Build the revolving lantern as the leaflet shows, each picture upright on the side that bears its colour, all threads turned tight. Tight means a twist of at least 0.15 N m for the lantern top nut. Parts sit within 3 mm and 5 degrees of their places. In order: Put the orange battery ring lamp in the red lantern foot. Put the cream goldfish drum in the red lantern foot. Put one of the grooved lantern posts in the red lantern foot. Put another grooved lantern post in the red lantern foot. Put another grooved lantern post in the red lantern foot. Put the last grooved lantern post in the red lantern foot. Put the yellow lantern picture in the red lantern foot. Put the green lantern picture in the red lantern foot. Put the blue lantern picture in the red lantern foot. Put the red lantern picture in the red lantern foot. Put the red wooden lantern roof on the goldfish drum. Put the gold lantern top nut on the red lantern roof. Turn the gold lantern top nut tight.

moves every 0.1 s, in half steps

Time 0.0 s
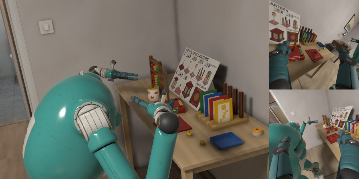C520 R503621549485507599595530512126t500425646i512574647m488574647e484686478 L477645705589507456462461416126t500575645i512426647m488426647e387684681

hold
R500494500e490486484 L500494500
R498478500500500498500e477460458 L500478500500500498500e506488501
R496462499e469434449 L498460500e511476502
R498448498502500498500e470422453 L498448500502500498500e509464504
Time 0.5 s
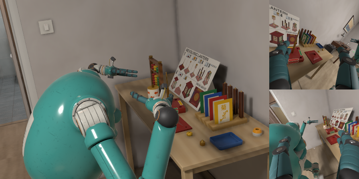C520 R502615549485507599595528513126t500425646i512574647m488574647e480678470 L476639705590506456461462416126t500575645i512426647m488426647e389682682

R498444498e476422462 L500444500e505458505
R498450500e478430474 L500450498e505460503
R498456500e478436482 L500456498500500500500e504462501
R500462500e477442487 L500460500e502462500
R502466500e475444489 L500466500e500462500
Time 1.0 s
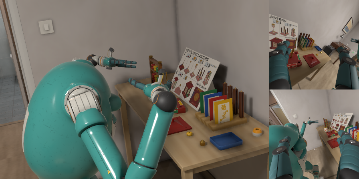C520 R502602549485506599595528513126t500425646i512574647m488574647e474659464 L476625705590505456461463416126t500575645i512426647m488426647e390671683

R504478499498500502500e470450492 L502480500500500502500e497466495
R506498501e472468494 L502496502499500504500e495478495
R506508501498502502500 L502504502
hold
R498496500500500500500
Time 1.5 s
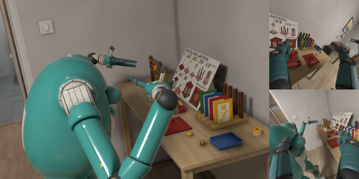C520 R503601549485507599595530512126t500425646i512574647m488574647e469652462 L477625705589507456462461416126t500575645i512426647m488426647e389666682

hold
R500494500t500503500i500497500m500497500
R505474505498500500500t500512500i500489500m500489500
R511448514i500488500m500488500 L500500500
R513424530492500502500t500510499i500489499m500489499 L500500500
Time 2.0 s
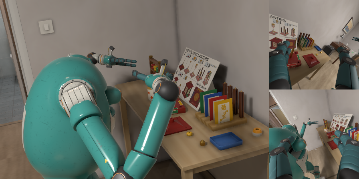C520 R504593551485508599594531512109t500436646i512562647m488562647e474647461 L477624705589507456461461416126t500575645i512426647m488426647e389666682

R514414546486500503500t500507499i500490499m500490499
R510422563480502502500t500506500i500489500m500489500
R505438579474502504500t500506500i500488500m500488500
R502460584469502500500t500506500i500487500m500487500
R502480584467506497500t500508500i500488500m500488500
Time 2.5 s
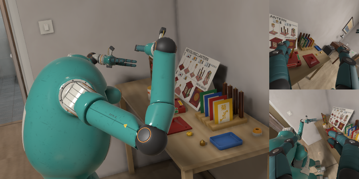C520 R506577571485531594594534504081t500446645i512545646m488545646e497615463 L477624705589507456461461416126t500575645i512426647m488426647e389666682

R504502575466508495500t500508500i500495500m500495500
R506516566465508491500t500509500i500495500m500495500
R510528555465508489500t500509500i500496500m500496500
R512534547465510487500t500509500
R516540535466508485500t500504500i500494500m500494500
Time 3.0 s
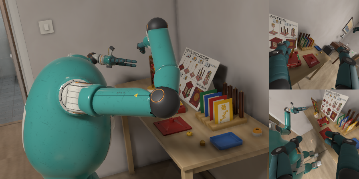C520 R509584586496560580596524487061t500459646i512538647m488538647e509593476 L477624705589507456461461416126t500575645i512426647m488426647e389666682

R518546529468508482500i500499500m500499500
R522550518468506482500t500507499i500495499m500495499
R526550509466506483500t500502500i500501500m500501500
R531550500468504482500i500502500m500502500
R533552493468502482500
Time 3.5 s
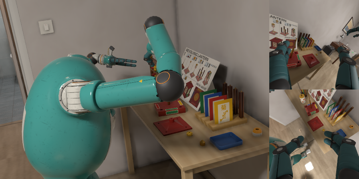C520 R516598589511581558597503478056t500462645i512536646m488536646e514585487 L477624705589507456461461416126t500575645i512426647m488426647e389666682

R535552482466500483500
R537550474466500483500
R539548465466498485500
R539548455466496487500
R538546447465492489500
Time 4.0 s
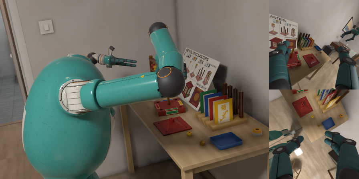C520 R527612579522593531597483482058t500462646i512537646m488537646e515583491 L477624705589507456461461416126t500575645i512426647m488426647e389666682

R536544441465490491500
R535542433466488493500
R531538428467484497500
R526532423467480501500
R520528422470478504500
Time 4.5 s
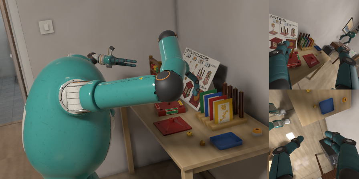C520 R536623559523597504597477504058t500462646i512537646m488537646e513585486 L477624705589507456461461416126t500575645i512426647m488426647e389666682

R514524423473476508500
R508520425476474511500
R503514430483472514500e476492464
R499510437487472515500e472478463
R495506450491476514500e475480471
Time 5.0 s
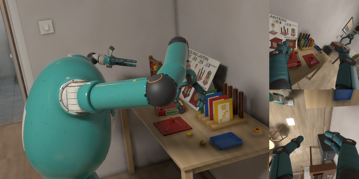C520 R537627540512599492595491531058t500462646i512537646m488537646e507584476 L477625705589507456461461416126t500575645i512426647m488426647e389666682

R495502466494482511500
R498500482497490507500
hold
hold
hold
B501501502
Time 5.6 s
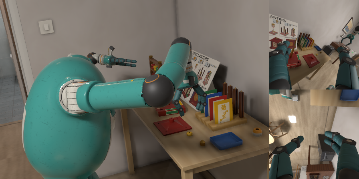C520 R536627537509599490593495537058t500462646i512537646m488537646e505583473 L477624705589507456461461416126t500575645i512426647m488426647e389666682

B503503509
B506506519
B510510531
B514514543
B517518553
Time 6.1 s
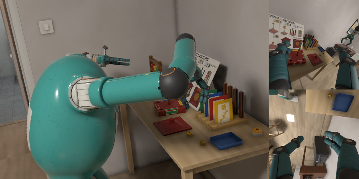C520 R544627555510599492588495547058t500462646i512537646m488537646e518583486 L467624716594507466471462412126t500575645i512426647m488426647e384666683

B519521561
B521523568
B522525573
B523527576
B524527579
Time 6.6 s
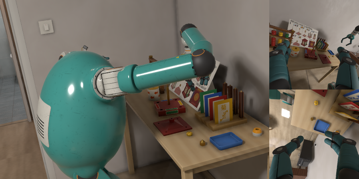C520 R555627604512599494572496569058t500462646i512537646m488537646e546583529 L437624738599507492495461408126t500575645i512426647m488426647e366666685

B524527578
B523526576
B522525572
B520522566
B518520560
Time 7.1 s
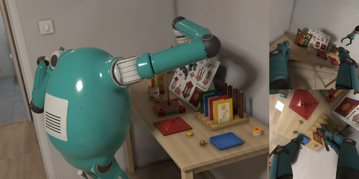C520 R552627655513599497551496586058t500462646i512537646m488537646e564583581 L402625752598507519520461410126t500575645i512426647m488426647e348666682

B515517550
B513514540
B510510530
B506506519
hold
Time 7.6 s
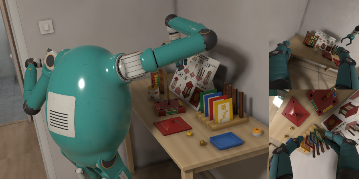C520 R546627676513599499541496591058t500462646i512537646m488537646e567583609 L386625756595507530530461413126t500575645i512426647m488426647e339666678

hold
hold
hold
hold
hold
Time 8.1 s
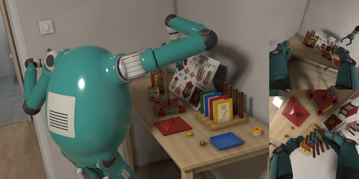C520 R546627676513599499541495591058t500462646i512537646m488537646e568583609 L386624755595507530531461413126t500575645i512426647m488426647e339666678

hold
R503500495
R522500479
R543502460500498498500
R561504442499494496500
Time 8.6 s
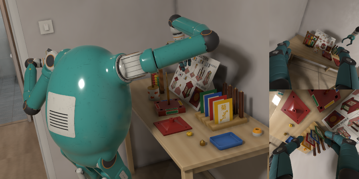C520 R552628670514599499540495592058t500462646i512537646m488537646e568583603 L386624755595506530530461413126t500575645i512426647m488426647e339666678

R575506429499492494500
R578510426499490494500
R578514426498490492500
R578516426496490493500
R579518428496490493500
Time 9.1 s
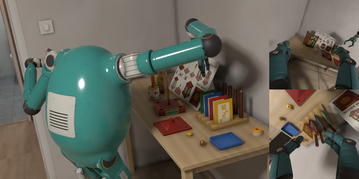C520 R574631650520598499531494595058t500462646i512537646m488537646e565581578 L386624755595506530530461413126t500575645i512426647m488426647e339666678

R577524428498490492500
R574528427498490492500
R576532426496490493500
R575536429496490491500
R573542431498490490500
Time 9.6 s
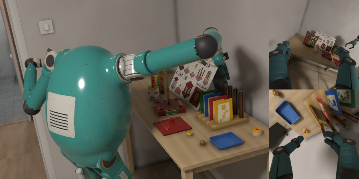C520 R595640631528596499521495598058t500462646i512537646m488537646e557577562 L386624755595506530530461413126t500575645i512426647m488426647e339666678

R572548433498490492500
R568556434496490493500
R564562437496492491500
R558568445496492491500
R552578448496490493500
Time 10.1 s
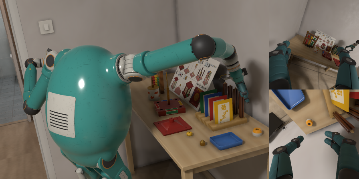C520 R613656614535594498512497599058t500462646i512537646m488537646e553576557 L386624755595507530531461413126t500575645i512426647m488426647e339666678

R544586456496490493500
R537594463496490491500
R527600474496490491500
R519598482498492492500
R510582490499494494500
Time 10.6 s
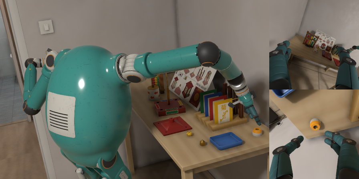C520 R621682606541591499504500600058t500462646i512537646m488537646e558584560 L386624755595507530531461413126t500575645i512426647m488426647e339666678

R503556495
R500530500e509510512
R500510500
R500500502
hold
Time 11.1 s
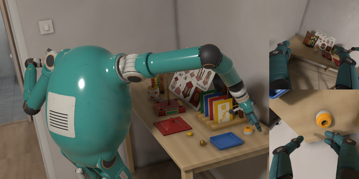C520 R621688606542591499503500600058t500462646i512537646m488537646e560587562 L386624755595507530531461413126t500575645i512426647m488426647e339666678

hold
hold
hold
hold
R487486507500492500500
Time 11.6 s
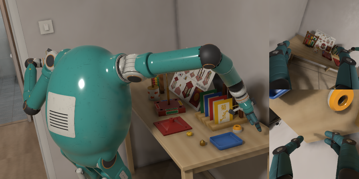C520 R621688606542591499503500600058t500462646i512537646m488537646e560588562 L386624755595507530531461413126t500575645i512426647m488426647e339666678

R475474516500482500500
R458472525500474502500
R446484534500470502500
R446498534500470500500
R453514529500472500500
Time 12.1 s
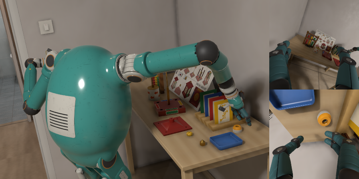C520 R609684614541591509478500597058t500462646i512537646m488537646e557583559 L386624755595507530531461413126t500575645i512426647m488426647e339666678

R471522517500478500500
R483526508500486500500
R493518504
R498508502500498500500
R500502502500498500500
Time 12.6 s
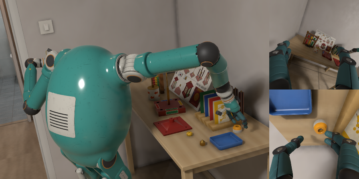C520 R606688616540591513469500595058t500462646i512537646m488537646e557584559 L386624755595507530531461413126t500575645i512426647m488426647e339666678

R500500500
hold
hold
hold
R498490502500494500500
R495482503500488500500
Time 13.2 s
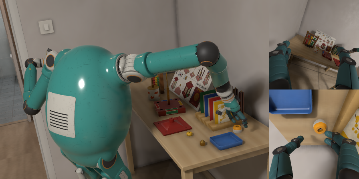C520 R605686616540591514466500594058t500462646i512537646m488537646e557584559 L386624755595507530531461413126t500575645i512426647m488426647e339666678

R487486507500484500500
R484500510500484502500
R488510509500486502500
R489514506500488500500
R494510501500492500500
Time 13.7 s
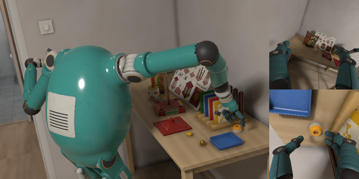C520 R602687618537591519454500589058t500462646i512537646m488537646e556583558 L386624755595507530531461413126t500575645i512426647m488426647e339666678

R496506501500494500500
hold
hold
hold
R503516505
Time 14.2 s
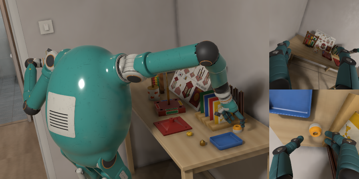C520 R602688618537591520452500588058t500462646i512537646m488537646e557583558 L386624755595506530531461413126t500575645i512426647m488426647e339666678

R506534511
R506540509
R503534503
R500520500
R498508500
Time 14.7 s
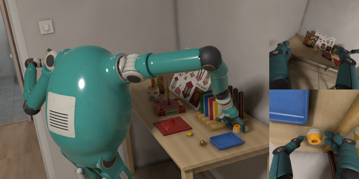C520 R603696620537591520452500588057t500462646i512536646m488537646e560589561 L386624755595507530530461413126t500575645i512426647m488426647e339666678

hold
hold
Rt500504500i500496500m500496500
Rt500505500i500495500m500495500
Rt500505500m500495500
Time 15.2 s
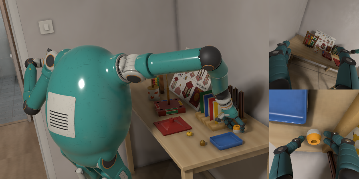C520 R602696620537591520452500588050t500465646i512533646m488533646e560589562 L386624755595507530531461413126t500575645i512426647m488426647e339666678

R502500500500502500500t500505500i500495500m500495500
Rt500505500i500495500m500495500
Rt500505500i500495500m500495500
Rt500505500i500495500m500495500
Rt500505500i500495500m500495500
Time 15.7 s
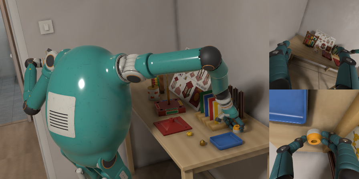C520 R603696620537591520453500588037t500472646i512526646m488526646e560589562 L386624755595507530531461413126t500575645i512426647m488426647e339666678

Rt500505500i500495500m500495500
Rt500500499i500501500m500495500
Rt500503499i500498500m500499500
Rt500508498i500495499m500497499
Rt500512497i500492498m500494498
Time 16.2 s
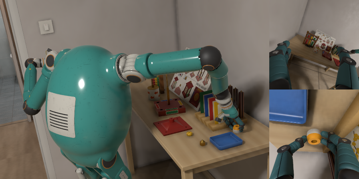C520 R603696620537591520453500588034t500474645i512526647m488525647e560589562 L386624755595507530531461413126t500575645i512426647m488426647e339666678

Rt500509497i500494498m500495498
R500496500t500508498i500493498m500494498
R500476500
R500450502500498500500t500508498i500492498
R498422502500496500500
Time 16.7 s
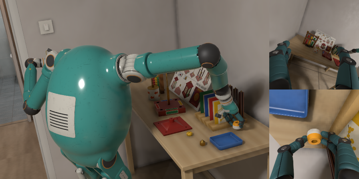C520 R603689620537591520452500588033t500475645i512526646m488524646e558586560 L386624755595507530531461413126t500575645i512426647m488426647e339666678

R498402502500492500500t500509498m500493499
R497394505500488500500i500492498
R494392510500484500500t500511497i500491498m500492498
R490390512500482500500i500490498
R489392515500482502500e463470471
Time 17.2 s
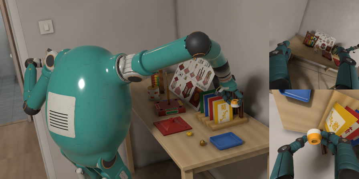C520 R601659622535591525441500581033t500475645i512525647m488524646e548572552 L386624755595506530531461413126t500575645i512426647m488426647e339666678

R486392519500484502500e468482474
R483396524500484500500
R478400529500482500500
R473400536500482500500
R467408544500484502500
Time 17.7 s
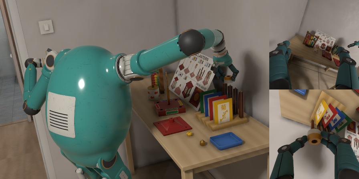C520 R594632630530591530429500570033t500475645i512525647m488524646e542568547 L386624755595506530531461413126t500575645i512426647m488426647e339666678

R460414552500484502500
R453424559500482500500
R447434567500482500500
R440448572500484500500
R435462577500484500500
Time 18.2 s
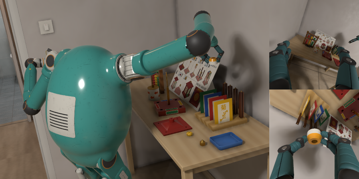C520 R579613647525591534419501558033t500475645i512525647m488524646e549571553 L386624755595507530531461413126t500575645i512426647m488426647e339666678

R432476582500482500500
R432488584500482500500
R430500585500484502500e551524583
R430512583500484502500e543522587
R429520581500482500500e536520590
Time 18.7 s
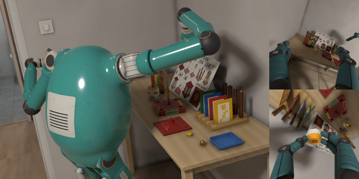C520 R560613670519591537410500544033t500475645i512525647m488524646e563578574 L386624755595507530531461413126t500575645i512426647m488426647e339666678

R431530580500482500500
R433532580502484500500
R433540578502484500500
R434544575500482500500
R434548574500482502500
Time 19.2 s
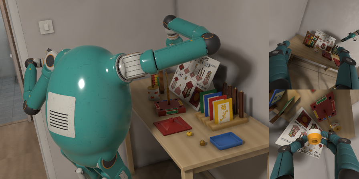C520 R542623691513591540404500529033t500475645i512525647m488524646e569585601 L386624755595507530531461413126t500575645i512426647m488426647e339666678

R438554573500484502500
R441554568502484500500e493528581
R454546553
R468534533502494500500
R485518517
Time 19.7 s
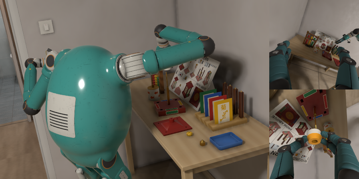C520 R529635705508591541402500520033t500475645i512525647m488524646e567593620 L386624755595507530531461413126t500575645i512426647m488426647e339666678

R497506505
hold
R500500500
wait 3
R495508495498500502500
R492520490499502504500
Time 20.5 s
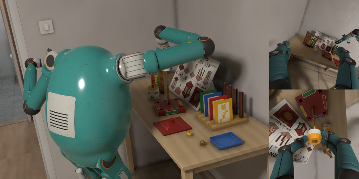C520 R528636705507591541402499520033t500475645i512525647m488524646e567594621 L386624755595507530531461413126t500575645i512426647m488426647e339666678

R494540491
R497558497
R498572500
R500578500
R500572498
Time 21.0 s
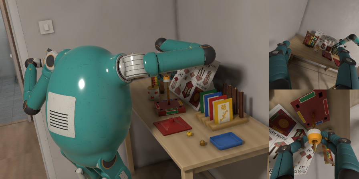C520 R528654704507591541402498521033t500475645i512525647m488524646e567602620 L386624755595507530531461413126t500575645i512426647m488426647e339666678

R500560498
R500542498500498500500
R500528500
R500520500500500500500
R500524500
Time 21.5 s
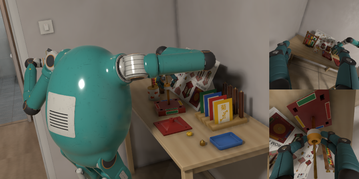C520 R528664704507591541402498520033t500475645i512525647m488524646e567609619 L386624755595507530531461413126t500575645i512426647m488426647e339666678

R500542498
R498560498
R498574498
R498580498
R498572498e492532500
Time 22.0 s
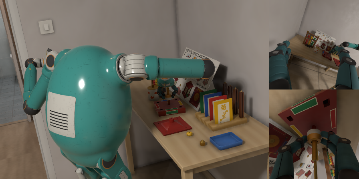C520 R528681704507591541402498521033t500475645i512525647m488524646e566618619 L386624755595507530531461413126t500575645i512426647m488426647e339666678

R498556498
R498536498
R498522498
R498510498
hold
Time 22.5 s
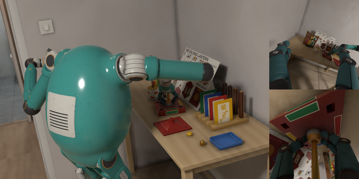C520 R528689704507591541402498521033t500474646i512525647m488524646e565622619 L386624755595507530531461413126t500575645i512426647m488426647e339666678

hold
Rt500506499i500495499m500496499
Rt500501500i500500501m500500501
Rt500499500i500502500m500502500
Rt500498500i500503500m500503500
Rt500497500i500504500m500504500
Rt500493500i500509500m500508500
Rt500492500i500512500m500508500
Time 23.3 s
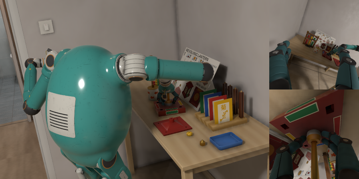C520 R528689704507591541402498521045t500468646i512530647m488530647e565622619 L386624755595507530531461413126t500575645i512426647m488426647e339666678

Ri500511500
Ri500508500
Ri500505500
R500492492
R497480476i500499500
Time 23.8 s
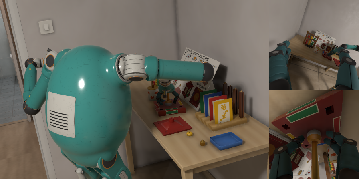C520 R528688703507591541402498521056t500464646i512540647m488534647e565622618 L386624755595507530531461413126t500575645i512426647m488426647e339666678

R495468466i500496500
R494466460
R495454468i500497500
R499436486i500498500
R505416505498498500500
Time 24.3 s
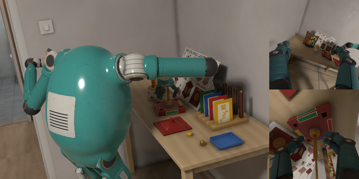C520 R527674695507591541402498520054t500464646i512536647m488534647e568615612 L386624755595506530530461413126t500575645i512426647m488426647e339666678

R509406514
R514404526498498500500
R518406537498498500500
R521414551496496499500
R523428567
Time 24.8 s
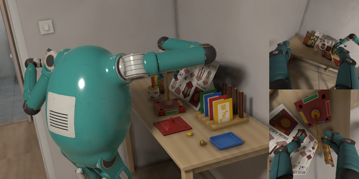C520 R531649705506592539402499517054t500464646i512535647m488534647e568601618 L386624755595507530531461413126t500575645i512426647m488426647e339666678

R520450582498498500500
R510474594498498500500
R498500597500498498500
R483522594500496498500
R470540588e456516581
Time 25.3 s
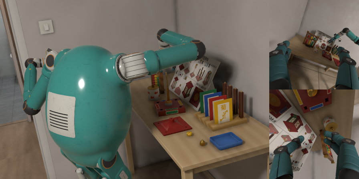C520 R530647730504593537401499515054t500464646i512535647m488534647e560600638 L386624755595507530531461413126t500575645i512426647m488426647e339666678

R460552580500498498500
R451558568500498498500
R443564559500496498500
R439568550
R436570543500498498500
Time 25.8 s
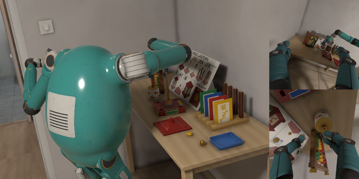C520 R516664746504593536401500513054t500464646i512535647m488534647e546608656 L386624755595507530531461413126t500575645i512426647m488426647e339666678

R444562533500498500500
R461548519
R479530509
R490514502
R500506500
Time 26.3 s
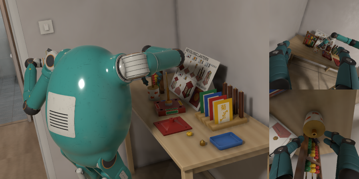C520 R509673750504593536401500512054t500464646i512535647m488534647e538614662 L386624755595507530531461413126t500575645i512426647m488426647e339666678

R500502500
hold
hold
R500514500t500492500i500508500m500509500
R500528500t500484500i500516500m500517500
R500534498t500484500i500516500m500517500
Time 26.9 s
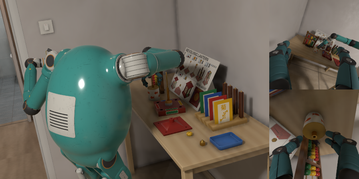C520 R509676750504593535401500512069t500456646i512542647m488542647e538616662 L386624755595507530531461413126t500575645i512426647m488426647e339666678

R498532500500498500500
R500532500
R500526500i500502500
R500514500e498500500
hold
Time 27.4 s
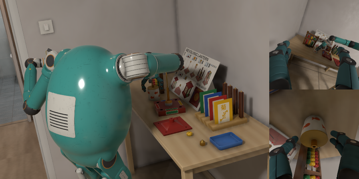C520 R508683750504593535401500511089t500446646i512552647m488553647e537619662 L386624755595507530531461413126t500575645i512426647m488426647e339666678

hold
hold
R500500500t500505500i500496500m500496500
Rt500506500
Ri500496500m500495500
Ri500496500m500495500
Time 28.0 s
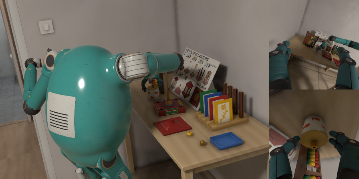C520 R508683750504593535401500511081t500451646i512549647m488549647e537619662 L386624755595507530531461413126t500575645i512426647m488426647e339666678

Ri500495500m500495500
Rm500495500
Rt500502500i500495500m500495500
Rt500503500i500495500m500495500
Ri500495500m500495500
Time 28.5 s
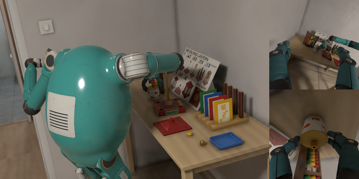C520 R508683750504593535401500511072t500453646i512543647m488542647e537619662 L386624755595507530531461413126t500575645i512426647m488426647e339666678

Rt500503500i500495500m500495500
Rt500503500i500495500m500495500
Rt500499500i500495500m500495500
Rt500501500i500499500m500499500
Rt500505499i500498499m500498499
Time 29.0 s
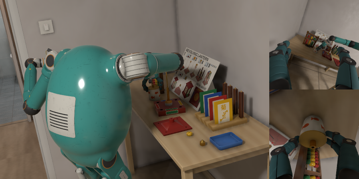C520 R508683750504593535401500511067t500454646i512538647m488538647e537619662 L386624755595507530531461413126t500575645i512426647m488426647e339666678

Rt500510499i500496499m500496499
Rt500510499i500494499m500494499
R500496500t500510499i500492499m500492499
R500478500
R502454500i500492499m500491499
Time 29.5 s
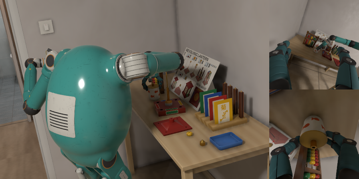C520 R508680750504593536401500511064t500457645i512538646m488537646e537618662 L386624755595507530531461413126t500575645i512426647m488426647e339666678

R503430495m500492499
R504412491
R507402484
R509402478
R512404471
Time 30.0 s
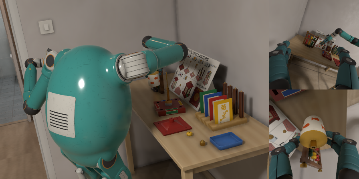C520 R510655746504593536401500511064t500457645i512538646m488537646e543606660 L386624755595506530530461413126t500575645i512426647m488426647e339666678

R515404464e528444478
R519408457e531444471
R522410452
R523418446498502500500
R526422439
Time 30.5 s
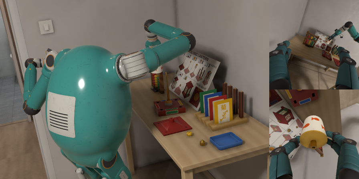C520 R516631733504593536401500512064t500457645i512538646m488537646e551593651 L386624755595506530530461413126t500575645i512426647m488426647e339666678

R529428434
R530432428
R532444421
R534458419
R533482425
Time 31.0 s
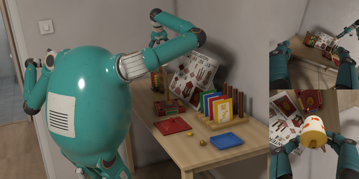C520 R524616712504593536401500512064t500457645i512538646m488537646e561585634 L386624755595506530530461413126t500575645i512426647m488426647e339666678

R527506437
R518524459e519508453
R508532480498500502500e511510473
R503524493
R500512498
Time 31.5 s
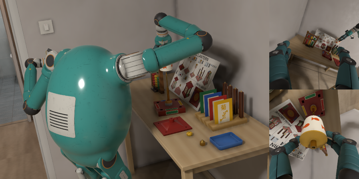C520 R528622704504593535401499512064t500457645i512538646m488537646e565587624 L386625755595507530531461413126t500575645i512426647m488426647e339666678

hold
R500500500
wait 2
R498510498500500498500
R497522497
R498538498
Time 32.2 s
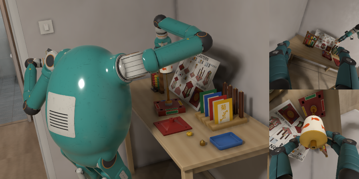C520 R527625704504594535401500512064t500457645i512538646m488537646e565589624 L386624755595507530531461413126t500575645i512426647m488426647e340666678

R500548500
R498556500
R498560498
R500552498
R500542500
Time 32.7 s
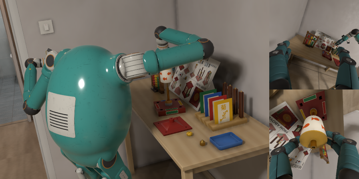C520 R527640704504594535401500512064t500457645i512538646m488537646e566596623 L386624755595507530531461413126t500575645i512426647m488426647e339666678

R500524500
R500510500
hold
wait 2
R500502500
R498506500500500498500
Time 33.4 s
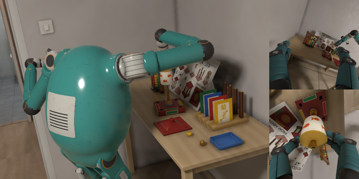C520 R527642704505593535401500512064t500457645i512538646m488537646e566598622 L386624755595507530531461413126t500575645i512426647m488426647e339666678

R496510501
R497510503
R498510500
R500510500
R500508500
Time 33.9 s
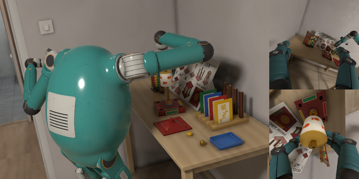C520 R527645704505594535401501512063t500457645i512538646m488537646e566599623 L386624755595507530531461413126t500575645i512426647m488426647e339666678

R500508500
R500508500
R500500500
hold
R500500500
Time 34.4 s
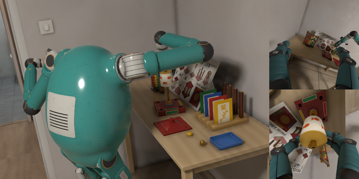C520 R527645705505594535401501512063t500457645i512537646m488537646e566599623 L386625755595507530531461413126t500575645i512426647m488426647e339666678

hold
hold
hold
R500496500
R500492500
R500490500
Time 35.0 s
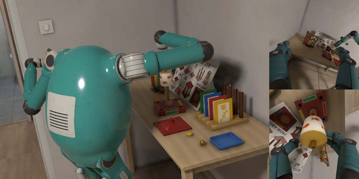C520 R527644704505594535401501512063t500456645i512537646m488537646e566599623 L386624755595507530531461413126t500575645i512426647m488426647e339666678

hold
hold
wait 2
R502502500
R504504501
R504506501
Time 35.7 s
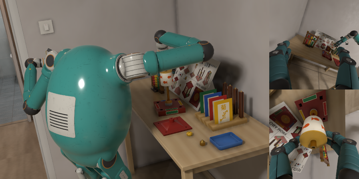C520 R527644704505594535401501512063t500456645i512537646m488537646e566599623 L386624755595507530531461413126t500575645i512426647m488426647e339666678

R502508500
R500510500
R500510500
R500508500500498502500
hold
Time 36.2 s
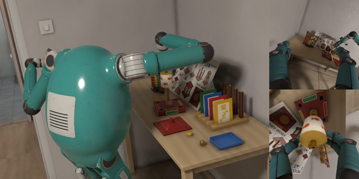C520 R527646704504594535401500511063t500456645i512537646m488537646e566600623 L386624755595507530531461413126t500575645i512426647m488426647e339666678

R500502500
hold
hold
hold
R500524498
R500550498
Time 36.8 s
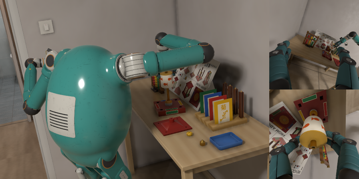C520 R527648704504594535401500511063t500456645i512537646m488537646e566601622 L386624755595506530531461413126t500575645i512426647m488426647e339666678

R500568498500502500500
R500572498
R498566498
R500552498
R500534500
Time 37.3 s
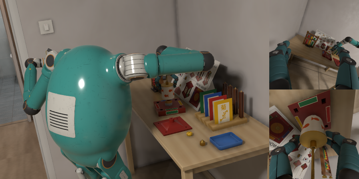C520 R527665704505594535401500512063t500456645i512537646m488537646e566611621 L386624755595507530531461413126t500575645i512426647m488426647e339666678

R500520500
hold
hold
R500502498
hold
Rt500507500i500495500m500494500
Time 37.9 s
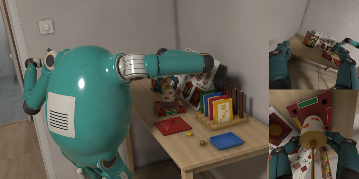C520 R527668704505593535401500512064t500456645i512537646m488537646e566612621 L386624755595507530531461413126t500575645i512426647m488426647e339666678

Rt500502500i500498500m500498500
Rt500499500i500501500m500501500
R500502500t500498500i500502500m500502500
Rt500497500i500504500m500503500
Rt500496500i500505500m500504500
Rt500491500i500512500m500512500
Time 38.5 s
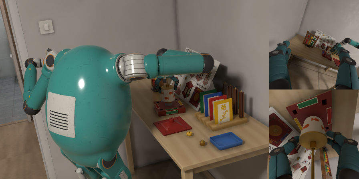C520 R527668704505594535401500512073t500451645i512542646m488541646e566612621 L386624755595507530531461413126t500575645i512426647m488426647e339666678

Rt500495500i500510500
Rt500498500
hold
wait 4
R500498498
R499486484
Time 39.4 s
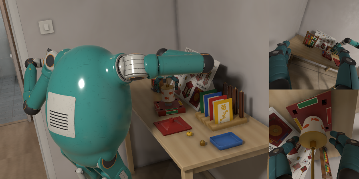C520 R527668704505594535401500512086t500448645i512551646m488551646e566612621 L386624755595507530531461413126t500575645i512426647m488426647e339666678

R497472468
R493464459
R497462460
R518454471498500500500
R544450484497500503500
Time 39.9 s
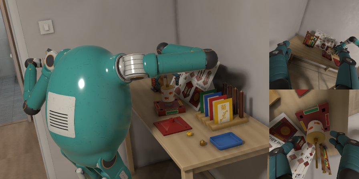C520 R529657695505594535401500512086t500448645i512551646m488551646e568606613 L386624755595506530530461413126t500575645i512426647m488426647e339666678

R571454487495500503500
R592460482495500503500
R602470480493498504500
R604478480493498504500
R604484480493500504500e501480465
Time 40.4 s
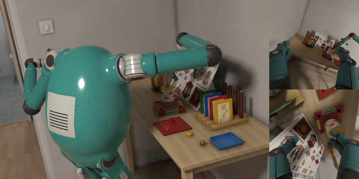C520 R554648690501596529401498511086t500448645i512551646m488551646e570598601 L386624755595507530531461413126t500575645i512426647m488426647e340666678

R606486479495500503500e498482474
R606488481495500503500
R606492481495500503500
R606500479493500504500
R606500479493500504500
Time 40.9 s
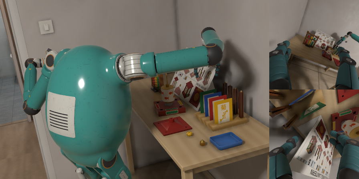C520 R584646684497597524401494511086t500448645i512551646m488551646e570596597 L386624755595507530531461413126t500575645i512426647m488426647e340666678

R604506480493498504500
R596512481494498501500
R574518484496500501500
R547522490
R523516495498500498500
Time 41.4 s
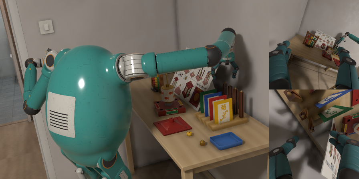C520 R603650680494598520401492510086t500448645i512551646m488551646e570599603 L386624755595507530531461413126t500575645i512426647m488426647e340666678

R510506498
hold
hold
hold
hold
R500514502t500512500i500491500m500491500
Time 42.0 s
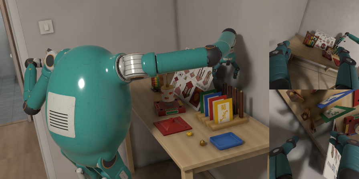C520 R604650680495598520401492510085t500448645i512550646m488550646e570599604 L386624755595507530531461413126t500575645i512426647m488426647e340666678

R502528502t500515500i500487500m500487500
R502536502i500487500m500488500
R502536502t500505500i500488500m500488500e500508500
R500532500t500505500i500488500m500488500
R500526500t500511500i500488500m500488500
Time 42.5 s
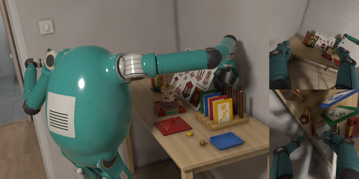C520 R604660680494598520401492510050t500464646i512531646m488531647e570602604 L386624755595507530531461413126t500575645i512426647m488426647e340666678

R500516500t500512500i500489500m500489500
Rt500511500i500495500m500495500
Rt500505500i500496500m500496500
hold
Rt500505501i500497501m500496500
Rt500507499i500493498m500497499
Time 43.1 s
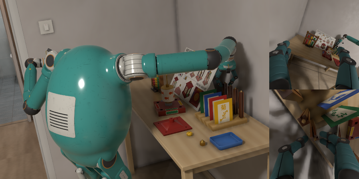C520 R604661680495598520401492510029t500476646i512522647m488522646e570603604 L386624755595507530531461413126t500575645i512426647m488426647e339666678

Rt500508499i500493498
Rt500508499i500493498
Rt500507498i500494498
Rt500507498i500494498
Rt500507498i500494498
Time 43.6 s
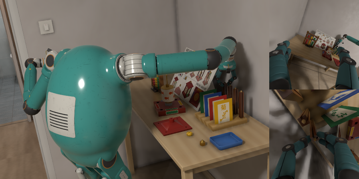C520 R604661680494598520401492510015t500486645i512515645m488520646e570603604 L386624755595507530531461413126t500575645i512426647m488426647e340666678

hold
hold
Rt500505499i500493498
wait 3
R500480500
R500460500
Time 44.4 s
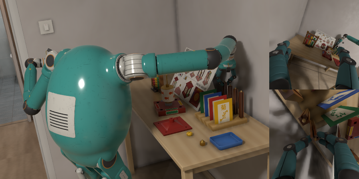C520 R604658680495598520401492510014t500487645i512516645m488520646e570603604 L386624755595507530531461413126t500575645i512426647m488426647e340666678

R500442500
R498432500500502502500
R497414503
R493400506500504500500
R490392508
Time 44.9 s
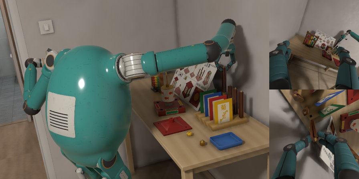C520 R603636681495598520401492512014t500487645i512516645m488520646e569595605 L386624755595507530531461413126t500575645i512426647m488426647e340666678

R484392510500506500500e494450518
R477398515e491450522
R466400524500504500500
R452414533498506500500
R437432542498506498500
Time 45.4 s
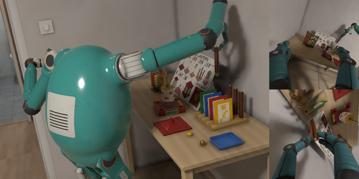C520 R593610687496598520402492517014t500487645i512516645m488520646e567583612 L386624755595507530531461413126t500575645i512426647m488426647e340666678

R423462551500504498500
R416494557500504500500
R414524557500504500500e495508526
R418542555500504500500e497514525
R423556549500504502500e499522525
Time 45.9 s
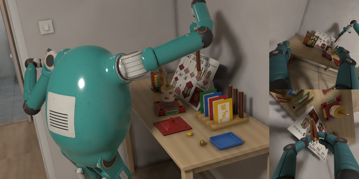C520 R571613702497598520402493521014t500487645i512516645m488520646e565582620 L386625755595507530531461413126t500575645i512426647m488426647e340666678

R426564547500504502500
R428568544502504500500
R430572546502504500500
R436578543500504500500
R439580540500504500500
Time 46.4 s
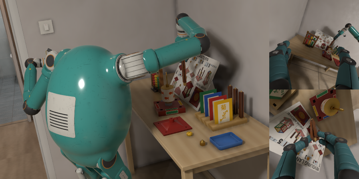C520 R552633714498598520403493525014t500487645i512516645m488520646e564591629 L386624755595507530531461413126t500575645i512426647m488426647e339666678

R441582537500504500500
R444578537500504500500e485534534
R455564528e487526527
R469548519e491520516
R485534507
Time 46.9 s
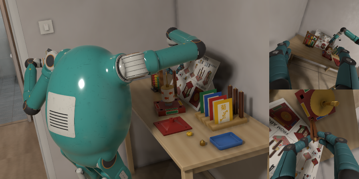C520 R541650721499598520404493527014t500487645i512516645m488520646e560600637 L386624755595507530531461413126t500575645i512426647m488426647e339666678

R497516503
R500512500
R502508500
R502504500
hold
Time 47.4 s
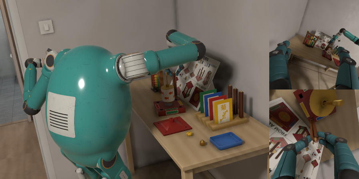C520 R541652721499598520404493527014t500487645i512516645m488520646e560601638 L386624755595507530531461413126t500575645i512426647m488426647e339666678

hold
R500500500
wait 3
R498502500500502500500
R498504500500504500500
R500506498
R500508498500502500500
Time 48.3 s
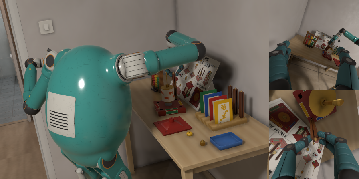C520 R541653721499598520405493529014t500487645i512516645m488520646e560602638 L386624755595507530531461413126t500575645i512426647m488426647e339666678

R500508500
R498510500
R500510500
R500512500
R500510500
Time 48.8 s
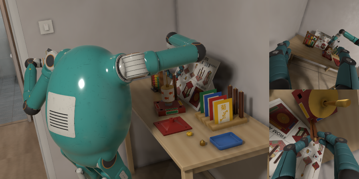C520 R541656721499598520405493530014t500487645i512516645m488520646e560603637 L386624755595507530531461413126t500575645i512426647m488426647e339666678

R500510500502502500500
R500512500
R502512498
R500512498500500502500
R500510498
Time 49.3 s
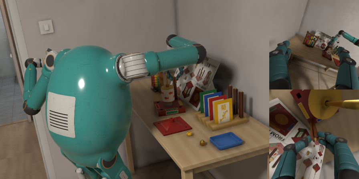C520 R541659721499598521405493530014t500487645i512516645m488520646e561605637 L386624755595507530531461413126t500575645i512426647m488426647e339666678

R500508500
hold
hold
R500500500
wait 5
Rt500503499i500495499
Rt500501500i500498500
Rt500499500i500501500m500501500
Rt500498500i500502500m500503500
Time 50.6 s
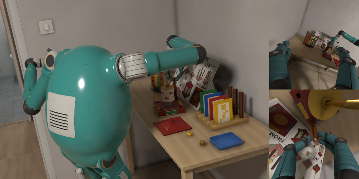C520 R541660721499598521405492530015t500486646i512517646m488520646e561605637 L386624755595507530531461413126t500575645i512426647m488426647e339666678

Rt500496500i500503500m500504500
Rt500496500i500504500m500504500
Rt500494500m500501500
Rt500494500i500501501m500499501
Ri500501501m500497501
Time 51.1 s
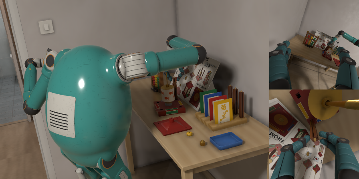C520 R541660721499598521405492530026t500479646i512521646m488524646e561605637 L386624755595507530531461413126t500575645i512426647m488426647e339666678

hold
R500496500m500499500
R500476500
R502456500
R509450494i500501500
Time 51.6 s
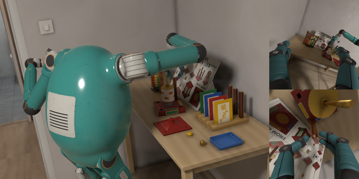C520 R541655721499598521405492530027t500477646i512521647m488522646e561603637 L386624755595506530531461413126t500575645i512426647m488426647e339666678

R521454483500498500500
R546460466500496500500
R567470449500494500500
R579482438498492500500
R582490435498492500500
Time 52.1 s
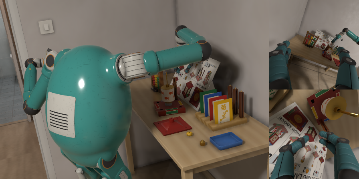C520 R554646710498598521404493526028t500477646i512522647m488522646e566599625 L386624755595506530530461413126t500575645i512426647m488426647e339666678

R580496436498494502500e518490431
R580498436500494502500e514490433
R582502435500492500500e511494438
R584506435500492500500e508496443
R583506437500492500500
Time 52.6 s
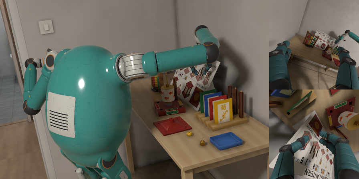C520 R576646693496598521402492519028t500477646i512522647m488522646e569597607 L386625755595507530531461413126t500575645i512426647m488426647e339666678

R582506435500492500500
R578510436498494500500
R580512436498494500500
R581512438500492500500
R576512443500494500500
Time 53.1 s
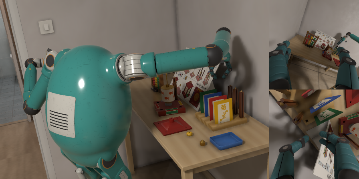C520 R598648676494598520401491512028t500477646i512522647m488522646e570597597 L386624755595507530531461413126t500575645i512426647m488426647e340666678

R558514455500496500500
R536512470
R519506486
R507502496500500498500
hold
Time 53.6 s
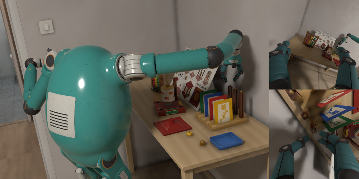C520 R608650669494598520401491510028t500477646i512522647m488522646e570598595 L386624755595507530531461413126t500575645i512426647m488426647e340666678

hold
hold
R500514498t500499500e500498498
R500528498e499502496
R500534498
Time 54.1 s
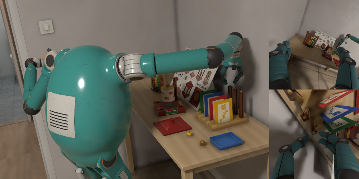C520 R608653668494598520401492511028t500477646i512522647m488522646e570598595 L386624755595506530531462413126t500575645i512426647m488426647e340666678

R500536498
R502532498
R500526500
R500516500
R500506500
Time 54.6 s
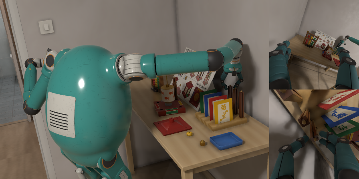C520 R608661668494598520401492511028t500476646i512522647m488522646e570602594 L386624755595507530531461413126t500575645i512426647m488426647e340666678

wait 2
Rt500507499i500495499
Ri500493498
Rt500507499i500493498
Rt500507499i500493498
Rt500507498i500494498
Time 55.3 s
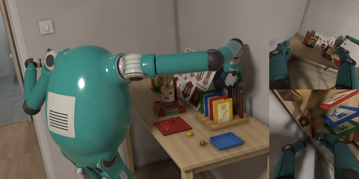C520 R608661668494598520401492511017t500484645i512515645m488522646e570602594 L386624755595507530531461413126t500575645i512426647m488426647e340666678

Rt500507499i500494498
Ri500494498
hold
Ri500493498
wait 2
R500482500
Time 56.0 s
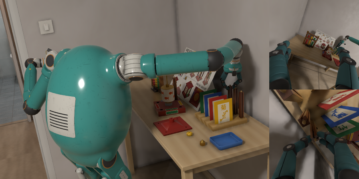C520 R608661668494598520401492511015t500487645i512515645m488522646e570602594 L386624755595507530531461413126t500575645i512426647m488426647e340666678

R500460500
R498442502500502500500
R498434500500506500500
R498420500500518500500
R496410501500530500500
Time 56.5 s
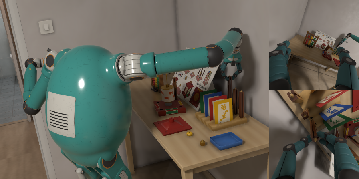C520 R608645668495598521402492517015t500487645i512515645m488522646e569596594 L386624755595507530531461413126t500575645i512426647m488426647e340666678

R491410504500536500500
R489412504500538500500e496460501
R485414505500538500500
R481416508500538500500
R473420510500538500500
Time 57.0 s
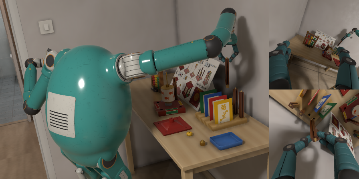C520 R604621669503598521414492550015t500487645i512515645m488522646e568586594 L386624755595506530531461413126t500575645i512426647m488426647e340666678

R464426514500538500500
R451436519500538500500
R441452523498536500500
R432476527498536500500
R427498530500536500500e498490511
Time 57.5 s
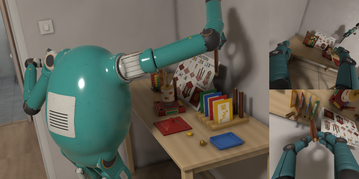C520 R590607674510598518436492576015t500487645i512515645m488522646e567580598 L386624755595507530531461413126t500575645i512426647m488426647e340666678

R424520529500536500500
R426534526500538502500
R430544527500538502500
R436552524500538502500
R438556524500538500500
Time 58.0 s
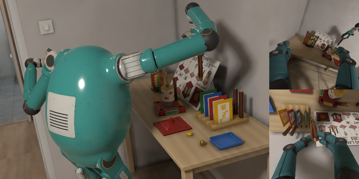C520 R571616682515598514466492594015t500487645i512515645m488522646e568582602 L386624755595507530531461413126t500575645i512426647m488426647e339666678

R440558523500538500500
R441562521500538502500
R445562520500538500500
R447564520500538500500e497518542
R447566520500538500500
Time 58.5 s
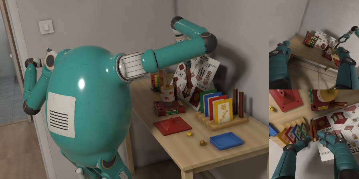C520 R556633687519598508501492600015t500487645i512515645m488522646e568587613 L386624755595507530531461413126t500575645i512426647m488426647e339666678

R449568519500538500500
R453568518500536500500
R462556514502526500500
R472546510502514500500
R485532505500506502500
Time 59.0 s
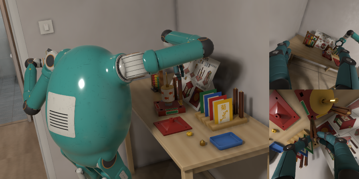C520 R544649691520598503527492596015t500487645i512515645m488522646e566595623 L386624755595507530531461413126t500575645i512426647m488426647e339666678

R494520501
R500510500500500500500
R500508500
R500504500
hold
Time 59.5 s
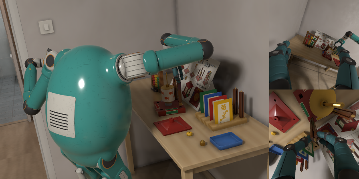C520 R544653692520598502528492596015t500487645i512515645m488522646e566597624 L386624755595507530531461413126t500575645i512426647m488426647e339666678

R500500500
hold
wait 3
R500500500500502500500
R500502500
R500504500500504500500
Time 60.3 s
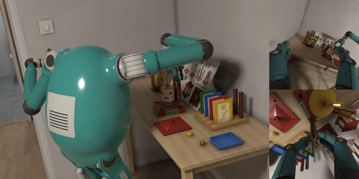C520 R544653692520598502529492595015t500487645i512515645m488522646e566597624 L386624755595507530531461413126t500575645i512426647m488426647e339666678

R500504502500504500500
R500502502500504500500
R500502500500504500500
R502504500
R502508500
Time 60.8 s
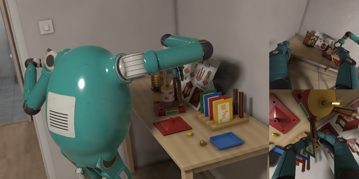C520 R544654692520598501532492594015t500487645i512515645m488522646e566598624 L386624755595507530531461413126t500575645i512426647m488426647e339666678

R500510500
R498510500
R498510500
R500512500
R500512500
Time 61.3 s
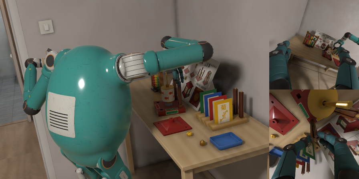C520 R544657692520598501532492594015t500487645i512515645m488522646e566599624 L386624755595507530531461413126t500575645i512426647m488426647e339666678

R500510498
R500508498
R500510498
R500510500
R500510500502500500500
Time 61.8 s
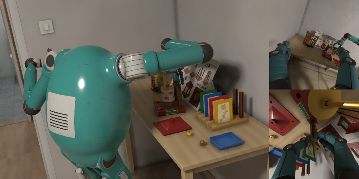C520 R544660692520598502532492594015t500487645i512515645m488522646e566601624 L386624755595507530531461413126t500575645i512426647m488426647e339666678

R500508500
hold
R500500500
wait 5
Rt500504499i500494498
Rt500501499i500498499
Rt500499500i500501500m500501500
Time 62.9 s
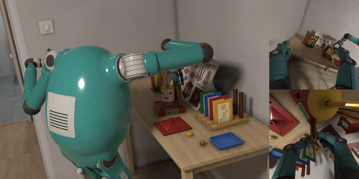C520 R544660692520598502532491594016t500486645i512516645m488522646e566601624 L386624755595507530531461413126t500575645i512426647m488426647e339666678

Rt500498500i500502500m500502500
Rt500497500i500503500m500504500
Rt500496500i500504500m500504500
Rt500495500m500501500
Rt500494500i500502501m500498500
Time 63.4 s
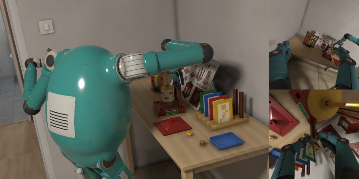C520 R544660692520598502532491594025t500481646i512520645m488526646e566601624 L386624755595507530531461413126t500575645i512426647m488426647e339666678

R500498500i500501501m500496500
R500480500i500501501
R500460500
R507450494
R520450488
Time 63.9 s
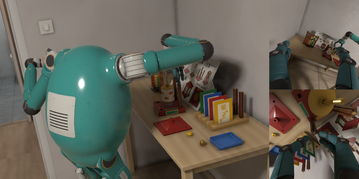C520 R545652691520598503532491594027t500477646i512521646m488522646e566598623 L386624755595506530530461413126t500575645i512426647m488426647e339666678

R545458470498498500500
R568468453498494500500
R582480442500492500500
R585488439500492500500
R587494440500492500500
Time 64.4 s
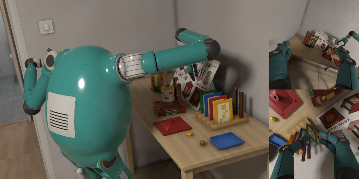C520 R564645677520598503526491596027t500477646i512522646m488522646e569593605 L386624755595506530530461413126t500575645i512426647m488426647e339666678

R585498441498492500500
R587502440498494500500e495482428
R587502438500494498500
R587504438500492498500
R587508438500492500500
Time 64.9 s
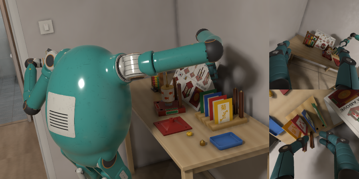C520 R588646661520598504519492598027t500477646i512522646m488522646e568589586 L386624755595507530531461413126t500575645i512426647m488426647e340666678

R587508438500492500500
R585510439500492498500
R583512441500492498500
R580512444500492500500
R566512453500494500500
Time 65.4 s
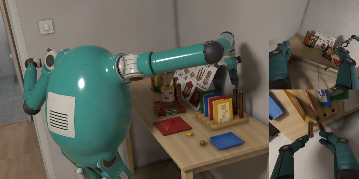C520 R611649645520598506512492599027t500477646i512522646m488522646e565588576 L386624755595506530531461413126t500575645i512426647m488426647e340666678

R546512468
R525508482
R511502494
R502500500
hold
hold
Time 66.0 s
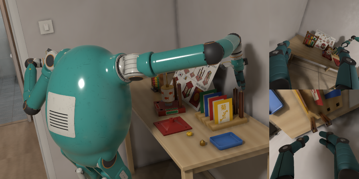C520 R615650642520598506512492599027t500477646i512522646m488522646e565588575 L386624755595507530531461413126t500575645i512426647m488426647e340666678

R500514502t500499500i500501500m500501500
R503530503
R502538502
R502536502500498500500e504504507
R500532502
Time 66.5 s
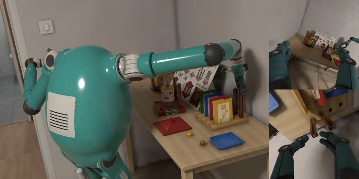C520 R616658643520598506511492599029t500476646i512522647m488523646e566590576 L386625755595507530531461413126t500575645i512426647m488426647e339666678

R500528502
R500516500
hold
hold
hold
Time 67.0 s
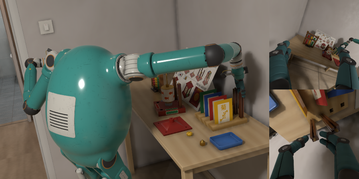C520 R616661643520598506511492599029t500476646i512522646m488523646e566591576 L386624755595507530531461413126t500575645i512426647m488426647e339666678

hold
Rt500505500i500495500
Rt500507499i500493498
Rt500507499i500493498
Rt500507499i500493498
Rt500507499i500494498
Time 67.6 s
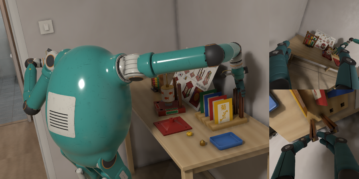C520 R616661643520598506511492599017t500484645i512515645m488523646e566591576 L386624755595507530531461413126t500575645i512426647m488426647e339666678

Rt500507499i500494498
Ri500494498
Rt500507499
hold
Ri500493498
Ri500492497
hold
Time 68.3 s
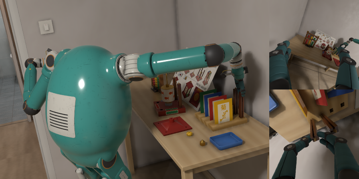C520 R616661643520598506511492599015t500487646i512516645m488523646e566591576 L386624755595507530531461413126t500575645i512426647m488426647e339666678

R500498500
R500480500
R500460500
R500444500
R498434502
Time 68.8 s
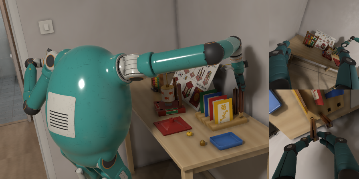C520 R616652643520598506511492599015t500487646i512516645m488523646e565589576 L386624755595506530531461413126t500575645i512426647m488426647e339666678

R494416501500496500500
R490400502500490500500
R484394503500486500500
R478392505498484500500
R473396506498484502500
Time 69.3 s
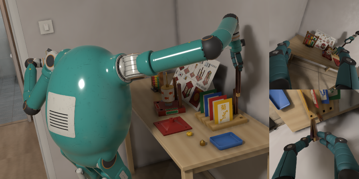C520 R611624643520598508500492600015t500487646i512516645m488523646e564583575 L386624755595506530531461413126t500575645i512426647m488426647e339666678

R467398509500482502500
R461398510500480500500
R455402512500482500500e498476517
R450406515498482500500e499474523
R447410518498482500500
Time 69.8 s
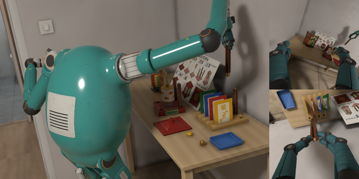C520 R599598646518598511482492598015t500487646i512516645m488523646e563576578 L386624755595506530531461413126t500575645i512426647m488426647e339666678

R441414521500482502500
R436416524500480502500e497466531 Le500500500
R430420527500480500500e485448526
R429424532500482500500e478436521
R426430534500482500500e477436525
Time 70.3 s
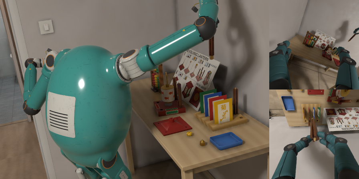C520 R581576653516598514465492593015t500487646i512516645m488523646e561565586 L386624755595506530531461413126t500575645i512426647m488426647e339666678

R423436539500482500500e476440530
R420448546500482502500e477448534
R415452551500480502500e475452536
R416462555500480500500e472450539
R415472559500482500500e475460544
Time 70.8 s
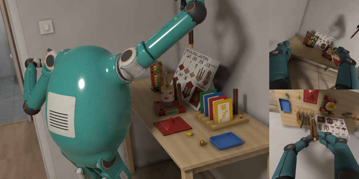C520 R558563667513598516449493585015t500487646i512516645m488523646e554551595 L386624755595507530531461413126t500575645i512426647m488426647e339666678

R413484564500482502500e478468550
R417498569500480502500
R421512572502480500500
R424526574502480500500
R430538572500482502500e485494552
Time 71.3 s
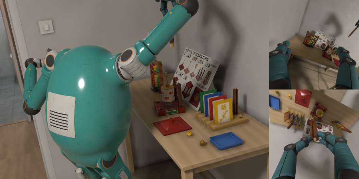C520 R536566686510598519434492575015t500487646i512516645m488523646e549545610 L386624755595507530531461413126t500575645i512426647m488426647e340666678

R435548569500482502500
R443560566500480500500
R450570562500480500500
R457580558502480502500
R463586555502480502500
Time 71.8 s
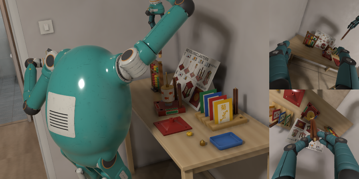C520 R522584703506598520422492562015t500487646i512516645m488523646e547548625 L386624755595507530531461413126t500575645i512426647m488426647e339666678

R469590548500482500500
R472594543500482500500
R477600538502480502500
R482602532502480502500
R487602525500482500500e510542527
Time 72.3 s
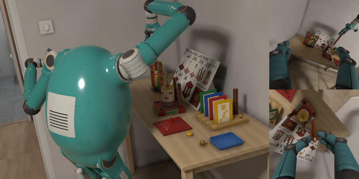C520 R516611714502598521412492547015t500487646i512516645m488523646e550559636 L386624755595507530531461413126t500575645i512426647m488426647e339666678

R488604521500480500500e508542527
R490606519500480500500e511546522
R493608514500482500500e513554522
R496602509502484500500e512550516
R497602505502486500500e509550514
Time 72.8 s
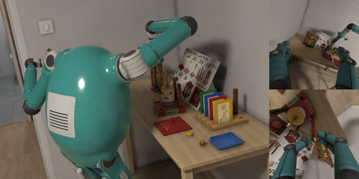C520 R514640718499598521406492532015t500487646i512516645m488523646e552572642 L386624755595507530531461413126t500575645i512426647m488426647e339666678

R498584502500490500500e507544513
R498560500500494502500e504532509
R500540500
R500518500
R500510500
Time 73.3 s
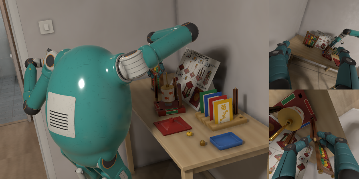C520 R513652718498598521404492528015t500487646i512516645m488523646e554580644 L386624755595507530531461413126t500575645i512426647m488426647e339666678

R500508500
hold
hold
R500500500
hold
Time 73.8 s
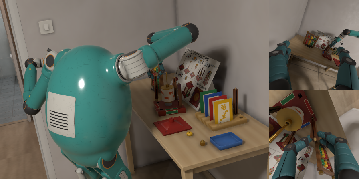C520 R513653718498598521405492529015t500487646i512516645m488523646e554581644 L386624755595507530531461413126t500575645i512426647m488426647e339666678

hold
hold
hold
R504502499500502500500
R508502500500504500500
R508502500500504500500
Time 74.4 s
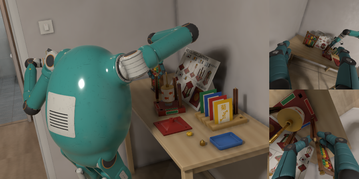C520 R514653718498598521405492530015t500487646i512516645m488523646e554581644 L386624755595507530531461413126t500575645i512426647m488426647e339666678

hold
R502500500
hold
hold
hold
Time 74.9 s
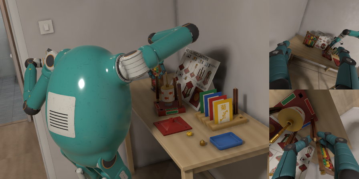C520 R515653718498598521405492531015t500487646i512516645m488523646e554581644 L386624755595507530531461413126t500575645i512426647m488426647e339666678

R500504500500502500500
R500508500
R500512500
R500512500
R500512500
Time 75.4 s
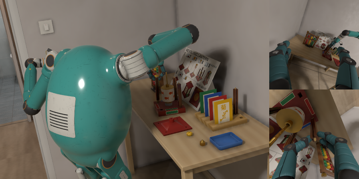C520 R515656718498598521405492532015t500487646i512516645m488523646e554582644 L386624755595507530531461413126t500575645i512426647m488426647e339666678

R498510498500500498500
R498510498
R496510499501500496500
R496510499
R496510499502500498500
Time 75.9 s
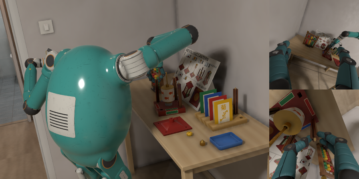C520 R514659718501598521405494532015t500487646i512516645m488523646e554583645 L386624755595507530531461413126t500575645i512426647m488426647e339666678

R496510499502500498500
R496510499500500498500
R498506500500500498500
R500502500
R500500500
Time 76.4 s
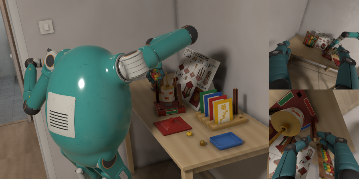C520 R513660718502598521405495532015t500487646i512516645m488523646e553584646 L386624755595507530531461413126t500575645i512426647m488426647e339666678

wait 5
Rt500504499i500494498
Rt500501500i500498500
Rt500499500i500501500m500501500
Rt500498500i500502500m500503500
Rt500496500i500503500m500504500
Rt500495500i500505500m500505500
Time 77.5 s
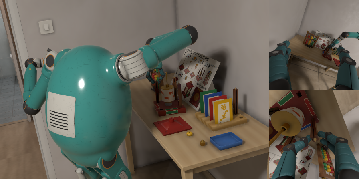C520 R513660718502598521405495532020t500485646i512518645m488525647e553584646 L386624755595507530531461413126t500575645i512426647m488426647e339666678

Rt500492499i500505500m500502500
Ri500502501m500498500
Rm500495500
Ri500500501m500495500
R500496500
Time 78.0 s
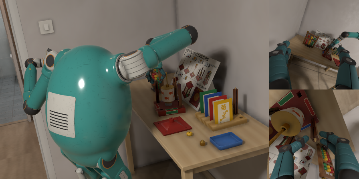C520 R513660718502598521405495532029t500477645i512522646m488524647e553584646 L386624755595507530531461413126t500575645i512426647m488426647e339666678

R500476500
R502454500
R510440500
R527438500498500500500
R554442496496498501500
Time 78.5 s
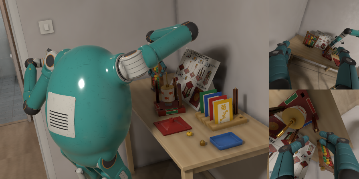C520 R516648718502598521405495532028t500477645i512522647m488522647e554578643 L386624755595506530530461413126t500575645i512426647m488426647e340666678

R580450493496496499500
R597462485494494499500e521488457
R602476480494494499500e521494457
R601486474494494499500e521502457
R602492468494496499500e520506459
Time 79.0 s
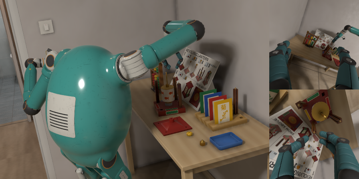C520 R541639713502599516404497527028t500477645i512522647m488522647e560576632 L386624755595506530530461413126t500575645i512426647m488426647e339666678

R601498464494496499500e518506459
R599504458494494499500e518508459
R596506453494494499500e517512457
R593508449494496499500e514508460
R591508446494496499500
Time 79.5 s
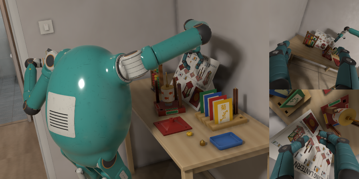C520 R568640702501599511403499522028t500477645i512522647m488522647e564578620 L386624755595506530530461413126t500575645i512426647m488426647e340666678

R588514442494494501500
R585516437494494501500
R582514435494494499500
R577514432494494499500
R576516426494496499500e506504462
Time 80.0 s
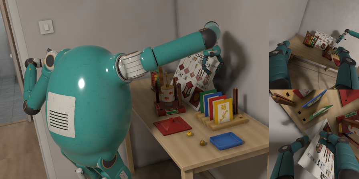C520 R591643684500600506401499517028t500477645i512522647m488522647e567582610 L386624755595507530531461413126t500575645i512426647m488426647e340666678

R571518423494496499500e504502462
R567520420494494499500e504506460
R560520419494494501500e501508459
R555522421496496501500e502508463
R541518436496498499500
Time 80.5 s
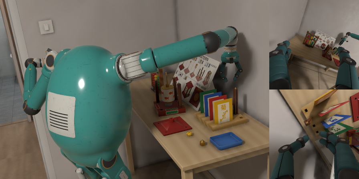C520 R608649663499600501401499512028t500477645i512522647m488522647e568584600 L386624755595506530530461413126t500575645i512426647m488426647e340666678

R525514456498498498500
R511510477
hold
R500500500
hold
hold
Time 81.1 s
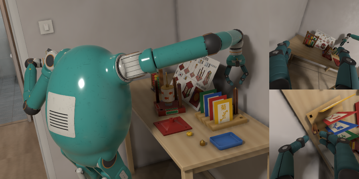C520 R612651657500600500401500511028t500477645i512522647m488522647e568585596 L386624755595507530531461413126t500575645i512426647m488426647e340666678

R498514500
R498528500
R498536500
R498534500
R498532500
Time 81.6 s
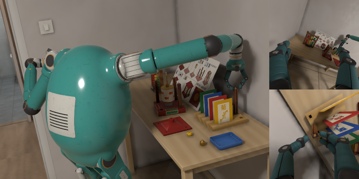C520 R611658657500600500401500512028t500477645i512522647m488522647e569587597 L386624755595507530531461413126t500575645i512426647m488426647e340666678

R498526500
R500516500
hold
hold
hold
R500500500t500505500i500495499
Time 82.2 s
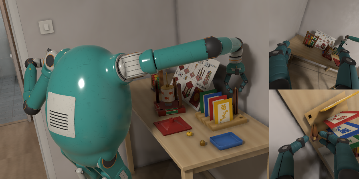C520 R611661657500600500401500512028t500477645i512522647m488522647e569589597 L386624755595507530531461413126t500575645i512426647m488426647e340666678

Rt500507499i500493498
Rt500507499i500493498
Rt500507499i500493498
Rt500507499i500494498
Rt500506499i500494498
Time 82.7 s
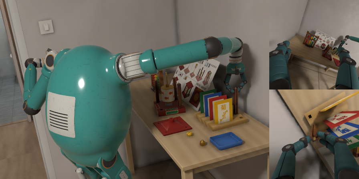C520 R611661657500600500401500512016t500485645i512515645m488522647e569589597 L386624755595507530531461413126t500575645i512426647m488426647e340666678

Rt500506499i500494498
R500500500500500502500
Rt500506499
Rt500506499
hold
hold
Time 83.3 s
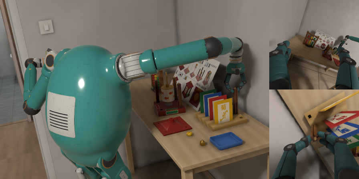C520 R611661657499600500401499512014t500487646i512516645m488522647e569589597 L386624755595507530531461413126t500575645i512426647m488426647e340666678

R500482500
R500462500
R500446502500502500500
R498438502500506500500
R497424505500516500500e494468499
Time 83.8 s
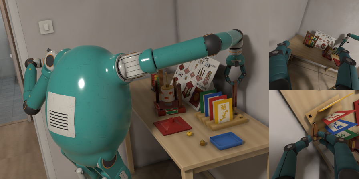C520 R611649657499600500401499515014t500487646i512516645m488522647e568585596 L386624755595507530531461413126t500575645i512426647m488426647e340666678

R494412510500526500500e493462506
R489406515500534500500
R484406520500536500500
R479410527498536498500
R474416530498536500500
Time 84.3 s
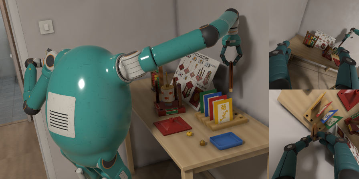C520 R607624662500600500411500545014t500487646i512516645m488522647e566576599 L386624755595507530530461413126t500575645i512426647m488426647e339666678

R463420537500536500500
R453426539500536500500e487466523
R441438537500536500500e488466521
R429452534500536500500e489474506
R417474524500536500500e492480490
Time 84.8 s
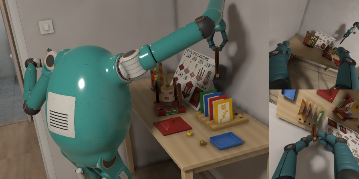C520 R591607672500600501431499572014t500487646i512516645m488522647e563568604 L386625755595507530531461413126t500575645i512426647m488426647e340666678

R412496509500536500500
R412514490500536500500
R415532477500536502500
R425542465500536502500
R433552457500536502500
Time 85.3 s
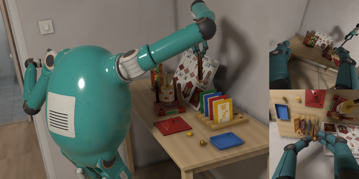C520 R569614666501600501458500591014t500487646i512516645m488522647e563567594 L386624755595506530531461413126t500575645i512426647m488426647e340666678

R443562455500536502500
R454566457500534502500
R470558467500524502500
R486546483500512502500
R494526493
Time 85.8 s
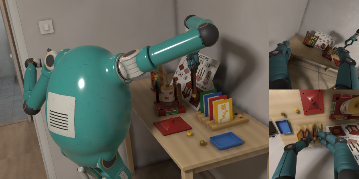C520 R560629658500600501479499598014t500487646i512516645m488522647e563571583 L386624755595507530531461413126t500575645i512426647m488426647e340666678

R498508498
hold
hold
B501502496
B503506484
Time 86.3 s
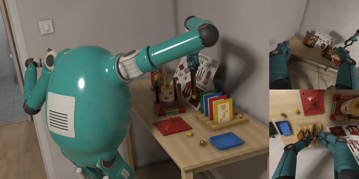C520 R560630657499600501480499598014t500487646i512516645m488522647e563572583 L387624756595507530530462413126t500575645i512426647m488426647e340666679

B507512468
B511518453
B514523441
B516525434
R500500500498502500500 B516526431
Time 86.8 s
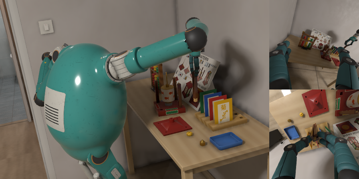C520 R559629644500600501500499600014t500487646i512516645m488522647e549572571 L410624775599506510511461408126t500575645i512426647m488426647e347666706

B516525434
R500500500500500500500 B514522441
B511518452
B508513465
B504507482
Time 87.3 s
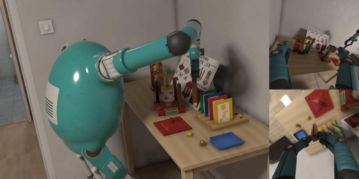C520 R557629632500600501519499598014t500487646i512516645m488522647e532572562 L435625789599506491494461408126t500575645i512426647m488426647e361666735

hold
hold
hold
hold
hold
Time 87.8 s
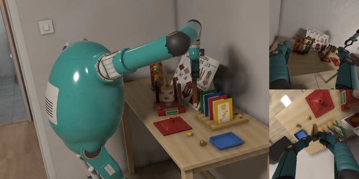C520 R557629632500600501519499598014t500487646i512516645m488522647e531572561 L435624788599507491494461408126t500575645i512426647m488426647e362666735

R484494522500508500500
R468490542500516500500
R462488551500524500500
R464490551500534500500
R465492548500538500500
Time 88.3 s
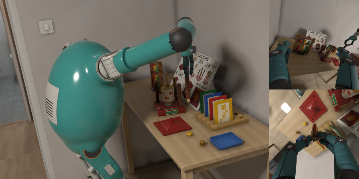C520 R548627643500600501540500592014t500487646i512516645m488522647e534570568 L435624789599507491494461408126t500575645i512426647m488426647e362666736

R465492548500538500500
R463494549500538500500e513482542
R463496549500536500500e511480543
R463496549502536500500
R463498549500538500500
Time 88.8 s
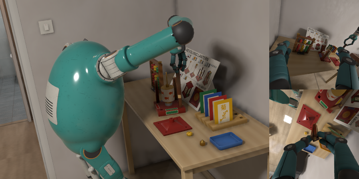C520 R538626656500600501569499573014t500487646i512516645m488522647e538566580 L435625789599507491494461408126t500575645i512426647m488426647e362666736

R465498548500538500500
R466502550500538500500
R465506548502538500500
R465508548502538500500
R465510546500536500500e502486555
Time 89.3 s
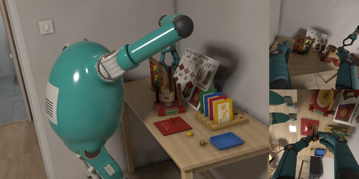C520 R529627669500600501590500544014t500487646i512516645m488522647e540563594 L435624789599507491494461408126t500575645i512426647m488426647e362666736

R465512548500538500500e500486557
R465516546500538500500e498488556
R467522544500538500500e498492556
R468524544502538500500
R470534541500538500500
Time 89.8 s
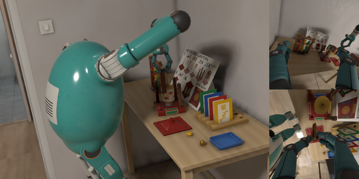C520 R520633682500600500600500510014t500487646i512516645m488522647e540560609 L435625789599507491494461408126t500575645i512426647m488426647e362666735

R473536536502536500500
R476546532502536500500
R482552522500538500500
R487552517500536500500
R492550510500528500500
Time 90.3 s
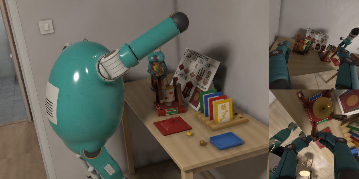C520 R515646689500600500597500476014t500487646i512516645m488522647e540563622 L435624789599507491494461408126t500575645i512426647m488426647e362666736

R495544505500518500500e500512520
R498530500
R500518500
R500512500
R502508500
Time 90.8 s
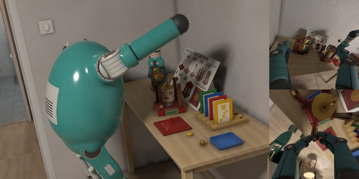C520 R514652689500600500596500471014t500487646i512516645m488522647e540566625 L435624789599507491494461408126t500575645i512426647m488426647e362666735

hold
R500502500
hold
hold
hold
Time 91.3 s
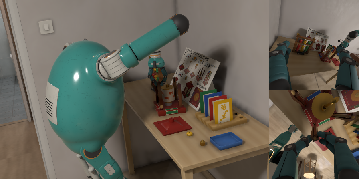C520 R514653689500600500596500471014t500487646i512516645m488522647e540566625 L435624789599507491494461408126t500575645i512426647m488426647e362666735

hold
hold
R500502500500502500500
R498504498
R498504498500504500500
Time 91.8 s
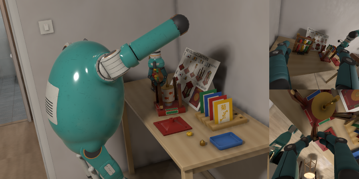C520 R514653689500600500595500470014t500487646i512516645m488522647e540566625 L435624789599507491494461408126t500575645i512426647m488426647e362666735

R498504498500504500500
R498506500
R498508500500502500500
R500510500
R500510500
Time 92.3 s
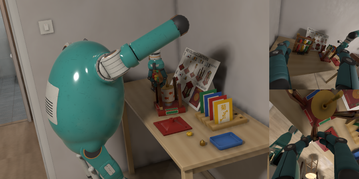C520 R514655689500600500595500468014t500487646i512516645m488522647e541567626 L435624789599507491494461408126t500575645i512426647m488426647e362666735

R500510500
R502510500
R502510500
R502510500500500502500
R500510500
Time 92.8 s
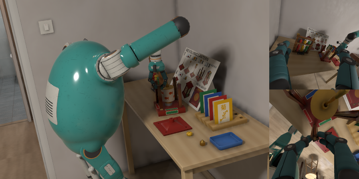C520 R514658689499600500595501468014t500487646i512516645m488522647e541569626 L435624789599507491494461408126t500575645i512426647m488426647e362666735

R502510500
R502510500
R502510500500500502500
R500508500
hold
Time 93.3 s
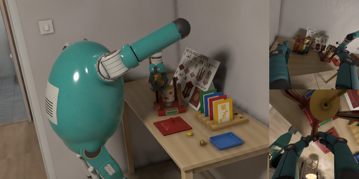C520 R514660689498600501595502468014t500487646i512516645m488522647e542571626 L435624789599507491494461408126t500575645i512426647m488426647e362666735

R500500500
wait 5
Rt500503499i500496499
Rt500501500i500499500
Rt500499500i500501500m500501500
Rt500497500i500502500m500503500
Rt500496500i500503500m500505500
Rt500492500i500505500m500505500
Rt500492500m500501500
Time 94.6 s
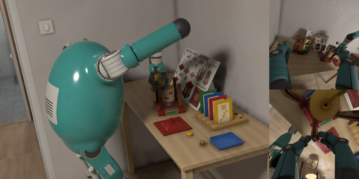C520 R514660689498600501595502468023t500482646i512520646m488526647e542571626 L435624789599507491494461408126t500575645i512426647m488426647e362666735

Rt500494499i500502501m500498500
R500492500m500495500
R500472500
R502456500
R510454500
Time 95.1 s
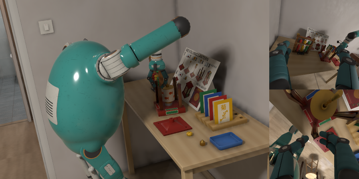C520 R515655689498600501595502468028t500477645i512522646m488522647e541568624 L435624789599506491494461408126t500575645i512426647m488426647e362666735

R531460500500506498500
R563468497499516496500
R588478491499524494500
R598490481498528492500
R597498475498530490500e503498469
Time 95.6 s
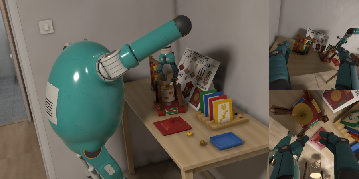C520 R529648687501600500590499456028t500476645i512522646m488522647e542566617 L435624789599507491494461408126t500575645i512426647m488426647e362666735

R597502467498532490500e503498469
R594504461500532490500e505502464
R590510452500532490500e506508460
R587510447502530489500e503506458
R580514442502530491500
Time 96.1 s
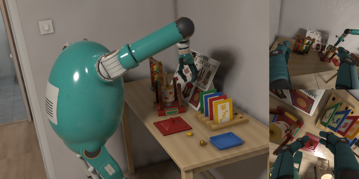C520 R557649675510599498571492430028t500476645i512522646m488522647e543567606 L435624789599506491494462408126t500575645i512426647m488426647e362666735

R576516435502532489500
R570516428502530489500
R565516423502530489500
R560518419502530491500e494506446
R554518417504530491500e490502445
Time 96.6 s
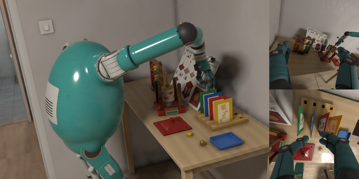C520 R577654656517598496547488412028t500476645i512522646m488522647e543570592 L435624789599507491494461408126t500575645i512426647m488426647e362666735

R547518412504530489500
R536518419504526491500
R521520438503516493500
R512512461501508496500
R506504480500504498500
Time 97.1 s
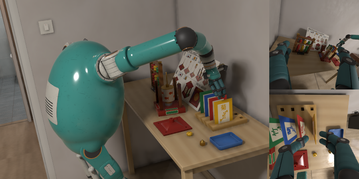C520 R585658637523597496528489405028t500476645i512522646m488522647e540572579 L435624788599507491494461408126t500575645i512426647m488426647e362666735

R503502493
hold
R500500500
hold
hold
R500518500t500502500i500498500m500498500
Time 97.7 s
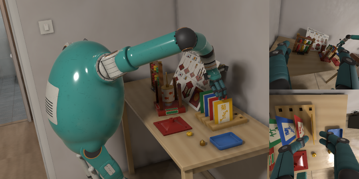C520 R586659636524597495527489404028t500477645i512522646m488522647e540572578 L435624789599507491494461408126t500575645i512426647m488426647e362666735

R502534500t500504500i500495500m500495500
R502542500t500504500
R500534502500500502500t500501500i500499500m500499500
R498520500t500504499i500497499m500497499
R500506500t500501500i500499500m500499500
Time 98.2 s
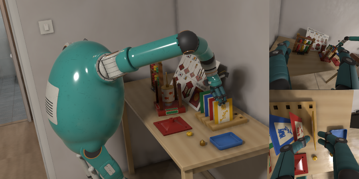C520 R586667636523597495527489404019t500481645i512517646m488517646e542576580 L435624789599507491494461408126t500575645i512426647m488426647e362666735

Rt500505499i500496499m500496499
Rt500508497i500494498m500493498
Rt500501500i500499500m500499500
Rt500500501i500499501m500499501
Rt500500502i500498501m500498501
Rt500502501i500497501m500497501
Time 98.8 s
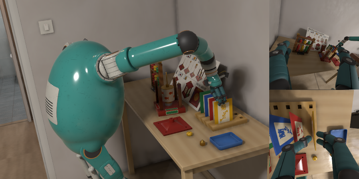C520 R586667636523597495527489404011t500485645i512514646m488513646e542576580 L435624789599507491494461408126t500575645i512426647m488426647e362666735

Rt500503500i500496500m500496500
Rt500504500i500496500m500495500
Rt500504500i500495500m500495500
Rt500504500i500495500m500495500
Rt500504500i500495500m500501500
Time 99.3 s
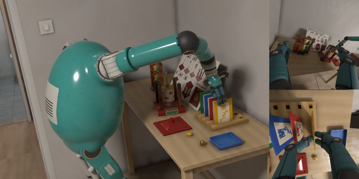C520 R586667636523597495527489404000t500490645i512508647m488508647e542576580 L435624789599507491494461408126t500575645i512426647m488426647e362666735

Rt500501499i500499499m500498499
Rt500505497i500496497m500494497
Rt500508496i500493496m500491496
R500498500t500509496i500492496m500491496
R500480500e496486501
R500460502
R498444502500498500500i500493497m500492497
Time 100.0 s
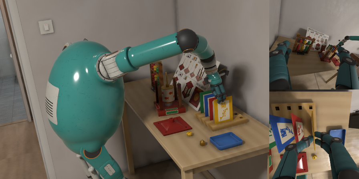C520 R586663636523597495527489404000t500491645i512507646m488507646e541574580 L435624789599507491494461408126t500575645i512426647m488426647e362666736

R498436500498496500500
R496420501498488500500
R492404502500478500500
R486396503500470502500e476468473
R480396504500468502500e475470479
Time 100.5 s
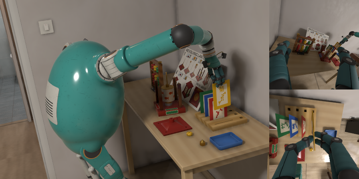C520 R584640637523597499542489410000t500491645i512507646m488507646e536567573 L435624789599506491494461408126t500575645i512426647m488426647e362666735

R477398509500468502500e475470481
R470406511498468502500
R463402516500466502500
R456408522500466502500
R447418528500468502500
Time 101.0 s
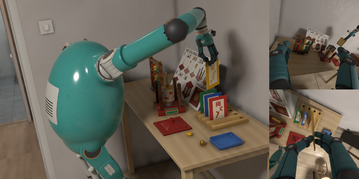C520 R575613640522597506568489427000t500491645i512507646m488507646e530560569 L435624789599506491494461408126t500575645i512426647m488426647e362666735

R439426538500468502500
R433438549500468502500e492470520
R431452558500466502500e496470528
R433470568500466502500e502474538
R434486575500468502500e506476548
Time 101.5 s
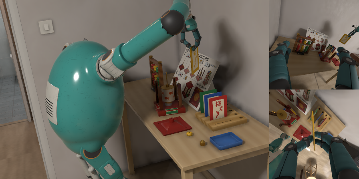C520 R556598654518598513587490452000t500491645i512507646m488507646e529553575 L435624789599506491494461408126t500575645i512426647m488426647e362666736

R440504584500468502500e512482557
R448514589502466502500e516488564
R460528590502466502500e515490568
R468540591500466502500e519500578
R477544591502468502500e521510577
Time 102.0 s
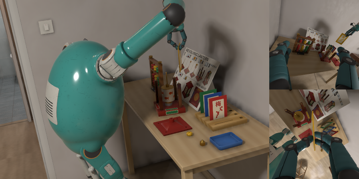C520 R543603678512598517598491481000t500491645i512507646m488507646e533550593 L435624789599507491494461408126t500575645i512426647m488426647e362666735

R484550589502468502500e521518579
R492552588502466502500
R499558580502470502500
R502552559502480500500
R502540538502488500500
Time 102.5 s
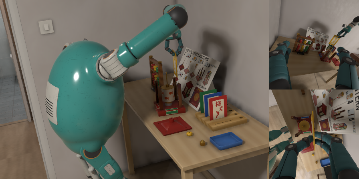C520 R541617700506598520599492508000t500491645i512507646m488507646e538557613 L435625789599507491494461408126t500575645i512426647m488426647e362666735

R501526516
R501518504
R502512500
R502508500
R500504500
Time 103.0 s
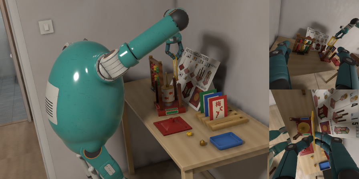C520 R541622702505598521599492510000t500491645i512507646m488507646e539559615 L435624789599507491494461408126t500575645i512426647m488426647e362666735

hold
hold
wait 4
R500502500
R500504500500498498500
R500508500
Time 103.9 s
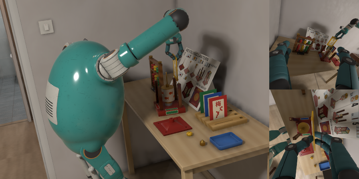C520 R541623702506598521599492510000t500491645i512507646m488507646e539559615 L435624789599507491494461408126t500575645i512426647m488426647e362666735

R500508500500498498500
R502508498500498498500
R502508498
R500510500
R500510500
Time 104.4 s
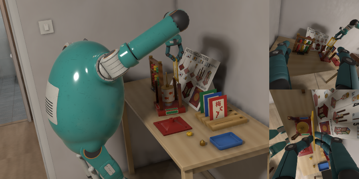C520 R542625702507598521599491512000t500491645i512507646m488507646e539560616 L435624789599507491494461408126t500575645i512426647m488426647e362666735

R500510500e500500500
R500510500e500500500
R500508500e500500500
Re500500500
hold
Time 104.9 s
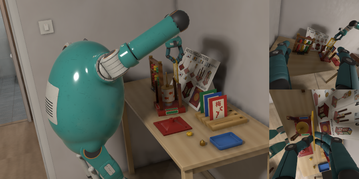C520 R542628702507598521599491512000t500491645i512507646m488507646e540560616 L435624789599507491494461408126t500575645i512426647m488426647e362666735

hold
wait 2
R500528500
R498558500
R498578498
R500578500502498500500e512530508
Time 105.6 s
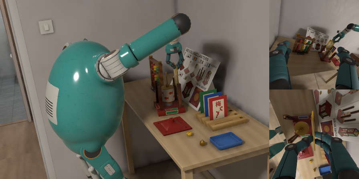C520 R541638702507598521599491512000t500491645i512507646m488507646e542565617 L435624789599507491494461408126t500575645i512426647m488426647e362666735

R500582498e511530512
R500582498e511534514
R500574500e509534514
R500556500
R500536500t500509496i500494498
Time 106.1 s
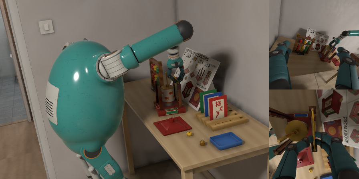C520 R542658702507597522599491512000t500491645i512507646m488507646e544573620 L435624789599506491494462408126t500575645i512426647m488426647e362666735

R500524498
hold
R500502500
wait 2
Rt500505498i500497499m500496499
Rt500499500i500499500m500499500
Rt500498500i500502500m500501500
Rt500497500i500503500m500503500
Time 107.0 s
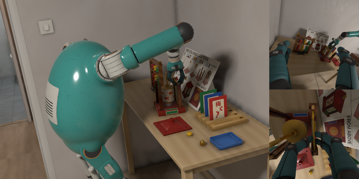C520 R542661702507597522599491512001t500490645i512508647m488507647e544575621 L435624789599507491494461408126t500575645i512426647m488426647e362666735

Rt500497500i500504500m500504500
Rt500497500i500504500m500504500
Ri500504500m500505500
Rt500498500
hold
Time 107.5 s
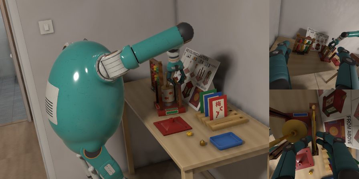C520 R542661702507597522599491512010t500486645i512513646m488513647e544575621 L435624789599507491494461408126t500575645i512426647m488426647e362666735

hold
R500488500
R500466500t500499501
R502454498500496498500
R507458494497486497500
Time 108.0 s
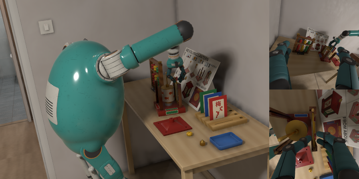C520 R542655702507597522599490513012t500484646i512514647m488514647e544572619 L435624789599506491494461408126t500575645i512426647m488426647e362666735

R512468489497480495500
R515476486496476493500
R517484484494472493500
R521488481494468493500
R524490478496466491500e500494482
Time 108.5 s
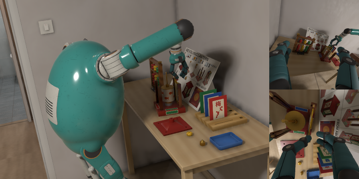C520 R546649698508598520592485537013t500484646i512514647m488514647e544570615 L435624789599507491494461408126t500575645i512426647m488426647e362666735

R524492478496466491500
R524494477494464491500
R526498476492464491500
R527500476494464491500
R526500476494466491500
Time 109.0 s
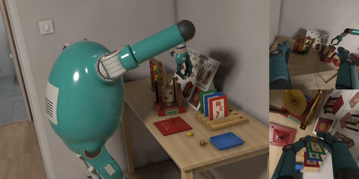C520 R553647692511598518573480566013t500484646i512514647m488514647e545571609 L435624789599506491494461408126t500575645i512426647m488426647e362666735

R524502477494466491500
R526504478494464491500
R526506476492464493500
R526504476492466493500e501502485
R524506477492466491500e499498486
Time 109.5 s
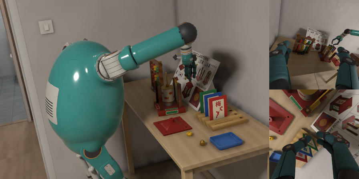C520 R560648685513598516546480587013t500484646i512514647m488514647e545572604 L435624789599507491494461408126t500575645i512426647m488426647e362666735

R524506477492464491500e501504485
R524506477492464493500e501504484
R526512476492464493500
R526510478492464491500
R524512478492464491500
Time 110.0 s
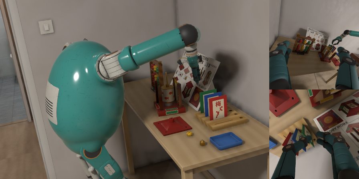C520 R567651679515598514513484598013t500484646i512514647m488514647e545574600 L435624789599507491494461408126t500575645i512426647m488426647e362666735

R524512478492466493500
R524514478492466493500
R522516479492466493500
R519518482492466493500
R515520484493472495500
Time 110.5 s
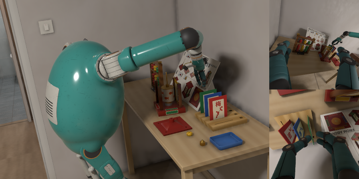C520 R573655673518598512480491598013t500484646i512514647m488514647e546577596 L435624789599507491494461408126t500575645i512426647m488426647e362666735

R512522489493480497500
R507518494495486497500
R503510497
hold
hold
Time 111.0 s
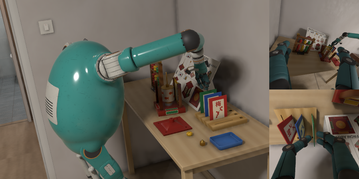C520 R575658671519598511469495595013t500484646i512514647m488514647e546578596 L435624789599507491494461408126t500575645i512426647m488426647e362666735

hold
hold
R500518500t500498500i500503500m500503500e501502504
R500536500e504510507
R502542500e506518507
R502536500e505518505
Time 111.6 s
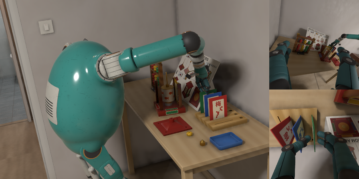C520 R575665671518598511469495595017t500482646i512517647m488517647e547581598 L435625789599507491494461408126t500575645i512426647m488426647e362666735

R500520500e500506502
hold
hold
hold
R500500500t500505500i500496500m500495500
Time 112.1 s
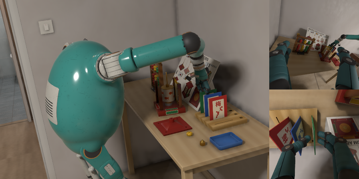C520 R575667672518598511469495595017t500482646i512517647m488517647e547582598 L435624789599507491494461408126t500575645i512426647m488426647e362666735

Rt500506500i500495500
Rt500506500i500495500m500494500
Rt500506500i500495500m500494500
Rt500506500i500495500m500494500
Rt500506500i500495500m500494500
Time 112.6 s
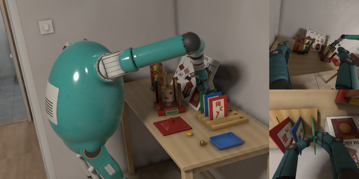C520 R575667671519598511469495595001t500491646i512510647m488509647e547582598 L435624789599507491494461408126t500575645i512426647m488426647e362666735

R500496500t500501500i500495500m500499500
R500480500t500503498i500498499m500497498
R500462500t500508496i500496498m500494497
R495446503t500512494i500494496m500491496
R485438505500502500500t500513494i500492496m500491496
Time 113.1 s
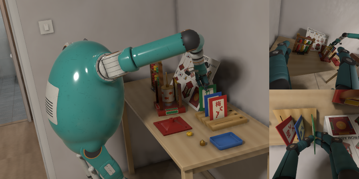C520 R574658672519598511469495595000t500493646i512509646m488508647e546578597 L435624789599507491494461408126t500575645i512426647m488426647e362666735

R468424513502504500500
R451418521502506502500t500511495e486454501
R442416525500508500500
R434420526500508500500
R430424527500508502500
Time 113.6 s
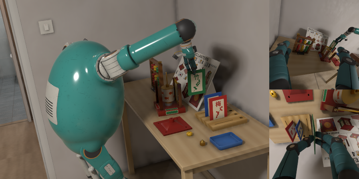C520 R559636677519597511475494597000t500493646i512508646m488508647e543567597 L435624789599506491494461408126t500575645i512426647m488426647e362666735

R429428530502508502500
R425430532502508500500e480454531
R421436531500508500500e477450534
R417440532500508500500
R417450534502508502500
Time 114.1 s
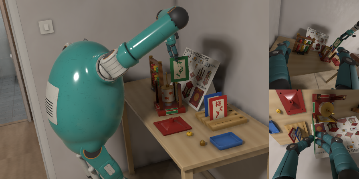C520 R538619686520597511482493598000t500493646i512508646m488508647e537555605 L435624789599507491494461408126t500575645i512426647m488426647e362666736

R423468533502506502500
R432490527500506500500
R453512518500504500500
R475528509
R492528502
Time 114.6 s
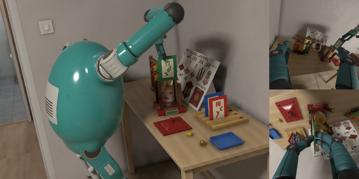C520 R525620691520597510486492599000t500493645i512508646m488508647e535552614 L435624789599507491494461408126t500575645i512426647m488426647e362666736

R498520500
R500512500
R500508500
hold
R502502500
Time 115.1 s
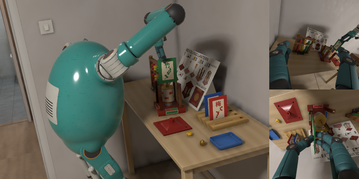C520 R524622691520597511486492599000t500493645i512508646m488508647e535553615 L435624789599507491494461408126t500575645i512426647m488426647e362666736

hold
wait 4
R500502500
R500506498500500498500e496494501
R497510497
R497510497501498496500
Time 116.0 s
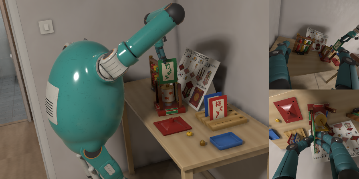C520 R525623691521597511486492599000t500493645i512508646m488508647e535552615 L435624789599506491494462408126t500575645i512426647m488426647e362666735

R499514496
R500510500
R500510500
R500510500
R500510500
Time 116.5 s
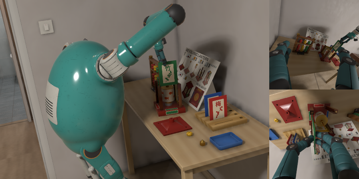C520 R525627690522597511485492599000t500493645i512508646m488508647e536553615 L435624789599507491494461408126t500575645i512426647m488426647e362666735

R500510500
R500508500
hold
hold
hold
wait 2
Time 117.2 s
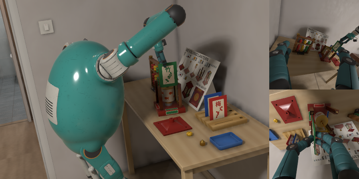C520 R525628690522597511485492599000t500493645i512508646m488508647e536554615 L435624789599507491494461408126t500575645i512426647m488426647e362666735

R498528500
R498558500
R500576498e512528520
R500580498
R500584498500498500500
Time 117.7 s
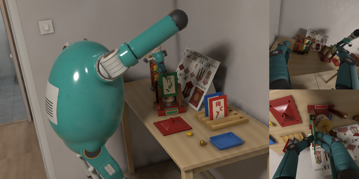C520 R524645690522597511485492599000t500493645i512508646m488508647e539560620 L435624789599507491494461408126t500575645i512426647m488426647e362666735

R500582500
R500570500
R500558498e508528519
R500538498
R500520500
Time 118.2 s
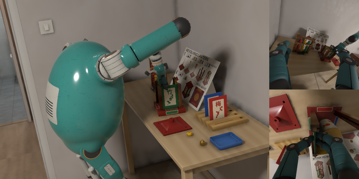C520 R524661690522597511485492599000t500493646i512508646m488508647e542570625 L435624789599507491494461408126t500575645i512426647m488426647e362666736

R500506500
hold
R500500500
hold
Rt500508496i500494497m500493497
Rt500503499i500498499m500498499
Rt500499500i500501500m500501500
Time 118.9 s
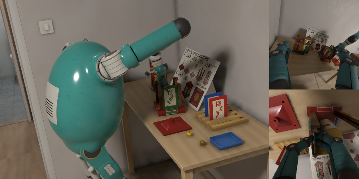C520 R524661690522597511485492599000t500493646i512509646m488508647e542570625 L435624789599507491494461408126t500575645i512426647m488426647e362666736

Rt500498500i500502500m500502500
Rt500497500i500503500m500503500
Rt500496500i500504500m500504500
Rt500494500i500505500m500504500
Ri500502500
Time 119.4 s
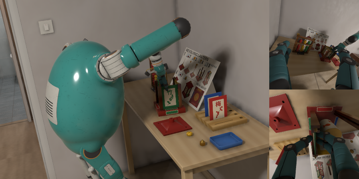C520 R524661690522597511485492599010t500486646i512514646m488513647e542570625 L435624789599507491494461408126t500575645i512426647m488426647e362666736

hold
hold
R500498500
R500480500
R502460500
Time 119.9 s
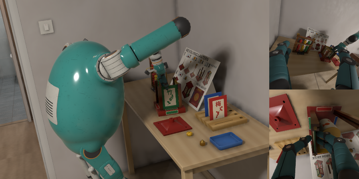C520 R524658690522597511484492598012t500485646i512514646m488514647e542569625 L435624789599507491494461408126t500575645i512426647m488426647e362666736

R515450493
R531450483500498500500
R556460467498496500500
R576474455498492500500e504492423
R587488449498492502500
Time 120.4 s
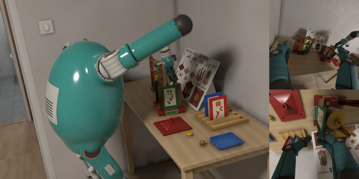C520 R538648682522597512480493598012t500485646i512514646m488514647e542564610 L435624789599506491494462408126t500575645i512426647m488426647e362666736

R589496450498492502500
R589506448496492501500
R589508448498492500500
R587514449498494500500
R588518450498494500500e500516461
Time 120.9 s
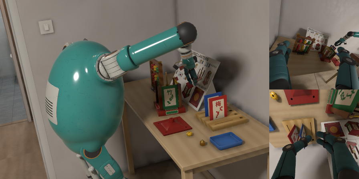C520 R562650668519597511474494596012t500485646i512514646m488514647e543570593 L435624789599507491494461408126t500575645i512426647m488426647e362666735

R586524453498492500500e500516471
R578530455498492500500
R558532465
R534532478500498500500
R515518493500498498500
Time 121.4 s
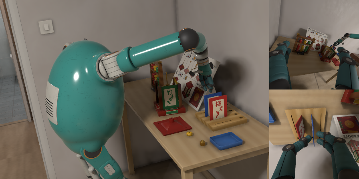C520 R578658660518598511469495595012t500485646i512514646m488514647e544575587 L435624789599507491494461408126t500575645i512426647m488426647e362666735

R505508497
R500502500
R500500500500500500500
hold
hold
R500518500t500497500i500503501m500503500
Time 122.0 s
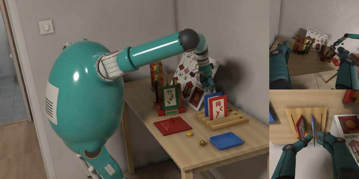C520 R579658660519598511469495595013t500484646i512514646m488514647e544576587 L435624789599507491494461408126t500575645i512426647m488426647e362666735

R500536502
R500542502i500502500
R500534500
R500520500
hold
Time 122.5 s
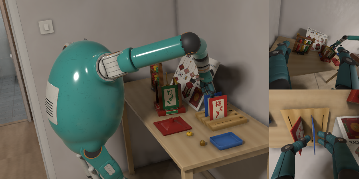C520 R579667660519598511469495595018t500482646i512516647m488517647e545580589 L435624789599507491494461408126t500575645i512426647m488426647e362666735

hold
R500500500
Rt500505500i500496500m500495500
Rt500506500i500495500m500494500
Rt500506500i500495500m500494500
Rt500506500i500495500m500494500
Rt500506500i500495500m500494500
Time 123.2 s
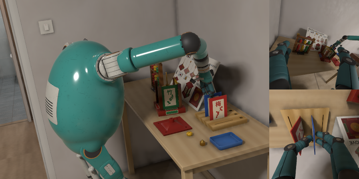C520 R579667660519598511469495595005t500489646i512511647m488511647e545580589 L435624789599507491494461408126t500575645i512426647m488426647e362666735

Rt500506500i500495500m500494500
R500496500t500501499i500495500m500495499
R500480500t500504498i500498499m500496498
R500462500t500508496i500496498m500494497
R500446502t500513494i500494496m500492496e491470496
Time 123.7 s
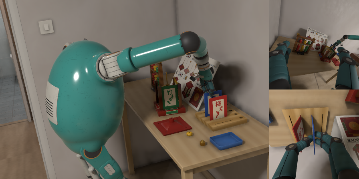C520 R579663660519598511469495595000t500491646i512508647m488507647e545578588 L435624789599507491494461408126t500575645i512426647m488426647e362666735

R500432508500502500500i500493496
R498416519i500492497m500491496
R497406533500504502500i500492497
R494406548500506502500
R488412560500506500500e494462546
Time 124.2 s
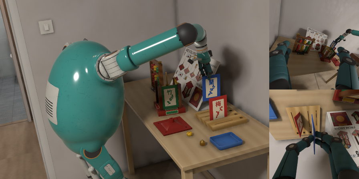C520 R578640666518598511472494596000t500492645i512508646m488507647e543569591 L435624788599506491494461408126t500575645i512426647m488426647e362666735

R482418569500506498500e494464557
R476424577e493468563
R468436579502504500500e490468566
R462442580502506500500
R452446582502506500500
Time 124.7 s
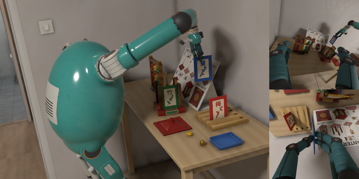C520 R571622684519598511476494597000t500492645i512508646m488507647e540560608 L435624789599506491494461408126t500575645i512426647m488426647e362666736

R444458582500506500500
R437462577502504500500e476474569
R428468573502504500500
R420476566502506500500
R413486562502506500500
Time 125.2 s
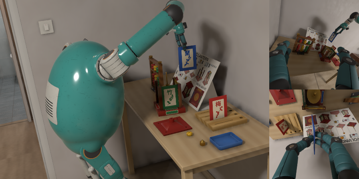C520 R552611707520597511481493598000t500492645i512508646m488507647e534554626 L435624789599507491494461408126t500575645i512426647m488426647e362666736

R407496553502504500500e468480552
R403504545502504500500e467480546
R405518533502504500500e473488538
R409534524500504502500e477492534
R435538514e487500523
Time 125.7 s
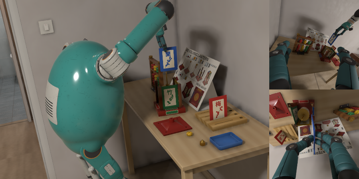C520 R526615718520597511485492599000t500492645i512508646m488507647e526550638 L435624789599507491494461408126t500575645i512426647m488426647e362666735

R464540506500502500500e499510515
R486528501e502508508
R498524498e503508505
R500510500e502504502
R500506500e500500500
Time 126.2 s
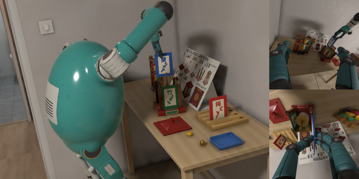C520 R521622718520597510486492599000t500492645i512508646m488507647e526552641 L435624789599507491494461408126t500575645i512426647m488426647e362666735

R500506500
hold
hold
hold
hold
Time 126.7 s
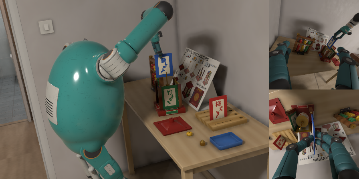C520 R521623718520597510486492599000t500492645i512508646m488507647e526552641 L435624789599507491494461408126t500575645i512426647m488426647e362666735

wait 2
R500502498
R500506498502498500500
R500508498502496500500
R499508496
R499508496500498498500
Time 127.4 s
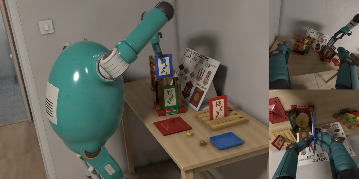C520 R521624718520597512485491598000t500492645i512508646m488507647e527552640 L435624789599507491494461408126t500575645i512426647m488426647e362666735

R500510498500498498500
R500512500500498500500
R500512500
R500512500
R500510500
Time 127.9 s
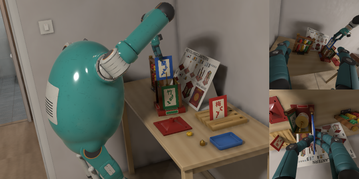C520 R521627718521597512483491598000t500492645i512508646m488507647e527554640 L435624789599507491494461408126t500575645i512426647m488426647e362666735

R500508500
hold
hold
R500500500
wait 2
R500528500
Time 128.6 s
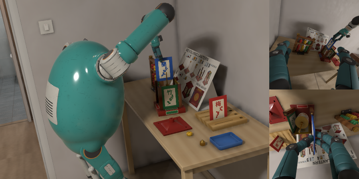C520 R521628718521597512483491598000t500492645i512508646m488507647e527554640 L435624789599507491494461408126t500575645i512426647m488426647e362666735

R500556500
R500576500e510530516
R500580500e506528519
R498584498
R500582498
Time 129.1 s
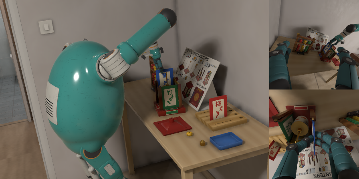C520 R521645718521597512484492598000t500492645i512508646m488507647e530562645 L435625789599507491494461408126t500575645i512426647m488426647e362666735

R500570500502498498500
R500556500
R500538500
R500522500
R500508500
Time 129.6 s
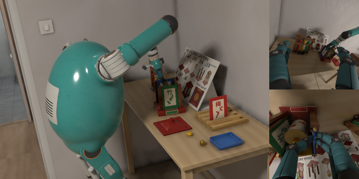C520 R521661718521597512483491598000t500492645i512508646m488507647e531570649 L435624789599507491494461408126t500575645i512426647m488426647e362666736

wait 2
Rt500505498i500496498m500495498
Rt500501500i500499500m500499500
Rt500498500i500502500m500502500
Rt500497500i500503500m500503500
Rt500496500i500504500m500504500
Rt500495500i500506500m500506500
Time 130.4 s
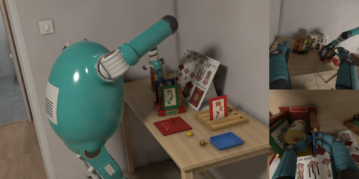C520 R521661718521597513483491598006t500488646i512512647m488511647e531570648 L435624789599507491494461408126t500575645i512426647m488426647e362666736

Ri500503500
Ri500502500m500503499
hold
hold
R500488500e496490499
R500468500e494478493
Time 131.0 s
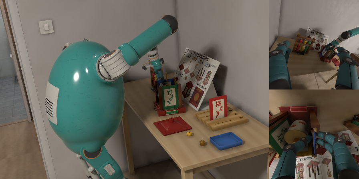C520 R521660718521597512483491598012t500485646i512514647m488514646e531569648 L435624789599507491494461408126t500575645i512426647m488426647e362666736

R500442500e494466483
R502422498e495462477
R505404497e492452471
R509400494498498502500e493456469
R512398489e494458464
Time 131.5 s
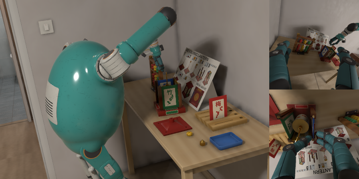C520 R522639717521597513482491598012t500485646i512514647m488515646e529558642 L435625789599507491494461408126t500575645i512426647m488426647e362666735

R517394482498496500500e494458460
R525404472e498464453
R533408462498496500500
R546424447
R557446434498498500500
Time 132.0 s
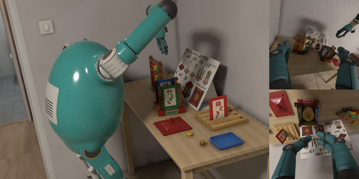C520 R530613708520597512479492597012t500485646i512514647m488515646e530549627 L435624789599506491494461408126t500575645i512426647m488426647e362666735

R566474425498496500500e522498420
R567500420e520508420
R567520420498498500500e522518422
R565538423498496500500e523528426
R564546427498496500500e520530430
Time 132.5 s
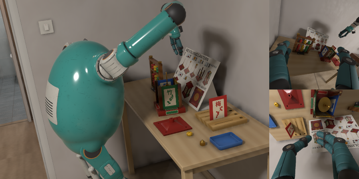C520 R548614687519597512476493597012t500485646i512514647m488515646e536553606 L435625789599507491494461408126t500575645i512426647m488426647e362666735

R563552429498496500500e515530435
R557560432
R555564433498496500500
R554566435
R554570437500496500500
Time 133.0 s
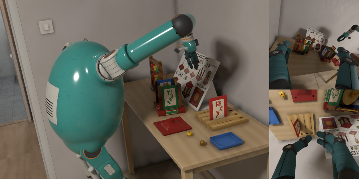C520 R564630669519598512473494596012t500485646i512514647m488515646e539562589 L435624789599506491494461408126t500575645i512426647m488426647e362666736

R552572438500496500500
R551572440e502532463
R549574442498498500500e502528471
R547576445498496500500e502530473
R541570452
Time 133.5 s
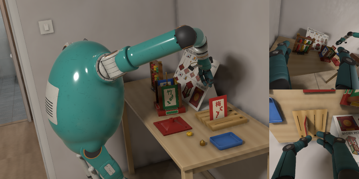C520 R578651653518598511470494595012t500485646i512514647m488515646e541572580 L435625789599507491494461408126t500575645i512426647m488426647e362666735

R529550465500498498500
R516530480
R508516490
hold
hold
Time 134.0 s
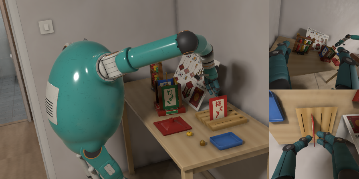C520 R582658648519598511469495595012t500485646i512514647m488515646e541576578 L435624789599507491494461408126t500575645i512426647m488426647e362666735

hold
hold
R500518500t500497500i500503500m500502500
R500536500
R500542500i500502500
R500536500
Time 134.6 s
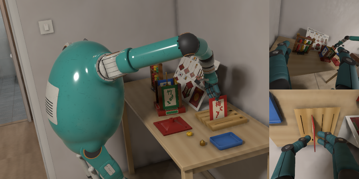C520 R582665648518598511469495595017t500482646i512517647m488516646e542578579 L435624789599507491494461408126t500575645i512426647m488426647e362666735

R498520500
hold
R500500500
hold
Rt500505500i500496500m500496500
Rt500506500i500495500
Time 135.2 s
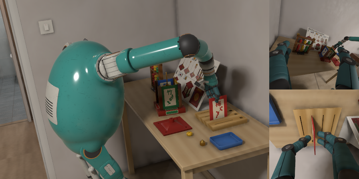C520 R582667648518598511469495595013t500484646i512515647m488515646e543579579 L435624789599507491494461408126t500575645i512426647m488426647e362666735

Rt500506500i500495500m500496500
Rt500506500i500495500m500495500
Rt500506500i500495500
Rt500506500i500495500m500495500
R500496500t500502500i500495500m500495500
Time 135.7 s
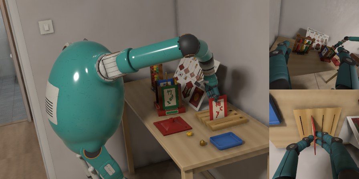C520 R582667648519598511469495595000t500492647i512509647m488509647e543579579 L435624789599507491494461408126t500575645i512426647m488426647e362666735

R500480500t500502499i500498499m500499500
R498462502t500507497i500496498m500497499e493480497
R491450508t500511495i500494497m500495497
R481442516500496502500t500513494i500491496m500492496
R465432526500484502500
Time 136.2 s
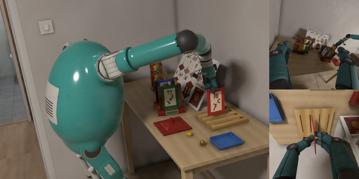C520 R579655650518598512466495594000t500493646i512508647m488509647e541575578 L435624789599507491494461408126t500575645i512426647m488426647e362666735

R452422535498472500500i500491496m500491496
R448420542498466500500
R444420545500464502500e490464512
R442422545500464502500
R442424545500464502500
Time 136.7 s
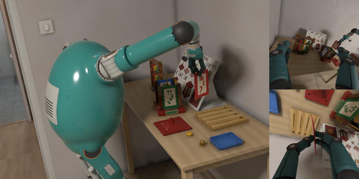C520 R564633661513598517438495578000t500493646i512508647m488509646e538566580 L435624789599506491494461408126t500575645i512426647m488426647e362666735

R443426547500464502500
R441428548500462502500
R439428548500462502500
R437430548500464502500e495472536
R435434551500464502500e494468540
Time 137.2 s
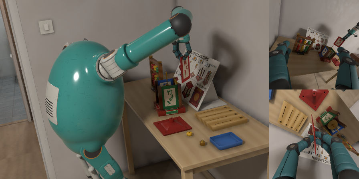C520 R547614674506598520415494553000t500493646i512508647m488509646e537559587 L435624789599506491494462408126t500575645i512426647m488426647e362666735

R434438553500464502500e494472548
R432444556500462502500e494474548
R429448558502462502500e493476555
R425456559502464502500e492478559
R423476560500464502500e494484565
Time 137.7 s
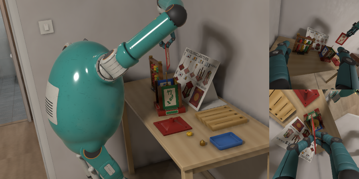C520 R527601689497598521402493520000t500493646i512508647m488509646e535552601 L435624789599507491494461408126t500575645i512426647m488426647e362666736

R430504556500466502500e497494562
R441534548502468502500e503506553
R456568534502468502500
R472584520502468502500
R486576509500476502500
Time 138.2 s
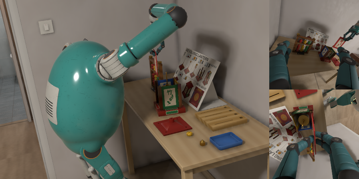C520 R514615699490598520401492490000t500493646i512508647m488509646e537556614 L435624789599507491494461408126t500575645i512426647m488426647e362666736

R495558503500486502500
R498536500e506512501
R500520498
R500510498
R500510500
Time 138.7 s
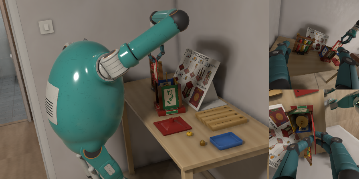C520 R514622699489597520401492486000t500493646i512508647m488509646e539560615 L435624789599507491494461408126t500575645i512426647m488426647e362666735

hold
R500502500
hold
hold
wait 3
R502502498504502499500
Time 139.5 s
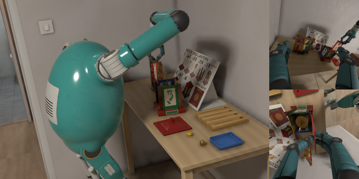C520 R514623699489597520401492487000t500493646i512508647m488509646e540560616 L435624789599507491494461408126t500575645i512426647m488426647e362666735

R503506497
R503506495504502499500
R503506497504502499500
hold
R502502500502502500500
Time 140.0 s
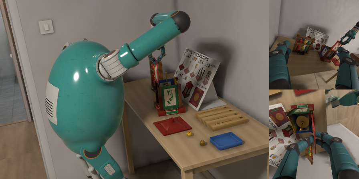C520 R515624699490597523401493488000t500493646i512508647m488509646e540561613 L435624789599507491494461408126t500575645i512426647m488426647e362666735

R500500500
hold
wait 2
R500502498
R498504498498502500500
R500508498
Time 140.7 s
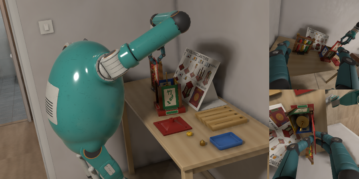C520 R515625698490597524401493490000t500493646i512508647m488509646e540561613 L435624789599507491494461408126t500575645i512426647m488426647e362666735

R500508500
R500510500
R500510500
R500510500
R500508500
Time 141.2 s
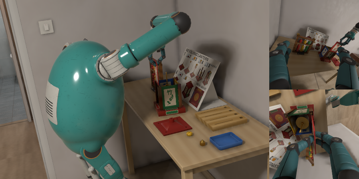C520 R515627698490597523401493490000t500493646i512508647m488509646e541562613 L435624789599507491494461408126t500575645i512426647m488426647e362666735

hold
R500502500
hold
hold
hold
R500526500
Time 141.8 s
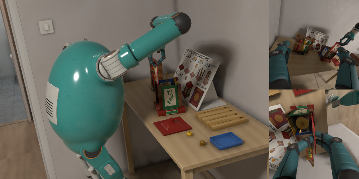C520 R515628698491597523401493490000t500493646i512508647m488509646e541563613 L435624789599507491494461408126t500575645i512426647m488426647e362666735

R500556500500498500500e506518511
R498576500e509526514
R498580500e511532514
R500586498e514540515
R500584498e512540516
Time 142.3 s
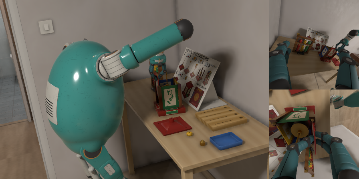C520 R515650698490597523401492489000t500493646i512508647m488509646e544570617 L435625789599507491494461408126t500575645i512426647m488426647e362666735

R500570500e509534514
R500554500502498500500
R500540498
R500520500
R500508500
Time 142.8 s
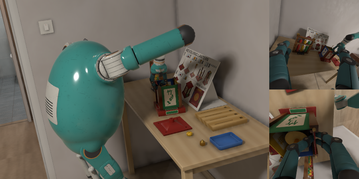C520 R515661699490597524401493488000t500493646i512508647m488509646e545578620 L435624789599507491494461408126t500575645i512426647m488426647e362666735

Rt500511495m500490496
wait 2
Rt500506498i500496499m500495498
Rt500501500i500500501m500501500
Rt500499500i500502500m500502500
Rt500497500i500503500m500503500
Rt500496499i500503499m500503499
Rt500492499i500505499m500505499
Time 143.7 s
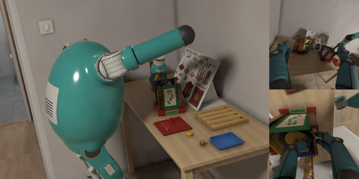C520 R515661699490597524401493488003t500491646i512511647m488511647e546578620 L435624789599507491494461408126t500575645i512426647m488426647e362666735

Rt500494499i500503499m500503500
Rt500496500i500502500
Rt500499500
hold
R500490500
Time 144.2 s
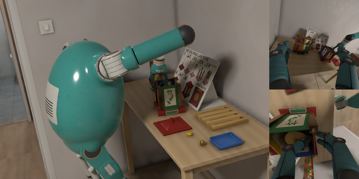C520 R515661699490597524401493488013t500484645i512514647m488515646e546578620 L435624789599507491494461408126t500575645i512426647m488426647e362666735

R500470500
R502448498498502500500
R502436491498506498500
R507438476496510499500e490458472
R511452455494512499500e492462455
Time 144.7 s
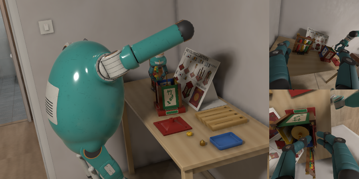C520 R515648696492597522401493492013t500484645i512514647m488515646e544570615 L435624789599506491494461408126t500575645i512426647m488426647e362666735

R514476433494514499500e495476440
R517506417492518500500e499490429
R520526412492520500500
R518544412492520500500
R519554416491520498500
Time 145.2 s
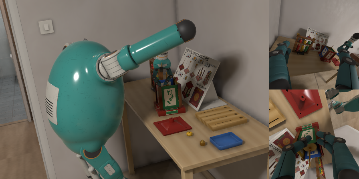C520 R520651675496598517401494509013t500484645i512514647m488515646e543569597 L435624789599506491494461408126t500575645i512426647m488426647e362666735

R516560423493520497500
R515566429493520497500
R514572432491520498500e502530469
R513578438493518495500e503530477
R511580448493518495500
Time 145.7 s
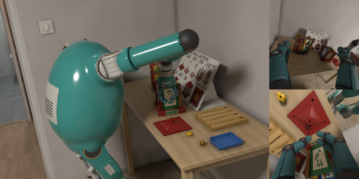C520 R525669655501599511404498528013t500484645i512514647m488515646e544577586 L435624789599506491494461408126t500575645i512426647m488426647e362666735

R507574464495516497500
R504560479498510498500
R502536491498506498500
R502516498
hold
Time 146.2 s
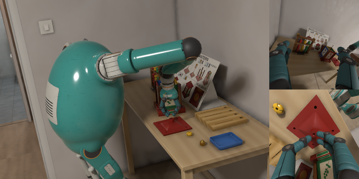C520 R526683650503600508407500537013t500484645i512514647m488515646e546584586 L435624789599507491494461408126t500575645i512426647m488426647e362666735

hold
hold
hold
R502518502t500491500i500509500m500508500
R502536502t500489500i500512500m500511500
R502540500i500510500
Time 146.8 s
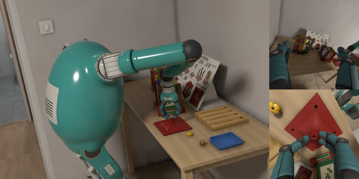C520 R527688650503600508407500537029t500476645i512523647m488522646e547587587 L435624789599507491494461408126t500575645i512426647m488426647e362666735

R502534500t500495500
R500520500
hold
R500500500
hold
Rt500509500i500493500m500493500
Rt500511499i500489498m500490498
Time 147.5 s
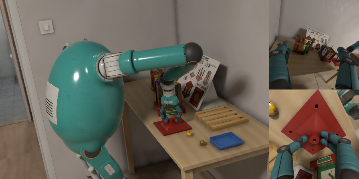C520 R527691650503600508407500537033t500475646i512525647m488524647e547590588 L435624789599507491494461408126t500575645i512426647m488426647e362666735

Rt500512499i500489498m500489498
Rt500512498i500489497m500490497
Rt500512498i500489497m500490498
Ri500489496m500490497
Rt500513497
Rm500490496
hold
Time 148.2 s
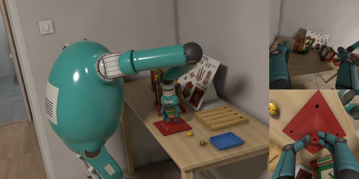C520 R527691650504600508407501537017t500482647i512516645m488516646e547590588 L435624789599507491494461408126t500575645i512426647m488426647e362666735

hold
R500482502
R498456502e493466487
R501426504502502502500e486446481
R499406506500504502500
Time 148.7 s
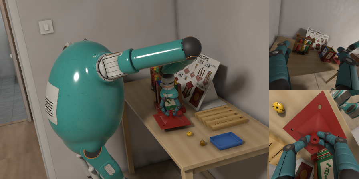C520 R527680650503600508407500537015t500483647i512515645m488516645e546584586 L435624789599507491494461408126t500575645i512426647m488426647e362666735

R501394512500506500500
R500394518500506500500
R499398525500506500500
R500400531498506500500e483448508
R501402541498506500500e486446519
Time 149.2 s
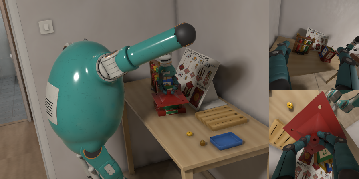C520 R527651656504600508409500543015t500483647i512515645m488516645e540569583 L435624788599506491494461408126t500575645i512426647m488426647e362666736

R500408549500506500500
R502414559500506500500
R505420569500506500500
R503432579500506500500
R503444589500506500500e493468581
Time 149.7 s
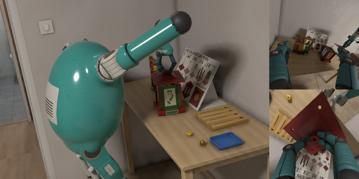C520 R527630675504600508412500547015t500483647i512515645m488516645e539559596 L435624788599507491494461408126t500575645i512426647m488426647e362666736

R502460596500506500500
R503474600500504498500
R503494602502504498500
R504510595502506500500
R501522571e491512572
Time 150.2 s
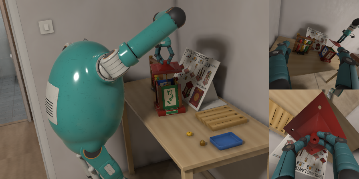C520 R527627701504600507414500552015t500483647i512515645m488516645e537557622 L435624789599507491494461408126t500575645i512426647m488426647e362666736

R501528543
R502518518502500498500
R501508504
R500500500
hold
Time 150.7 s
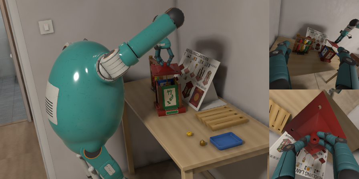C520 R527631705505600507414501552015t500483647i512515645m488516645e536559628 L435624789599507491494461408126t500575645i512426647m488426647e362666735

hold
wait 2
R500500500
R500500500498498498500
R500500500498496498500
R500500502498496498500
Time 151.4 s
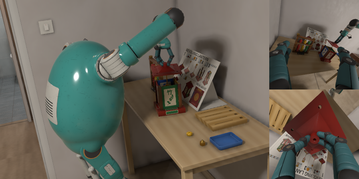C520 R527631705506600506414502551015t500483647i512515645m488516645e536559628 L435624789599507491494461408126t500575645i512426647m488426647e362666735

R500502502498496500500
R500502500498496500500
R500500500498498498500
R500500500498498498500
R500502500498496498500
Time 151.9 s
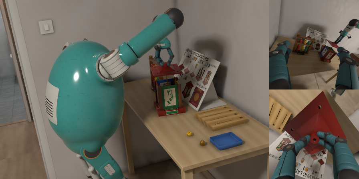C520 R528631705506600504412503548015t500483647i512515645m488516645e536559630 L435624789599507491494461408126t500575645i512426647m488426647e362666735

hold
R500500500498498498500
R500502500498498498500
R500504500498498500500
R500506500498498500500
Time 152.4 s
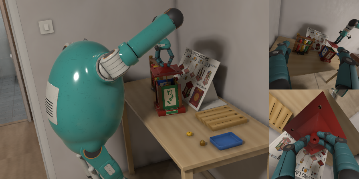C520 R528632705507600503411505546015t500483647i512515645m488516645e535560631 L435624789599507491494461408126t500575645i512426647m488426647e362666735

R500508500
R500510500
R498510500
R500510500
R500510500
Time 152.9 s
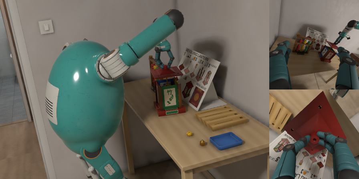C520 R528635705507600502411505545015t500483647i512515645m488516645e536561631 L435624789599507491494461408126t500575645i512426647m488426647e362666735

R500510500
R500510500
R500510500
R500510498
R500512498
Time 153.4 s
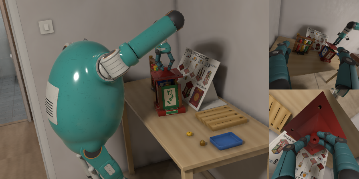C520 R528638705507600502411505545015t500483647i512515645m488516645e537563632 L435624789599507491494461408126t500575645i512426647m488426647e362666735

R500512500
R500510500
R500510500
R500510500
R500510500e498498502
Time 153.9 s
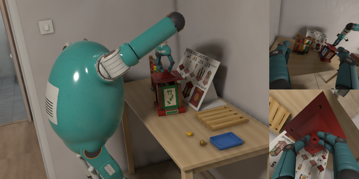C520 R528641705507600502411505545015t500483647i512515645m488516645e537564632 L435624789599507491494461408126t500575645i512426647m488426647e362666735

R500510500
R498510500
R500510500
R500510500
R500510500
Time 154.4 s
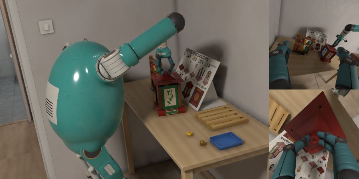C520 R528644705507600502411505545015t500483647i512515645m488516645e537565633 L435624789599507491494461408126t500575645i512426647m488426647e362666736

R500510500
R500510500
R500510500
R500512500
R500512500
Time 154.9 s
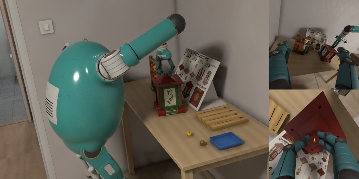C520 R528647705507600502411505545015t500483647i512515645m488516645e538567634 L435624789599507491494461408126t500575645i512426647m488426647e362666736

R500508498
hold
R500500500
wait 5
Rt500507498i500495498m500495498
Rt500501500i500499500m500499500
Rt500499500i500501500m500501500
Rt500497500i500503500m500503500
Rt500497499i500504500m500504500
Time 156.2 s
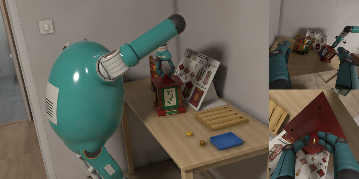C520 R528648705507600502411505545020t500480648i512517645m488518645e538567634 L435624789599507491494461408126t500575645i512426647m488426647e362666736

Rt500491498i500508500m500508500
Ri500510501m500509501
Rt500495499i500506501m500508501
Rt500499500i500501501m500502501
Rt500501500i500499501
R500490500m500498500
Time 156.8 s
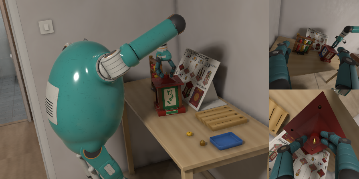C520 R528648705507600502411505545036t500473646i512525646m488526647e538567634 L435624789599507491494461408126t500575645i512426647m488426647e362666736

R500470500
R502452498
R507444494
R519448482
R538462459e507482449
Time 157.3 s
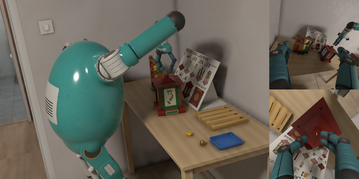C520 R530636703507600502411505545034t500473646i512525647m488525646e537563629 L435624789599506491494461408126t500575645i512426647m488426647e362666736

R552484438498498502500e516494431
R559504422e520506422
R559520414498498502500e519512416
R553532413498498502500e517520417
R547536414500496502500e511520418
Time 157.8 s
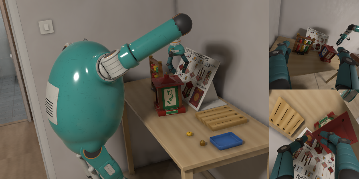C520 R544638683505600502410504544034t500473646i512525647m488525646e542564608 L435624789599506491494461408126t500575645i512426647m488426647e362666736

R544542411
R538544412498498502500
R534546411
R530548410498498502500
R526550411e488520427
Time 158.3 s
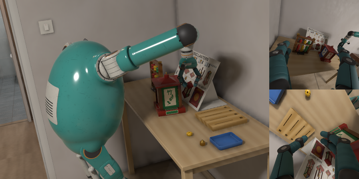C520 R555650658504600502409502542034t500473646i512525647m488525646e542571586 L435624789599506491494461408126t500575645i512426647m488426647e362666735

R521552409498498500500e483514432
R517552408498498502500
R512550412500496502500
R509556408
R505554411498498502500
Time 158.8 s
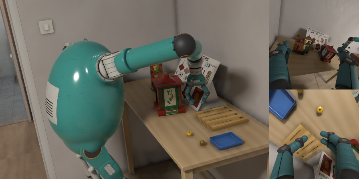C520 R560665634502600502408502539034t500473646i512525647m488525646e537577568 L435624789599507491494461408126t500575645i512426647m488426647e362666735

R501556410498498502500
R497554411
R493554409498498500500
R489556410498498502500
R485554413500498502500
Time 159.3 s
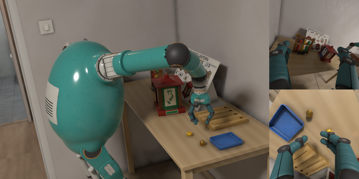C520 R559680609501600500407500538034t500473646i512525647m488525646e528581554 L435624789599506491494461408126t500575645i512426647m488426647e362666735

R486548423500498502500
R485538442
R490526463
R495512485
hold
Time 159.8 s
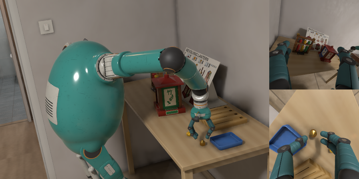C520 R556689596500600501407500537034t500473646i512525647m488525646e523583548 L435624789599507491494461408126t500575645i512426647m488426647e362666736

R500500500
hold
hold
R504516499t500499500i500502500m500502500
R506534499e519508521
R504540499498500500500i500502500
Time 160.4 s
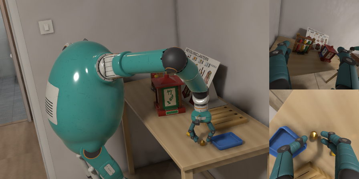C520 R556694596500600500407500537037t500473646i512526647m488527647e526584550 L435625789599507491494461408126t500575645i512426647m488426647e362666736

R504534501
R500520500
hold
hold
hold
Rt500506500i500495500m500495500
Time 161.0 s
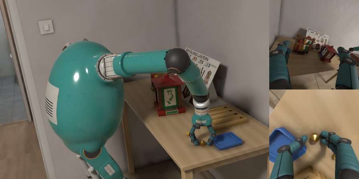C520 R557697596500600500407500537037t500473646i512527647m488527647e528585552 L435624789599507491494461408126t500575645i512426647m488426647e362666736

hold
Rt500506500i500495500m500495500
Rt500506500i500495500m500495500
Rt500506500i500495500m500495500
Rt500506500i500495500m500495500
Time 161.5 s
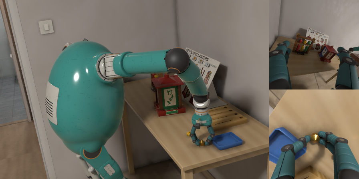C520 R557697596500600500407500537020t500482646i512519647m488519647e528585552 L435624789599507491494461408126t500575645i512426647m488426647e362666736

Rt500506500i500495500m500495500
Rt500502499i500499500m500499500
Rt500505498i500497499m500497499
Rt500508496i500494497m500494497
Rt500510496i500493497m500493497
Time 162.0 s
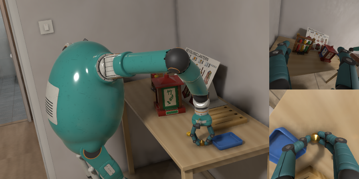C520 R557697596500600500407500537017t500484646i512517647m488518646e528585552 L435624789599507491494461408126t500575645i512426647m488426647e362666736

hold
R500486502
R501464504500498500500
R504442518500492500500
R510424539500482500500
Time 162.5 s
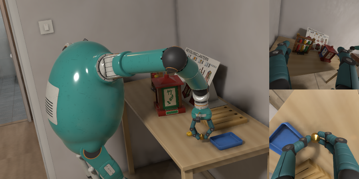C520 R557688598500600500406500533016t500484646i512517646m488518646e526583550 L435624788599506491494461408126t500575645i512426647m488426647e362666736

R515420560500474500500
R514426575500468500500
R512434583500462500500
R511438588500462500500e534482546
R507442589500462500500e537480556
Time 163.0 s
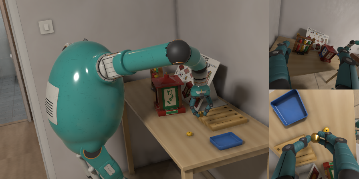C520 R560669619501600500400501501016t500484646i512517646m488518646e530579557 L435624789599506491494462408126t500575645i512426647m488426647e362666736

R502444594500462500500e536480562
R496452595500462502500
R494450595500462502500
R490454596500462500500
R484454598500462500500
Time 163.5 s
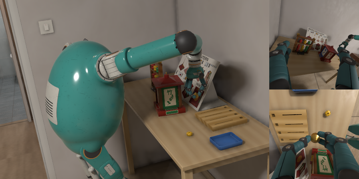C520 R558655645500600500406500465016t500484646i512517646m488518646e540574575 L435624789599507491494461408126t500575645i512426647m488426647e362666736

R480458596500462500500e520478575
R476458597500462500500e517480580
R472460596500464500500e513484581
R467462595502464500500e509488582
R461464594502462500500e504486583
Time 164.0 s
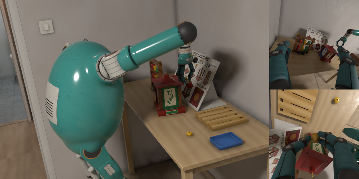C520 R550645671501600500424500435016t500484646i512517646m488518646e544570597 L435624789599507491494461408126t500575645i512426647m488426647e362666736

R457466593500462500500e498486586
R452470592500462502500e494488587
R448474589500462502500
R443476588502462500500
R437478585502462500500
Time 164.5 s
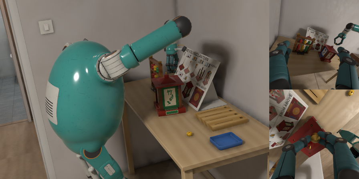C520 R536637696500600500452500412016t500484646i512517646m488518646e542568620 L435624789599507491494461408126t500575645i512426647m488426647e362666736

R441490570500470500500e479496574
R454502551500482500500e481496555
R474506530502492500500
R488506513
hold
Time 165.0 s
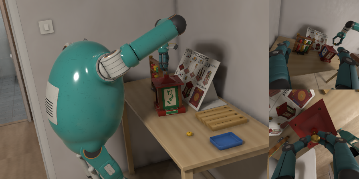C520 R527637706500600500463500407016t500484646i512517646m488518646e539568633 L435624789599507491494461408126t500575645i512426647m488426647e362666736

hold
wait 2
R502502500498500500500
R504504501498500498500
R502508502
R502508502
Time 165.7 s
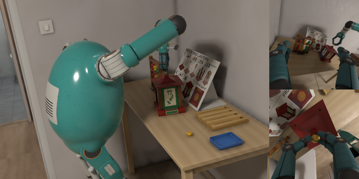C520 R528638706501600499463500407016t500484646i512517646m488518646e539568633 L435624789599507491494461408126t500575645i512426647m488426647e362666735

R502510500
R500508500
R500510500
R500510500498500498500
R500510500
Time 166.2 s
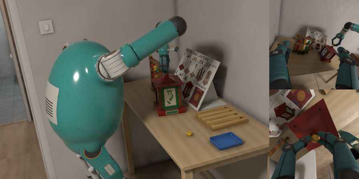C520 R528641706501600499463499407016t500484646i512517646m488518646e539570634 L435624789599507491494461408126t500575645i512426647m488426647e362666735

R500508500500500500500
R500506500
hold
hold
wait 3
R500500500500516500500t500510496i500492497m500493498
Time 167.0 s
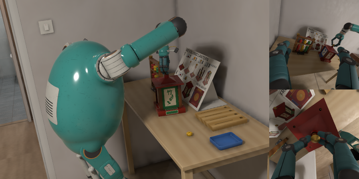C520 R528642706501600499463499407016t500484646i512517646m488518646e539570634 L435624789599507491494461408126t500575645i512426647m488426647e362666735

R502500500500538500500t500511496
R502500500500570500500e492484502
R502500498500594498500m500493498
R502500498500606498500e490478502
R502500498500610498500
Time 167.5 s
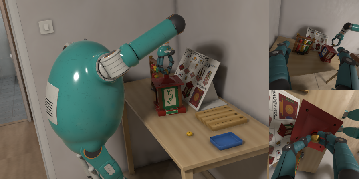C520 R528642706500600498413499451015t500485645i512517646m488518646e537567635 L435625789599507491494461408126t500575645i512426647m488426647e362666735

R502500498502610498500e492480500
R501500496502610500500e489476498
R501500496500610500500
R502500498500610498500e486476501
R500500498500610498500
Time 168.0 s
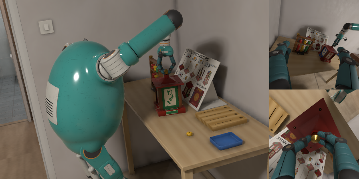C520 R528642705498600499413499549015t500485645i512517646m488518646e535561635 L435624789599506491494461408126t500575645i512426647m488426647e362666736

R500500498502608498500e482472504
R500500498502610500500
R500500498500610500500e478470505
R500500498500610500500
R500500500500610498500e473468508
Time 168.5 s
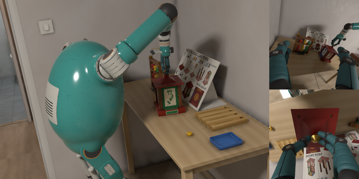C520 R527642704498600501496499600015t500485645i512517646m488518646e529553636 L435624789599506491494462408126t500575645i512426647m488426647e362666735

R500500500500610498500
R500498500500610498500
R500498502500610498500e492490500
R500500502502610498500
R502500502502608498500e495494503
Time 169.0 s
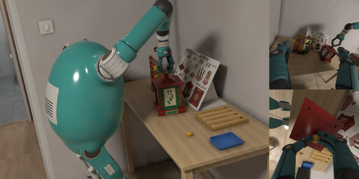C520 R527643705500600502583499556015t500485646i512517646m488517646e525549638 L435625789599507491494461408126t500575645i512426647m488426647e362666735

R502498502500610498500e497496503
R502498502500610500500e497498503
R502500502502610498500e495496505
R502500502500610498500e497500505
R502498502500610498500e499500504
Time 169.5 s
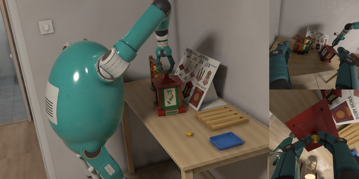C520 R526643705501600502591499458015t500484646i512517646m488517646e523548639 L435624789599507491494461408126t500575645i512426647m488426647e362666736

R504498501500610498500
R504498501500602498500
R504498499500564498500
hold
R502498500500504500500
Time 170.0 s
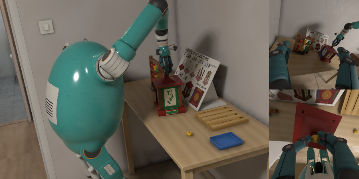C520 R527643706502600500543499410015t500484646i512517646m488517646e520546642 L435624789599506491494461408126t500575645i512426647m488426647e362666736

R502498500500500500500
R500500500
hold
hold
hold
R502498498500498500500t500509496i500494498m500494498
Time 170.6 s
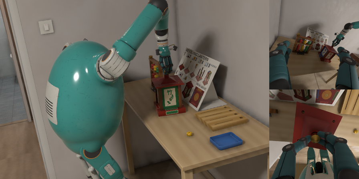C520 R527643706502600500543499410015t500484646i512517646m488517646e520546642 L435624789599507491494461408126t500575645i512426647m488426647e362666736

R502498498500492500500t500504498i500497499m500497499
R502500498500480500500t500499500i500501500m500501500
R502500500500464500500t500498500i500502500m500502500
R502500500500436500500t500498500i500503500m500504500
R500500500498410500500t500498500i500504500m500503500e525520484
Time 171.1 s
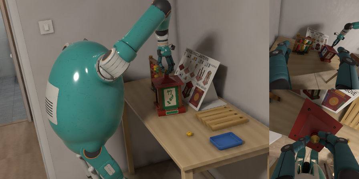C520 R527643706502600501573499432022t500481646i512519646m488520646e524549640 L435624789599507491494461408126t500575645i512426647m488426647e362666736

R500502498498398500500i500501500
R500502498500396502500m500499500e527524484
R500500498500396502500t500498500m500499500
R498500498500394502500
R500502498498394500500e525530491
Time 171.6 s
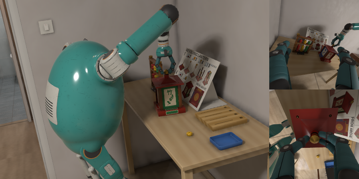C520 R527643705500600502597499523024t500478646i512520646m488520646e531556635 L435624789599507491494461408126t500575645i512426647m488426647e362666735

R500500500498396500500i500501500
R500500500500396502500m500501500e518524490
R502500500500396502500
R502500500500394500500
R500502500498394500500e514526497
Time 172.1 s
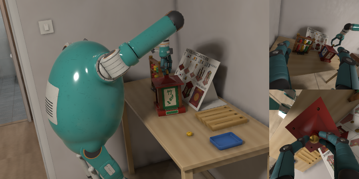C520 R527643705499600502535499594025t500478646i512521646m488521646e536563633 L435624789599507491494461408126t500575645i512426647m488426647e362666735

R500500500498394500500
R500500500500396502500e510520500
R500502500500396502500
R500500500500394500500
R500498502500394500500e505518505
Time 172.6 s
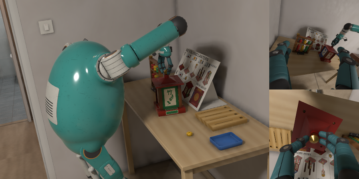C520 R527643705498600500442499581026t500478646i512521646m488521646e539569632 L435624789599507491494461408126t500575645i512426647m488426647e362666736

R500502502498394500500
R500502500498394500500
R500502500498394502500e505516503
R500500502500394502500
R498498502500396500500
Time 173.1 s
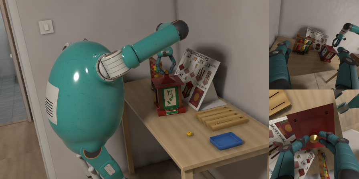C520 R528643705499600499400499496026t500478646i512521646m488521646e541574633 L435624789599507491494461408126t500575645i512426647m488426647e362666736

R498500500500394500500e504514501
R498500500500396502500
R500500500498396500500e504514499
R500502500498394500500
R500500500500396500500e502508500
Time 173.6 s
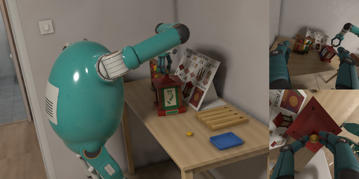C520 R528643705501600498448499415026t500478646i512521646m488521646e542578633 L435624789599507491494461408126t500575645i512426647m488426647e362666736

R498500500500402502500
R500500500500438502500
R500502500500476500500
hold
hold
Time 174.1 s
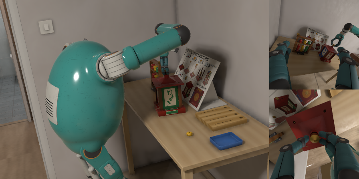C520 R527643705502600499483500401026t500478646i512521646m488521646e542580633 L435624789599507491494461408126t500575645i512426647m488426647e362666735

R500500498500502500500t500506499i500497500m500496500
R500500500500504500500i500496500
R500500500500506500500t500506499m500496500
R500500500500508500500t500500499i500496500m500496500
R500500498500512500500t500499500i500501500m500495500
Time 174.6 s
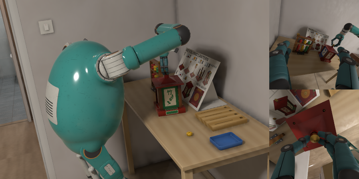C520 R527643705502600499478500402019t500481645i512517646m488517647e542580633 L435624789599507491494461408126t500575645i512426647m488426647e362666735

R500500498500522500500t500501500i500501500m500501500
R500500500500540500500t500507498i500498499m500499499e497490503
R500500500500558500500t500510497i500494498m500496498
R500500500500580500500t500507498i500496499m500497499
R500500498500598500500t500507498i500495499m500497499e496488501
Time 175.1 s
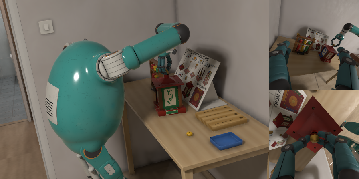C520 R528643705501600498431499427016t500482645i512517646m488515646e542578633 L435624789599507491494461408126t500575645i512426647m488426647e362666735

R500500498500606500500t500508497m500497499
R500500498500608498500t500509497i500494499m500496499e494480501
R500500498500610498500t500510496i500494498
R500500498500608500500t500511496i500493498m500495499
R498500498502608500500e495484497
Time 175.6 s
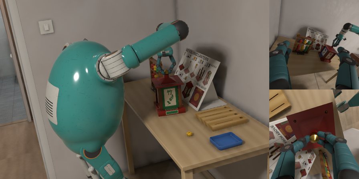C520 R528643705499600499402499520016t500482645i512516646m488514646e541574633 L435624789599507491494461408126t500575645i512426647m488426647e362666736

R498500498502608500500
R498500498500608500500e494480499
R498500498500610500500
R496500499500608498500e492478500
R496500499500608500500
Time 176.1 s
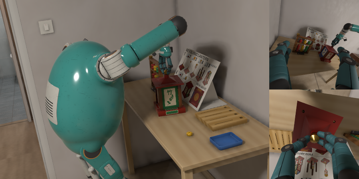C520 R528643705498600500464499593015t500482645i512516646m488514646e539569633 L435624789599507491494461408126t500575645i512426647m488426647e362666736

R496500501500608500500e488474501
R496500501500608500500
R496500501502608498500
R496500501502610498500e486474503
R498500502500608500500
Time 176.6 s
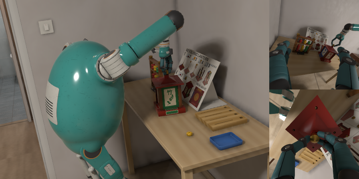C520 R527643705499600502561499580015t500483645i512516646m488514646e536562633 L435624788599507491494461408126t500575645i512426647m488426647e362666735

R498500502500608500500e481472508
R498500502502608498500
R498500502502608498500e476468511
R500498502502608500500
R500498502500610500500e474472514
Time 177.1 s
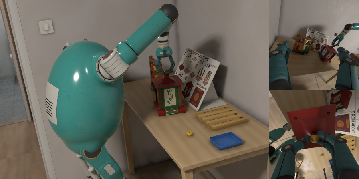C520 R527643705501600502600499491015t500483645i512516646m488514646e531555635 L435624789599507491494461408126t500575645i512426647m488426647e362666735

R502498502500608498500
R502498502500608498500e469472519
R502498502502610498500
R504498501502600498500
R504498501500564500500
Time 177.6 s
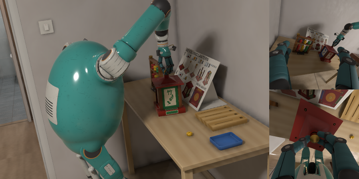C520 R527643705502600500551499414015t500483645i512516646m488514646e523548640 L435624789599506491494461408126t500575645i512426647m488426647e362666735

R504498499500524500500
hold
hold
R500500500500500500500
hold
hold
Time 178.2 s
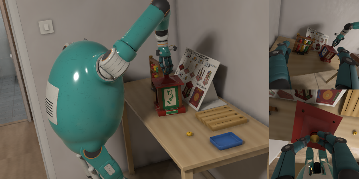C520 R527643705502600500546499411015t500483645i512516646m488514646e522548640 L435624789599507491494461408126t500575645i512426647m488426647e362666735

hold
R502498500500496500500t500509497
R504498499500492500500t500504499i500497499m500498499
R504498499500480500500t500499500i500501500m500501500
R504498499500464500500t500498500i500502500m500502500
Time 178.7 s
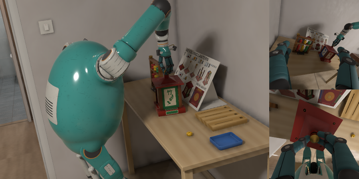C520 R527643705502600500553499415017t500482646i512517647m488515646e523548640 L435624789599506491494461408126t500575645i512426647m488426647e362666735

R502500498500436500500t500497500i500504500m500503500
R500502498500410500500t500498499m500503500e524520487
R498502498498396502500t500499499
R498502498498396502500e526526486
R500500500500396500500m500502500
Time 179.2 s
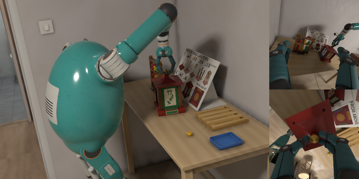C520 R527643705501600502599499488024t500478645i512520647m488519647e530554636 L435624789599506491494461408126t500575645i512426647m488426647e362666736

R500500500500396500500m500502500
R500502498498394502500e522528489
R500500500500394502500
R500500500500394502500
R500502500500394500500e513522495
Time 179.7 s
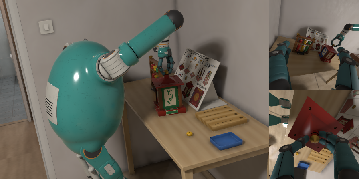C520 R527643705499600502565499576025t500478645i512520647m488521647e536562633 L435624789599507491494461408126t500575645i512426647m488426647e362666736

R500500500500394500500
R500498500498396500500
R502502500498396500500e512526499
R502502502500396502500
R500500502500394502500e508520500
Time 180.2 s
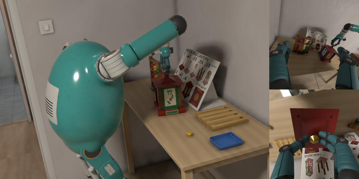C520 R528643705498600501473499596025t500478645i512520647m488521647e539568632 L435624789599507491494461408126t500575645i512426647m488426647e362666735

R500500500498394500500
R500500500498394500500
R500502500500394502500e507520503
R498500502500396502500
R498498502500396500500e503512503
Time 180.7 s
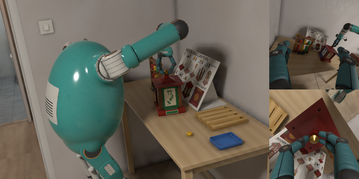C520 R528643705498600499405499531025t500478645i512521647m488521647e541573633 L435624789599507491494461408126t500575645i512426647m488426647e362666735

R498500502500394500500
R500500500500394500500
R500502500498394500500e502512502
R498502500498396500500
R498500502500396502500
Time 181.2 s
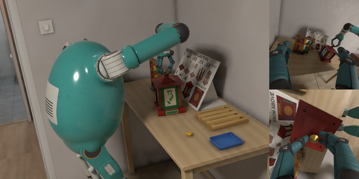C520 R527643705501600498421499438025t500478645i512521647m488521647e542577633 L435624789599506491494461408126t500575645i512426647m488426647e362666735

R500500500500394502500e504512499
R500500500500394500500
R498500500500402500500
R498500500498438500500
R500500500500478500500
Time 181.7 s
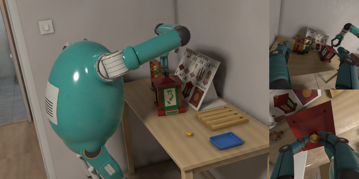C520 R527643705502600499486499401025t500478645i512521647m488521647e543581633 L435624789599507491494461408126t500575645i512426647m488426647e362666735

hold
hold
Rt500503500i500496500m500496500
R500500500500504500500t500504500i500495500m500495500
R500500500500506500500t500504500i500495500m500495500
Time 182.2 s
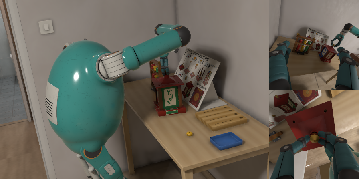C520 R527643705502600499485500401020t500481645i512518647m488517647e543581633 L435624789599507491494461408126t500575645i512426647m488426647e362666735

R500500500500508500500t500501500i500498500m500495500
R500500500500514500500t500499500i500500499m500495500e498492500
R500500500500522500500m500495500
R500500500500538500500t500503499i500497499m500499499
R500500502500558500500t500507498i500494499m500496498
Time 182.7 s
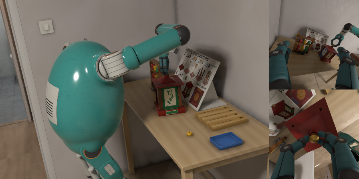C520 R527643705501600499462499408018t500480645i512517646m488514647e542580633 L435624789599507491494461408126t500575645i512426647m488426647e362666735

R500500502500582500500t500507498e497488503
R500498500500598500500t500507498i500493498m500494498
R500498500500606498500m500495498
R500500500500610498500e494482499
R502500498502608498500t500509497m500495498
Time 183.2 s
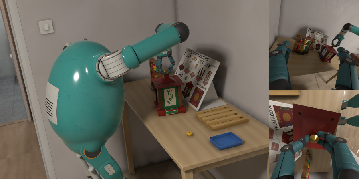C520 R527643705500600498403499476016t500481645i512516646m488513646e541576634 L435624789599506491494462408126t500575645i512426647m488426647e362666736

R500500498502608500500t500510497i500493498
R500500498500610500500t500511496i500492497m500494498e496484499
R500500498500610500500
R500498498500610500500e495480497
R498498498500610500500
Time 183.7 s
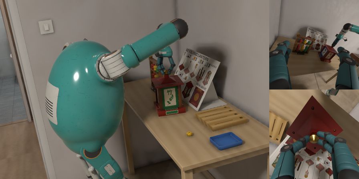C520 R528643705498600500429499570016t500481645i512515646m488513646e540572633 L435625789599507491494461408126t500575645i512426647m488426647e362666735

R498500498500610498500e492478500
R498500498500608498500
R496498499500610500500e490476500
R496498499500610500500
R496498499502610500500e488474501
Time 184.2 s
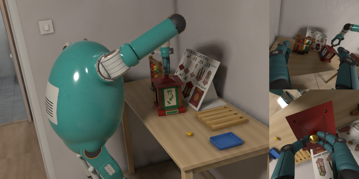C520 R528643705498600501523499597015t500481645i512516646m488513646e538566633 L435624789599507491494461408126t500575645i512426647m488426647e362666735

R496498499502608498500
R496498501500610500500e485472505
R496498501500608500500
R496498501500608500500e481472508
R498498502502608498500
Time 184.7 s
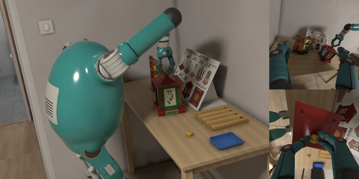C520 R527643705500600502595499532015t500482645i512516646m488513646e534559634 L435624789599506491494462408126t500575645i512426647m488426647e362666735

R498498502502608498500
R498498502502610500500e478474513
R500498502500608500500
R500498502500608498500e471472518
R500498502500610498500
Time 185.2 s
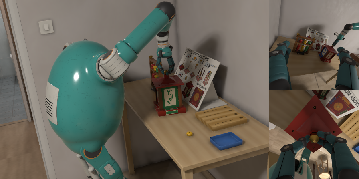C520 R527644705502600501577499436015t500482645i512516646m488513646e528552637 L435624789599507491494461408126t500575645i512426647m488426647e362666735

R502498502502602498500e467472519
R502498502502564500500
R502498502500524500500
hold
hold
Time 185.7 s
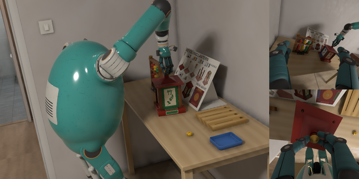C520 R527644705501600500547499411015t500482645i512516646m488513646e523549640 L435624789599507491494461408126t500575645i512426647m488426647e362666735

R502498502500496498500t500508497i500493497m500496498
R502498502500492498500t500503499i500498499m500498499
R502498500500480500500t500499500i500501500m500501500
R502498500500462502500t500498500i500502500m500502500
R502500500500434502500t500497500i500503500m500503500
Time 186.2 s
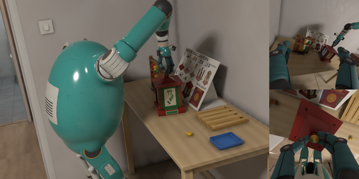C520 R527643705502600501564499423020t500480645i512518646m488516647e525550639 L435624789599507491494461408126t500575645i512426647m488426647e362666735

R500500500500408500500t500497500i500503500e525522484
R500502498500398500500
R500502498500394502500m500501500e524524487
R500502498498394502500t500501500m500504500
R498500500500394500500t500501500
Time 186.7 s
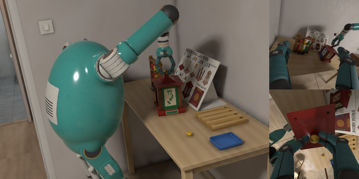C520 R527643705501600502600499508025t500478645i512520646m488519647e531556635 L435624789599507491494461408126t500575645i512426647m488426647e362666735

R500500500500394500500i500501500e520526490
R500500500498394500500
R500500500498394500500
R500502500500394502500e517526492
R502500500500394502500
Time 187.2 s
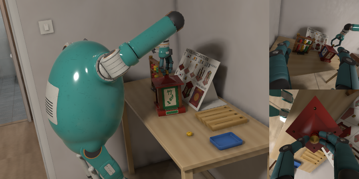C520 R527643705499600502548499588025t500478645i512521646m488521647e537563633 L435625789599507491494461408126t500575645i512426647m488426647e362666735

R500500500498394500500
R500500500498396500500e508520500
R500502500500394502500
R500500500500394502500e508520500
R500502502500394500500
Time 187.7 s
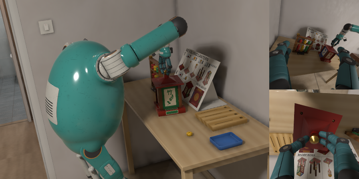C520 R527643705498600500454499589025t500478645i512521646m488521647e540570632 L435624789599507491494461408126t500575645i512426647m488426647e362666735

R500500502500396500500e505516505
R500500500498394500500
R500500500498394500500
R498500502498394502500e503516503
R498500502500394502500
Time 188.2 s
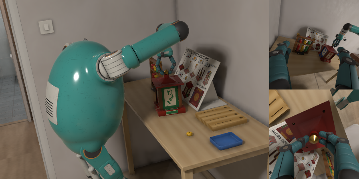C520 R527643705499600498401499510026t500478645i512521646m488521647e541575633 L435624789599506491494462408126t500575645i512426647m488426647e362666736

R498500502500394500500
R500502500500396500500e503512503
R500500500500396502500
R500498500500394502500
R498502500498394500500e502510502
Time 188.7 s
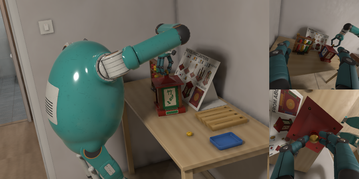C520 R527643705500600499436499423026t500478646i512521646m488521647e542579633 L435624789599507491494461408126t500575645i512426647m488426647e362666735

R498502500500396500500
R498500500500402500500
R500500500500440500500
R500500500500478500500
hold
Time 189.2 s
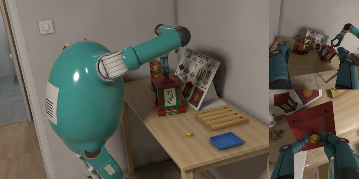C520 R527644705502600499488500401026t500478646i512521646m488521647e543581633 L435624789599507491494461408126t500575645i512426647m488426647e362666735

hold
Rt500504500i500496500m500495500
R500500500500502500500t500505500
R500500500500506500500t500505500i500495500m500495500
R500500500500508500500t500501500i500495500m500495500
R500500500500514500500i500501500m500495500e498492500
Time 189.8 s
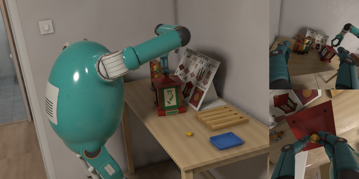C520 R527643705502600499484500401018t500481646i512518647m488515647e543581633 L435624789599507491494461408126t500575645i512426647m488426647e362666736

R500500500500522500500i500501500m500495500
R500500500500538500500t500502499i500498499m500499499
R500500500500558500500t500507498i500493498m500497498
R502500500500582500500t500510497i500491498m500495498e497488503
R502500500500600498500t500508497i500494498
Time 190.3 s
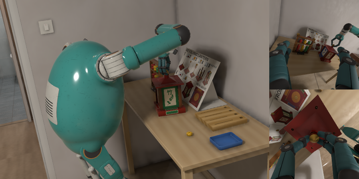C520 R527644705501600499443499418016t500482646i512517647m488513646e542579633 L435624789599507491494461408126t500575645i512426647m488426647e362666735

R502500500500608498500t500509497i500494498m500495498
R502500498500608500500t500510497i500493498m500494498e496486499
R502500498500608500500t500511496i500492498
R499500496500610498500t500512495i500491497m500493497
R499500496500610498500e495482497
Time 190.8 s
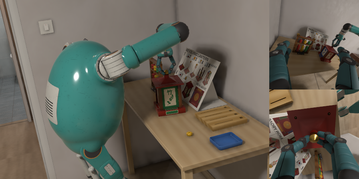C520 R528644706499600498400499505015t500482646i512516647m488513646e541576633 L435624789599507491494461408126t500575645i512426647m488426647e362666735

R497500497500610500500
R497500497502608500500e495480497
R497500497500610500500
R496498499500608500500
R496500499500610498500e491476498
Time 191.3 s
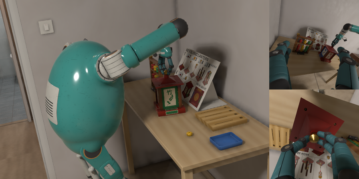C520 R528644705498600500452499588015t500482646i512516646m488512646e540571632 L435624789599507491494461408126t500575645i512426647m488426647e362666735

R494500499500608498500
R494498499500608500500e488472501
R494498501502610500500
R494500501502610500500
R495498503502608500500e487476505
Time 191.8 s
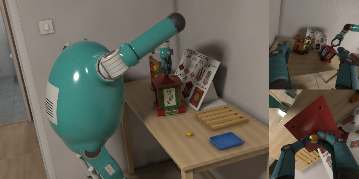C520 R528644705499600502550499586015t500482645i512516646m488512646e537565633 L435624788599507491494461408126t500575645i512426647m488426647e362666735

R497498503500608500500
R497498505500608498500e480470510
R497498505502608498500
R499498504502610498500e476468511
R501498504502610500500
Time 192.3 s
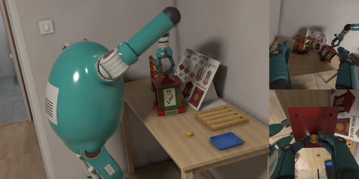C520 R527644704501600502600499503015t500482645i512516646m488512646e532557635 L435624788599506491494461408126t500575645i512426647m488426647e362666735

R501498506502610498500e473470516
R501498506500608498500
R503498503502610498500e471472517
R505498503502602498500
R505498503502564500500
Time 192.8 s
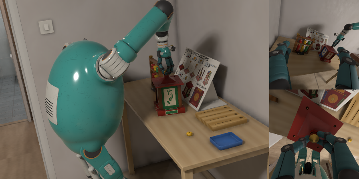C520 R527644705502600500556499417015t500482645i512516647m488512646e525550639 L435624789599506491494462408126t500575645i512426647m488426647e362666735

R502498502500522500500m500494498
hold
hold
R504498501t500509497i500494498m500496499
R504498501502492500500t500503499i500498499m500498499
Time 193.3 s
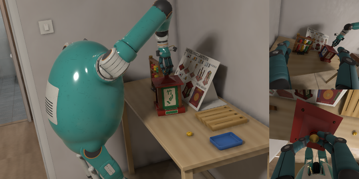C520 R527644705502600500548499412015t500482645i512516647m488513646e525550640 L435624789599506491494461408126t500575645i512426647m488426647e362666735

R504498501500480500500t500499500i500501500m500501500
R502498502500464500500t500498500i500502500m500502500e505504497
R502500500500434500500t500498500i500503500m500503500
R500502498500406500500t500498500i500503500m500503500
R500500498500396500500e525524484
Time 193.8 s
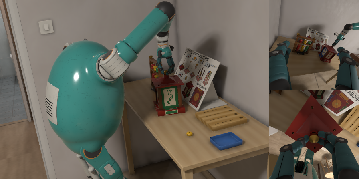C520 R527644705502600501583499444022t500478646i512519647m488516646e528553637 L435624789599507491494461408126t500575645i512426647m488426647e362666736

R500500500500394502500t500498499
R500500500500394502500t500499500i500501500e522526489
R500504498498396500500t500501500m500503500
R500500498500396500500m500504500
R500500500500396502500e518526490
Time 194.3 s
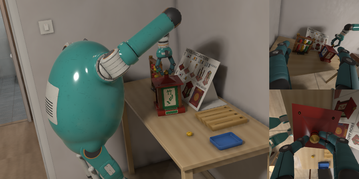C520 R527644705500600502593499538025t500478646i512521647m488519646e535560634 L435624789599507491494461408126t500575645i512426647m488426647e362666735

R500500500498394502500
R500502500498394500500
R502502500500394500500e513524495
R502500500500394502500
R500500502500396502500e508520500
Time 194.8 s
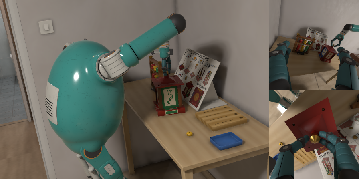C520 R527644705498600501520499598025t500478646i512521647m488521647e538567632 L435624789599507491494461408126t500575645i512426647m488426647e362666735

R500500502500394500500
R500500502500394500500
R500502502498394500500e507520503
R500500502498394500500
R500498502500394500500e505514503
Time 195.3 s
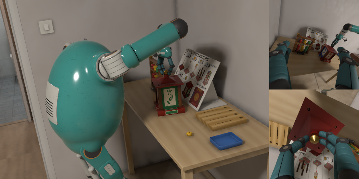C520 R528644705498600499429499570025t500478646i512521647m488521647e540573633 L435625789599507491494461408126t500575645i512426647m488426647e362666735

R500500502500396502500
R500500502498394502500
R498500502498394500500e501514504
R498502502500396500500
R498500500500394502500e502510502
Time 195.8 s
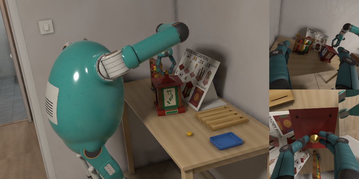C520 R528643706500600498402500480025t500478646i512521647m488521647e541577634 L435624789599506491494462408126t500575645i512426647m488426647e362666735

R498504500500394502500
R498498502500394500500
R500500500500394500500e502508500
R498500500500394500500
R498500500500402500500
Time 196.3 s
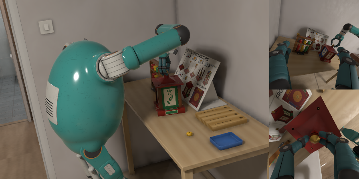C520 R527644706502600499463500407025t500478646i512521647m488521647e542580633 L435624789599506491494461408126t500575645i512426647m488426647e362666735

R498500500498438502500
R500500500498478500500
R500500500500496500500
hold
hold
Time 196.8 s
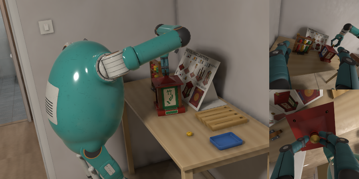C520 R527644706502600499490499400025t500478646i512521647m488521647e543582633 L435624789599507491494461408126t500575645i512426647m488426647e362666735

R500500500500502500500t500505500i500496500m500496500
Rt500506500i500495500m500495500
R500500500500506500500t500506500i500495500m500495500
R500500500500508500500t500501500i500500499m500495500
R500500500500514500500i500500499m500495500
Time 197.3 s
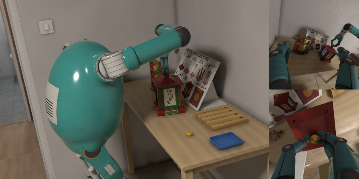C520 R527644706502600499486499401018t500482646i512518647m488516647e543582633 L435624789599507491494461408126t500575645i512426647m488426647e362666735

R500500500500522500500t500506498i500495499m500497499e498492500
R500500500500538500500t500517493i500487496m500491496
R502500500500558498500t500522490i500483494m500486494
R502500500500582498500e496490501
R502500500502600500500
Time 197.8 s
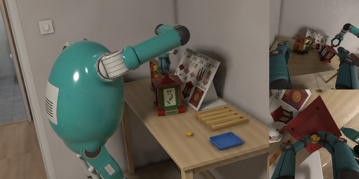C520 R527644706501600498444499417015t500484645i512517647m488514646e542580634 L435624789599506491494461408126t500575645i512426647m488426647e362666735

R502500498502608500500t500523489i500482493m500485494e498484498
R500500498500610500500t500521490m500486494
R500500498500612498500i500483494m500487494
R500500498500612498500t500524488i500481493m500485493e496484499
R500500498500610500500t500526486i500479491m500483492
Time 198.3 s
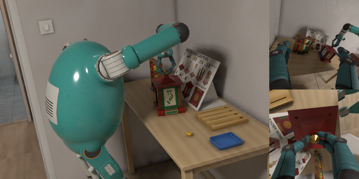C520 R528644706499600498400499504014t500484645i512517646m488513646e541576634 L435624789599507491494461408126t500575645i512426647m488426647e362666736

R498500498500610500500t500528485i500478491m500482492e495482497
R498500498502610498500
R496500499502608498500e493480497
R496502499500610500500
R496502499500610500500e492478500
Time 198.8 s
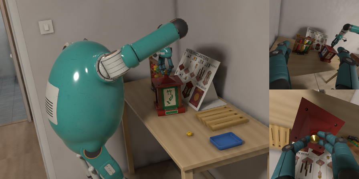C520 R528644705498600500452499588014t500484645i512517646m488513646e540572633 L435624789599506491494462408126t500575645i512426647m488426647e362666735

R496502501500610500500
R496502501502610500500
R496502501502612498500e488474503
R497502503500604498500
R498502502500582500500
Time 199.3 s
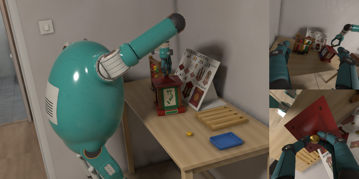C520 R527644705499600502549499587014t500484645i512517646m488513646e537565633 L435624788599507491494461408126t500575645i512426647m488426647e362666735

R498502502500558500500
R498502502500546500500e491486506
R498502502500544500500
R499502504500544500500
R500502502500542500500
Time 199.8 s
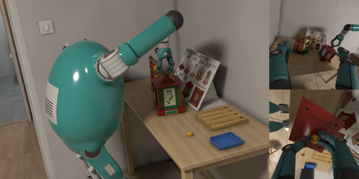C520 R527644705499600502581499558014t500484645i512517646m488513646e536562634 L435624788599507491494461408126t500575645i512426647m488426647e362666735

R500502502500532500500
R501502504500520498500
R501502504500514498500
R500502502500514500500
R502502502500514500500
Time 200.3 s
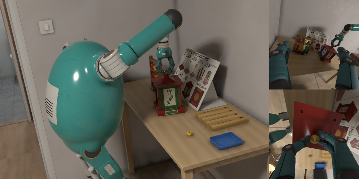C520 R527644705500600502593499535014t500484645i512517646m488513646e535561634 L435624788599507491494461408126t500575645i512426647m488426647e362666735

R503502503500516500500e495492503
R501502504500526500500
R500502502500536500500
R502502502502530500500
R502502502500520500500
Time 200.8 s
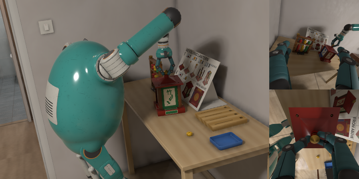C520 R527644705500600502599499512014t500484645i512517646m488514646e533559635 L435624788599506491494461408126t500575645i512426647m488426647e362666735

R502502502500516500500
R500500500500496500500
hold
R500500500500494500500
hold
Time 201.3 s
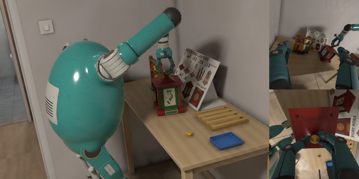C520 R527644705500600502599499511014t500484645i512517646m488513646e534559634 L435624789599507491494461408126t500575645i512426647m488426647e362666736

hold
R500500502500520500500t500522489i500482493m500486494
R500500502500540500500t500519491i500484494m500488495
R500500502500548500500t500521490i500483494m500487494
R500500502500546500500t500524488i500481492m500484493e488486509
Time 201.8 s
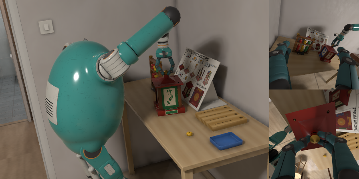C520 R527644705501600502599499488014t500484645i512517646m488514646e533558635 L435624788599506491494461408126t500575645i512426647m488426647e362666736

R500500502500528500500t500526486i500479491m500482492
R500500502500510500500t500527486i500478491
hold
hold
hold
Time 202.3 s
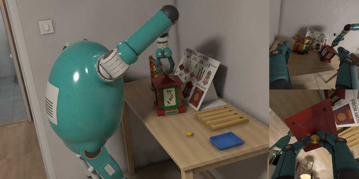C520 R526644705501600502597499476014t500484645i512517646m488514646e531556636 L435624788599506491494461408126t500575645i512426647m488426647e362666736

R500500502500512500500
R500500502500522500500
R500500502500526500500
R502500502500526500500
R502500502500516500500
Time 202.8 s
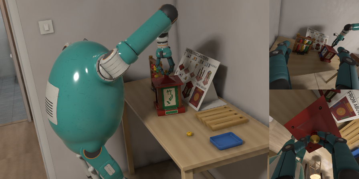C520 R526644705501600502591499458014t500484645i512517646m488514646e530555637 L435624789599506491494461408126t500575645i512426647m488426647e362666736

hold
hold
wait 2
R502500502500508500500
R502500502500516500500
R503500503502520500500
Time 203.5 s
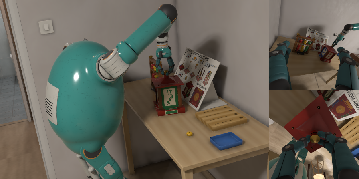C520 R526644705501600501588499452014t500484645i512517646m488514646e530555637 L435624788599506491494461408126t500575645i512426647m488426647e362666736

R503500503502520500500
R502500502500512500500
Ri500477490m500486494
hold
hold
hold
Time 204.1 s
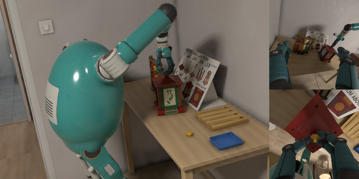C520 R526645706501600502583500444011t500485645i512517647m488510645e529555637 L435624789599506491494461408126t500575645i512426647m488426647e362666736

R502500502500512500500e493494506
R502500502500522500500m500488495
R502500502500526498500
R502500502500526500500
R504498501500518500500i500476489m500490495
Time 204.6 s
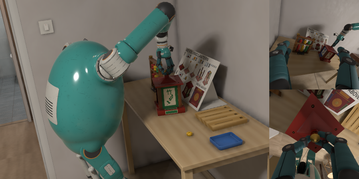C520 R526645706502600501572499431011t500485645i512518647m488508644e528553638 L435624789599506491494461408126t500575645i512426647m488426647e362666736

hold
hold
Ri500475489m500492497
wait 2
Rt500514494i500487495m500496498
Rt500501500i500499500m500500499
Rt500499500i500501500m500501500
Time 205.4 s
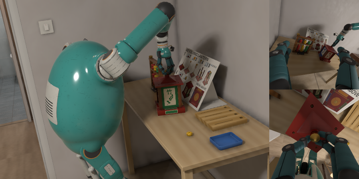C520 R527644706502600501570499429013t500484646i512520647m488509644e528553639 L435624789599506491494461408126t500575645i512426647m488426647e362666736

Rt500497500i500502500m500503500
Rt500497499i500503499m500504500
Rt500493499i500507499m500512501
Rt500483500i500515500m500520502
Rt500485500i500511500m500518502
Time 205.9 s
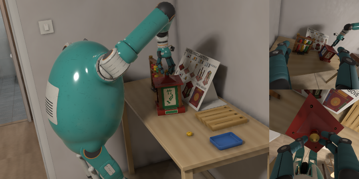C520 R527644706502600501570499429039t500471645i512530647m488523646e528553638 L435624789599507491494461408126t500575645i512426647m488426647e362666736

Rt500491500i500506500m500513501
hold
hold
hold
R498490500
R500470500
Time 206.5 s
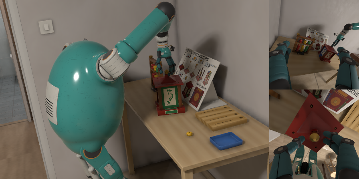C520 R527644706502600501570499429050t500466645i512533647m488532646e527553638 L435624789599507491494461408126t500575645i512426647m488426647e362666735

R497450497
R493440487
R484436473e486460464
R471436453e480452447 Le502500498
R466444446
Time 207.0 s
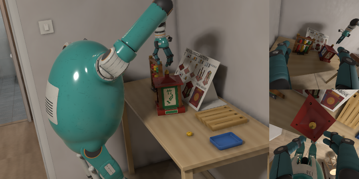C520 R523627700503600502570499429050t500466645i512533647m488532646e524543629 L435624789599506491494462408126t500575645i512426647m488426647e362666735

R471466453
R482476471
R494492489
hold
hold
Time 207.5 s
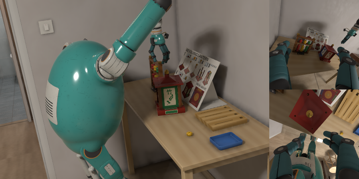C520 R519622693502600501570499429050t500466645i512533647m488532646e523539622 L435624789599507491494461408126t500575645i512426647m488426647e362666735

R500500500
hold
hold
hold
hold
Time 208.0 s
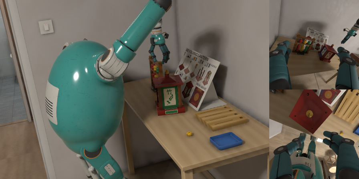C520 R519622693502600501570499429050t500466645i512533647m488532646e523539622 L435624789599507491494461408126t500575645i512426647m488426647e362666735

hold
hold
hold
hold
hold
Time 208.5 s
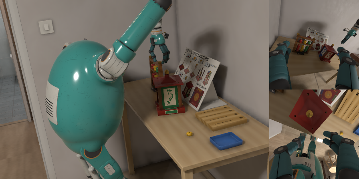C520 R519622693502600501570499429050t500466645i512533647m488532646e523539622 L435624789599507491494461408126t500575645i512426647m488426647e362666735

done
